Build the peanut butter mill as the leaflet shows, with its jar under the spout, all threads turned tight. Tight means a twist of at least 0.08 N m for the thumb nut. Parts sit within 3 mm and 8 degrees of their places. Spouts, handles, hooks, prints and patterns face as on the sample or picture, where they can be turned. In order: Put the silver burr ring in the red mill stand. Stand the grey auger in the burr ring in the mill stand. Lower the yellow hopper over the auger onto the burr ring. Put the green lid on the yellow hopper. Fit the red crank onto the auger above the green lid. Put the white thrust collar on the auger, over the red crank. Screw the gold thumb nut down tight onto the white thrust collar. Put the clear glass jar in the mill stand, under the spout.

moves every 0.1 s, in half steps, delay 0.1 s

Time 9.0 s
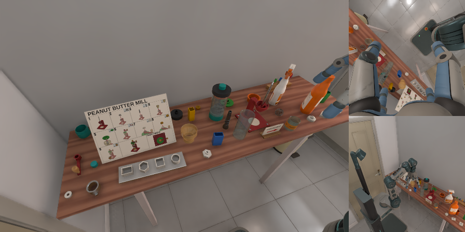C546 R599560319500600500407500463160t500407658i593500658m500593658r407500658e601531256

hold
B504500501
B514500504
B527500509
B540501514
B550501517
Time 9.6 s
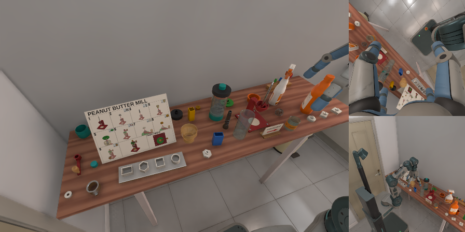C546 R591560332500600500408500460160t500407658i593500658m500593658r407500658e596531267

B556501517
B559501518
B559501519
B556501517
B549501515
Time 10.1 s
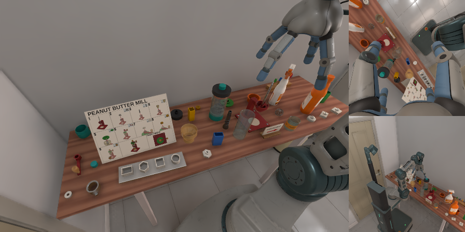C546 R572560360500600500411500454160t500407658i593500658m500593658r407500658e580531298

B539501512
B527500508
B514500503
hold
hold
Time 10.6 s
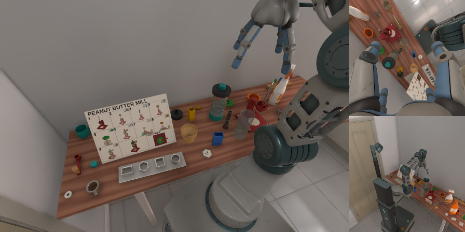C546 R564560372500600500412500452160t500407658i593500658m500593658r407500658e573531310

hold
hold
Rt500504499i502500498m500502498r498500498
Rt500517503i490500503m500492502r508500502
Rt500534507i481500506m500490503r510500503
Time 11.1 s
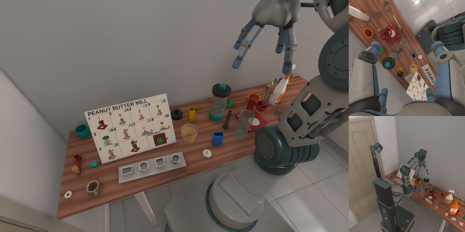C546 R564560372500600500412500452160t500413658i592500657m500593657r407500657e574531310

Rt500533504i481500505m500488503r512500503
Rt500533501i481500504m500491502r509500502
Rt500533496i481500503m500492501r508500501
Rt500528496i481500502m500493501r507500501
Rt500524496i481500501m500493501r507500501
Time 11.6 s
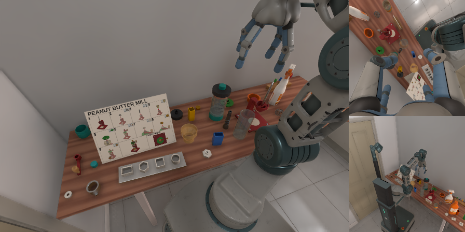C546 R564560372500600500412500452093t500466660i563500664m500578661r422500661e574531310

Ri481500500m500493500r507500500
Ri481500499m500494500r506500500
Ri481500497m500495499r505500499
Ri481500496m500495499r505500499
R498500500i482500496m500495499r505500499
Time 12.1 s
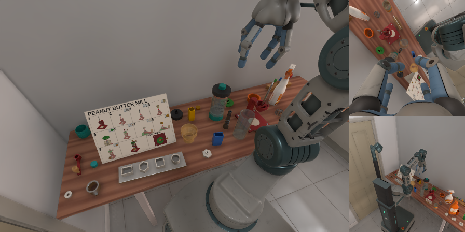C546 R564560372500600500412500452071t500480658i535500662m500569660r431500660e574531310

R490500499500506500500i485500495m500494499r506500499
R476502499502512500500i490500496m500494499r506500499
R452506496502520500500m500494499r506500499
R428508496504528502500m500494499r506500499
R406508493504532502500m500494499r506500499
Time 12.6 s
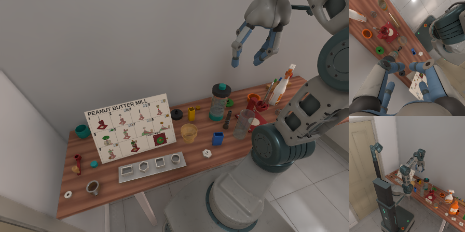C546 R554561371500600502406500465062t500480658i521500657m500561659r439500659e573531310

R394506492502534504500m500495499r505500499
R389504489500532504500m500497499r503500499
R387504489500530504500
R387502485500528504500
R389498483500528504500
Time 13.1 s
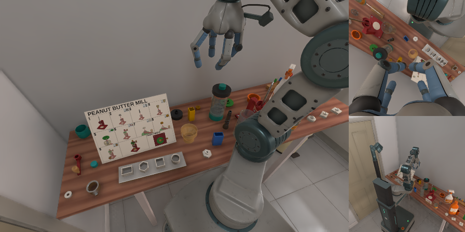C546 R522563368498600504400498495057t500480658i520500657m500556658r444500658e567532317

R389496483498528504500
R387494481498528504500
R388494479498528504500
R390494479498528502500
R390494479496528502500
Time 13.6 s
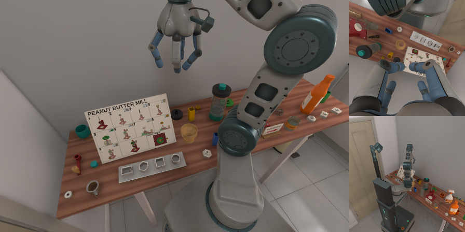C546 R495561363498600503402497519057t500480658i520500657m500556658r444500658e550531328

R388494479496526502500
R390496477498526502500e414500530
R390498475498528502500
R392500475498528500500
R390502477500528500500
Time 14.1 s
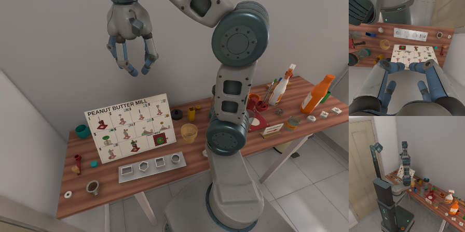C546 R466560357499600501410498543057t500480658i520500657m500556658r444500658e525531335

R390506477500530500500
R392508475500530500500
R392514473500530500500
R392520473500530502500
R395524472500532502500
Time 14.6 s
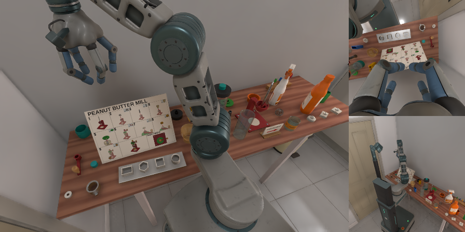C546 R434564349499600500428499569057t500480658i520500657m500556658r444500658e496536334

R397530470500532500500
R397536468500532500500
R401542466500534500500e415526466
R409550465502536500500
R416558458502538500500
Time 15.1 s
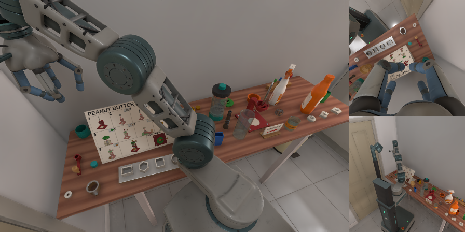C546 R410574341501600500450500587057t500480658i520500657m500556658r444500658e471544327

R430570458502538502500
R447578456502538502500
R463586451502538502500
R476592449502538502500
R490598450498536504500
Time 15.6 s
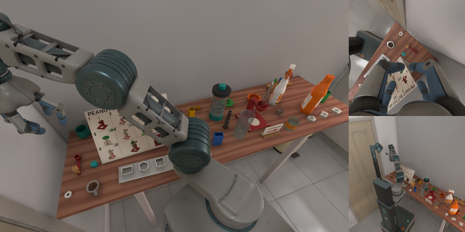C546 R396598327501600502488498599057t500480658i520500657m500556658r444500658e465547323

R502600452494536503500
R514602453496536500500
R523602454500536496500
R529600461503536494500
R532600467505536491500
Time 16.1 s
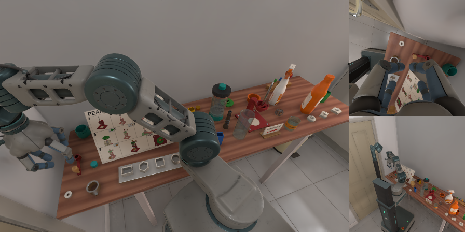C546 R400622316503600500518499598057t500480658i520500657m500556658r444500658e469549320

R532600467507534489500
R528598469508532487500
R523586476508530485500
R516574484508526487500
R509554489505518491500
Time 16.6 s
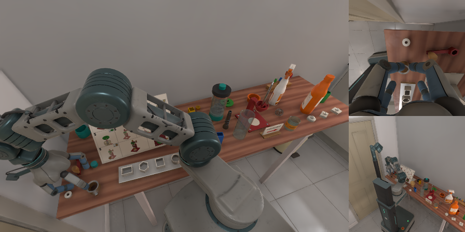C546 R407647309517598505545488588057t500480658i520500657m500556658r444500658e462555314

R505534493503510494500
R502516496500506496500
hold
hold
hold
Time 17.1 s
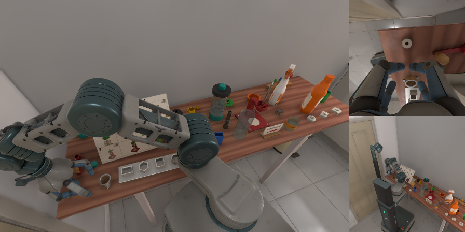C546 R407651308520598505549485586057t500480658i520500657m500556658r444500658e459558313

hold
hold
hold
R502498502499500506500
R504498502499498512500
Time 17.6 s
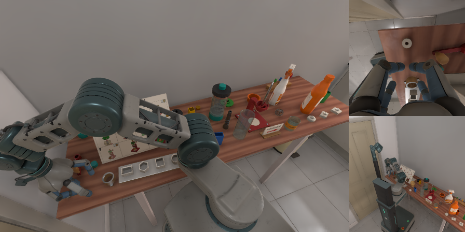C546 R407651309517598505550487586057t500480658i520500657m500556658r444500658e460557314

R509496505498498518500
R513496506497498524500
R521494510497498528500
R526492515497498530500
R534490518499496524500
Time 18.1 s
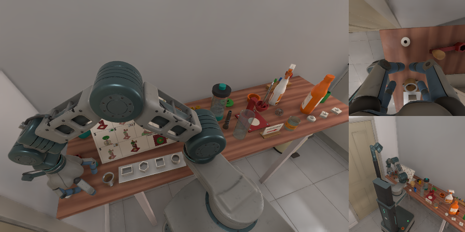C546 R411650311497600503549499587057t500480658i520500657m500556658r444500658e475549318

R538490521500496514500
R532494520500496500500
R526500517501498488500
R519506512503500478500
R513508508503498472500
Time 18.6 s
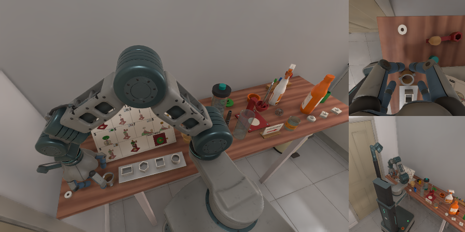C546 R419650315501600504547496588057t500480658i520500657m500556658r444500658e480546321

R509512505503498470500
R505514505503500474500
R504510502502500480500
R502506502501500488500
R500504500501500494500
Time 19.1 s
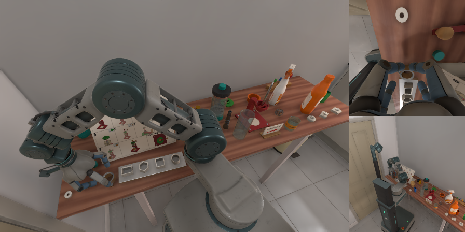C546 R421652316518598506545486588057t500480658i520500657m500556658r444500658e471551319

hold
hold
R500498500
hold
hold
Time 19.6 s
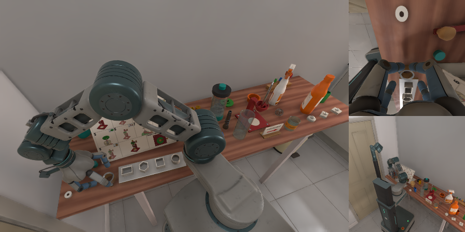C546 R421652316520598506545486588057t500480658i520500657m500556658r444500658e470551319

R502510500
R502520502
R502526502
R502526500
R502522500
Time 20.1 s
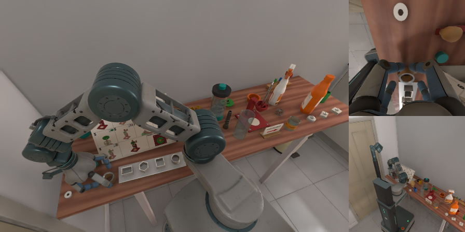C546 R421657317520598506545486588057t500480658i520500657m500556658r444500658e468553319

R500514500
R500508500
R500506500
hold
hold
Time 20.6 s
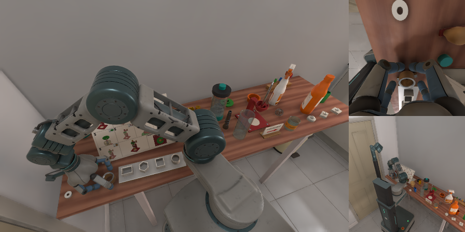C546 R421660316519598506545486588057t500480657i520500657m500556658r444500658e467554319

Rt500500499
Rt500501499
Rm500492500r508500500
Rm500493500r507500500
Rm500493500r507500500
Rt500500501m500493500r507500500
Rm500493500r507500500
Rm500494500r506500500
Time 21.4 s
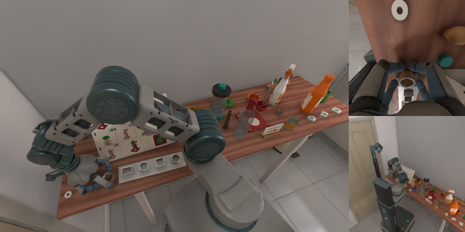C546 R421660317519598506545486588047t500480657i520500657m500547658r453500658e467554319

Rm500494500r506500500
Rt500499499m500493499r507500499
Rm500492499r507500499
Rm500491498r508500498
Rr509500498
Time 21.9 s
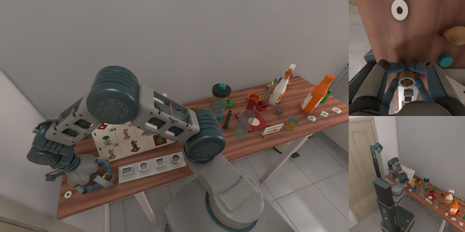C546 R421660317519598506545486588044t500480657i520500657m500542658r457500658e467554319

Rt500500501m500491498
hold
R500498500
R500486500
R500470502500498504500
R504446504499494510500
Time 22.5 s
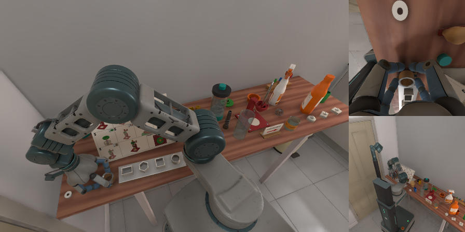C546 R421657317518598506544486589043t500480658i520500657m500542658r458500658e469553319

R509428507496488516500
R526416519493484521500
R543412531493480525500
R562418541495478524500
R571428547498478520500
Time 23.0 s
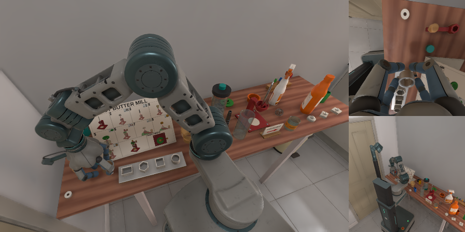C546 R429636323497600503531498595043t500480658i520500657m500542658r458500658e495538326

R577438551500480516500
R582444554501480512500
R585448552503482506500
R584450554504482504500
R584454554504482502500
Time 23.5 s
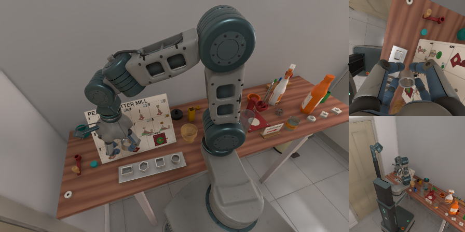C546 R453620338484599502512499599043t500480658i520500657m500542658r458500658e528531331

R586456556506482501500
R586456554506482499500
R586458554506482499500
R588460555506482497500
R588462555507484495500
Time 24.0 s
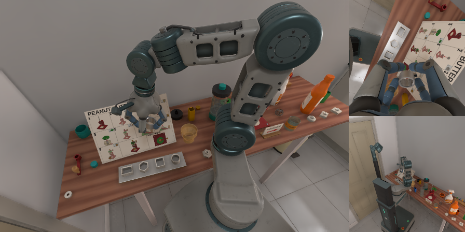C546 R474610351483598505496494600043t500480658i520500657m500542658r457500658e553531329

R588464555507484493500
R590464553507484493500
R593466551507484493500
R593466549507484493500
R593468545507482493500
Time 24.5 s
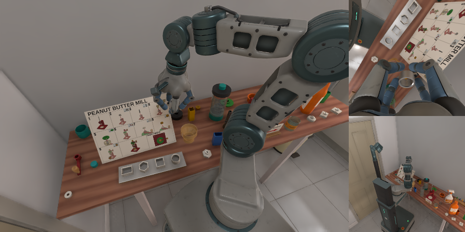C546 R499601365487599508480489597043t500480658i520500657m500542658r458500658e567533319

R598470542507484493500
R601470536507484493500e530500465
R601470532505484493500
R604472526507484493500
R604474522507484491500
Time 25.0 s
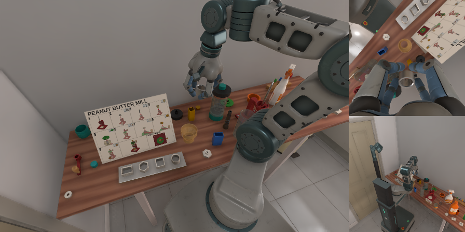C546 R526594374490599512464485592043t500480658i520500657m500542658r458500658e574533308

R607474516507484491500
R607476514509484493500
R607478513509486491500
R607478513507486489500
R607480516503486488500
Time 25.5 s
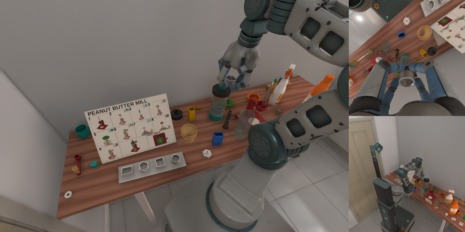C546 R554587378495598517450483585043t500480658i520500657m500542658r458500658e575534298

R611484519503486490500
R610486521503486490500
R610488521501484488500
R608496523499482488500e501492526
R606506522499482490500e508492531
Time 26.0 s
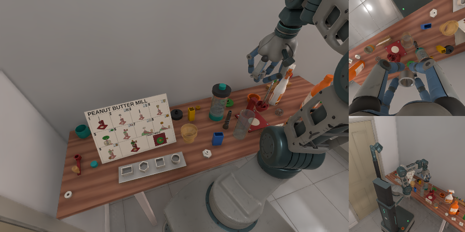C546 R583585383501598517437487576043t500480658i520500657m500542658r458500658e574531301

R596524519501482492500
R575544517501482494500
R545572511500488496500
R520592504502494498500
R504604500506498503500
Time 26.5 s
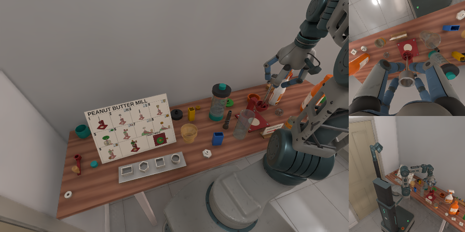C546 R601600386502598517427490567043t500480658i520500657m500542658r458500658e577531306

R498602500505498505500
R498588500
R498570500504500502500
R496546500
R498528500
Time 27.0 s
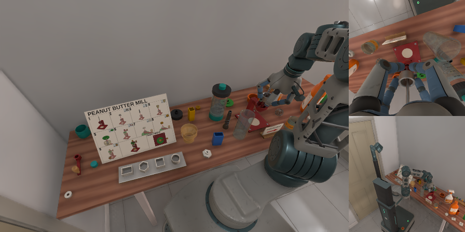C546 R601621386499598520427485566043t500480658i520500657m500542658r458500658e579531310

R498514500
R498508500
hold
hold
hold
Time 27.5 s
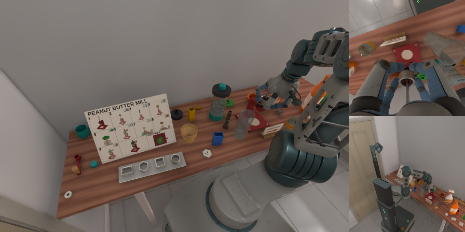C546 R601623386499598520427485566043t500480658i520500657m500542658r458500658e580531310

R498508500502504500500
R496516502502506498500
R496518502
R496516500
R500514500
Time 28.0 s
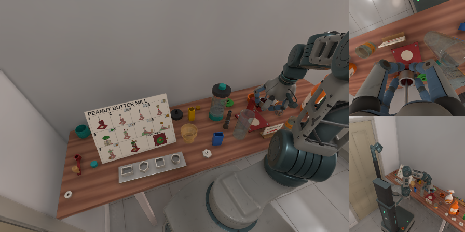C546 R600627386500598521428485568043t500480658i520500657m500542658r458500658e579531312

R500512500
hold
R500502498
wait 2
R500502500m500496499r504500499
Rm500499500r501500500
Rt500498500i502500500m500502500r498500500
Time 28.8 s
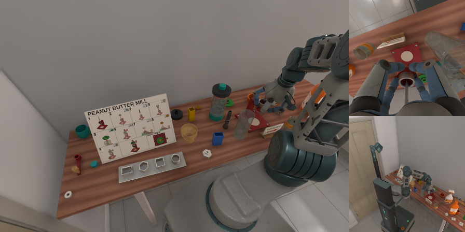C546 R600629386500598522428485568043t500480658i520500657m500542658r457500658e580531312

Rt500495500i505500500m500504500r496500500
Rt500484500i517500500m500510500r490500500
Rt500473500i528500500m500523499r477500499
Rt500475500i525500500m500518499r482500499
Rm500508499r492500499
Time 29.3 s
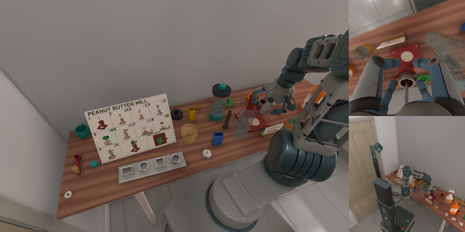C546 R600629386500598521428485568087t500455658i544500658m500560658r439500658e580531312

Rm500497500r503500500
Ri503500500m500492500r508500500
Rm500490500r510500500
Rr508500500
hold
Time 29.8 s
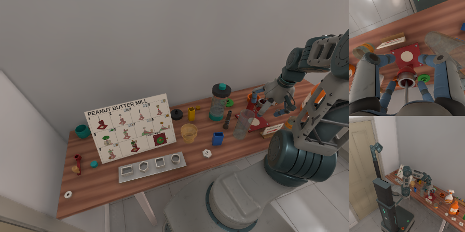C546 R600629386500598521428485568085t500449658i551500658m500553657r446500658e580531312

hold
R500492500
R500480498
R499462494
R499446488e498500466
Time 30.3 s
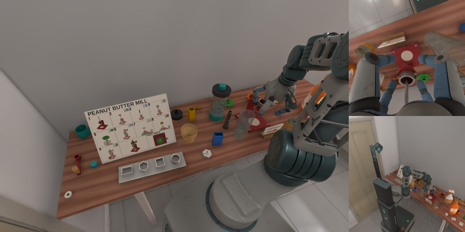C546 R600625386500598521428485568084t500449658i551500658m500551657r448500658e579531310

R499444490498498500500
R500452496498492500500
R496462514496486500500
R489468525492478497500
R476472529490472497500
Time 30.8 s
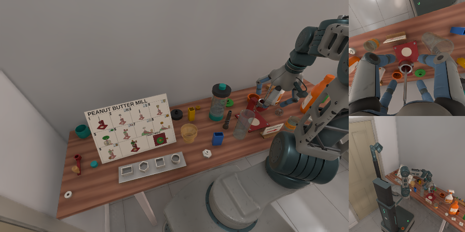C546 R599612387500598518422488561084t500449658i551500658m500551657r448500658e579531308

R457476527488470497500
R436478517488468497500
R419484507490466497500
R409488502490466497500
R408494497488468497500
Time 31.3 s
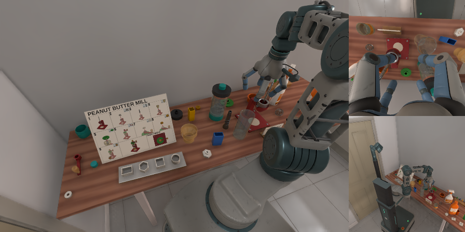C546 R581607390499600508407496536084t500449658i551500658m500551657r448500658e575531314

R418500498488470497500
R434508498490474499500
R454510499494478499500
R474510499496486500500
R486506500496492500500
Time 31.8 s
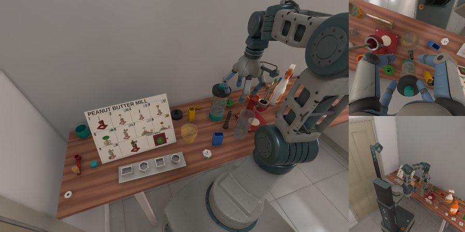C546 R566609390500600501401500515084t500449658i551500658m500551657r448500658e572531318

hold
hold
hold
Rt500510500i494500500m500494500r507500500
Ri495500501m500495501r506500500
Rt500510500i495500501
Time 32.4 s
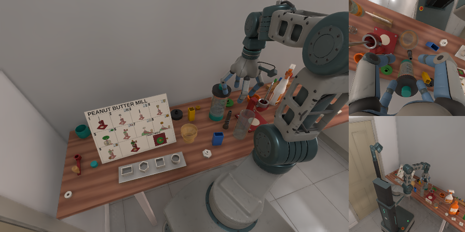C546 R565609390500600500401500513073t500456658i548500658m500548658r452500658e572531319

Rt500510499i495500500m500495500r506500500
Ri494500500m500494500
Ri494500500m500494500r505500500
Ri494500500m500494500r505500500
Ri494500500m500494500r505500500
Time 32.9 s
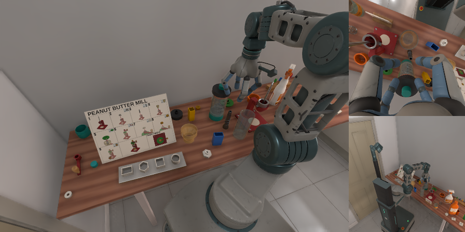C546 R565609390500600500401500513056t500465657i540500658m500541658r459500658e572531319

Ri494500500m500494500r506500500
Ri494500499m500494499
hold
hold
R500514500i499500500
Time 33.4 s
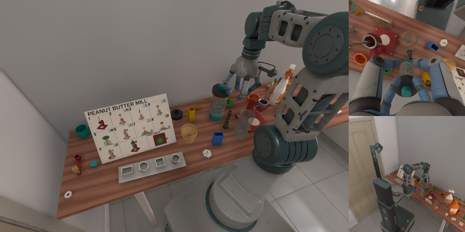C546 R565609390500600500401500513049t500465657i533500657m500534657r465500658e572531319

R500532500m500499500
R500552500
R500564500
R500570500
R500568500502502500500
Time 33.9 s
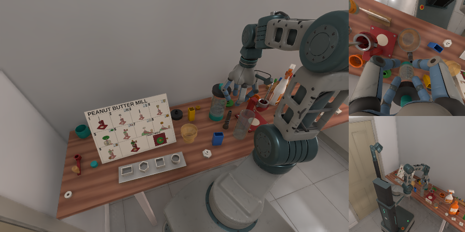C546 R565621390500600499401500513048t500465657i533500658m500533657r465500658e571531324

R500562500
R500552498
R500546498
R500542500
R500534500
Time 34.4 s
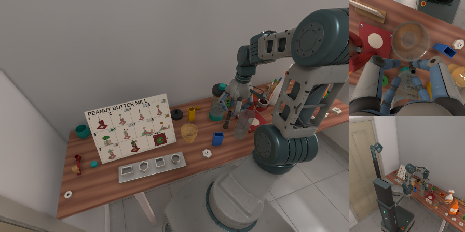C546 R565637390500600500401500514048t500465657i533500658m500533657r465500658e571532330

R500524500
R500514500
R500508500
hold
hold
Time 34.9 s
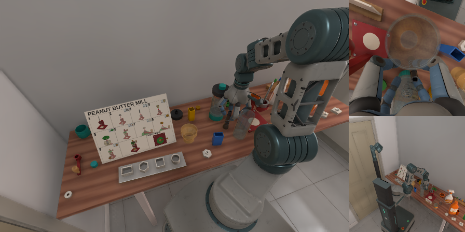C546 R565641390500600500401500514048t500465657i533500658m500533657r465500658e571533332

hold
Ri496500501m500497501
hold
Rm500496501
Ri496500501m500496501
hold
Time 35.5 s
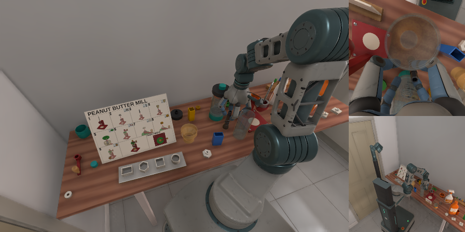C546 R565641390500600500401500514044t500465657i529500659m500529658r465500658e571533332

Ri496500501m500496501
Ri495500500m500496500
Ri494500499m500495500
Ri493500498m500494499
Ri492500497m500494499
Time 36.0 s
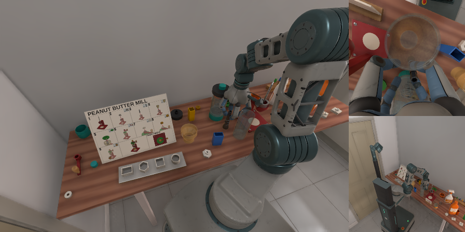C546 R565641390500600500401500514040t500465657i524500659m500524659r465500658e571533332

Ri491500497m500493498
Rm500492497
Ri491500497m500491497
R500496500
R500492500
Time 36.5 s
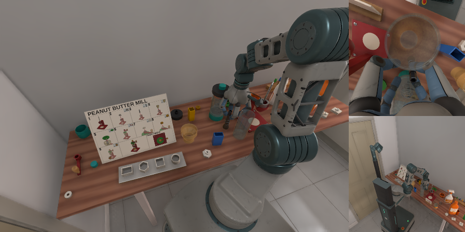C546 R565641390500600500401500514039t500465657i522500659m500523660r465500658e571533332

R500480500
R500468500
R500454500
R500442500
R500434500e509496471
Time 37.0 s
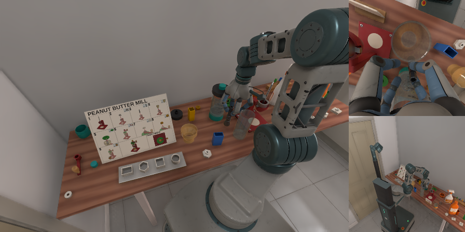C546 R565631390500600501401500514039t500465657i522500659m500523660r465500658e571531327

R500432500
R502430500
R502430500
R504432500
R508432503
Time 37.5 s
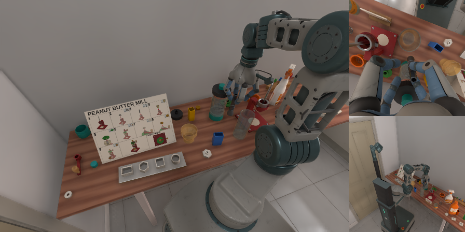C546 R566611390500600501401500514039t500465657i523500659m500523660r465500658e572531320

R515430506
R527428507
R541424509
R551422510
R559422511498498500500
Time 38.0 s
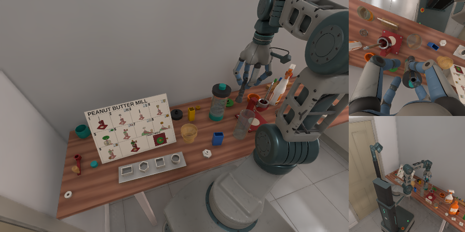C546 R574593392500600501401500514039t500465657i523500659m500523660r465500658e573531320

R565422512
R569428512
R569434512
R567446512
R561460511
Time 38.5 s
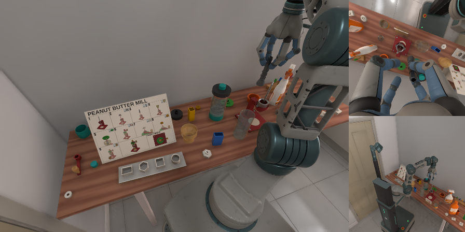C546 R594574395499600500401499513039t500465657i522500659m500523660r465500658e576532329

R549478508500498498500
R539490507
R530500503
R522506503
R512508501
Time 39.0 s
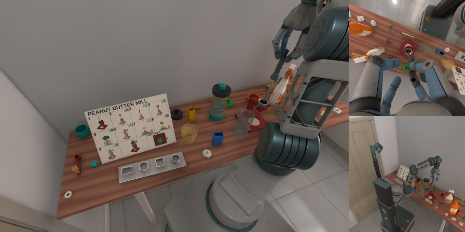C546 R603573397500600500401500512039t500465657i522500659m500523660r465500658e580534333

R506504501
hold
R500500500
hold
hold
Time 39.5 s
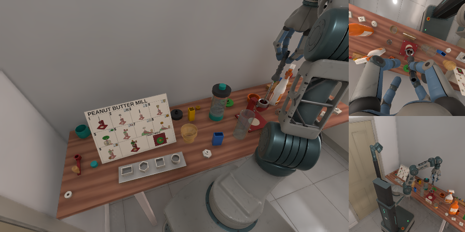C546 R603573397500600500401500512039t500465657i522500659m500523660r465500658e580534333

R498500500502500500500
R498504500
R498506498504500498500
R498506498504500498500
R498504498504500498500
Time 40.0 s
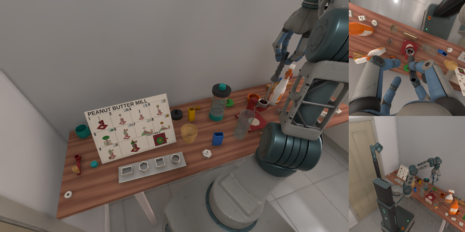C546 R603575397501600503401501512039t500465657i523500659m500523660r465500658e580533330

R498504498
hold
hold
hold
R500508500
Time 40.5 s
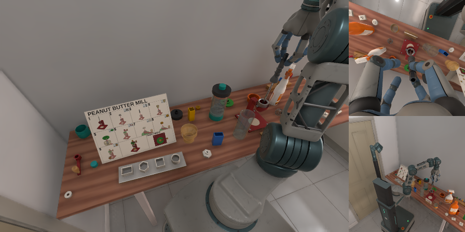C546 R603576397501600504401501512039t500465657i523500659m500523660r465500658e580533329

R500518500
R500522500
R498522500
R498524500
R500528500
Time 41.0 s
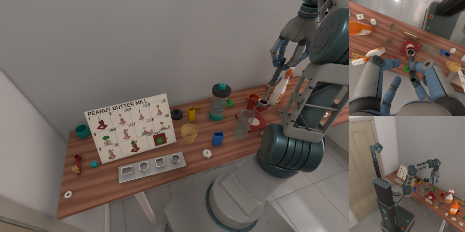C546 R603582397501600504401501512039t500465657i523500659m500523660r465500658e580532327

R500544500
R500560500e487496492
R500570498
R498570500
R500564498
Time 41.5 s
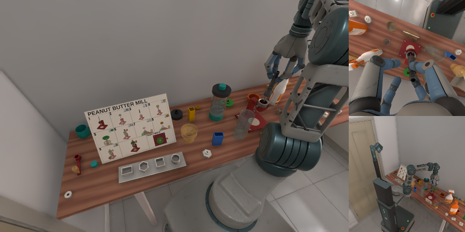C546 R603598397501600503401501512039t500465657i523500659m500523660r465500658e578532326

R500556500
R498542500
R500530500
R500524500
R500520500
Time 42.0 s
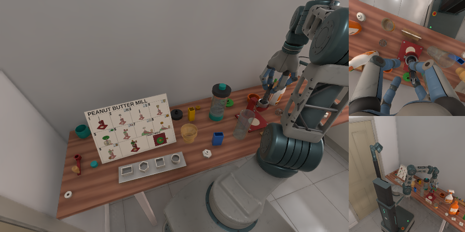C546 R603609397501600503401501512039t500465657i523500659m500523660r465500658e579532327

R500510500
R500502500
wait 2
Ri493500498m500494498
Ri498500499m500498499
Rt500499500i501500500m500501500r499500500
Rt500496500i503500500m500503500r496500500
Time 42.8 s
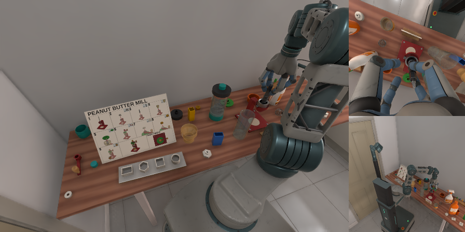C546 R603610397501600504401501512040t500465657i523500660m500524660r465500658e579532327

Rt500494500i505500500m500505500r494500500
Rt500484500i528500497m500527497r484500500
Rt500474500i536500497m500537497r474500500
Rt500480500i530500497m500530497r480500499
Rt500491500i515500499m500515499r490500500
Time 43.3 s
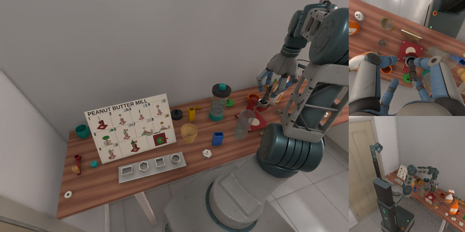C546 R603610397501600503401501512096t500441657i555500658m500556658r442500658e579532327

hold
R500498500r501500500
R498486498t500501500
R495472495500498500500
R481458488500492500500
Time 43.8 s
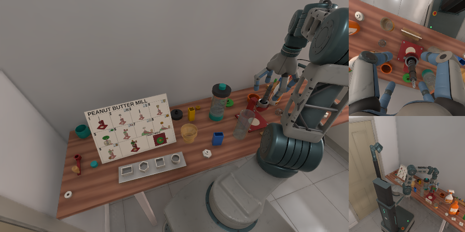C546 R603609396501600504401501512101t500440657i560500658m500560658r441500658e579532326

R464454478498488500500m500499500
R442464463498484500500
R421480451498480502500
R409494449498478502500
R405506453496478502500
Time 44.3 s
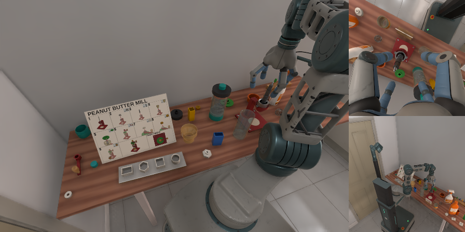C546 R588600387501600503400501498100t500440657i560500658m500559658r441500658e573530313

R404516459496480502500
R401522464498480502500
R401528468498480502500
R401532472498480502500
R402536476498478502500e508504503
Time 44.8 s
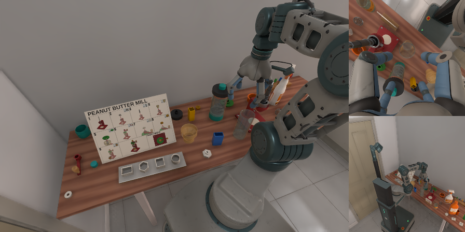C546 R560606377501600502402501478100t500440657i560500658m500559658r441500658e571532305

R402540478498478502500
R403544483498480502500
R403546487498480502500
R405550487500480502500
R409554487500478502500
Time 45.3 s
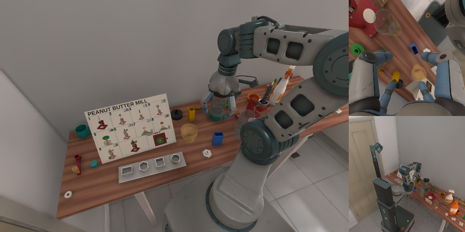C546 R537617372500600500408500461100t500440657i560500658m500559658r441500658e570532313

R413558488500478502500
R419562491500478502500
R432564492500480500500
R450562494500484500500e460496554
R468548496500488502500e473500541
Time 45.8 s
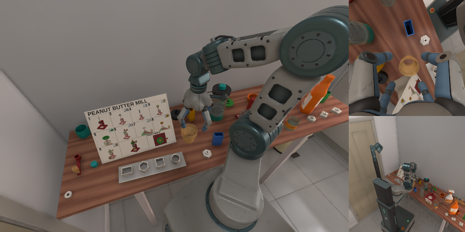C546 R516633370501600500417501444100t500440657i560500658m500559658r441500658e558531327

R484530498500492502500
R492514501
hold
R502500500
hold
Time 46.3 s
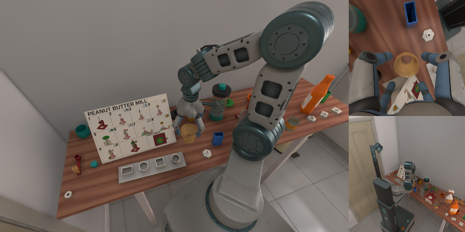C546 R513639369500600500420500440100t500440657i560500658m500559658r441500658e555531330

R500502500
R502512500
R502522500
R502528502
R502530500
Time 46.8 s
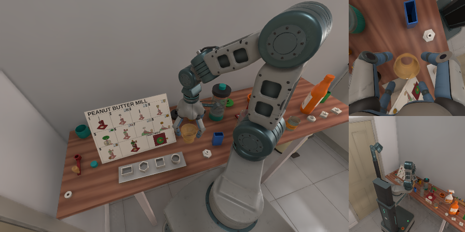C546 R513642369500600500420500440100t500440657i560500658m500559658r441500658e553531332

R500524500
R498516500
R500510500
R500506500
hold
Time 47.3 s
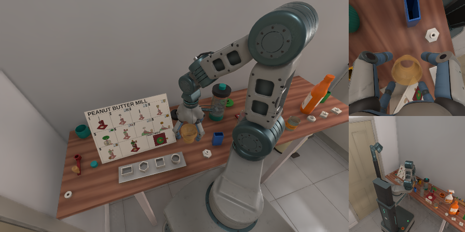C546 R513647369500600500420500440100t500440657i560500658m500559658r441500658e551532334

R500502500
hold
hold
Rt500506500i494500500m500494500r506500500
Rt500512500i488500500m500488500r512500500
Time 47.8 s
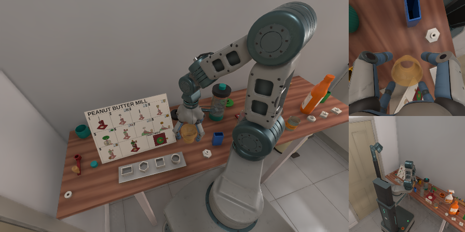C546 R513647369500600500420500440098t500442657i559500658m500558658r442500658e550532335

Rt500512500i488500500m500488500r512500500
Rt500512500i488500500m500488500r512500500
Rt500503499i496500499m500495499r504500499
Rt500508498i488500497m500488497r512500497
Rt500513496i479500494m500479494r521500494
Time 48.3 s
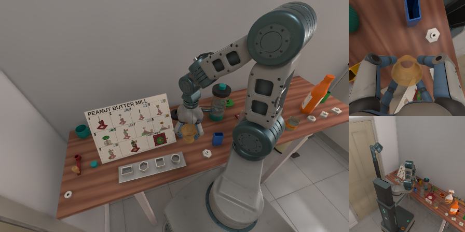C546 R513647369500600500420500440072t500455657i546500657m500546657r455500657e550532335

Rt500517495i474500492m500474492r526500492
Rt500516496
Ri476500493r524500493
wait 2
R502484500
R506468501
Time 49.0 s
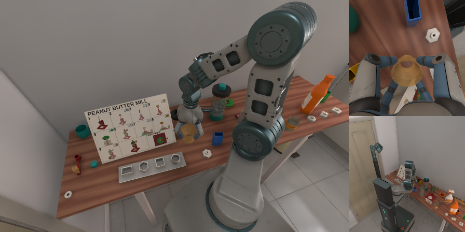C546 R513646370500600500420500440071t500456656i545500657m500545657r455500657e551531334

R514448504502504500500
R525432507500508500500
R545418513500512500500
R560414517500514500500
R572416520500514500500e553500456
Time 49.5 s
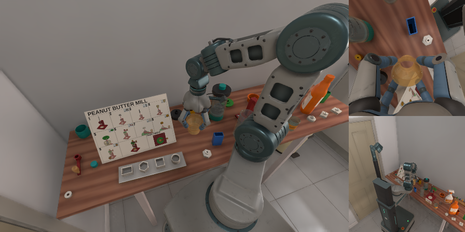C546 R524625373500600501415500448071t500456656i545500657m500545657r456500657e564531322

R578420523498514500500
R582424524498512500500
R582428524500512498500
R584430524500512498500
R586430524500514500500
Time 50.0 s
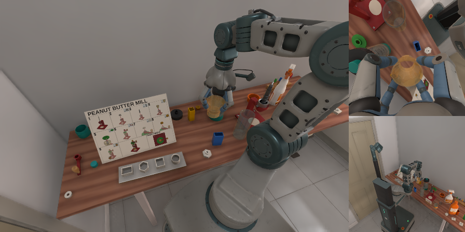C546 R544607378500600500410500457071t500456656i545500657m500545657r456500657e572531312

R588432526500514500500
R588434526500514498500
R590436527498512498500
R590438527500512498500
R591440529500514500500
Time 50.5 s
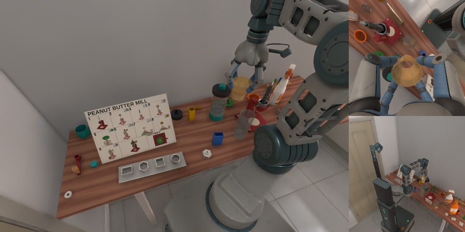C546 R567589385500600500405500469071t500456656i545500657m500545657r456500657e573530313

R591442529500514500500
R593448529500514500500
R597456529500516498500
R593472527500516498500
R578494523500516498500
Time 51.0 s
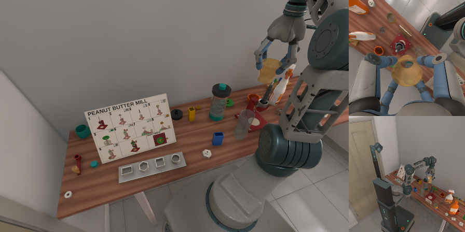C546 R592577392500600500402500482071t500456656i545500657m500545657r456500657e576531324

R552528516500512498500
R529558509500508500500
R511586505e514502487
R502598502e512502483
R500590498e508502487
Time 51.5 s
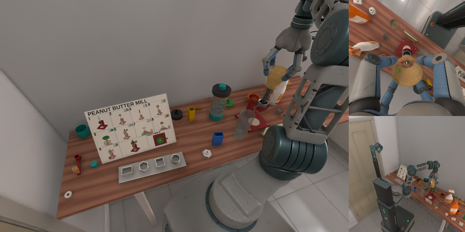C546 R600596394500600499401499489071t500456656i545500657m500545657r456500657e580532326

R498572500e505502495
R498550502
R498530500
R498516500
R500508500
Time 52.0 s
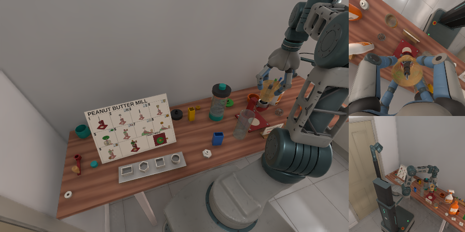C546 R600606394500600500401500489071t500456656i545500657m500545657r456500657e581533325

R500504500
hold
hold
hold
R500508500
R500518500
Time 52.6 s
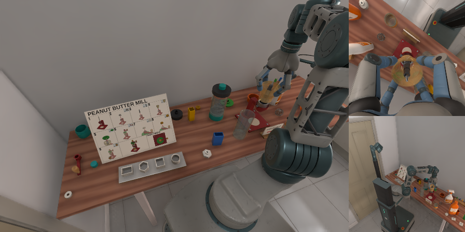C546 R600607394500600500401500489071t500456656i545500657m500545657r456500657e581533325

R500522500
R500520500
R500520500
R500520500
R500518500
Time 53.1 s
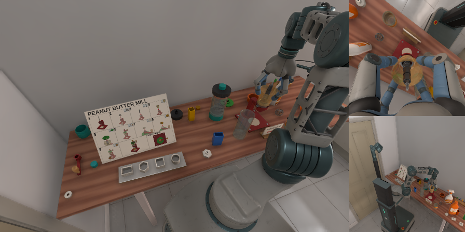C546 R600613394500600500401500489071t500456656i545500657m500545657r456500657e582533326

R500514500
R500508500
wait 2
Rt500507499i488500497m500487497r513500497
Rt500500501i501500500m500500501r501500500
R498502500t500498500i502500500m500502500r498500500
Rt500496500i504500500m500504500r496500500
Rt500490499i510500500m500510499r489500500
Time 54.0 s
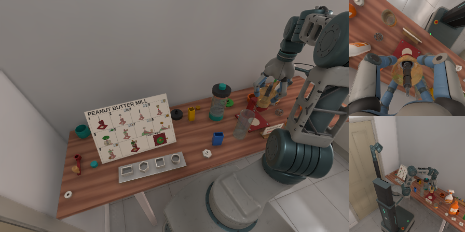C546 R600615395500600500401500489075t500453657i548500657m500547658r453500657e582533327

Rt500487500i511500500m500511500r488500500
Rt500492500i508500500m500508500r491500500
Rt500497501r496500500
hold
hold
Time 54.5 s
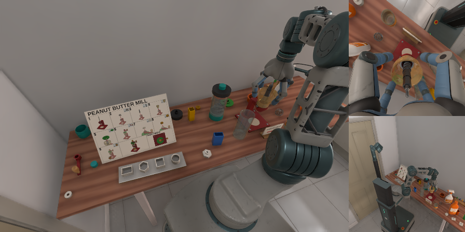C546 R600615395500600500401500489097t500442657i558500657m500558657r442500657e582533327

R500490500
R500476502
R491462509500502500500
R479452522500506500500
R463460542500510500500
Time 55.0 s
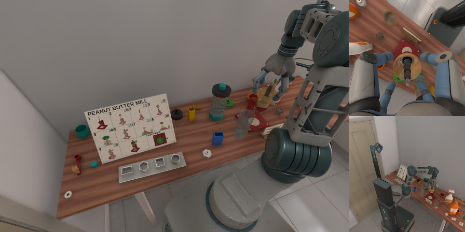C546 R597606398500600500400500492096t500442658i558500657m500558657r442500657e581533327

R446482564500514500500
R440508582498514500500
R444532586498514500500
R452552583500514500500
R459566576502512500500
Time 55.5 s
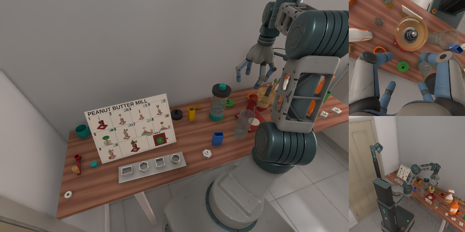C546 R584611417500600499400500503096t500442658i558500657m500558657r442500657e575537346

R464578568502512500500
R467586563502512500500
R472594553502514498500e491542559
R475598541502514498500
R483598526502514500500
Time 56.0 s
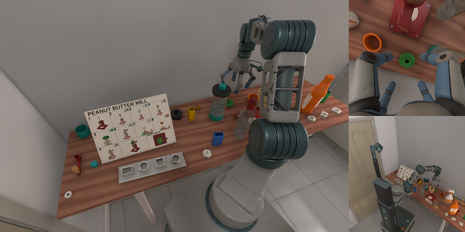C546 R575634432500600499401500515096t500442658i558500657m500558657r442500657e571548364

R488592515502512500500
R493574505502508500500
R496550500504506500500
R498528496
R500512498
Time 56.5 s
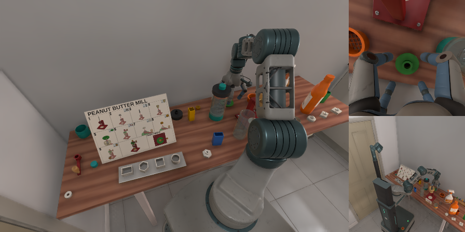C546 R573651434500600500403500523096t500442658i558500657m500558657r442500657e571553370

hold
hold
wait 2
R500512500
R500524500
R498530500
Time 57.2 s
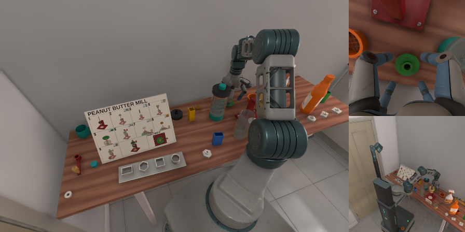C546 R573654434500600501403499523096t500442658i558500657m500558657r442500657e571554371

R498532500
R500526500
R500518498
R500510500
R500506500
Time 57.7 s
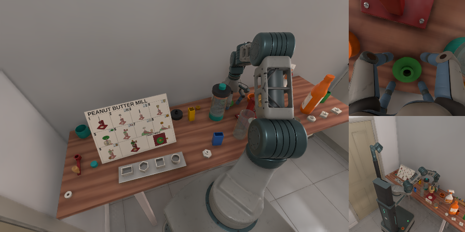C546 R573660434499600500403499523096t500442658i558500657m500558657r442500657e571557373

hold
hold
Rt500506500i494500501m500494500r506500500
Rt500512500i488500500m500488500r512500500
Rt500512500i488500500m500488500r512500500
Rt500501500i498500500m500498500r502500500
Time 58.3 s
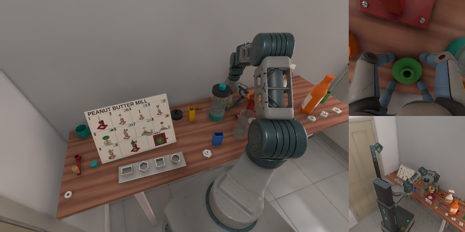C546 R573661434500600500403500523082t500450658i551500657m500551658r449500657e571557373

Rt500504499i493500499m500493499r507500499
Rt500508498i488500498m500488498r512500498
Rt500511498i484500497m500484497r516500497
hold
hold
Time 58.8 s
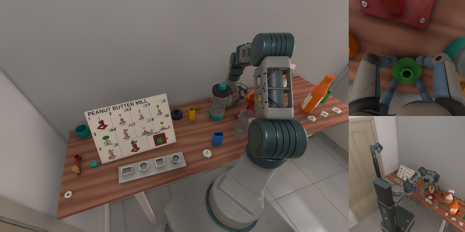C546 R573661434500600500403499523071t500454657i545500657m500545657r455500657e571557373

hold
R500492500
R500484500
R500478498
R502472498
R505456495
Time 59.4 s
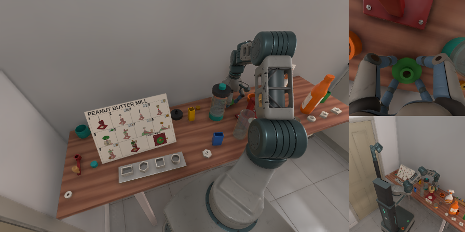C546 R573656434500600501403499522071t500454657i545500657m500545657r455500657e571555371

R507436489498498500500
R510418479
R515404474500496500500
R520398466500496500500
R523398460498496500500
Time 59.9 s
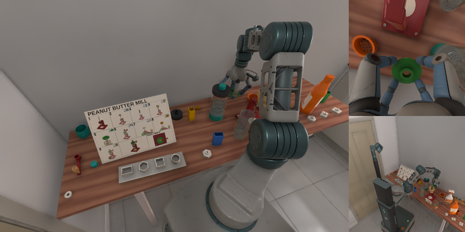C546 R578631427500600501402500520071t500454657i545500657m500545657r455500657e572544360

R525400459498496500500e513470441
R527402457500496500500e515474441
R532404451498496500500e513474443
R532406449498496500500
R534410448498496500500
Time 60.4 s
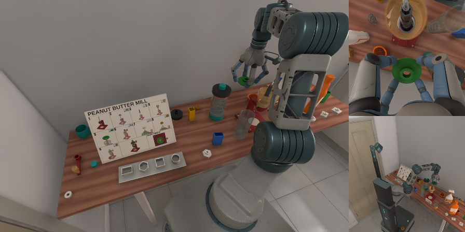C546 R585606414500600501401500516071t500454657i545500657m500545657r455500657e575536344

R539414442498496500500
R544426437498496500500
R546440435498496500500
R543466441500496500500
R538490452500496500500
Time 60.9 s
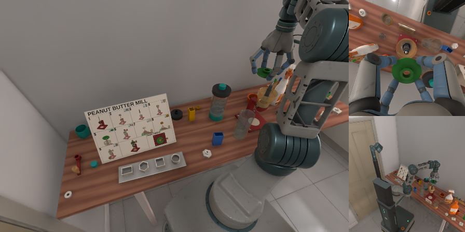C546 R597591398500600501401500512071t500454657i545500657m500545657r455500657e578532329

R526506467
R514512482
R507510491
R505506495
hold
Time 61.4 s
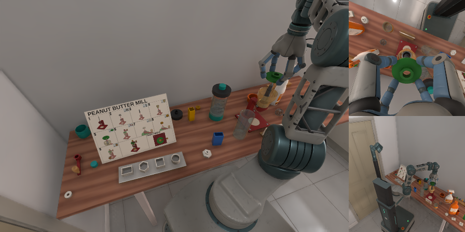C546 R600593394500600500401500512071t500454657i545500657m500545657r455500657e579532325

R500500500500498500500
hold
hold
R500514500
R498530502
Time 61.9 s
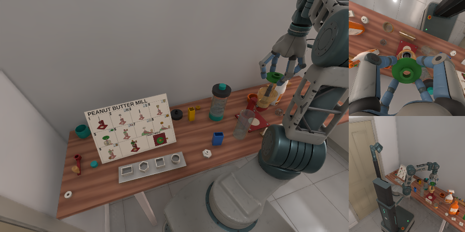C546 R600594394500600500401500511071t500454657i545500657m500545657r455500657e579532325

R498538502
R500538502502500502500
R500534500
R500532498
R500528500
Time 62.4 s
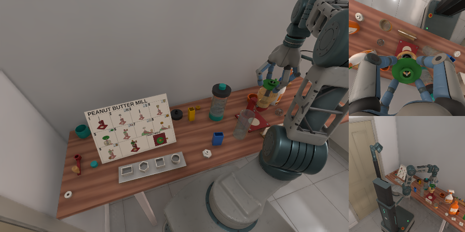C546 R600604394499600501401499511071t500454657i545500657m500545657r455500657e580532325

R500526500
R500524500
R500522498
R500520500
R500518500
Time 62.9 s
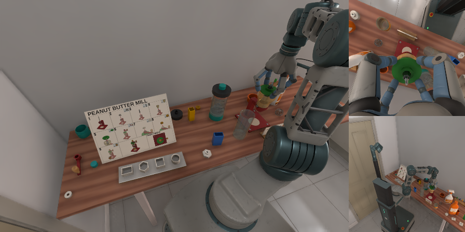C546 R600611394499600501401499511071t500454657i545500657m500545657r455500657e580532326

R500512500
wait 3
Rt500504500i493500499m500494499r507500499
Rt500499500i501500500m500501500r499500500
Rt500498500i502500500m500502500r498500500
Rt500496500i504500500m500504500r496500500
Rt500491500i509500500m500509500r491500500
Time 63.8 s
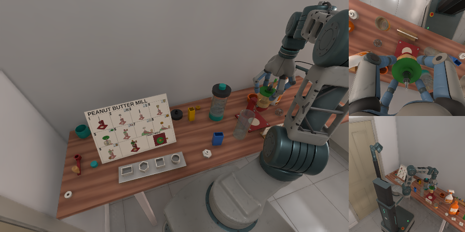C546 R600612394499600501401499511076t500452657i547500657m500547657r453500657e580532326

Rm500509500
Rt500495500r494500500
Rm500503500
R500492500e506502497
R500480500
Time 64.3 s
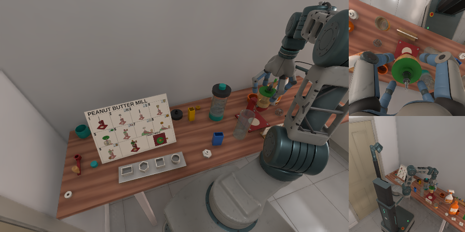C546 R600611394499600501401499511091t500445657i555500657m500555657r445500657e581533325

R500472500
R498470502
R498478500
hold
hold
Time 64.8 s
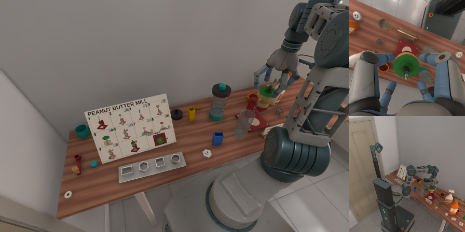C546 R600605394499600501401499511091t500445657i555500657m500555657r445500657e581532325

R500500500
hold
R498492498t500512500i488500500m500488500r512500500
R495476495500502500500
R485458490t500512500i488500500m500488500r512500500
R472444483500502500500t500511500i488500500m500488500r512500500
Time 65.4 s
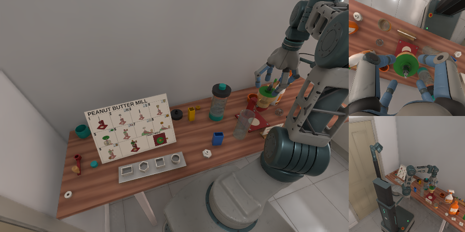C546 R599602394499600501401499512072t500455657i546500657m500546657r454500657e580532323

R448444476500504500500t500502499i496500499m500496499r504500499
R421454473498504500500t500506499i491500498m500491498r509500498
R402472475498504500500t500501500i499500500m500499500r501500500
R394488478t500505500i495500499m500494499r506500499
R390498477498504502500t500502501i499500501m500499501r501500501
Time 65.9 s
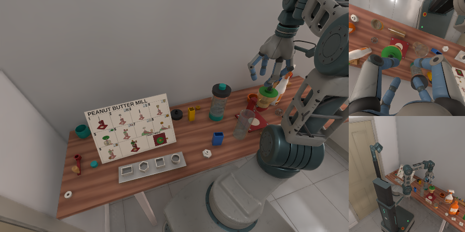C546 R580590387500600501401500515055t500463657i537500656m500537657r463500657e573531314

R388504479t500501500i497500500m500497500r503500500
R387510483498502500500i500500501m500501501r499500501
R387514485498502500500e494502503
R387514485498504500500e495502511
R389512483e490500517
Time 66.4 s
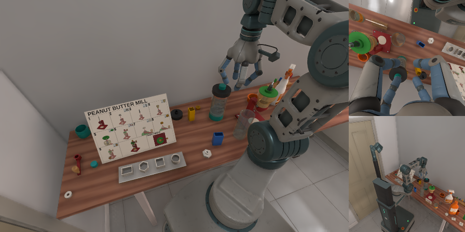C546 R548592382500600500402500518052t500464657i535500657m500535657r465500657e570531313

R389514483500502502500
R389514485500502502500
R389514485
R389514485498504500500
R389514483
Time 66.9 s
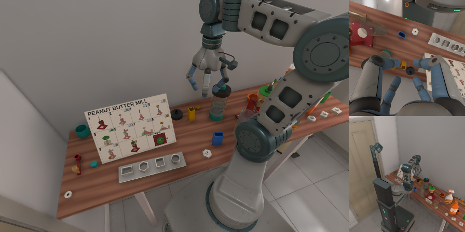C546 R518595377500600500402501521052t500464657i535500657m500535657r465500657e563531321

R389514485
R389514485500502502500
R389512483500504500500
R391512483500504500500
R391512483
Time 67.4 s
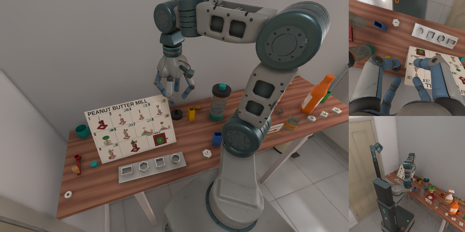C546 R491598373501600499403501524052t500464657i535500657m500535657r465500657e546530332

R391512483500502500500
R389510483498504500500
R389510481
R392508479500502500500
R390504477500502500500
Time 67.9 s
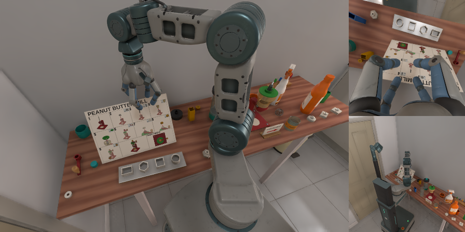C546 R462601368502600498403503526052t500464657i535500657m500535657r465500657e522533338

R388502477500502498500e404524513
R392502475500504498500
R393500471
R393498469500502500500
R397498470500502498500
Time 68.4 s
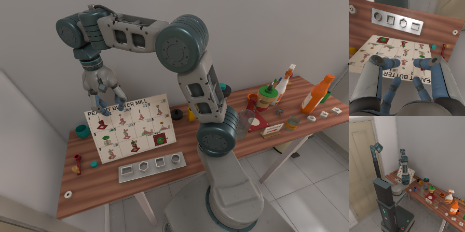C546 R432601361504600498404505529052t500464657i535500657m500535657r465500657e495539340

R401498468500504498500e397518472
R397498466500504498500e391520453
R394504461500504498500e389536453
R396520462500504498500e393556471
R407542471502504500500e409566489
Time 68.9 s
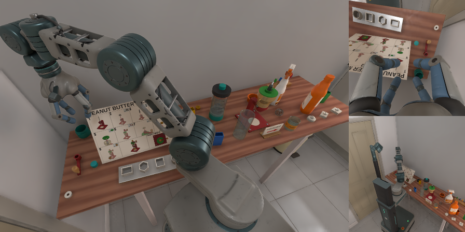C546 R402603351508600497406508532052t500464657i535500657m500535657r464500657e465548330

R424568479
R440588481504504502500e458558511
R457600485504504504500e482570534
R473608489501504508500
R485612488501504508500
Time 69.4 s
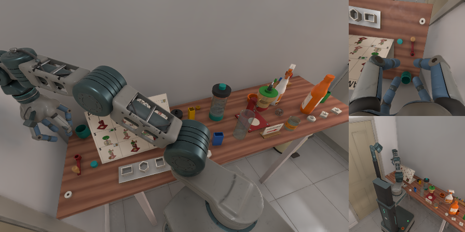C546 R387626346506600500407506536052t500464657i535500657m500535657r464500657e454569334

R491610487501504508500
R495602489499502506500
R500584496499502506500
R500558498
R500536498500502504500
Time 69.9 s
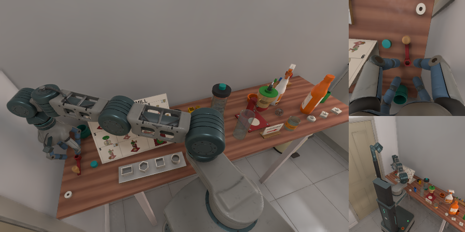C546 R386649344501600500408501538052t500464657i535500657m500535657r464500657e456594337

hold
hold
hold
hold
R500500500
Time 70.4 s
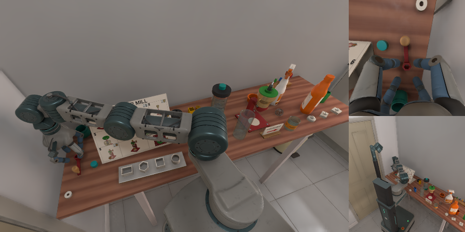C546 R386652344500600500408500539052t500464657i535500657m500535657r464500657e457596338

R498500500
R494500497498500500500
R491502495
R491502495498500500500
R493502495498500500500e493440487
R496502500e498420486
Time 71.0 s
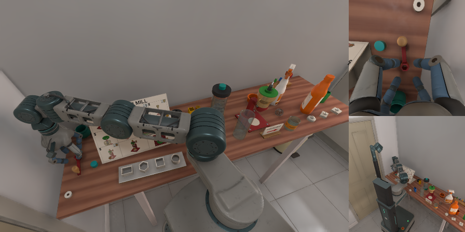C546 R384653343500600498408501539052t500464657i535500657m500535657r464500657e455588336

R504502500e501436488
R507504505502500500500e503452490
R509502505504500500500e505458489
R511500505e507466493
hold
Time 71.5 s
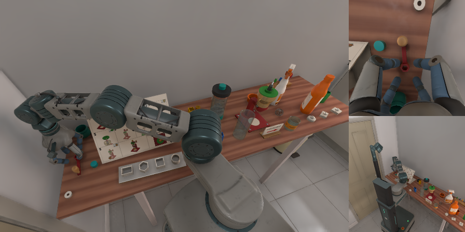C546 R385653344500600499408500539052t500464657i535500657m500535657r464500657e456575334

hold
hold
R502514498
R502528500
R502530500502500500500
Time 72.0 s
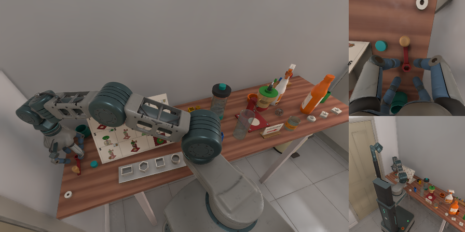C546 R386655344500600500408500539052t500464657i535500657m500535657r464500657e456575334

R500524500
R500516498
R500510500
R500504500
hold
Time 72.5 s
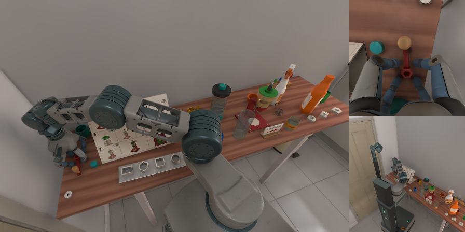C546 R386660344500600501408500539052t500464657i535500657m500535657r464500657e455577333

hold
Rt500510500i489500500m500488500r512500500
hold
Rt500511500i488500500m500488500r512500500
Rt500511500i488500500m500488500r512500500
Rt500510500i493500500m500495500r505500500
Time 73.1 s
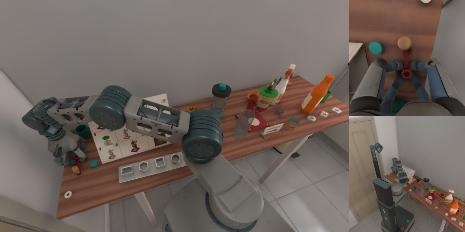C546 R386660344500600501408500539026t500477657i523500657m500522658r478500658e455577333

Rt500504500i495500500m500495500r505500500
Rt500503498i493500496m500492496r507500496
Rt500510494i482500490m500480489r519500490
Rt500517490i473500483m500471482r528500483
Rt500518490i472500483m500470482r529500482
Ri472500483m500471482
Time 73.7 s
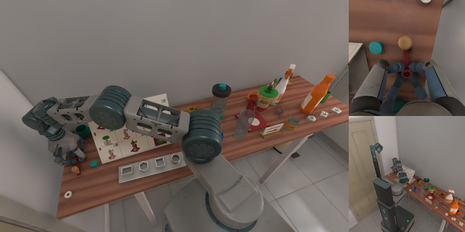C546 R386660344500600501408500539020t500480656i519500657m500520657r481500657e455577333

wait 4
R502498502
hold
hold
hold
R500486500
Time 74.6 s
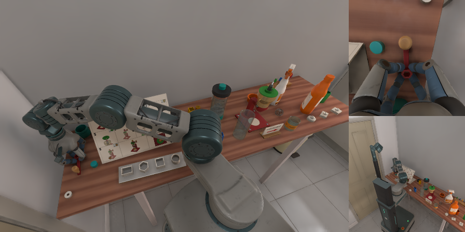C546 R386660344500600501408500539020t500480656i519500657m500519657r481500657e455577334

R500468502498498498500
R501446508498494498500
R504430515500488498500
R507410525502484502500
R511400529501482506500
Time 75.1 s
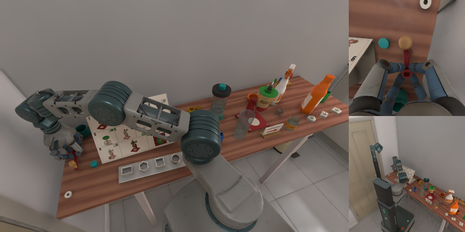C546 R387648346501600501406500533020t500480656i519500657m500519657r481500657e457570334

R516396534503482512500
R520398535504482519500e560450521
R527396531506482521500
R533396526507480523500
R540400517508480521500
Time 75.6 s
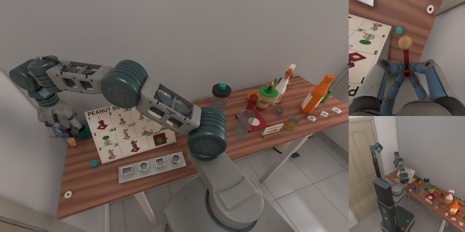C546 R391620355485599504403485516020t500480656i519500657m500519657r481500657e474555338

R551404514508480517500
R562414517507480513500
R576426521507480507500
R590444525506480501500
R598458524506482497500
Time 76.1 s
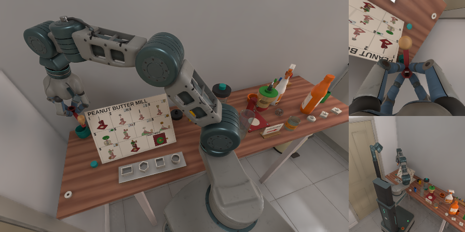C546 R407597360471596507404471496020t500480656i519500657m500519657r481500657e498542340

R602470524505484493500
R604476522505484491500
R604482522503484488500
R606484522503486488500
R608488523503486488500
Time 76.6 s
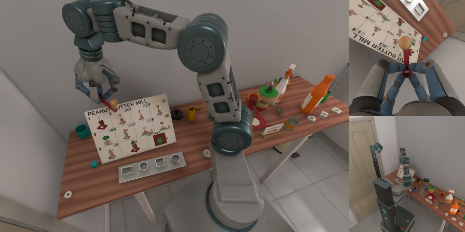C546 R435590366476597508405478480020t500480656i519500657m500519657r481500657e521535339

R608488521503484488500
R606490520503486488500
R606490520503486490500
R606490520503486492500
R608490521503486492500
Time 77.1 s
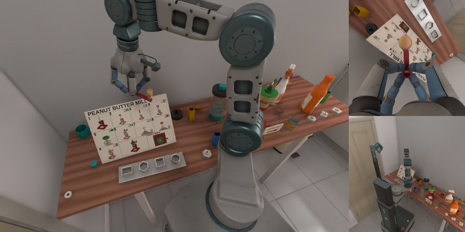C546 R467587372483598509407487465020t500480656i519500657m500519657r481500657e542531334

R608492521503486492500
R608494521505486493500
R608494521505486495500
R607492518505486495500
R609492519505486495500
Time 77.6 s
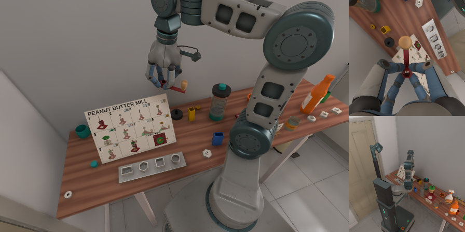C546 R493586377486599510412493454020t500480656i519500657m500519657r481500657e560531326

R609494519507486495500e555500464
R609494519507486493500
R609492517507486493500
R607494518505486493500
R609496519505486493500
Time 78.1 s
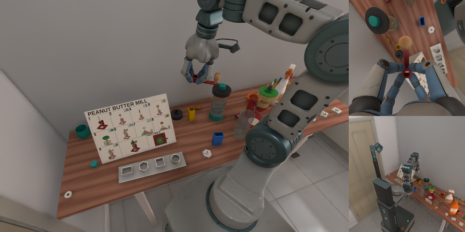C546 R525584383490598515419501441020t500480656i519500657m500519657r481500657e572531315

R611496519505486493500
R609496519505486491500
R609496519505486491500
R609496519505486491500
R609498519503486490500
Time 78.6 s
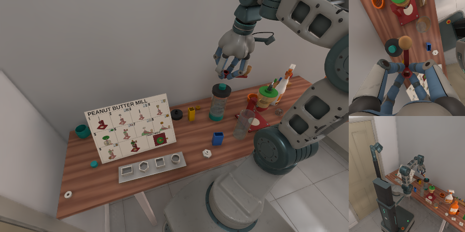C546 R551583387494598518428508432020t500480656i519500657m500519657r481500657e576531307

R609500519501486488500t500516491i472501483m500471481r528501483
R609502519499486488500i472501483r528501483
R605504516497484490500i472501483r528501483e510498521
R595510517491486493500i472501483m500471482r528501483
R581512513485488494500i472501483r528501483
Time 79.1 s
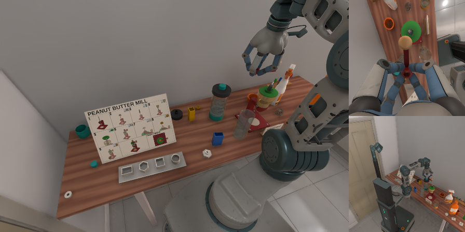C546 R580584391500599516439513422020t500480656i519500657m500519657r481500657e578531311

R561514513484490496500i472501483r528501483
R549516512486490498500i472501483r528501483
R545522509488490501500i472501483r528501483e517508540
R541528509490490501500i472501483r528501483
R532526506494490501500i472501483r528501483
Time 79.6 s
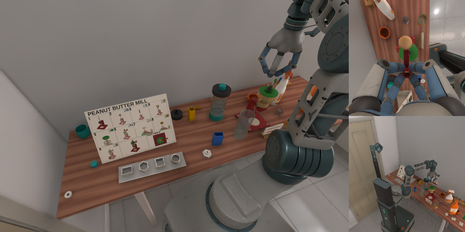C546 R597590394500600501448501415020t500480656i519500657m500519657r481500657e581532323

R520518502498494500500i472501483r528501483
R512508501i472501483r528501483
R506504501500498500500i472501483r528501483
Ri472501483r528501483
Ri472501483r528501483
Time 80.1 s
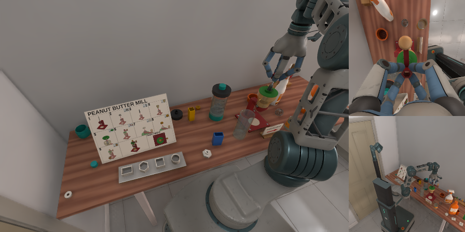C546 R600593394500600500451500413020t500480656i519500657m500519657r481500657e583533324

Ri472501483r528501483
Ri472501483r528501483
R500502500i472501483r528501483
R500512500i472501483r528501483
R502522500i472501483r528501483
R502530500i472501483r528501483
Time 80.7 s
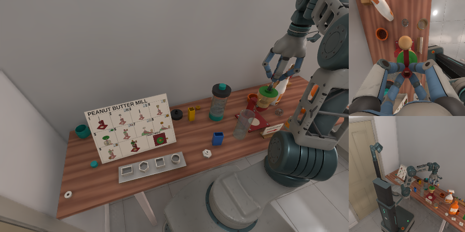C546 R600594394500600500451500413020t500480656i519500657m500519657r481500657e583533324

R500532500500502498500i472501483r528501483
R500526498i472501483r528501483
R498520500i472501483r528501483
R500520500i472501483r528501483
R500520500i472501483r528501483
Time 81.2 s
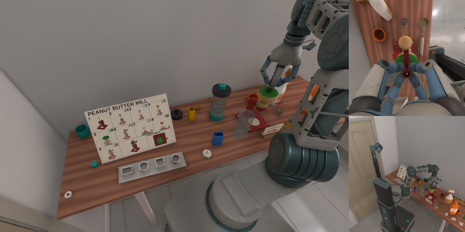C546 R600602394500600500450500413020t500480656i519500657m500519657r481500657e583533324

R500518500i472501483r528501483
R500516500i472501483r528501483
R500510500i472501483r528501483
Ri472502483r528502483
Ri472502483r528502483
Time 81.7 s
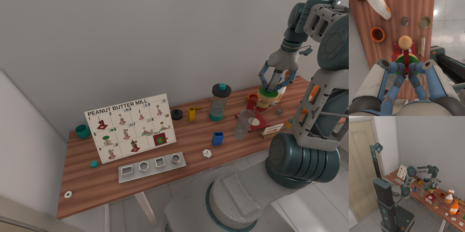C546 R600606394500600500450500413020t500480656i519500657m500519657r481500657e583533324

Ri472502483r528502483
Rt500512494i478501488m500477487r522501488
Rt500504498i492500496m500492496r508500496
Rt500499500i501500500m500501500r499500500
Rt500497500i503500500m500503500r497500500
Rt500495500i505500500m500505500r495500500
Rt500487500i513500499m500513499r487500499
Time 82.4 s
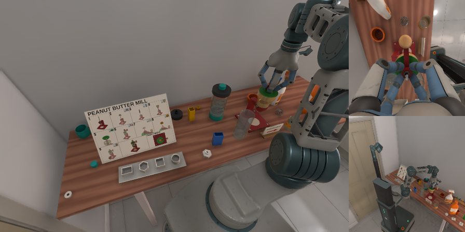C546 R600606394500600500450500413027t500477657i523500657m500523657r477500657e583533324

Rt500490501i511500500m500512500r488500500
Rm500508500r492500500
hold
hold
R500498500
R500488500
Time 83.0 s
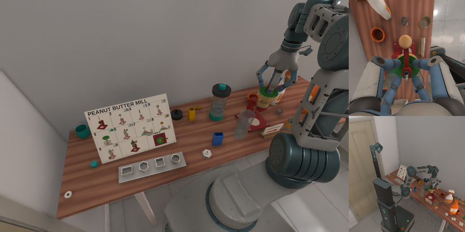C546 R600605394501600500450500413048t500467657i533500657m500534657r467500657e583533324

R500474500
R500470500
R498474500
R500484500
R500494500
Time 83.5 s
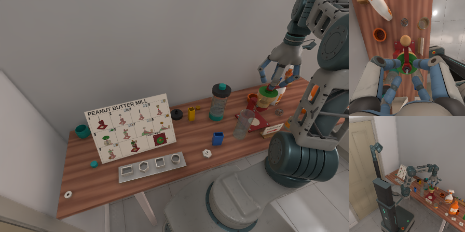C546 R600599394501600500450501413048t500467657i533500657m500534657r467500657e582533324

hold
hold
hold
R492486497500502500500t500505500i496500500m500495500r505500500
R481470494500506500500
R461460485504512500500t500505500i496500500
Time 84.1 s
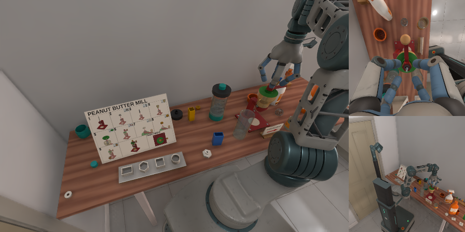C546 R598596394501600500449501414041t500470658i531500657m500531657r470500657e581533323

R442458479508516501500t500502499i498500499m500497499r502500499
R419468468510516501500t500508497i488500496m500488496r512500496e487492438
R402484462512516501500t500503499i496500499m500495499r505500499
R396498458508516503500t500508497i487500495m500487495r513500495
R394506457502516504500t500496502i504500502m500505502r495500502
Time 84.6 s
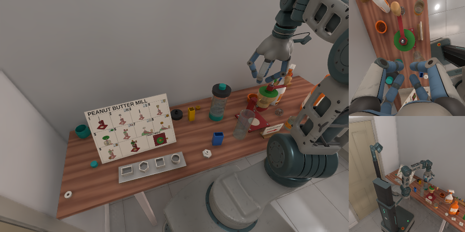C546 R577590386501600509436508423025t500477655i522500655m500521655r479500655e578531308

R394512459495514505500
R394514459493514505500
R394516459494514503500
R392516461492514503500
R392518461492512501500
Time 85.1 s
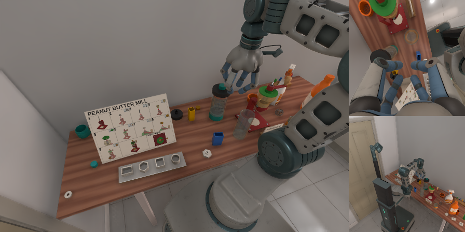C546 R548593375499600505426503432035t500473657i527500657m500527657r473500657e578531305

R394520461492512501500
R394522461494514499500
R394522463494514499500
R394522463494514499500
R394522461496514500500
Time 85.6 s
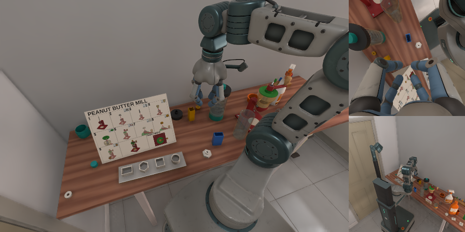C546 R520599364501600500418501442035t500473657i527500657m500527657r473500657e573531316

R396524460498514500500
R396524458498514500500
R396524458500514502500
R396526456500514502500
R399526454500514502500
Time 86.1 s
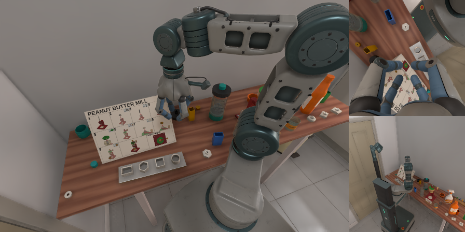C546 R493606353502600500411501454035t500473657i527500657m500527657r473500657e558531327

R399526454500514502500
R399526454500514502500e416510514
R399526454500516502500
R403530452500516502500
R399530454500514502500
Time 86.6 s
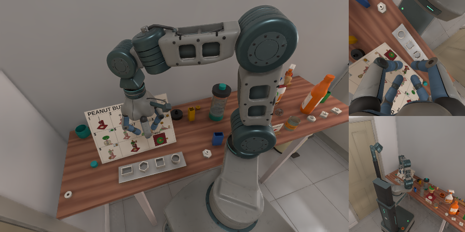C546 R466613340501600500406501467035t500473657i527500657m500527657r473500657e535533331

R399530454500516502500
R403530454500516502500
R401532454500516502500
R401534454500516502500
R403534454500518502500
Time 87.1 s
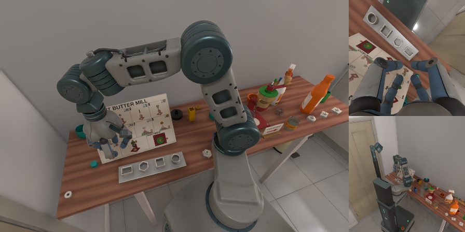C546 R439621327502600500402502481035t500473657i527500657m500527657r473500657e508539330

R402536456500518502500
R402540456502518502500e410548479
R405542455502520502500
R409546455500522502500
R408552457500522502500
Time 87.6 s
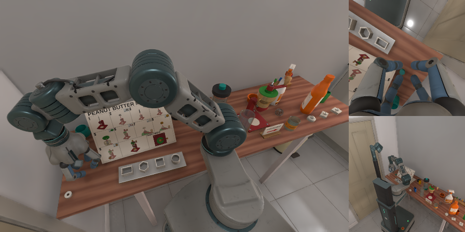C546 R411634314502600500400502501035t500473657i527500657m500527657r473500657e482552324

R412560460500522502500
R422566461500522504500
R437572469500522504500
R454570479502520502500
R473556489502514502500
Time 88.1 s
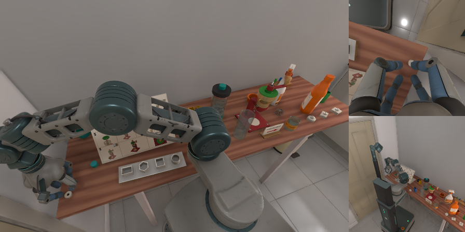C546 R395650305501600500402501519035t500473657i527500657m500527657r473500657e463565317

R486538496500508502500
R494518501
R498506502500502502500
hold
hold
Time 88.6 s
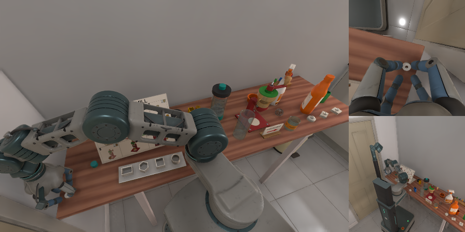C546 R393655305500600500403500523035t500473657i527500657m500527657r473500657e460568316

R502508500
R502518500
R500518500
R500514500
R500510500
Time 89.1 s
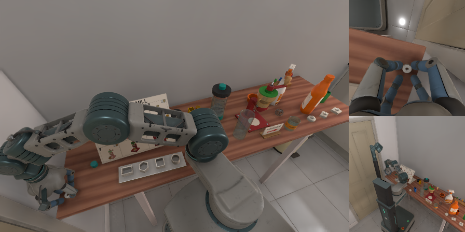C546 R393659305500600500403500523035t500473657i527500657m500527657r473500657e460569316

R500506500
R500502500
hold
hold
Rt500505500i496500500m500496500r504500500
hold
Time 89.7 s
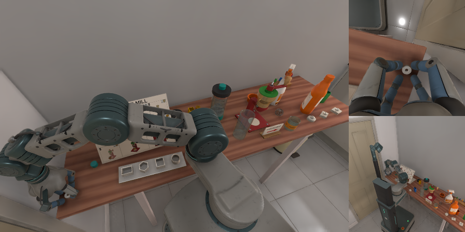C546 R393659304500600500403500523034t500474658i527500657m500527657r473500657e460570316

Rt500505500m500496500r504500500
Rt500505500i496500500m500496500r504500500
Rt500505500i496500500m500496500r504500500
Rt500505500m500496500r504500500
Rt500505500i496500500m500496500r504500500
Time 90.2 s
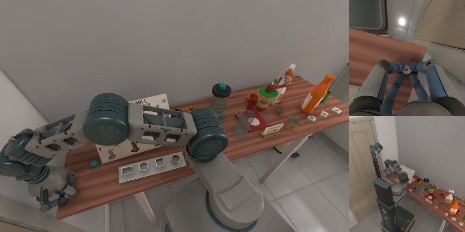C546 R393659305500600500403500523019t500482658i520500657m500520657r480500657e460570316

Rt500505500i496500500m500496500r504500500
Rt500505499i496500500m500496500r504500500
Rt500505499i496500500m500496500r504500500
Rt500505500i496500500m500496500r504500500
Ri496500500m500496500r504500500
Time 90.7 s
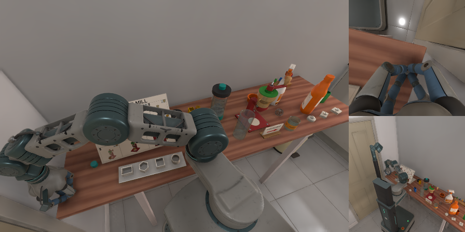C546 R393659305500600500403500523007t500489657i515500657m500515657r485500657e460570316

Rt500504500i496500500m500496500r504500500
Rt500499500i495500500m500501500r505500500
Ri495500500r506500500
Ri494500499m500500499r506500499
Rt500501499i498500499m500499499
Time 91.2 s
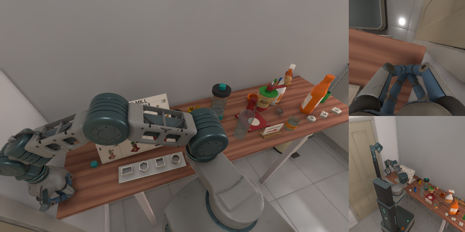C546 R393659305500600500403500523007t500489658i512500659m500514657r489500659e460569316

Rt500507497i490500495m500491496r510500495
Rt500512493i483500489m500484491r517500489
Rt500515491i477500485m500478488r523500485
hold
Rt500514492i477500486m500485491
hold
Rt500511493i480500487m500490493r520500487
Rt500499498i494500494m500502499r506500494
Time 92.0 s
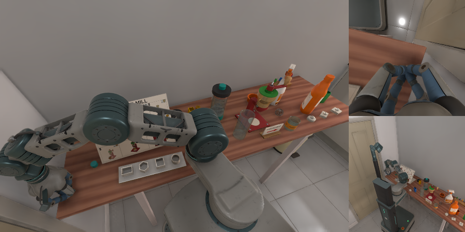C546 R393659304500600500403500523000t500491656i512500658m500507654r488500658e460570316

Rt500486500i509500498m500515502r490500498
Rt500482502i515500500m500520504r485500500
Rt500485502r486500501
hold
hold
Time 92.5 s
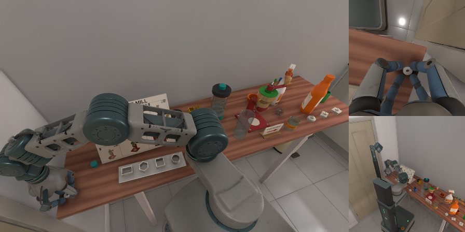C546 R393659305500600500403500523034t500473658i526500657m500526657r474500658e460570316

hold
R500500500
R500502500
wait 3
Rt500505500i495500500m500495500r505500500
hold
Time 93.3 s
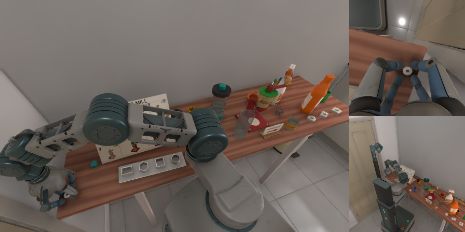C546 R393660304500600500403500523034t500474658i527500658m500527658r474500658e460570316

Rt500506500i495500500m500495500r505500500
Rt500506500i494500500m500495500r506500500
Rt500506500i495500500m500495500r506500500
Rt500506500i494500500m500495500r506500500
Rt500506500i494500500m500495500r506500500
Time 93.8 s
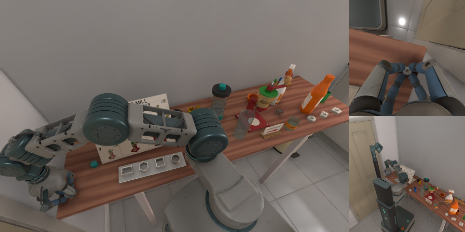C546 R393660304500600500403500523017t500483658i518500658m500519658r482500658e460570316

Rt500506500i494500500m500495500r506500500
Rt500503498i496500498m500496498r504500498
Rt500507496i489500495m500489495r511500495
Rt500507496i489500494m500489494r512500494
Rt500507497i489500495m500489495r511500495
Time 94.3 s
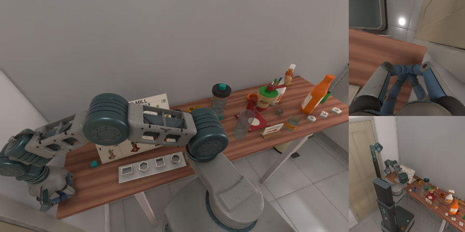C546 R393659304500600500403500523005t500489657i513500657m500513657r488500657e460570316

Rt500508497i488500494m500488495r512500494
Rt500509496i487500493m500487494r513500493
Rt500510495i486500492m500486492r515500492
R502498500i484500491m500485491r516500491
R502492500t500511494i483500491m500483491r517500491
R502482502t500512494i482500490m500482490r518500490
R504476502t500513493i481500489m500481489r519500489
R509466505500502500500i480500488m500480488r520500488e513488506
R519450508500504500500e527476509
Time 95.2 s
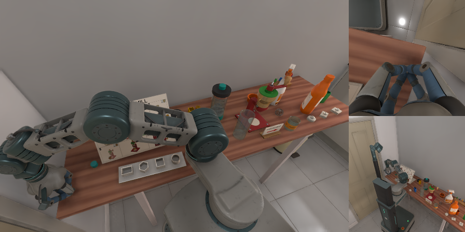C546 R393655305500600500403500523005t500489657i512500657m500513657r488500657e462567316

R536434516500506500500e543458515
R557426527500508500500e562450523
R572428535500510500500e575442527
R582436538500510498500e581446528
R586442538498510498500
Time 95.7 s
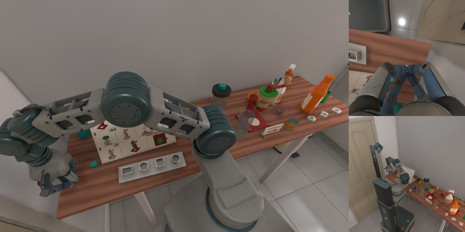C546 R407638311499600500405499530005t500489657i512500657m500513657r488500657e479554322

R590446541498510498500
R591452545500510498500
R591456545500508498500
R593458545500508498500
R595458545500508498500
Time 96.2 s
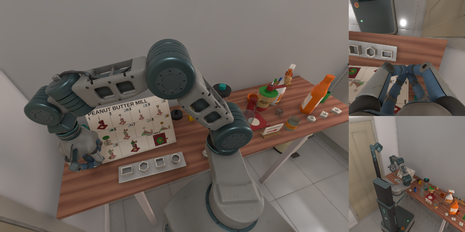C546 R431625323499600500408499538005t500489657i512500657m500513657r488500657e504541328

R593460545500508498500
R595462545498508498500
R595464547498508498500
R595466547500508496500
R595466547500508496500
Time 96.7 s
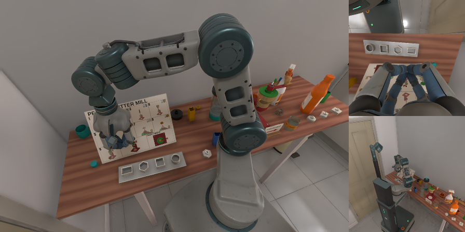C546 R456614335499600500411499545005t500489657i512500657m500513657r488500657e530533331

R595468547500508498500
R597468548500508498500
R595470547500508498500
R595470547498508498500
R597472548498508498500
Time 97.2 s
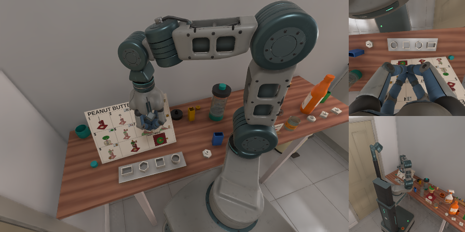C546 R482606347500600500414500551005t500489657i512500657m500513657r488500657e553530329

R597472548500508498500
R597472546500508498500
R598474544500506498500
R600474542502506500500
R600476540504508502500
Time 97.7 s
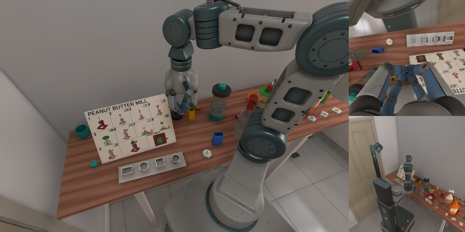C546 R511598360500600500418500557005t500489657i512500657m500513657r488500657e570530319

R603476536505508505500
R603476536507506505500
R603478536508506503500
R602480538508508501500
R600480538510508499500
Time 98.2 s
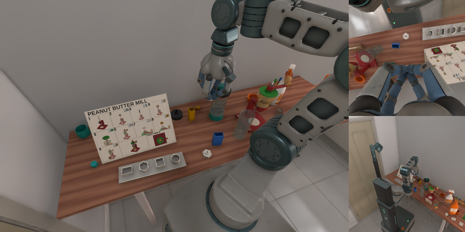C546 R536592369496600505422494562005t500489657i512500657m500513657r488500657e578531305

R602480538508508499500
R602480540508506497500e501498488
R602482542508506497500
R602484540506508497500
R602488542505508495500
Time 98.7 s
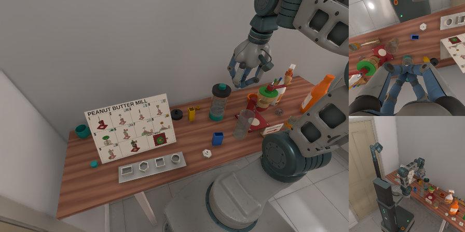C546 R563587379497599512426490566005t500489657i512500657m500513657r488500657e578531302

R602492544503508494500
R602496544496508496500
R600504544486508496500
R588514542482508500500e520512585
R569524534486508500500
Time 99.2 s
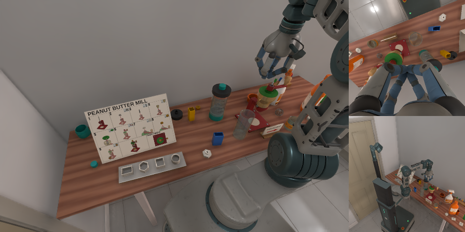C546 R592587391500600505431497572005t500489657i512500657m500513657r488500657e580532317

R548526522492506501500
R526518515
R513512510498502500500
R507506505
R502502502
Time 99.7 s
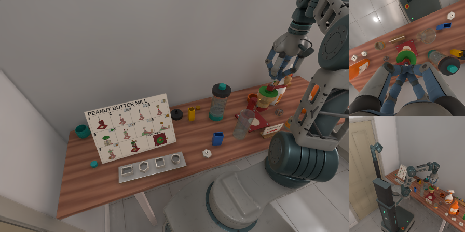C546 R600592394500600500433500575005t500489657i512500657m500513657r488500657e583533325

hold
R500500500
hold
hold
R498506500
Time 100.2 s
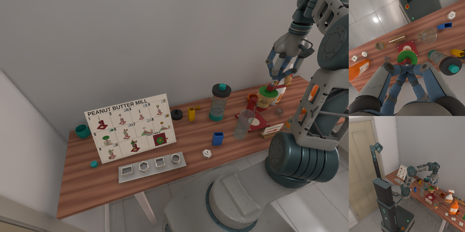C546 R600592395500600500433500575005t500489657i512500657m500513657r488500657e583533325

R498514498
R498516498
R498514500
R500512500
R500512500
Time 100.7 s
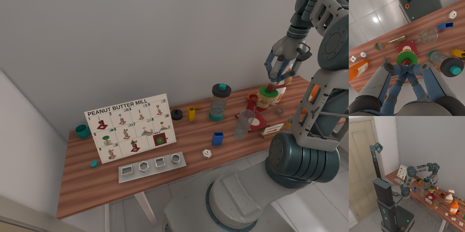C546 R600596394500600500433500575005t500489657i512500657m500513657r488500657e583533324

R500512500
R500512500
R500512500
R500512500
hold
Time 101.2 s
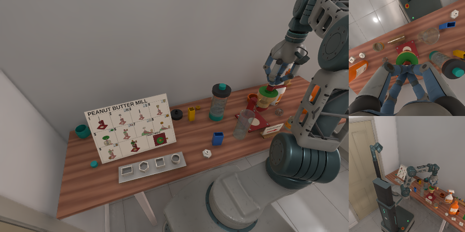C546 R600599394500600500433500575005t500489657i512500657m500513657r488500657e583534324

R500502500
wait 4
R500502500
hold
hold
Rt500510493i483500489m500483489r517500489
Rt500497498i498500496m500498496r502500496
Rt500483500i515500500m500514500r485500500
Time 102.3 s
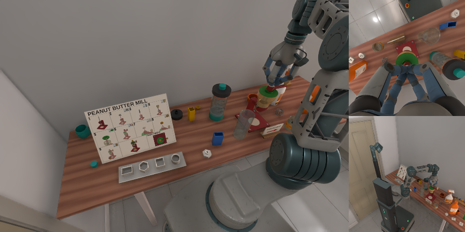C546 R600599394500600500433500575006t500489657i513500657m500513657r488500657e583533324

Rt500478501i521500501m500520501r479500501
Ri521500502m500520502r479500502
Ri512500501r488500501
Ri504500500m500505500
Ri501500500
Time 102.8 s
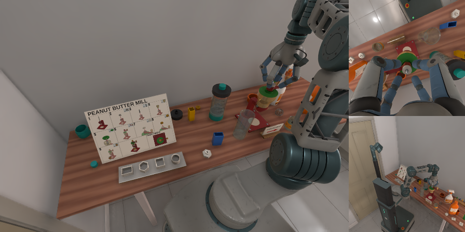C546 R600600394500600500433500575047t500467657i533500657m500533657r467500658e583534324

R498492500
R498478502
R487464505502504500500
R470456513506510499500
R447462522512514499500
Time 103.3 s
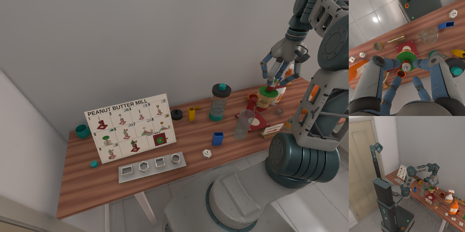C546 R598594395500600501435499576049t500466657i534500657m500534657r466500658e582533324

R422476533516516500500
R407492539516518502500
R400504543510516503500
R400514543502516504500
R402518543497516506500
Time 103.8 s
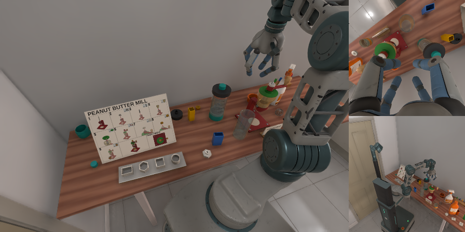C546 R574591406500599512449490585049t500466657i534500657m500534657r466500658e574532327

R402522543495514505500
R405524541494514503500e469514561
R405530539492516501500e462518564
R405538537492516501500
R407548534492516501500
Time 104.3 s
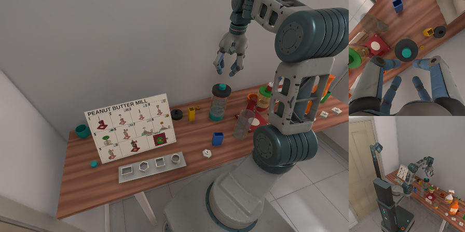C546 R550597416499600506461494592049t500466657i534500657m500534657r466500658e564536343

R416558528494516499500
R429572520496516500500
R441586509496516500500
R457596503498516500500
R472602501500514502500
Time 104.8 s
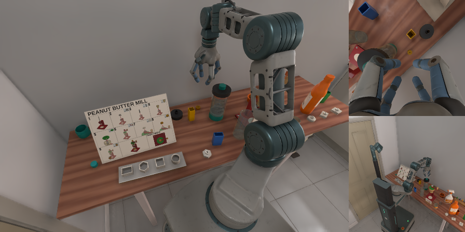C546 R530619421501600500477500597049t500466657i534500657m500534657r466500658e554541355

R484604500500514502500
R496606500502514500500e493528523
R504602502502514500500e497532524
R511588505502514502500
R511570509500512502500
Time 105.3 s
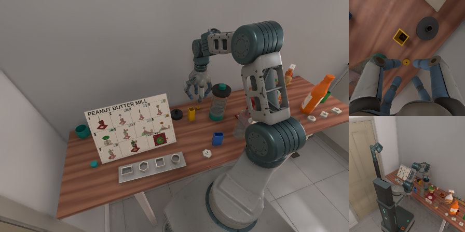C546 R528644422500600500489500599049t500466657i534500657m500534657r466500658e552548362

R509548509500508500500
R504526504502504500500
hold
hold
hold
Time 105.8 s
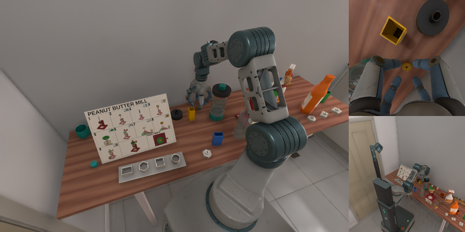C546 R529653423500600500494500600049t500466657i534500657m500534657r466500658e551551365

hold
R500510500
R500522500
R500528500
R500526498
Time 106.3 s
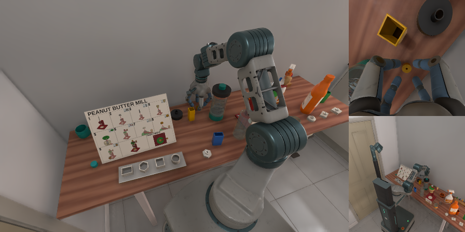C546 R529657423500600500494500600049t500466657i534500657m500534657r466500658e551552366

R500520498
R500514500
R500508500
R500506500
hold
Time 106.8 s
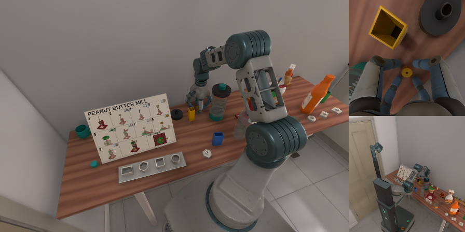C546 R529661423500600500494500600049t500466657i534500657m500534657r466500658e550554367

hold
Rt500505500i494500500m500495500r506500500
Rt500511500i488500500m500489500r512500500
Rt500511500m500489500r512500500
Rt500511500i489500500m500488500r511500500
Rt500502499i496500498m500496498r504500498
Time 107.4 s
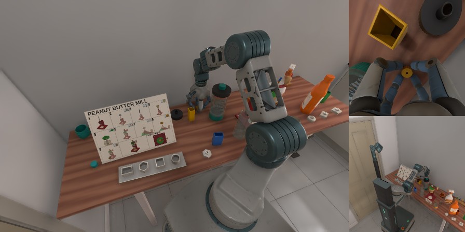C546 R529660423500600500494500600029t500477657i524500657m500525657r477500658e550554367

Rt500505498i491500496m500491496r509500496
Rt500509495i485500492m500486492r516500492
Rt500511494i483500491m500484492r517500491
Rt500510495m500485493
Ri484500492r516500492
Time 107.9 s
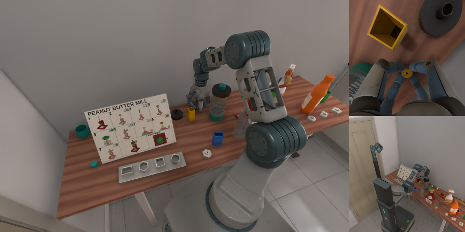C546 R529661423500600500494500600022t500480656i521500656m500521656r480500657e550554367

hold
hold
R500486500
R498470500
R496450498498502500500
R492432497496502498500
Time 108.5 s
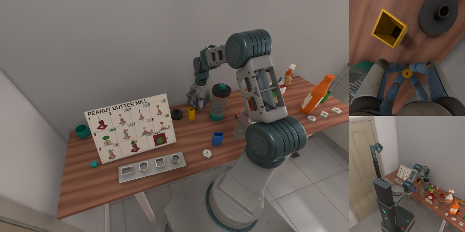C546 R529655423500600500494500600022t500480656i521500656m500521656r480500656e551551366

R481416494496502498500
R471406487496504500500
R470400484498504500500e498472470
R474398485500504500500e502476468
R492398481500504500500
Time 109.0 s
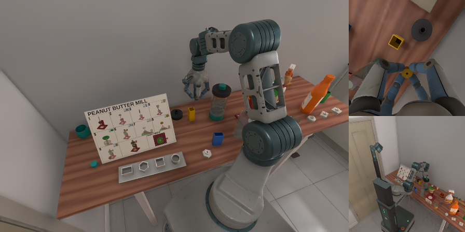C546 R523633420501600498497502600022t500480656i521500656m500521656r480500656e550543358

R515400476500504500500
R538408470500506500500
R556418466502506500500
R571430464502504500500
R579438465502504500500
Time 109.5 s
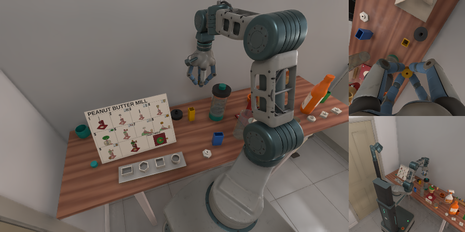C546 R531608413500600500501500600022t500480656i521500656m500521656r480500656e559535344

R585448466504504500500
R590456468506504501500
R596462469506502501500
R598466471506502501500
R600472473508504501500
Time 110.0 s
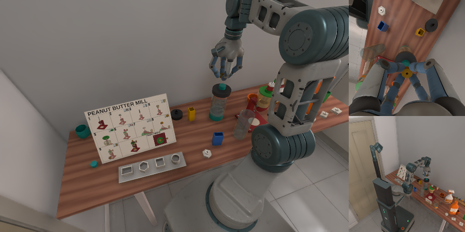C546 R555596404499600505504495600022t500480656i521500656m500521656r480500656e571532328

R600476473506504499500
R602478476504504496500
R601482480500504496500e529502479
R603490482492506499500e530506501
R597498483486504500500
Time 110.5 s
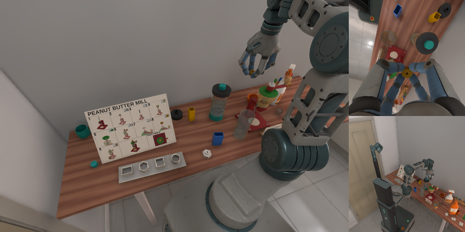C546 R582590397500600509508491599022t500480656i521500656m500521656r480500656e579532321

R578510489488504501500
R557516493492504499500
R537514494496502500500
R520510498
R512508499498502500500
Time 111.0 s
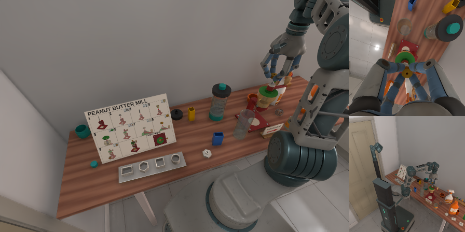C546 R599593395500600501510499599022t500480656i521500656m500521656r480500656e582533324

R506504499
R502502500
hold
hold
R500504500
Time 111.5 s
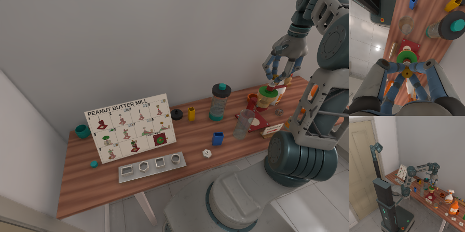C546 R600594394500600500512500599022t500480656i521500656m500521656r480500656e583533325

R498510498
R498514498
R498512500
R498510502
R498508500t500508497i483500492
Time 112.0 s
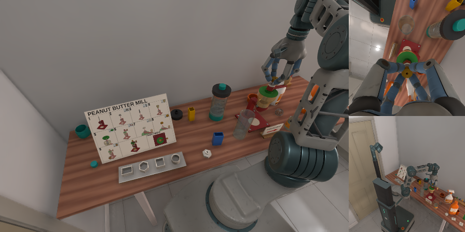C546 R600596394500600500512500599022t500480656i521500656m500521656r480500656e583533324

R500508500
R500508500
hold
R500504500
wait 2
R500504500500514500500
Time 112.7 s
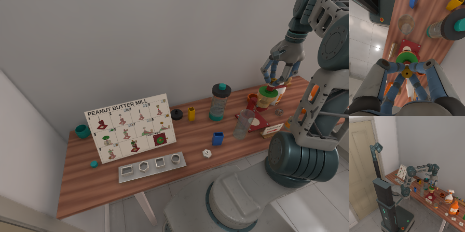C546 R600598394500600500512500599022t500480656i521500656m500521656r480500656e583533324

R500504500500536500500
R500504500500568500500
R500504500500594500500
R500504500500608500500e498500502
R500504500500612500500
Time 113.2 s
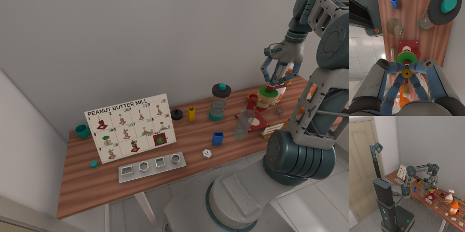C546 R600598394500600500562499579022t500480656i520500656m500521656r480500656e581533324

R500504500500614500500
R500504500500614502500
R500504500500612502500
R500504500500612500500
R500504500500612500500e494498503
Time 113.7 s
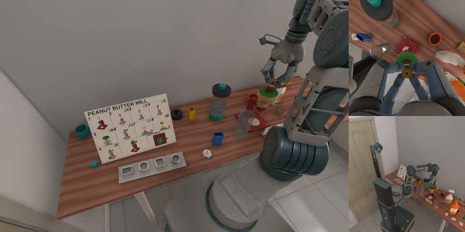C546 R600598394500600500599500488022t500480656i520500656m500520656r480500656e579532325

R500504500500612500500
R500504500500612500500
R500504500500614500500
R500504500500612500500e491498505
R500504500500608502500
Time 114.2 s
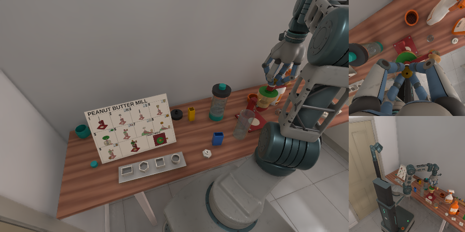C546 R600598394500600501541500409022t500480656i520500656m500520656r480500656e576531326

R500504500500590502500
R500504500498566500500
R500504500498536500500t500509496i483499492m501486493r516499492
R500504500500514500500i484499492r516499492
Ri484499492r516499492
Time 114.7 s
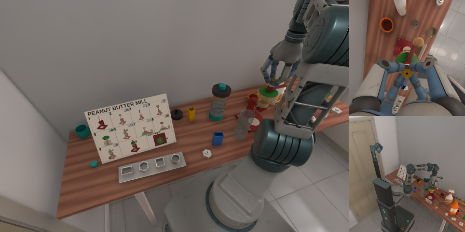C546 R600598394500600500482500402022t500480656i520500656m500520656r480500656e574531327

Ri484499492r516499492
Rt500507497i487499494m501490495r512499494
Rt500502499i496500498m500496498r504500498
Rt500499500i501500500m500501500r499500500
Rt500497500i503500500m500503500r497500500
Rt500497500i503500500m500503500r497500500
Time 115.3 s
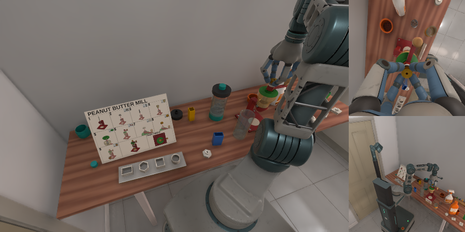C546 R600598394500600501482501402026t500478657i522500657m500522656r478500657e574531327

hold
Rt500498500i502500500r498500500
Rt500498500i502500500m500502500r498500500
R500500500500498500500t500498501i502500501m500502501r498500501
R500498500500484500500t500498501i502500501m500502501r498500501
R500498500500464500500
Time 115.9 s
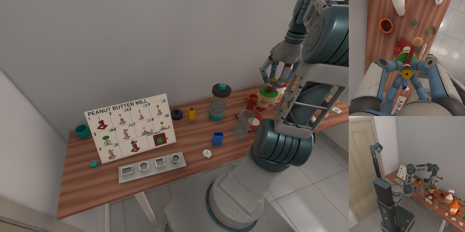C546 R600598394500600500486500401033t500474657i526500657m500526657r474500657e575531327

R500498500500434500500
R500500500500406500500e515502494
R500500500500392500500m500501500
R500500498500390500500
R500500500500390500500
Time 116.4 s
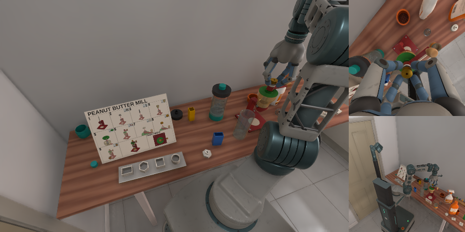C546 R600598394500600500555500417034t500473657i526500657m500527657r474500658e577532326

R500500500500390500500
R500500500500390500500e515504496
R500500500500388500500
R500500500500388500500
R500500500500390500500
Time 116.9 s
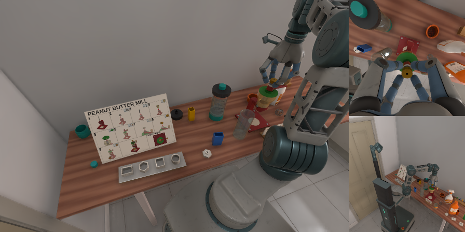C546 R600598394500600500600500504035t500473657i526500657m500527657r474500658e580532325

R500500500500390500500
R500500500500390500500
R500500500500390500500
R500500500500390500500e512504497
R500500500500390500500
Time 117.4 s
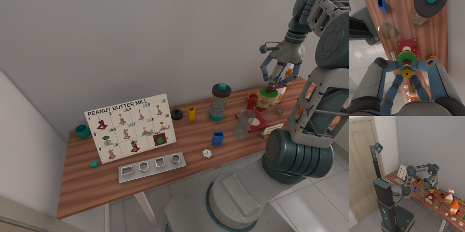C546 R600598394500600500540500592035t500473657i526500657m500527657r474500658e582533324

R500500498500390500500
R498500500500388500500
R500500500500388500500
R500500500500390500500
R500500502500390498500
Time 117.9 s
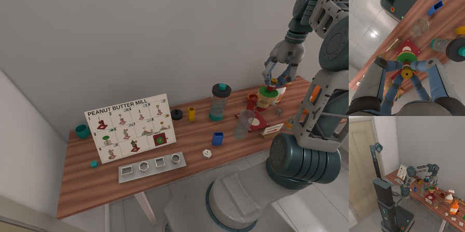C546 R600598394500600500442500581035t500473657i526500657m500527657r474500658e584534324

R500500500500390498500
R500500500500390500500e508506499
R500500500500390500500
R500500500500390500500
R498498500500388500500
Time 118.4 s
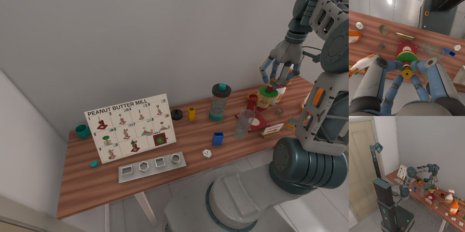C546 R600598394500600500400500493035t500473657i526500657m500527657r474500658e585535324

R500500500500388500500
R500500500500390500500
R500500500500394500500
R500500500500412500500
R500500500502436500500
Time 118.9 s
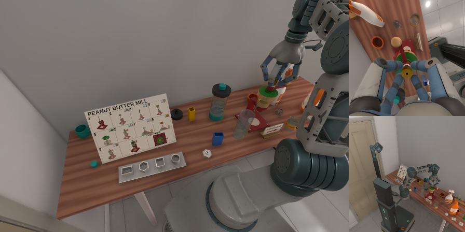C546 R600598394500600500443500418035t500473657i526500657m500527657r474500658e585535324

R500500500502466500500
hold
hold
Rt500505500i495500500m500496500r505500500
hold
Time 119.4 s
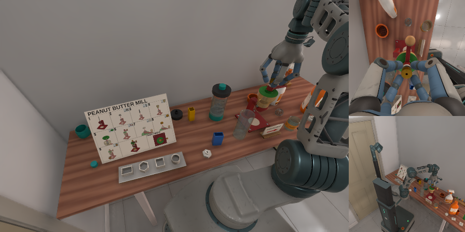C546 R600598394500600500462500408034t500474657i526500658m500527657r474500658e585535323

Rt500505500i495500500m500496500r505500500
Rt500505500i495500500m500496500r505500500
Rm500496500r501500500
Rt500500499i499500500m500496501
Rt500503498i495500497m500497498r506500497
Rt500507496i489500494m500492495r513500494
Rt500511495i484500492m500486492r518500492
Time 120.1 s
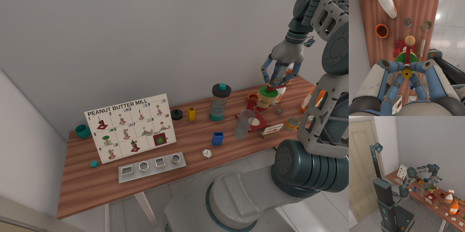C546 R600598394500600500461500408024t500479657i521500658m500521658r478500658e586535323

hold
R500498500500502500500
R500498500500514500500
R500498500500534500500
R500498500500566500500e502504498
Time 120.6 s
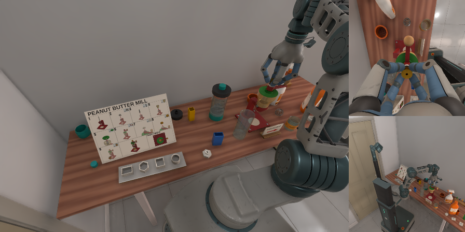C546 R600598394500600500445500416022t500480657i520500657m500521656r480500658e585535323

R500498500500594500500
R500498500500608500500
R500498500498612500500
R500498500500612500500
R500498500500610500500
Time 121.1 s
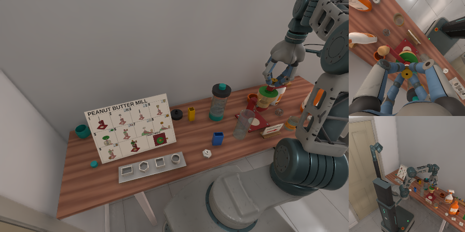C546 R600598394500600501400500500022t500480657i520500657m500521656r480500658e585534324

R500498500500610500500
R500498500500610500500e502500502
R500498500500612500500
R500498500500612500500
R500498500500610502500
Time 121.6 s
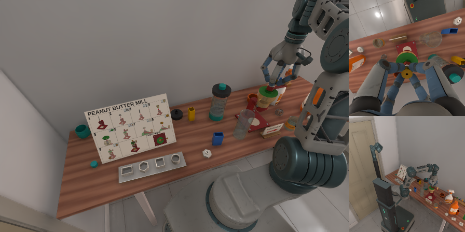C546 R600598394501600500440500580021t500480657i520500657m500521656r480500658e584534324

R500498500500610502500
R500498500500610500500
R500498500500610500500
R500498500500610500500
R500498500500612500500e498500502
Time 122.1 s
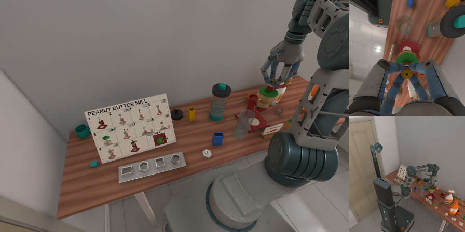C546 R600598394500600500545500589021t500480657i520500657m500521656r480500658e582533324

R500498500500612500500
R502498500502610500500
R500498500500610500500
R500498500500610500500
R502498500500610500500
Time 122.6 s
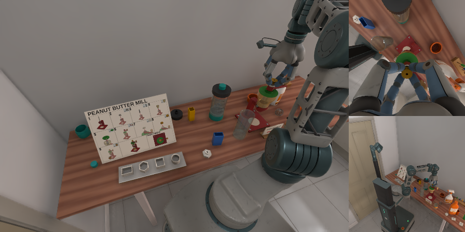C546 R600599394500600500598500518021t500480657i520500657m500521656r480500658e580532325

R500498498502612500500e496500500
R500498498502612500500
R500496498500610500500
R500498500500610500500
R500498498500612500500i484499493r516499492
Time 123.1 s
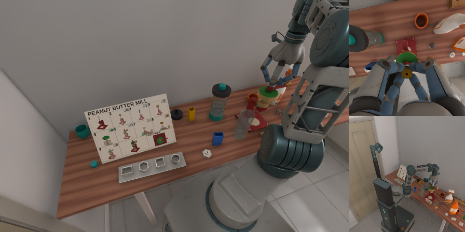C546 R600599394500600500566500425021t500480657i520500657m500521656r480500658e578532326

R500496498500612500500e492498501
R500498500500606500500
R500498498500588500500t500509496i484499492r517499491
R500496500500564500500
R500496500500534500500
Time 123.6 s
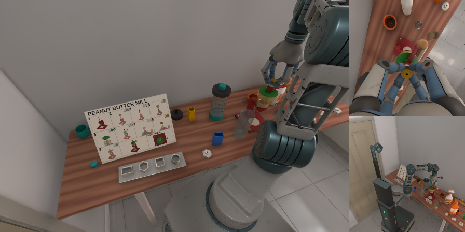C546 R600599394500600500487500401021t500480657i520500657m500521656r480500658e575531326

Ri485499492r517499491
Ri485499492m500487494r517499491
Ri485499492r517499491
Ri485499492r517499491
Ri485499492r517499492
R500496498i484499492r517499492
R500494498t500509497i484499493r517499492
Ri485499492r517499491
Ri485499492r517499491
Rt500509496i484499492r517499491
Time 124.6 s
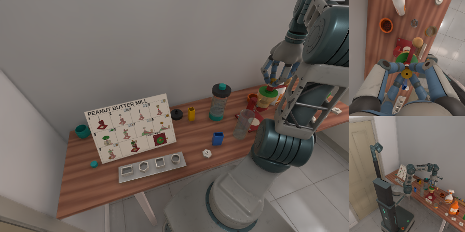C546 R600598394500600500482500402022t500480658i520500657m500521657r479500658e575531326

Ri485498492r517498491
Rt500505498i492499496m500493497r509499496
Rt500500501i501500500m500501500r500500501
Rt500498500i502500500m500502500r498500500
Rt500496500i504500500m500504500r496500500
Rt500494499i506500500m500506500r494500499
Rt500494499m500504500r495500499
Rt500497500r497500500
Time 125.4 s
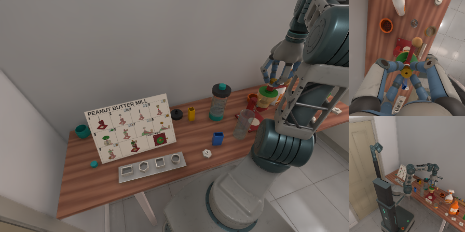C546 R600598394500600500482500402034t500473658i526500658m500526657r473500658e575531326

Rr499500500
R498500500500492500500
R498500500500478500500r501500500
R500500500500450500500
R500500500500418500500e515502496
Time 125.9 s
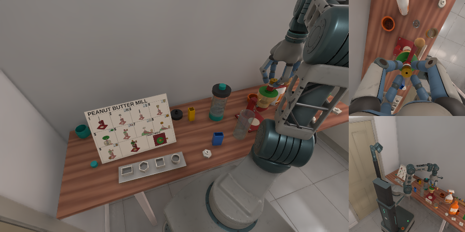C546 R600598394500600500509500400035t500472658i527500658m500527657r473500658e575531326

R500500500500398500500
R500500500500390500500
R500500500500388500500
R500500500500390500500
R500500500500390500500
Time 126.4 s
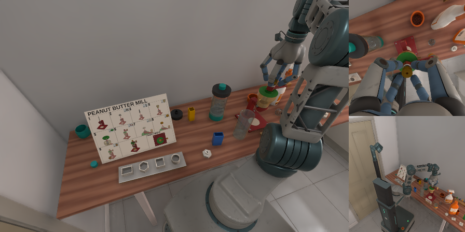C546 R600598394500600500589500454035t500472658i527500658m500527657r473500658e578532325

R500500500500390500500e515502494
R500500500500390500500
R502498498500390500500
R498500500500388500500
R498500502500388500500
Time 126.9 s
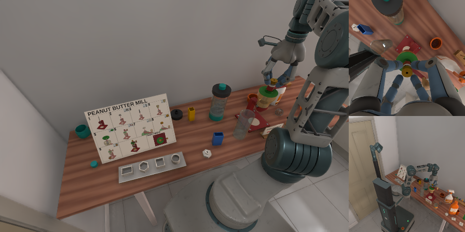C546 R600598394500600500590500543035t500472658i527500658m500527657r473500658e581532324

R500500500500390500500
R500500500500390500500
R500500500500390500500e512506497
R502500500500390500500
R502500500500390500500
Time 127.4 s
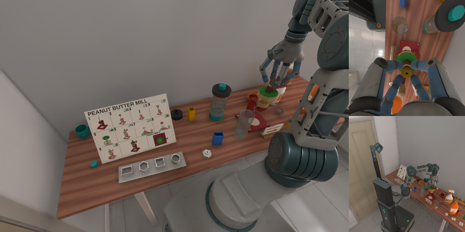C546 R600598394500600500510500600035t500472658i527500658m500527657r473500658e583533324

R498500502500390500500
R498500500500390500500
R500500498500388500500
R500500500500388500500
R500498502500390498500
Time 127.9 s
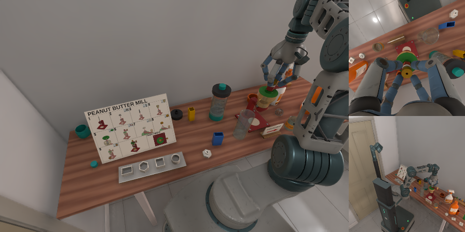C546 R600598394500600500420500560035t500472658i527500658m500527657r473500658e584534324

R500498500500390498500
R500500498500390500500
R500502500500390500500e508508497
R500500500500390500500
R498498498500390500500
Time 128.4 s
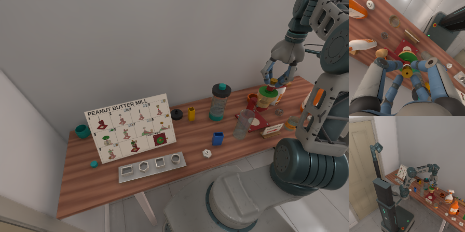C546 R600598394500600500411500454035t500472658i527500658m500527657r473500658e585535324

R498500500500390500500
R500500502500400500500
R502500500500422500500
R500500500502452500500
R500500500502480500500
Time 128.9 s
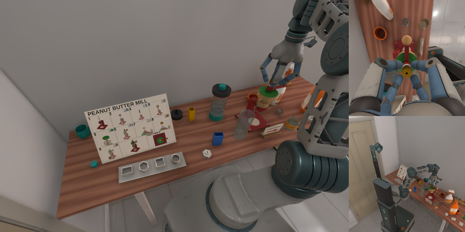C546 R600598394500600500460500408035t500473658i527500658m500527657r473500658e586535324

hold
R500500500500500500500
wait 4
R500502500
hold
hold
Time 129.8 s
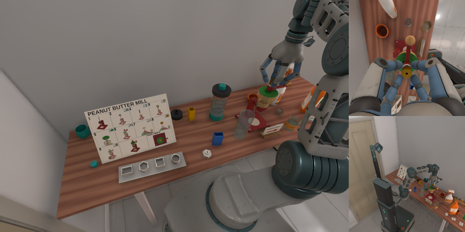C546 R600598394500600500462500408035t500473658i527500658m500527657r473500658e586535323

hold
Rt500506500i494500500m500496501r506500500
hold
Rt500506500i494500500r506500500
Rt500505500i495500500m500495500r505500500
Rt500503498i497500498m500497498r504500498
Rt500506497i492500496m500492496r509500495
Rt500509495i487500493m500488494r514500493
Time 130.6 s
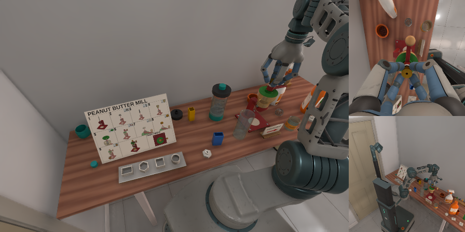C546 R600598394500600500462500408025t500479658i522500658m500522658r478500658e586535323

Rt500507497i489500495m500490496r512500495
R498500500500508500500t500507497m500491496r511500495
R498500500500522500500
R500498500500550500500
R500498500500582500500
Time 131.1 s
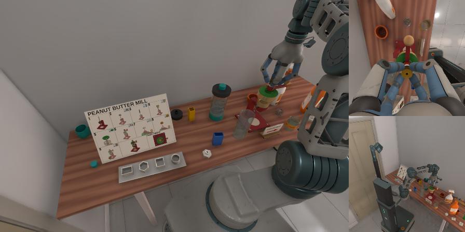C546 R600598394500600500451500413023t500479657i521500657m500521657r479500657e585535323

R500500500500602500500t500508497i488500495m500490496r513500494e500500500
R498500500500608500500t500509496i487500494m500488495r514500493
R498498500500610500500i485500493m500486494r516500493
R500498500500610500500t500510495r516500492
R500498500500608500500m500487494
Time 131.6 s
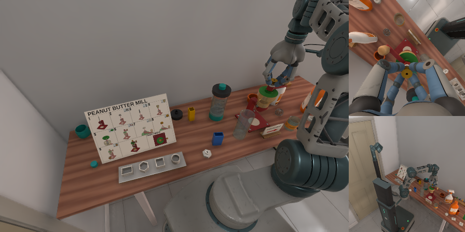C546 R600598394500600500401500489022t500480657i521500657m500521657r479500657e585534323

R500498500500608502500
R500498500500610502500
R498498500500610500500e500500502
R498498500500610500500
R500498500500610500500
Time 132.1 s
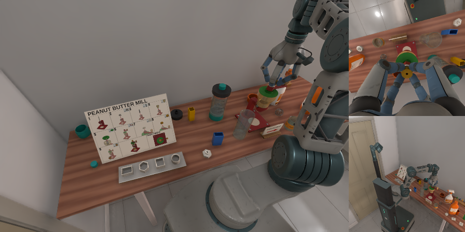C546 R600598394500600500438500578022t500480657i521500657m500521657r479500657e584534323

R500498500500610500500
R500498500500608500500
R500498500500608502500
R500498500500610502500
R500498500500610500500e498500502
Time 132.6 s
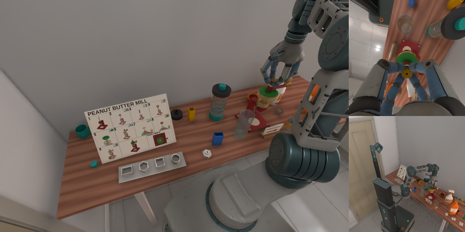C546 R600598394500600500542500591022t500480657i521500657m500521657r479500657e582533324

R500498500500610500500
R500498500500610500500
R500498500500610500500
R500498500500608500500
R500498500500608500500
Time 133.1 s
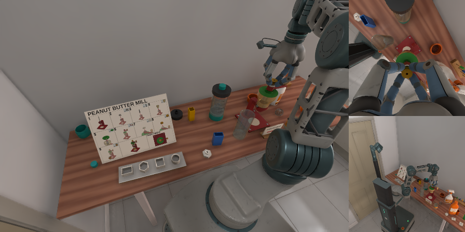C546 R600599394500600500598500522022t500480657i521500657m500521657r479500657e580532325

R500498500500610500500e496498500
R500498500500610500500
R500498500502610500500
R500498500500610500500
R500498498500608500500
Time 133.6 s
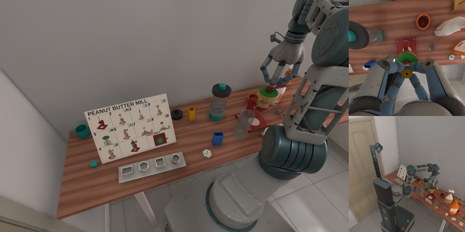C546 R600599394500600500563500422022t500480657i521500657m500521657r479500657e578532326

R500498500500608500500e492500501
R500498498500598500500
R500498498500576500500
R500498500500548500500
R500498500500522500500
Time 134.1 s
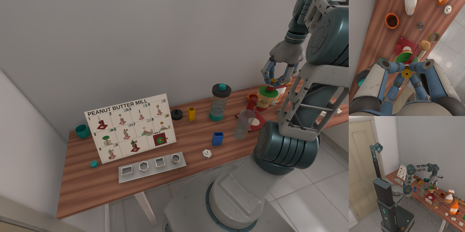C546 R600599394500600500494500400022t500480657i521500657m500521657r479500657e576532326

Rt500507497i488500494m500489495r513500494
Rt500506498i490500495m500491496r511500495
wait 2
Rt500505498i492500497m500494497r509500496
Rt500502499i497500499m500498499r503500499
Rt500499500i501500500m500501500r499500500
Rt500497500i503500500m500503500r497500500
Rt500495500i505500500m500505500r495500500
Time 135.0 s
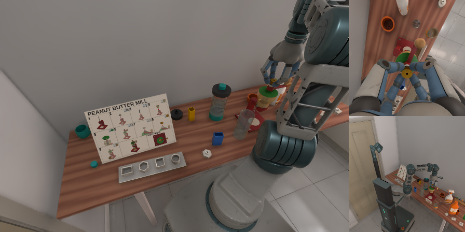C546 R600598394500600500489500401027t500477658i523500657m500524657r477500658e576532326

hold
Rt500497500m500502500
hold
R498500500500498500500t500499500i501500500
R498500500500484500500
R500500500500466500500
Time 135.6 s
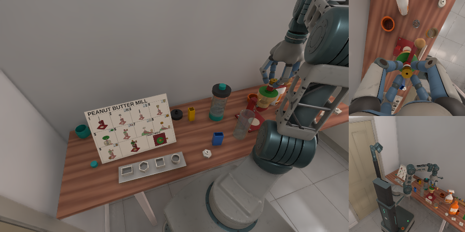C546 R600598394500600500491500400034t500473658i527500658m500527657r473500658e576532326

R502500498500434500500
R502500498500406500500
R500500500500394500500e517502494
R498500500500392500500
R500500500500390500500
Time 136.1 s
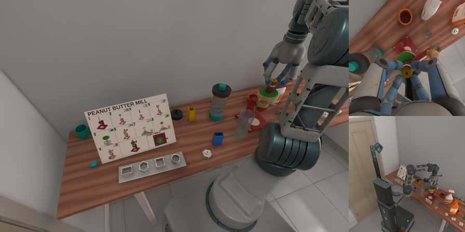C546 R600598394500600500568500427035t500473658i527500658m500527657r473500658e579532325

R500500500500390500500
R500502500500390500500
R500500500500392500500
R500498500500392500500
R500500500500390500500e513504495
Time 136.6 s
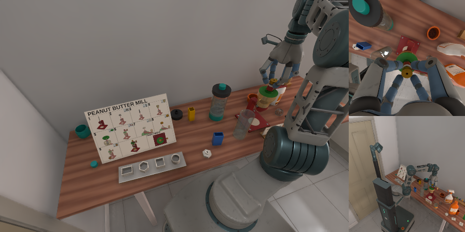C546 R600598394500600500600500509035t500473658i527500658m500527657r473500658e580532325

R500500500500390500500
R500500498500390500500
R500500500500390500500
R500500500500392500500
R500500500500392500500
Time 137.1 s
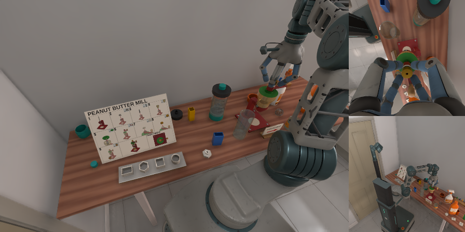C546 R600598394500600500545500589035t500473658i527500658m500527657r473500658e582533324

R500500500500390500500
R500500500500390500500e510506499
R500500500500392500500
R500500500500392500500
R498500502500390498500
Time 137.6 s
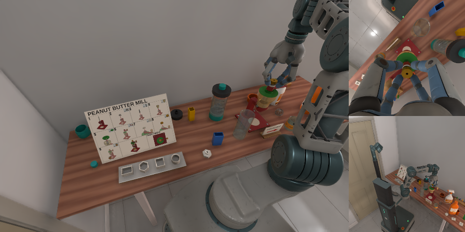C546 R600599394499600500449500586035t500473658i527500658m500527657r473500658e584534324

R500500500500390498500
R500500498500392500500
R500500500500392500500
R500500502500390500500
R498498500500390500500
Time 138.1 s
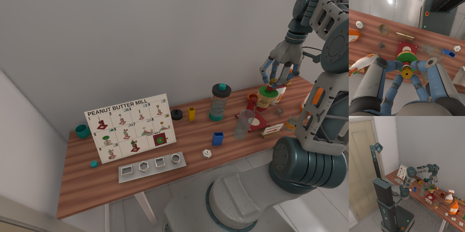C546 R600599394500600500400500502035t500473658i527500658m500527657r473500658e585535324

R500498500500392500500
R500500500500392498500
R500502500500394498500e504510496
R500500500500412500500
R500498498500436500500
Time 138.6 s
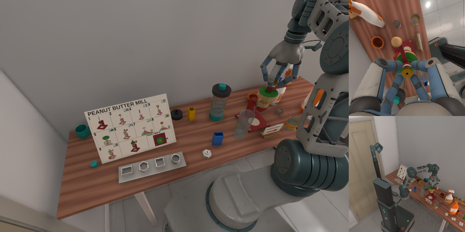C546 R600599394500600500448500414035t500473658i527500658m500527657r473500658e586536324

R500500500500466500500
hold
hold
hold
Rt500505500i495500500m500495500r506500500
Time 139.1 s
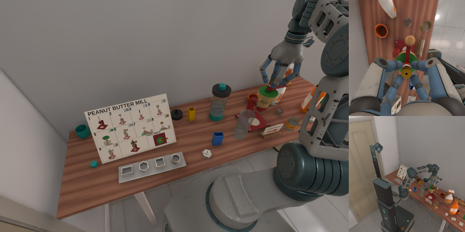C546 R600599394500600500462500408034t500473658i527500658m500527657r473500658e586536324

hold
Rt500505500i495500500m500495500r506500500
Rt500505500i495500500m500495500r505500500
Rt500502499i497500499m500497499r505500498
Rt500505497i493500496m500493496r509500495
R500500500500502500500t500507496i490500495m500490495r512500494
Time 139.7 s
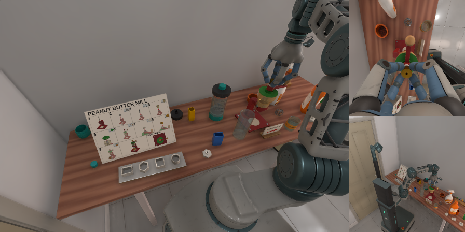C546 R600599394500600500462500408023t500479657i521500657m500521657r479500658e586536324

R500500500500514500500
R500498500502534500500t500506497
R500498500502566500500i492500496m500492496
R500498500500594500500i491500496m500491496
R500498500500606500500t500507497i489500495m500489495r513500494
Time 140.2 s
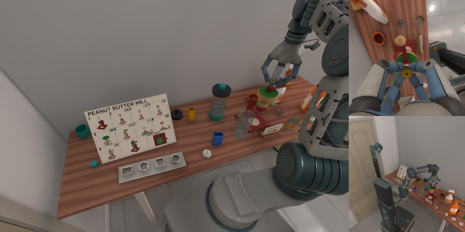C546 R600599394500600500425500434022t500479657i520500657m500520657r479500658e585535323

R500498500500610500500t500508497i488500494m500488494r515500493
R500498500500610500500t500508496i487500493m500487493r515500492
R500498500500610500500
R500498500500610500500i487500494m500487494
R500498500500610500500
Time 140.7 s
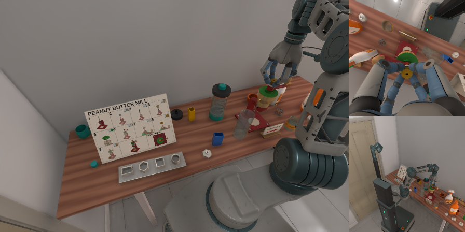C546 R600599394500600500404500529021t500480656i520500656m500520656r480500657e584534324

R500498500500608500500
R500498500500608502500
R500496500500610502500e502500500
R500496500500610500500
R500498500500610500500
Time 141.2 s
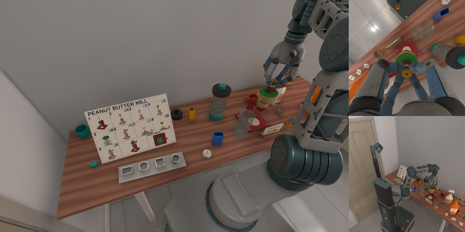C546 R600599394500600500473500596022t500479656i520500657m500520656r480500657e583534324

R500498500500610500500
R500496498500608500500e500500500
R500496498500608500500
R500498498500610500500
R500498500500610500500
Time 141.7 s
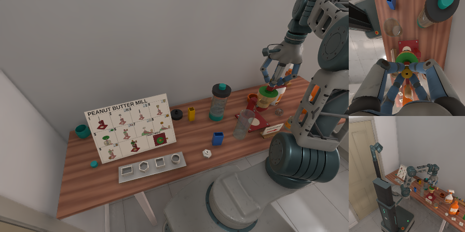C546 R600599394500600500568500574022t500480656i520500657m500520657r480500657e582533324

R500496500500610500500
R500496500500610500500
R500496500500608500500e496498500
R500496500502608500500
R500496500502610500500
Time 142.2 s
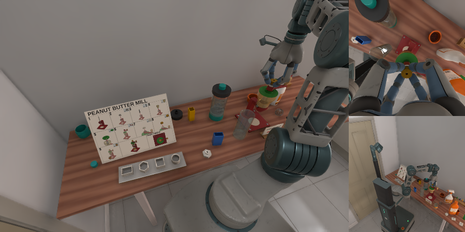C546 R600599394500600500598500482022t500479656i520500657m500520656r480500657e581532325

R498496500500610500500
R498496500500610500500
R500496500500610500500e494500501
R500496500500608500500
R500496500500604500500
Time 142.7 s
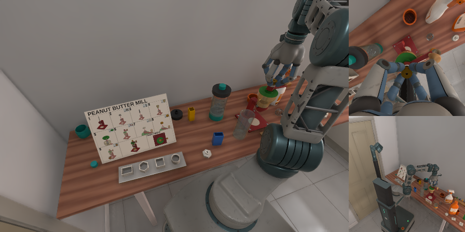C546 R600599394500600500537500407022t500479656i520500657m500520657r480500657e578532326

R500496500500588500500
R500496500500564500500
R500496500500534500500
hold
Rt500506498i490500495m500489495r513500494
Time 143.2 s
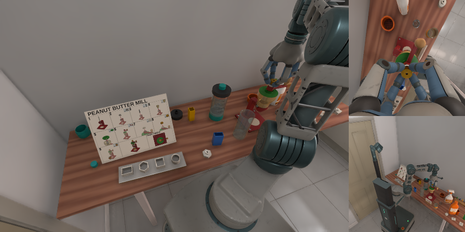C546 R600599394500600500489500401022t500479656i520500657m500520657r480500657e576532326

Rt500505498i492500496m500491496r510500495
Rt500504499i494500497m500493497r508500497
Rt500501499i498500499m500498499r503500499
Rt500499500i501500500m500501500r499500500
Rt500497500i503500500m500503500r497500500
Rt500496500i503500500m500503500r497500500
Ri503500500
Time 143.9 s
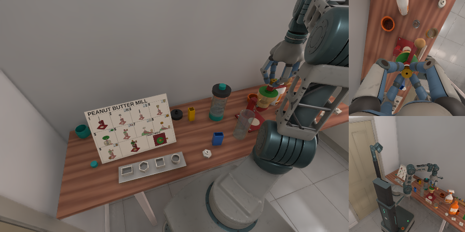C546 R600598394500600500489500401029t500476657i523500657m500524657r476500658e576532326

Ri503500500m500503500r497500500
Rt500499500
R498500500500498500500t500499500i502500500m500502500
R498502500500486500500
R498502500500466500500t500499501r499500500
R500502500500434500500e513502495
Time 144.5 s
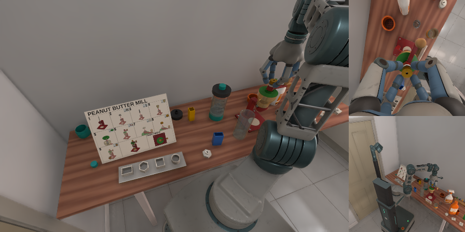C546 R600599394500600500497500400033t500474657i526500657m500526657r474500658e576532326

R500500500500406500500m500501500
R502500498500394500500
R500500500500392500500
R500500500500390500500
R500500500500390500500e515502496
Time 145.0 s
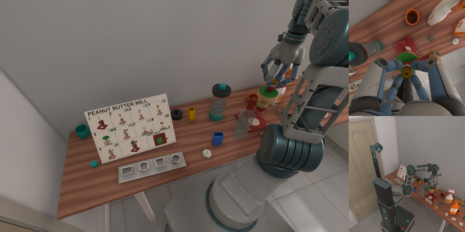C546 R600599394500600500582500442035t500473658i527500657m500527657r473500658e579532325

R500500500500390500500
R500500500500390500500
R500500500500392500500
R500500500500392500500
R500500500500390500500
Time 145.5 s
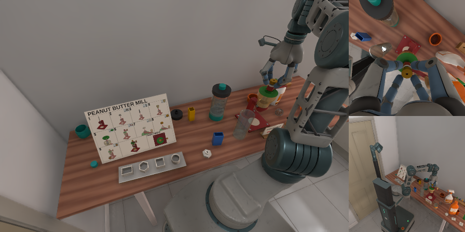C546 R600599394500600500596500529035t500473658i527500657m500527657r473500658e581533324

R500500500500390500500
R498498500500392500500e512506497
R500498500500392500500
R500500500500390500500
R500500500500390500500
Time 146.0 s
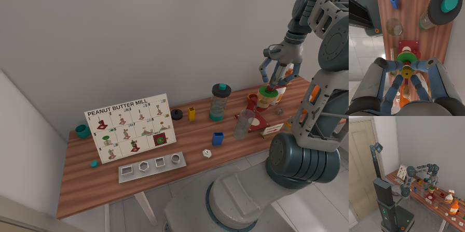C546 R600599394500600501516499599035t500473658i527500657m500527657r473500658e583534324

R500500500500390500500
R500500500500392500500
R500500500500392498500
R500500500500390498500
R500500500500390500500
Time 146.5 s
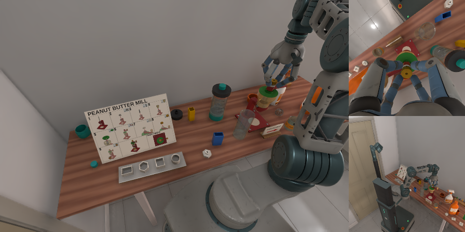C546 R600599394500600500432500574035t500473658i527500657m500527657r473500658e584534324

R500500500500392500500
R500500500500392498500
R498500500500390498500e504506500
R498500500500390500500
R500500500500392500500
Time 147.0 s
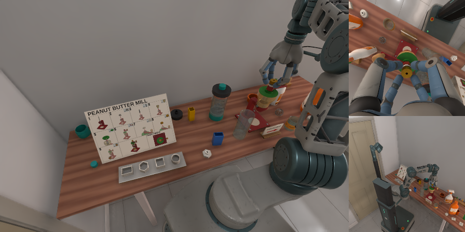C546 R600599394500600500402500481035t500473658i527500657m500527657r473500658e585535324

R500500500500392500500
R500500500500394500500
R500498500500412500500
R500498500500436500500
R500500500500466500500
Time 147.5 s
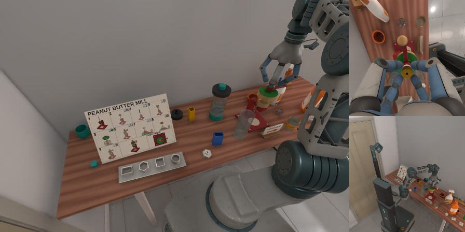C546 R600599394500600500457500409035t500473658i527500657m500527657r473500658e586536324

hold
hold
hold
Rt500506500i496500501m500496501r506500500
hold
Rt500506499i496500500m500495500
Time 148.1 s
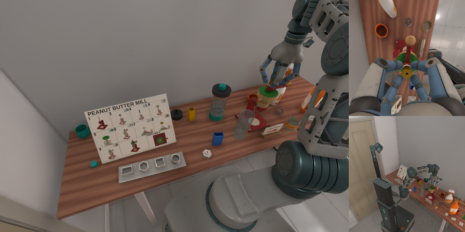C546 R600599394500600500462500408031t500476658i525500658m500526658r475500658e586536324

Rt500505500i494500500m500494500r505500500
Rt500503498i496500498m500496498r504500498
Rt500506497i492500496m500492496r509500496
Rt500508496i489500494m500489494r512500494
Rt500507497i490500495m500490495r511500495
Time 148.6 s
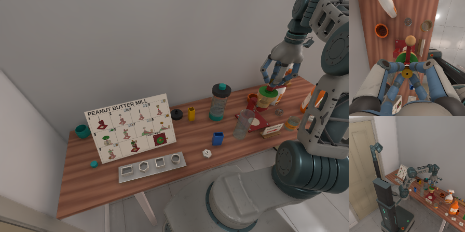C546 R600599394500600500462500408023t500479657i521500657m500521657r479500658e586536324

R498498500500508500500
R498498500500522500500
R500498500500550500500
R500498498500584500500e502502498
R498498500500604500500t500508496i489500495m500489495r512500494
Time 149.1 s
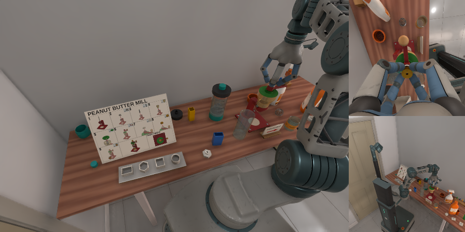C546 R600599394500600500431500428023t500479657i521500657m500521657r479500657e586535324

R498498498500610500500t500509496i487500494m500488494r513500493
R498498500500612500500t500510495i486500493m500486493r515500492
R498498500500612500500
R498498500500612500500m500487494r514500493e500500502
R498498500500612500500t500509496
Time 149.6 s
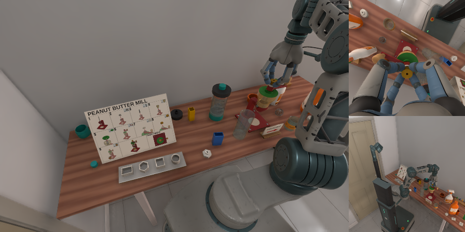C546 R600599394500600500402500522022t500480657i521500657m500521657r480500657e585535324

R498498500500612500500
R498498500500612500500
R498498500500612500500
R498498500500612500500
R498498500500612502500
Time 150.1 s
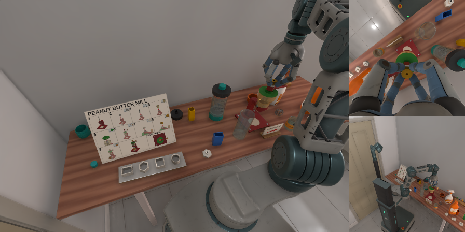C546 R600599394500600500479500598022t500480657i521500657m500521657r479500657e583534324

R498498500500612502500e502500500
R498498500500612500500
R500498500500612500500
R500498500500612500500
R500496500500612500500
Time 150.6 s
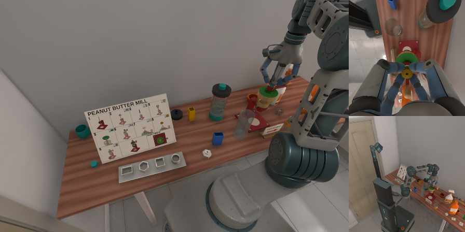C546 R600599394500600500573500568022t500480657i521500657m500521657r480500657e582533324

R500498500500612500500e498498500
R500498500502612500500
R500496500502612500500
R500496500500614500500
R500498500500614500500
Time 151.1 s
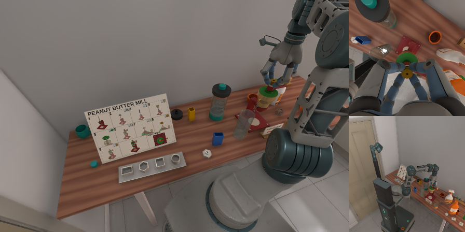C546 R600599394500600500598500481022t500480657i521500657m500521657r480500657e580532325

R500498500500612500500e494500501
R500496500500600500500
R500496500500578500500
R500498500500550500500
hold
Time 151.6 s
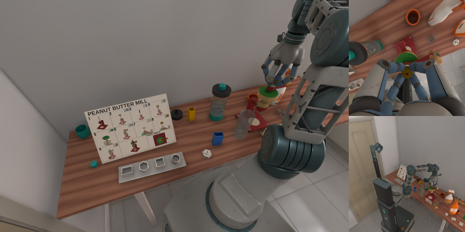C546 R600599394500600500556500417022t500480657i521500657m500521657r480500657e579532326

Rt500508497i489499495m499489495r513499494
R500496500500500500500t500506497i492499496m499491496r510499495
Ri491499496m499491496r510499495
Ri491499496m499491496r510499495
R500498500502508500500t500510496i485499493m499485493r516499492
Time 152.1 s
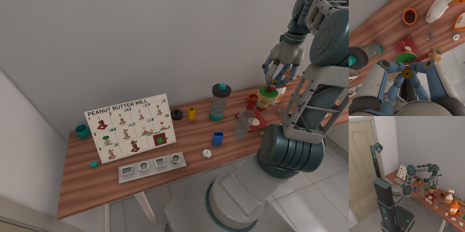C546 R600599394500600500553500415023t500480657i521500657m500521657r479500657e579532326

R500498500502524500500t500513494i481499491m499481490r520499489
R500496500500534500500i481499490m499481490r521499489
R500496500498540500500i481499491m499481490r521499489
R500496500500542500500i481499490m499481490r520499489
R500496498500542500500t500514493i480499489m499479489r522499488e500498498
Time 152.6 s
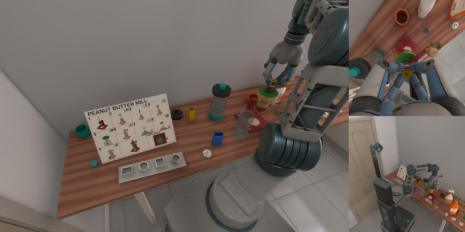C546 R600599394500600500522500403022t500480657i521500657m500521657r480500657e577532326

R500496498500532500500t500515492i477499487m499476487r524499486
R500496500500516500500t500517491i474499485m499474485r527499484
Rt500518490i473499484m499473484r528499483
Rt500516492i477499487m499476487r525499486
Rt500512494i482499490m499481490r520499489
Ri482499490m499481490r520499489
Ri482499490m499481490r520499489
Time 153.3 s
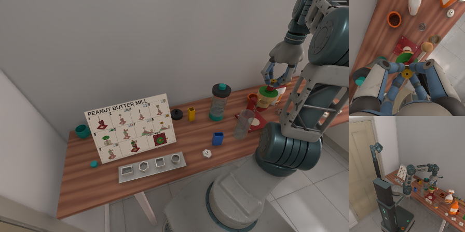C546 R600599394500600500512500401021t500480657i520500657m500521657r480500657e578532326

R498494498i481499490m499481490r520499489
hold
Rt500513493i480499489m499480489r522499488
Rt500515492i477499487m499477487r524499486
Rt500517491i475499485m499474485r527499484
R500492500500502500500t500518491i473499484m499473484r528499483
R500492500500514500500i473499484m499473484r528499483
R500494498500526498500i473499485m499473484r528499483
R500494498500520498500i473499484m499473484r528499483
R500492498500508500500i474499485m499473484r528499483
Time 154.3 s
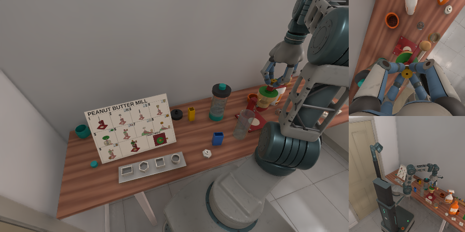C546 R600599394500600500499500400021t500481657i520500657m500520657r480500657e577531326

Ri473499484m499473484r528499483
Ri473499484m499473484r528499483
Rt500513493i479499489m499479489r522499488
Rt500505498i493500497m500493497r508500497
Rt500499500i501500500m500501500r499500500
Rt500497500i503500500m500503500r497500500
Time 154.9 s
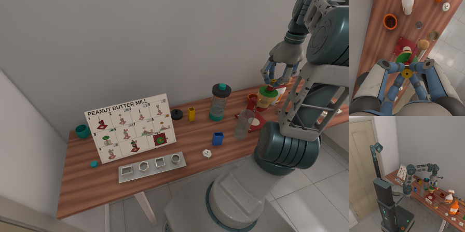C546 R600599394500600500499500400023t500479657i521500657m500522657r479500657e577531326

R498496500t500496499i504500499m500504499r496500499
R498500500
Rt500498500i502500500m500502500
Rt500498501i502500501m500502501r498500501
R500500500500498500500t500498501i502500501r498500501
R500502500500484500500
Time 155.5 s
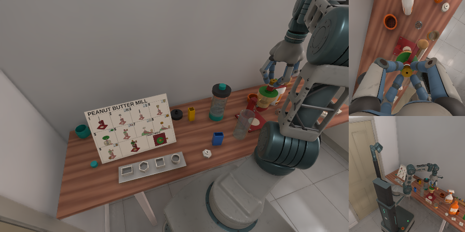C546 R600598394500600500499500400032t500475657i526500657m500526657r475500657e577531326

R500502500500466500500m500501500
R500502500500438500500t500499500r499500500
R500500500500412500500
R500498498500398500500e515504494
R500498500500396500500
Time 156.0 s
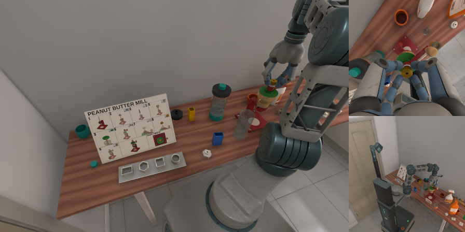C546 R600599394500600500550500413035t500473657i526500657m500527657r473500657e579532325

R502500500500398500500
R500500500500398500500
R500500500500396500500
R500500500500396500500
R500500500500396500500
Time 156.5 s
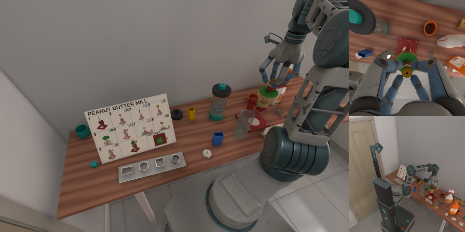C546 R600599394500600500600500491035t500473657i526500657m500527657r473500657e580532325

R500500500500396500500e513504495
R500500500500396500500
R500500500500398500500
R498500500500398500500
R498498500500398500500
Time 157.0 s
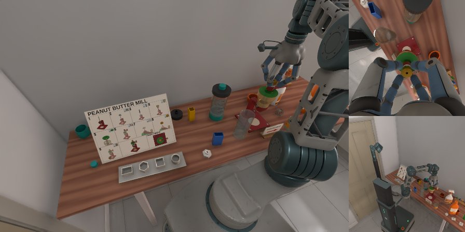C546 R600599394500600500565500576035t500473657i526500657m500527657r473500657e582533324

R500498500500396500500
R500500500498396500500
R500500500498398500500
R500500500500398500500e508506497
R500500500502396500500
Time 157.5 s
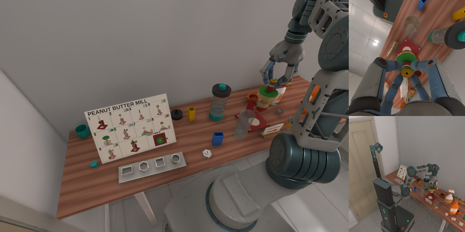C546 R600598394500600500476500597035t500473657i526500657m500527657r473500657e584534324

R500500498500396500500
R500500500500398498500
R500500502500400498500
R500500500500418500500
R500500500500440500500
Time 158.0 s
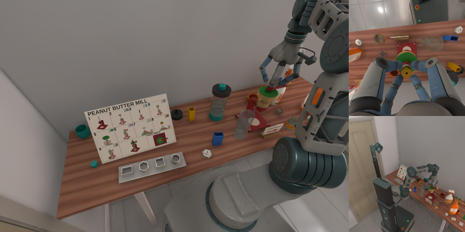C546 R600598394500600500408500538035t500473657i526500657m500527657r473500657e584534324

R500500500500468500500
hold
hold
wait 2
R500502500
hold
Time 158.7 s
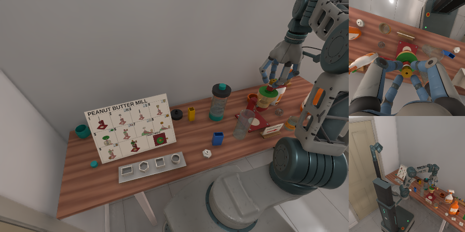C546 R600599394500600500402500519035t500473657i526500657m500527657r473500657e585535324

R500502500
hold
hold
Rt500504500i495500500m500496500r505500500
hold
Rt500504500m500496500r505500500
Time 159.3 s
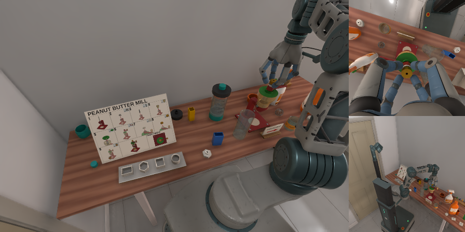C546 R600599394500600500402500519030t500476657i523500657m500525657r476500657e585535324

Rt500504500i495500500m500495500r505500500
Rt500504500r504500500
Rt500500501i499500500m500499500r501500500
Rt500503498i494500496m500495497r507500496
Rt500507496i488500493m500489494r513500493
R500500500500502500500t500509495i484500492m500486493r516500492
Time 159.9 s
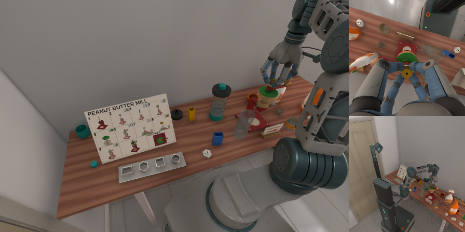C546 R600599394500600500402500519023t500479657i521500657m500521657r479500657e585535324

R500498500500516500500i485500493
R500498500500534500500
R500498500500564500500
R498498500500592500500e502502498
R498498500500604500500
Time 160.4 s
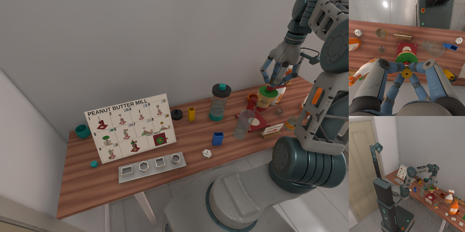C546 R600599394500600500415500552022t500480656i520500657m500520656r480500657e584534324

R500498500500606500500
R500498500500606500500
R500498500500606500500
R500498500500606500500
R500498500500606500500
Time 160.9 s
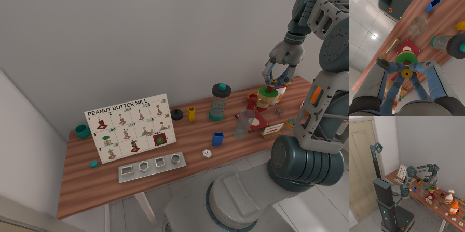C546 R600599394500600500505500600022t500480656i520500657m500520656r480500657e583534324

R500498500500608500500
R500498500500608500500e500500498
R500498500500606500500
R500498500502606500500
R498498500502606500500
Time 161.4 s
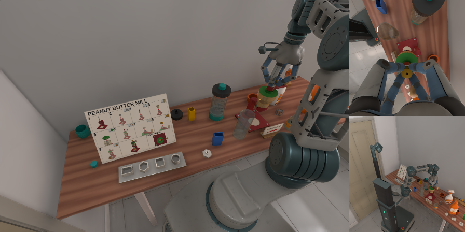C546 R600599394500600500581500559022t500480656i520500657m500520656r480500657e582533324

R500498500500606500500
R500498500500606502500
R498498500500604500500
R498498500500586500500
R500498500500562500500e500500498
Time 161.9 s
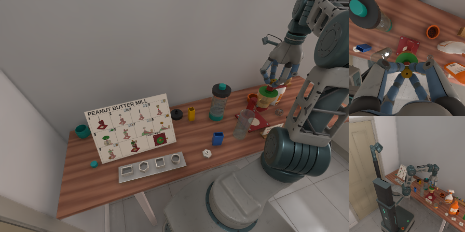C546 R600599394500600500592500462022t500480656i520500657m500520656r480500657e580532325

R500498500500532500500
hold
R498498500500502500500
hold
hold
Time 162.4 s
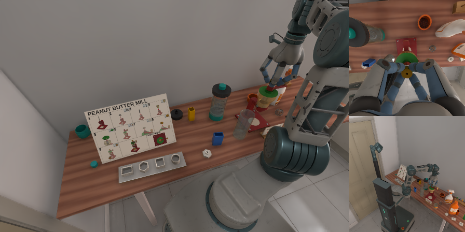C546 R600599394500600500586500449022t500480656i520500657m500520656r480500657e580532325

R500498500500516500500t500509496i483500491m500484492r518500491
R500498500500532500500t500515492i474500485m500475486r526500485
R498498500500540500500t500517491i472500483m500474484r528500483
R498498500500542500500
R500498500500542500500
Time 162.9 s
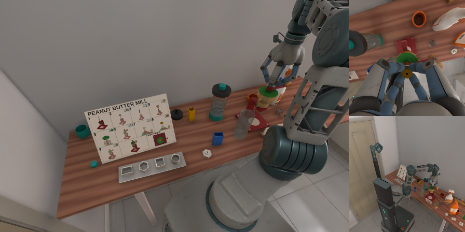C546 R600599394500600500567500426021t500480656i520500657m500520656r480500657e579532325

R500498500500542500500
R500498498500528500500m500473484
hold
hold
Rt500512494i478500488m500480489r522500488
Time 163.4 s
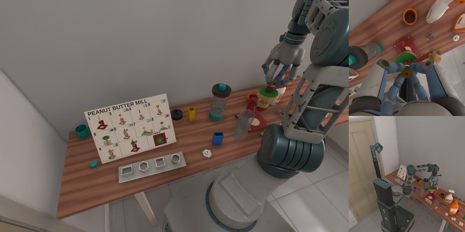C546 R600599394500600500555500416022t500479656i521500657m500521657r479500657e579532325

R498498500t500504498i492500497m500493497r508500497
Rt500499500i501500500m500501500r499500500
Rt500497500i503500500m500503500r497500500
Rt500497500i503500500m500503500r496500500
hold
Rr498500500
Rt500499500i502500500m500502500r498500500
R500500500500498500500t500498501i503500500m500502500r498500500
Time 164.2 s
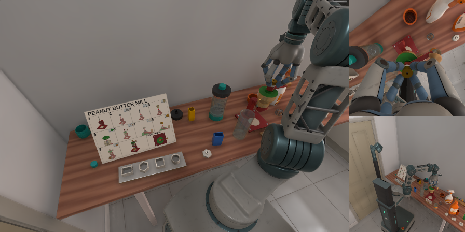C546 R600599394500600500555500416029t500476656i524500657m500524657r475500657e579532325

R500500500500486500500t500498501m500502500r498500500
R500500500500466500500t500498501
R500500500500436500500m500501501r499500500
R500500500500412500500t500499500e513504493
R502500500500400500500
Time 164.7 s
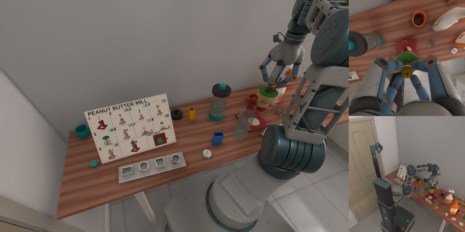C546 R600599394500600500585500447034t500474657i527500657m500527657r473500657e580532325

R502500498500396500500t500499500
R498500500500396500500
R498500500500396500500
R502498500500398500500
R500500500500398500500
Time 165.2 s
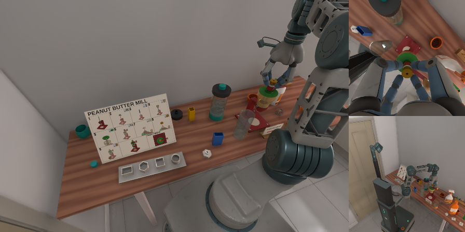C546 R600599394500600500588500548035t500473657i527500657m500527658r473500657e581533324

R500500500500396500500e510504497
R500500500500396500500
R500500500500396500500
R498500500500396500500
R500500500500398500500
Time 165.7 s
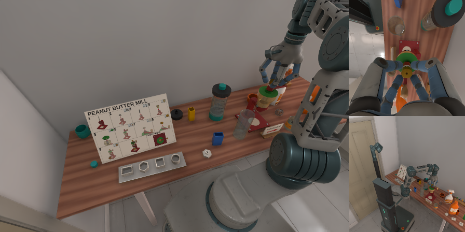C546 R600599394500600500521500598035t500473657i527500657m500527658r473500657e583533324

R500500500500398500500
R500500500500396500500
R500500500500396500500
R500500500500398498500e508508499
R500500500500398498500
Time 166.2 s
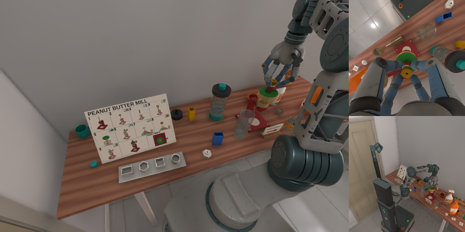C546 R600599395500600500432500574035t500473657i527500657m500527658r473500657e585534324

R500498498500396500500
R500500500500396500500
R500500502500398500500
R498500500500400500500
R498500500500418498500
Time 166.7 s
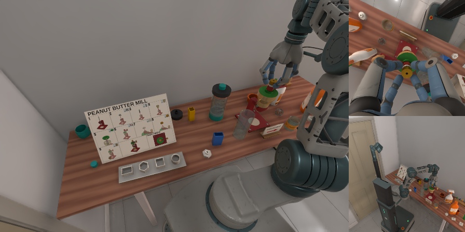C546 R600599394500600500401500488035t500473657i527500657m500527658r473500657e585535324

R500500500500440498500
R500498500500468500500
hold
R500500500
hold
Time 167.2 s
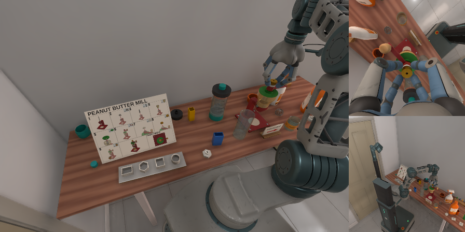C546 R600599394500600500408500461035t500473657i527500657m500527658r473500657e585535324

Rt500504500i495500500m500494500r505500500
hold
Rt500504500i495500500m500494500r505500500
Rt500505500i495500500m500495499r505500500
Ri496500500m500499499r504500500
Rt500501500i498500499m500497499r502500499
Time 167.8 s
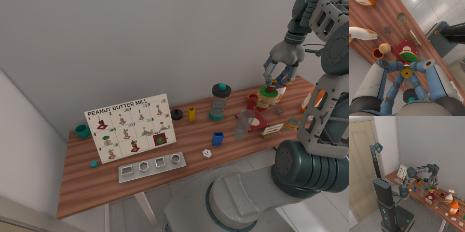C546 R600599394500600500408500461024t500478658i522500658m500521658r478500658e585535324

Rt500503498i493500496m500491496r507500496
Rt500507496i487500493m500485493r513500493
R500500500500502500500t500509495i484500492m500483492r515500492
R500500500500514500500i485500493
R500498500500534500500r514500493
R500498500500566500500
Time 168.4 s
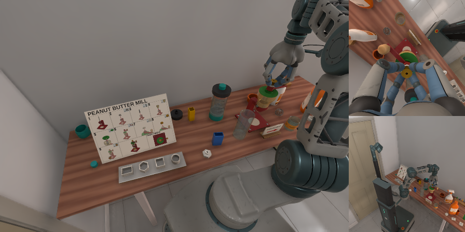C546 R600599394500600500404500472022t500479656i521500657m500520657r480500657e585535324

R500498500500592500500
R502500500500606500500e500500500
R502500500500608500500
R500500500500608500500
R502500498500608500500
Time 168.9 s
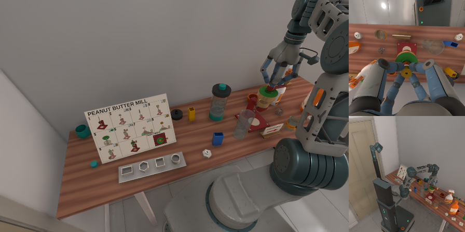C546 R600599394500600500425500567021t500479656i520500657m500519657r480500657e584534324

R500500498500608500500
R500500498500610500500
R500500498500608500500e502502500
R500500498500608502500
R500500496500608502500i487500493m500486493
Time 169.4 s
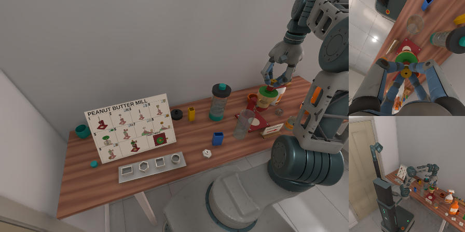C546 R600599395500600501505499600021t500479656i520500657m500519657r479500657e584534324

R500500498500608500500
R500500498500608500500
R500500498500608502500
R500500500500608502500
R500500498500606500500
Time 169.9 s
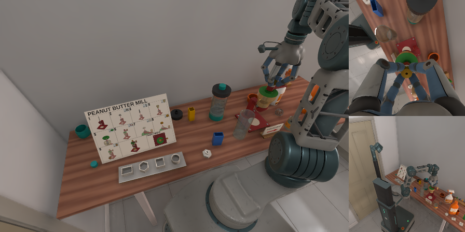C546 R600599394500600500586500551022t500479656i520500657m500520658r479500657e582533324

R498500500500586500500
R498498500500562500500
R498500500500534500500
R498500500500514500500
Rt500508497m500484492
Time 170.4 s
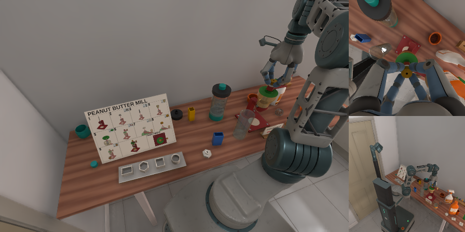C546 R600599394500600500600500505022t500479656i520500657m500520658r480500657e581532324

hold
R498500500500502500500t500510496i482500492m500481490r518500492
R498500500500516500500t500516492i474500485m500472483r526500485e506502499
R498500500500530500500i472500484m500470482r528500484
R500500500500538500500t500516491m500470481r528500483
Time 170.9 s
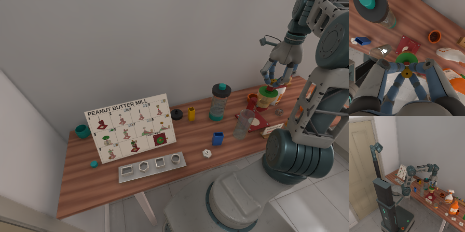C546 R600599394500600500600500494020t500480656i520500657m500520657r480500657e581533324

R500498500500542500500i472500483
R498498500500544500500
R498500500500542500500
R498500500500528500500
hold
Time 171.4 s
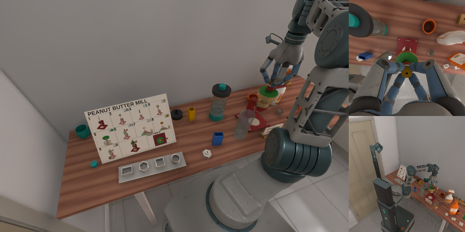C546 R600599394500600500592500462021t500479656i521500657m500519657r481500657e580532325

hold
R498498502500516500500m500472483r526500484
R498498504500528500500
R498500504500520500500
hold
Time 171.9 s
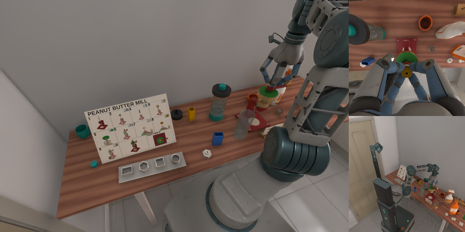C546 R600599394500600500586500450020t500479656i520500657m500519657r481500656e580532325

hold
R498498502500508500500t500520490i467500479m500467479r531500480
R498498502500518500500t500524486i461500472m500462472r537500473
R498500502502528500500t500525486i460500471m500461471r538500472
R498498502502534500500m500460470
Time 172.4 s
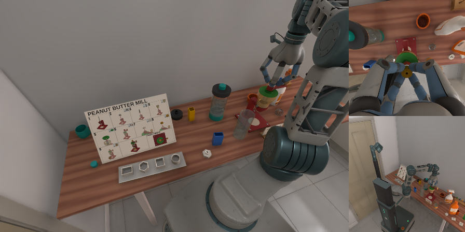C546 R600599394500600500580500440020t500480656i520500657m500519657r481500656e580532325

R498498502500538500500
R498500502500538500500
R498500500500526500500
hold
R500500504
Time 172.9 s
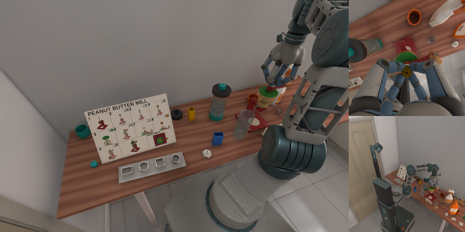C546 R600599394500600500564500423020t500479656i521500657m500517657r482500656e579532325

Rt500526484i459500469m500462471r536500473
Rt500520489i467500479m500470480r528500482
Rt500507497i488500495m500489495r510500495
Rt500499500i501500500m500501500r499500500
Rt500497500i503500500m500503500r497500500
Rt500495500i505500500m500505500r495500500
Rt500491500i509500499m500511499r489500499
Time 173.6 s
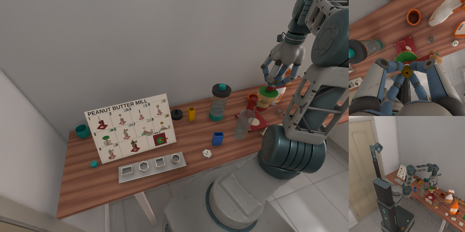C546 R600599394500600500564500423028t500475656i525500658m500522657r478500657e579532325

Rt500494501m500512500r488500500
Ri504500500m500509500r492500501
R500498500m500503500r497500501
R500488500r500500501
R500478498m500499500
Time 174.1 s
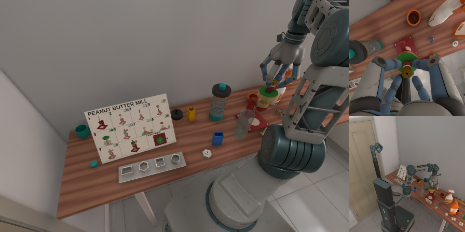C546 R600598394500600500564500423044t500469657i531500658m500532657r468500657e579532325

R500474498
R500478500
R498488502
hold
R500498500
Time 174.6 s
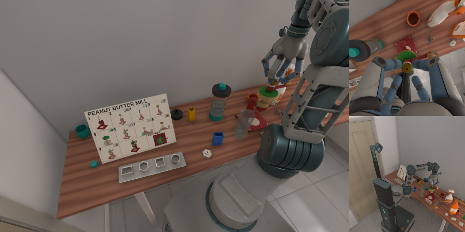C546 R600594394500600500564500423043t500469657i531500658m500531657r468500658e578532325

hold
Rt500511500i510500500m500511500r508500501
Rt500513501i511500501m500512501r511500499
Rt500521493i511500501m500512501r516500494
Rt500527484i512500500m500513500r516500493
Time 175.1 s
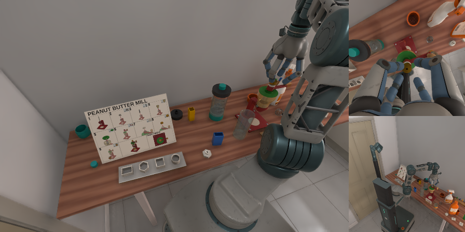C546 R600594394500600500564500423037t500487654i542500658m500543658r481500655e578532325

Rt500526483i511500499m500512500r516500492
Rt500522483i511500499m500511499r515500491
Rt500518485i509500499m500507500r515500491
Rt500516486r515500491
Rt500514487i503500500r514500490
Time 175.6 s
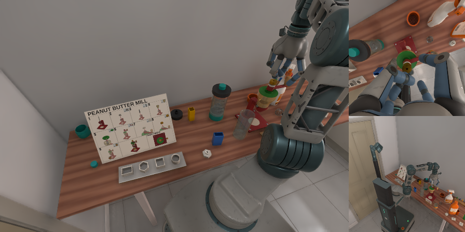C546 R600594394500600500564500423016t500520629i555500657m500555658r499500645e578532325

Rt500511489r513500489
Rr513500488
Rr512500488
Rr511500488
Rr511500488
R506494499502494500500r511500488
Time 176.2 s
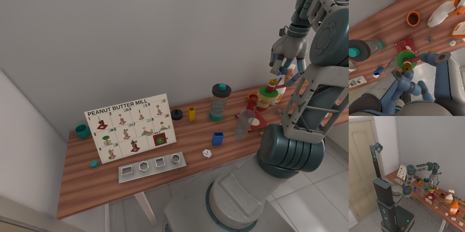C546 R600594394500600500564500423008t500529620i556500657m500556658r507500638e578532325

R512488497504488498500t500500501r511500488
R527482495506480497500e514502484
R539482492509472495500r511500488e516502480
R552492490511468495500e515500478
R558504489511464493500e513498475
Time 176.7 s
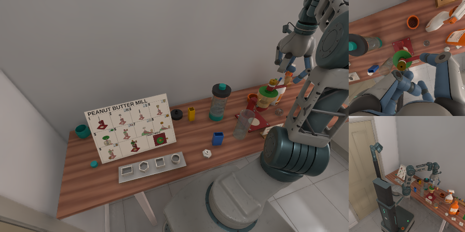C546 R607590393502600506576502435008t500529620i556500657m500556658r508500637e581532321

R562518485509464489500e513498475
R560528483507464489500
R548534483507468489500
R538536484507474491500
R528534485505480493500
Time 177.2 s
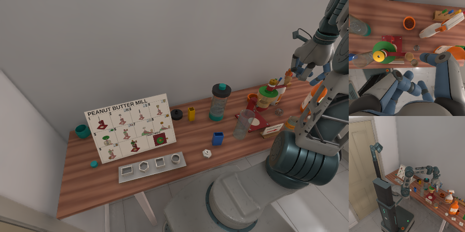C546 R621597390508599515593499462008t500529620i556500657m500556658r508500637e584532315

R522536486505484495500
R524550483507482493500
R531564475509476489500
R532576471510470487500
R529584473510466485500
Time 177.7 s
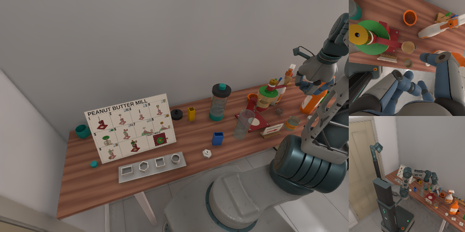C546 R629610385511597523598493481008t500529620i556500657m500556658r508500637e586531309

R527588473508466483500
R525586475508466483500
R521578478506464485500
R516570482506464485500
R512564485506468487500
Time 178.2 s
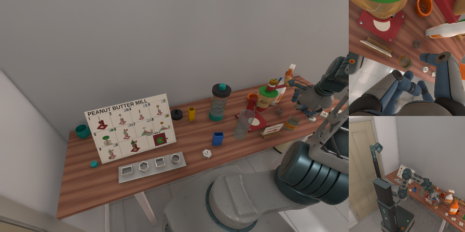C546 R636634378516593534596477516008t500529619i556500657m500556658r508500637e591533308

R507556489503472488500
R507542493501480492500
R502528496501488494500
R502514498
R500504500502498498500
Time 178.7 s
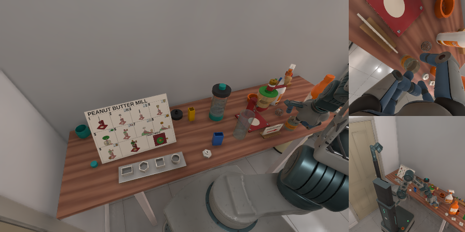C546 R638644377516591538591471531008t500529619i556500657m500556658r508500637e596535310

R500500500e503504492
R500500500500500500500
hold
hold
R498500500
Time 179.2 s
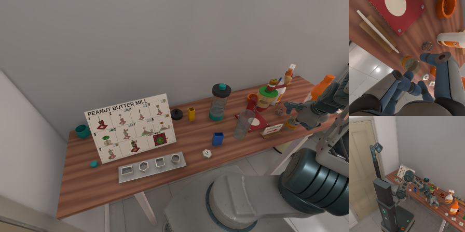C546 R638644377517591539590470531008t500529619i556500657m500556658r508500637e596535310

hold
R498506500r505500495
R498516498
R498526496
R498530498
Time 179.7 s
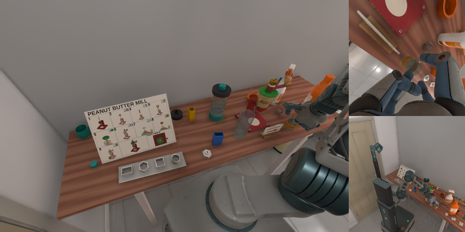C546 R638647377517591539590470531008t500529620i556500657m500556658r507500638e598536311

R498528498
R500520500
R500512500
R500506500
R500504500
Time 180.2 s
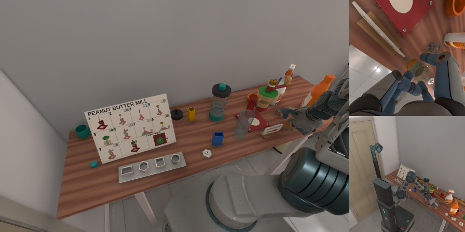C546 R637652376517591539590470531008t500529620i556500657m500556658r507500638e600537314

hold
hold
hold
Ri494500500m500493500
hold
Ri494500500m500493500
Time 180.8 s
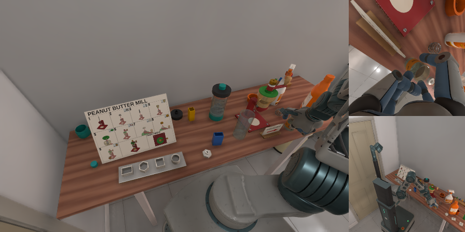C546 R637653376517591539590470531003t500529620i551500658m500550658r507500638e600538314

Ri494500500m500494500
Ri494500500m500494500
Ri494500500m500494500
Ri494500500m500494500
Ri494500500m500493499
Ri494500500m500492499
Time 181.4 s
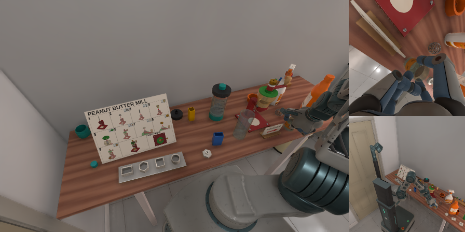C546 R637652376517590539590470531000t500529620i545500658m500544658r507500638e600538314

Ri493500499
Ri492500499
hold
R500498500
R498488500
R498476504498498500500
R491474509498492500500
R486478513498484502500
R482486516498478502500
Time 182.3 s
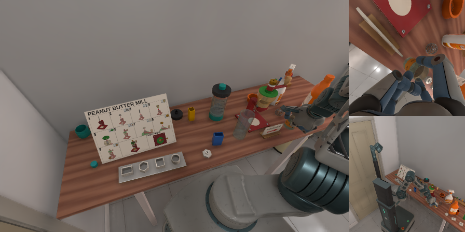C546 R636648377515591539589471535000t500529620i545500658m500544658r507500638e598536312

R482490518498472500500
R480492520498470500500
R484494516498470502500
R488496513500476502500
R491496509500482500500
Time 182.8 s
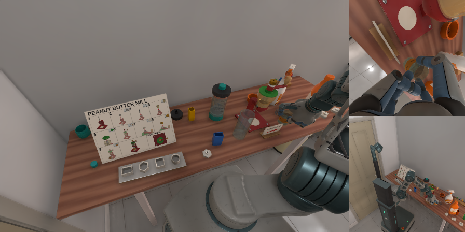C546 R631646382503592539577472558000t500529620i545500658m500544658r507500638e599537313

R493496505500488500500
R496498504500492500500
hold
R500498502
hold
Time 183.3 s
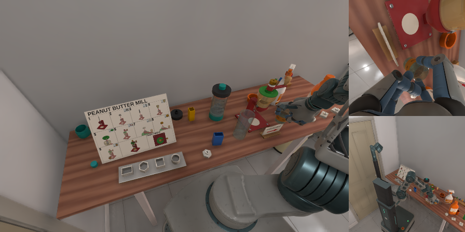C546 R630645383501592539573472563000t500529620i545500658m500544658r507500638e600537314

hold
hold
R496500500500494500500
R494500497500488500500
R493500495500482500500
R489500495500476502500
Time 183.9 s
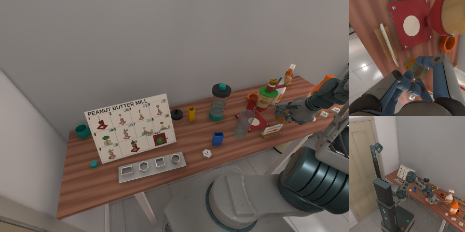C546 R629646383498592539567472569000t500529620i545500658m500544658r507500638e600537313

R484500496500472502500
R485500494502468500500
R485500494502468500500
R485500494502470502500
R481502494504476502500
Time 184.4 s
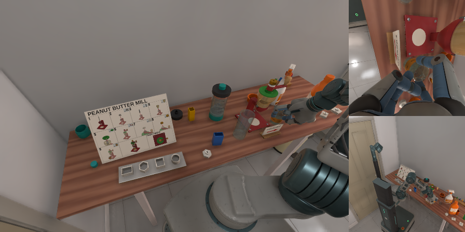C546 R624646381485591538544472585000t500529620i545500658m500544658r507500638e603539313

R473502491504482502500
R459502487504488500500
R447506486504496500500e480492482
R441508487e478492483
R444506494502502502500
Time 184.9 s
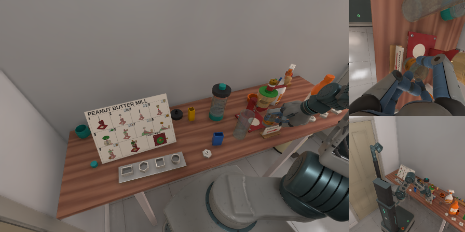C546 R613647378482590539539470587000t500529620i545500658m500544658r507500638e600537310

R456506511
R467506524
R479504528
R485502524
R491502521
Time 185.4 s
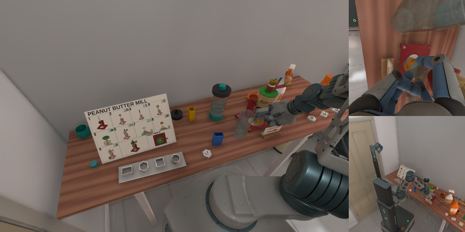C546 R605648383482590540539470587000t500529620i545500658m500544658r507500638e597537314

R492502517
R495502511
R497500508
hold
hold
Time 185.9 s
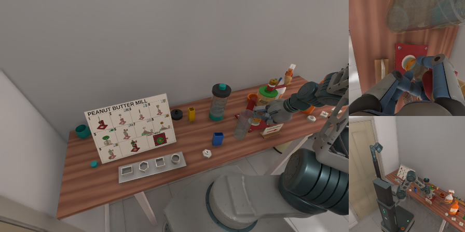C546 R604649386482590540540469587000t500529620i545500658m500544658r507500638e597538316

hold
hold
hold
hold
hold
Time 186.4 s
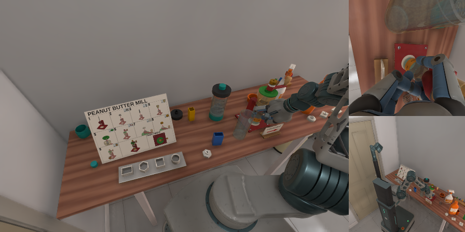C546 R604649386481590541540469586000t500529620i545500658m500544658r507500638e597538316

R498506502
R498510502
R498508502
hold
hold
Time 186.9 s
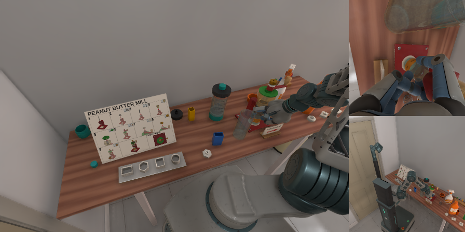C546 R603650386481590540540469587000t500529620i545500658m500544658r507500638e598538317

hold
Ri507500501m500507501
Ri508500501m500508501
Ri508500501m500508501
R500502502i505500500m500506500
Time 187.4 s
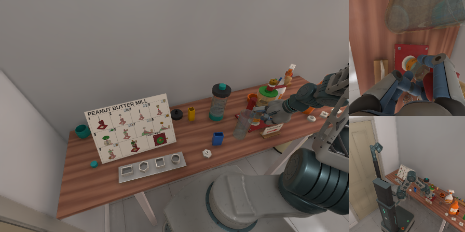C546 R603650386481590540540469587003t500529620i551500659m500551659r507500638e597538317

Ri503500499m500503499
Ri503500499m500503499
Ri503500499m500503499
Ri502500499m500502499
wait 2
R503496490
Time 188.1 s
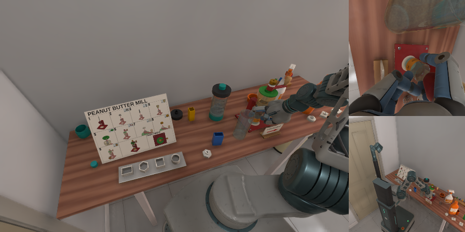C546 R603650387481590540539469587008t500529620i556500658m500556658r507500638e598538317

R508490481
R513486471496500500500
R514482467494500497500
R517474462491500495500
R517466458487500494500
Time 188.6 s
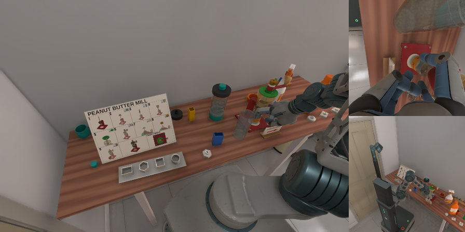C546 R607646379483591537539472588008t500529620i556500658m500556658r507500638e596535310

R517468462485500494500
R514474469487500494500
R510482479490500497500
R506488485492500497500
R503492492
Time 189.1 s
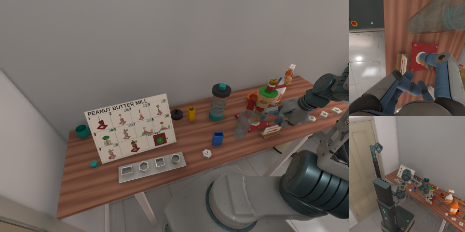C546 R610640371487595527538479590008t500529620i556500658m500556658r507500638e592533304

R500496496
R502498498
hold
R500500500
hold
R500500498498500500500t500486515i479500500m500479500r484500511
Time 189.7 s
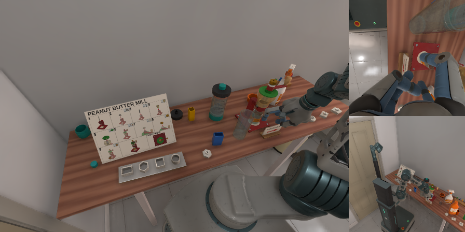C546 R610639371487596527538480590008t500529620i556500658m500556658r507500638e591533304

R505496489494500497500t500453533i490500499m500490499r447500519
R509494477491500495500t500418535i503500499m500503499r441500518
R512490467487500494500t500430522m500512499r452500509
R517490462485500494500i510500500m500510500r475500502
R516492470487500494500
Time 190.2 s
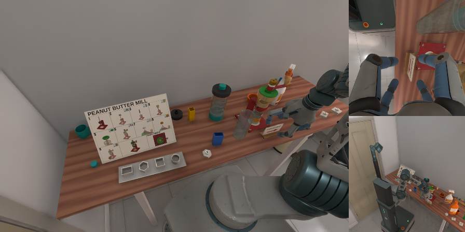C546 R613637364491598518537487592087t500448657i554500657m500554657r448500657e590532301

R509494479491500495500
R503496488492500497500
R503498494
R502500498
hold
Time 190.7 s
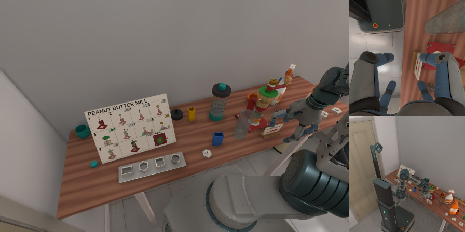C546 R615637360493599512537491592092t500444657i556500658m500555658r445500657e589532301

hold
hold
hold
hold
hold
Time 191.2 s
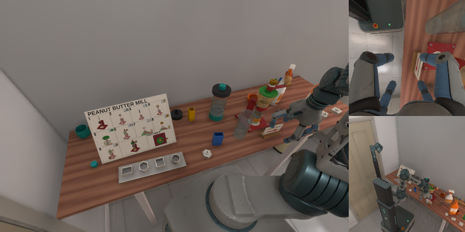C546 R615637360493599512537491592092t500444657i556500658m500555658r445500657e589532301

hold
hold
hold
hold
hold
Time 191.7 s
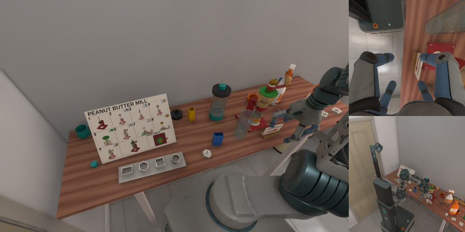C546 R615637360493599512537491592092t500444657i556500658m500555658r445500657e589532301

done
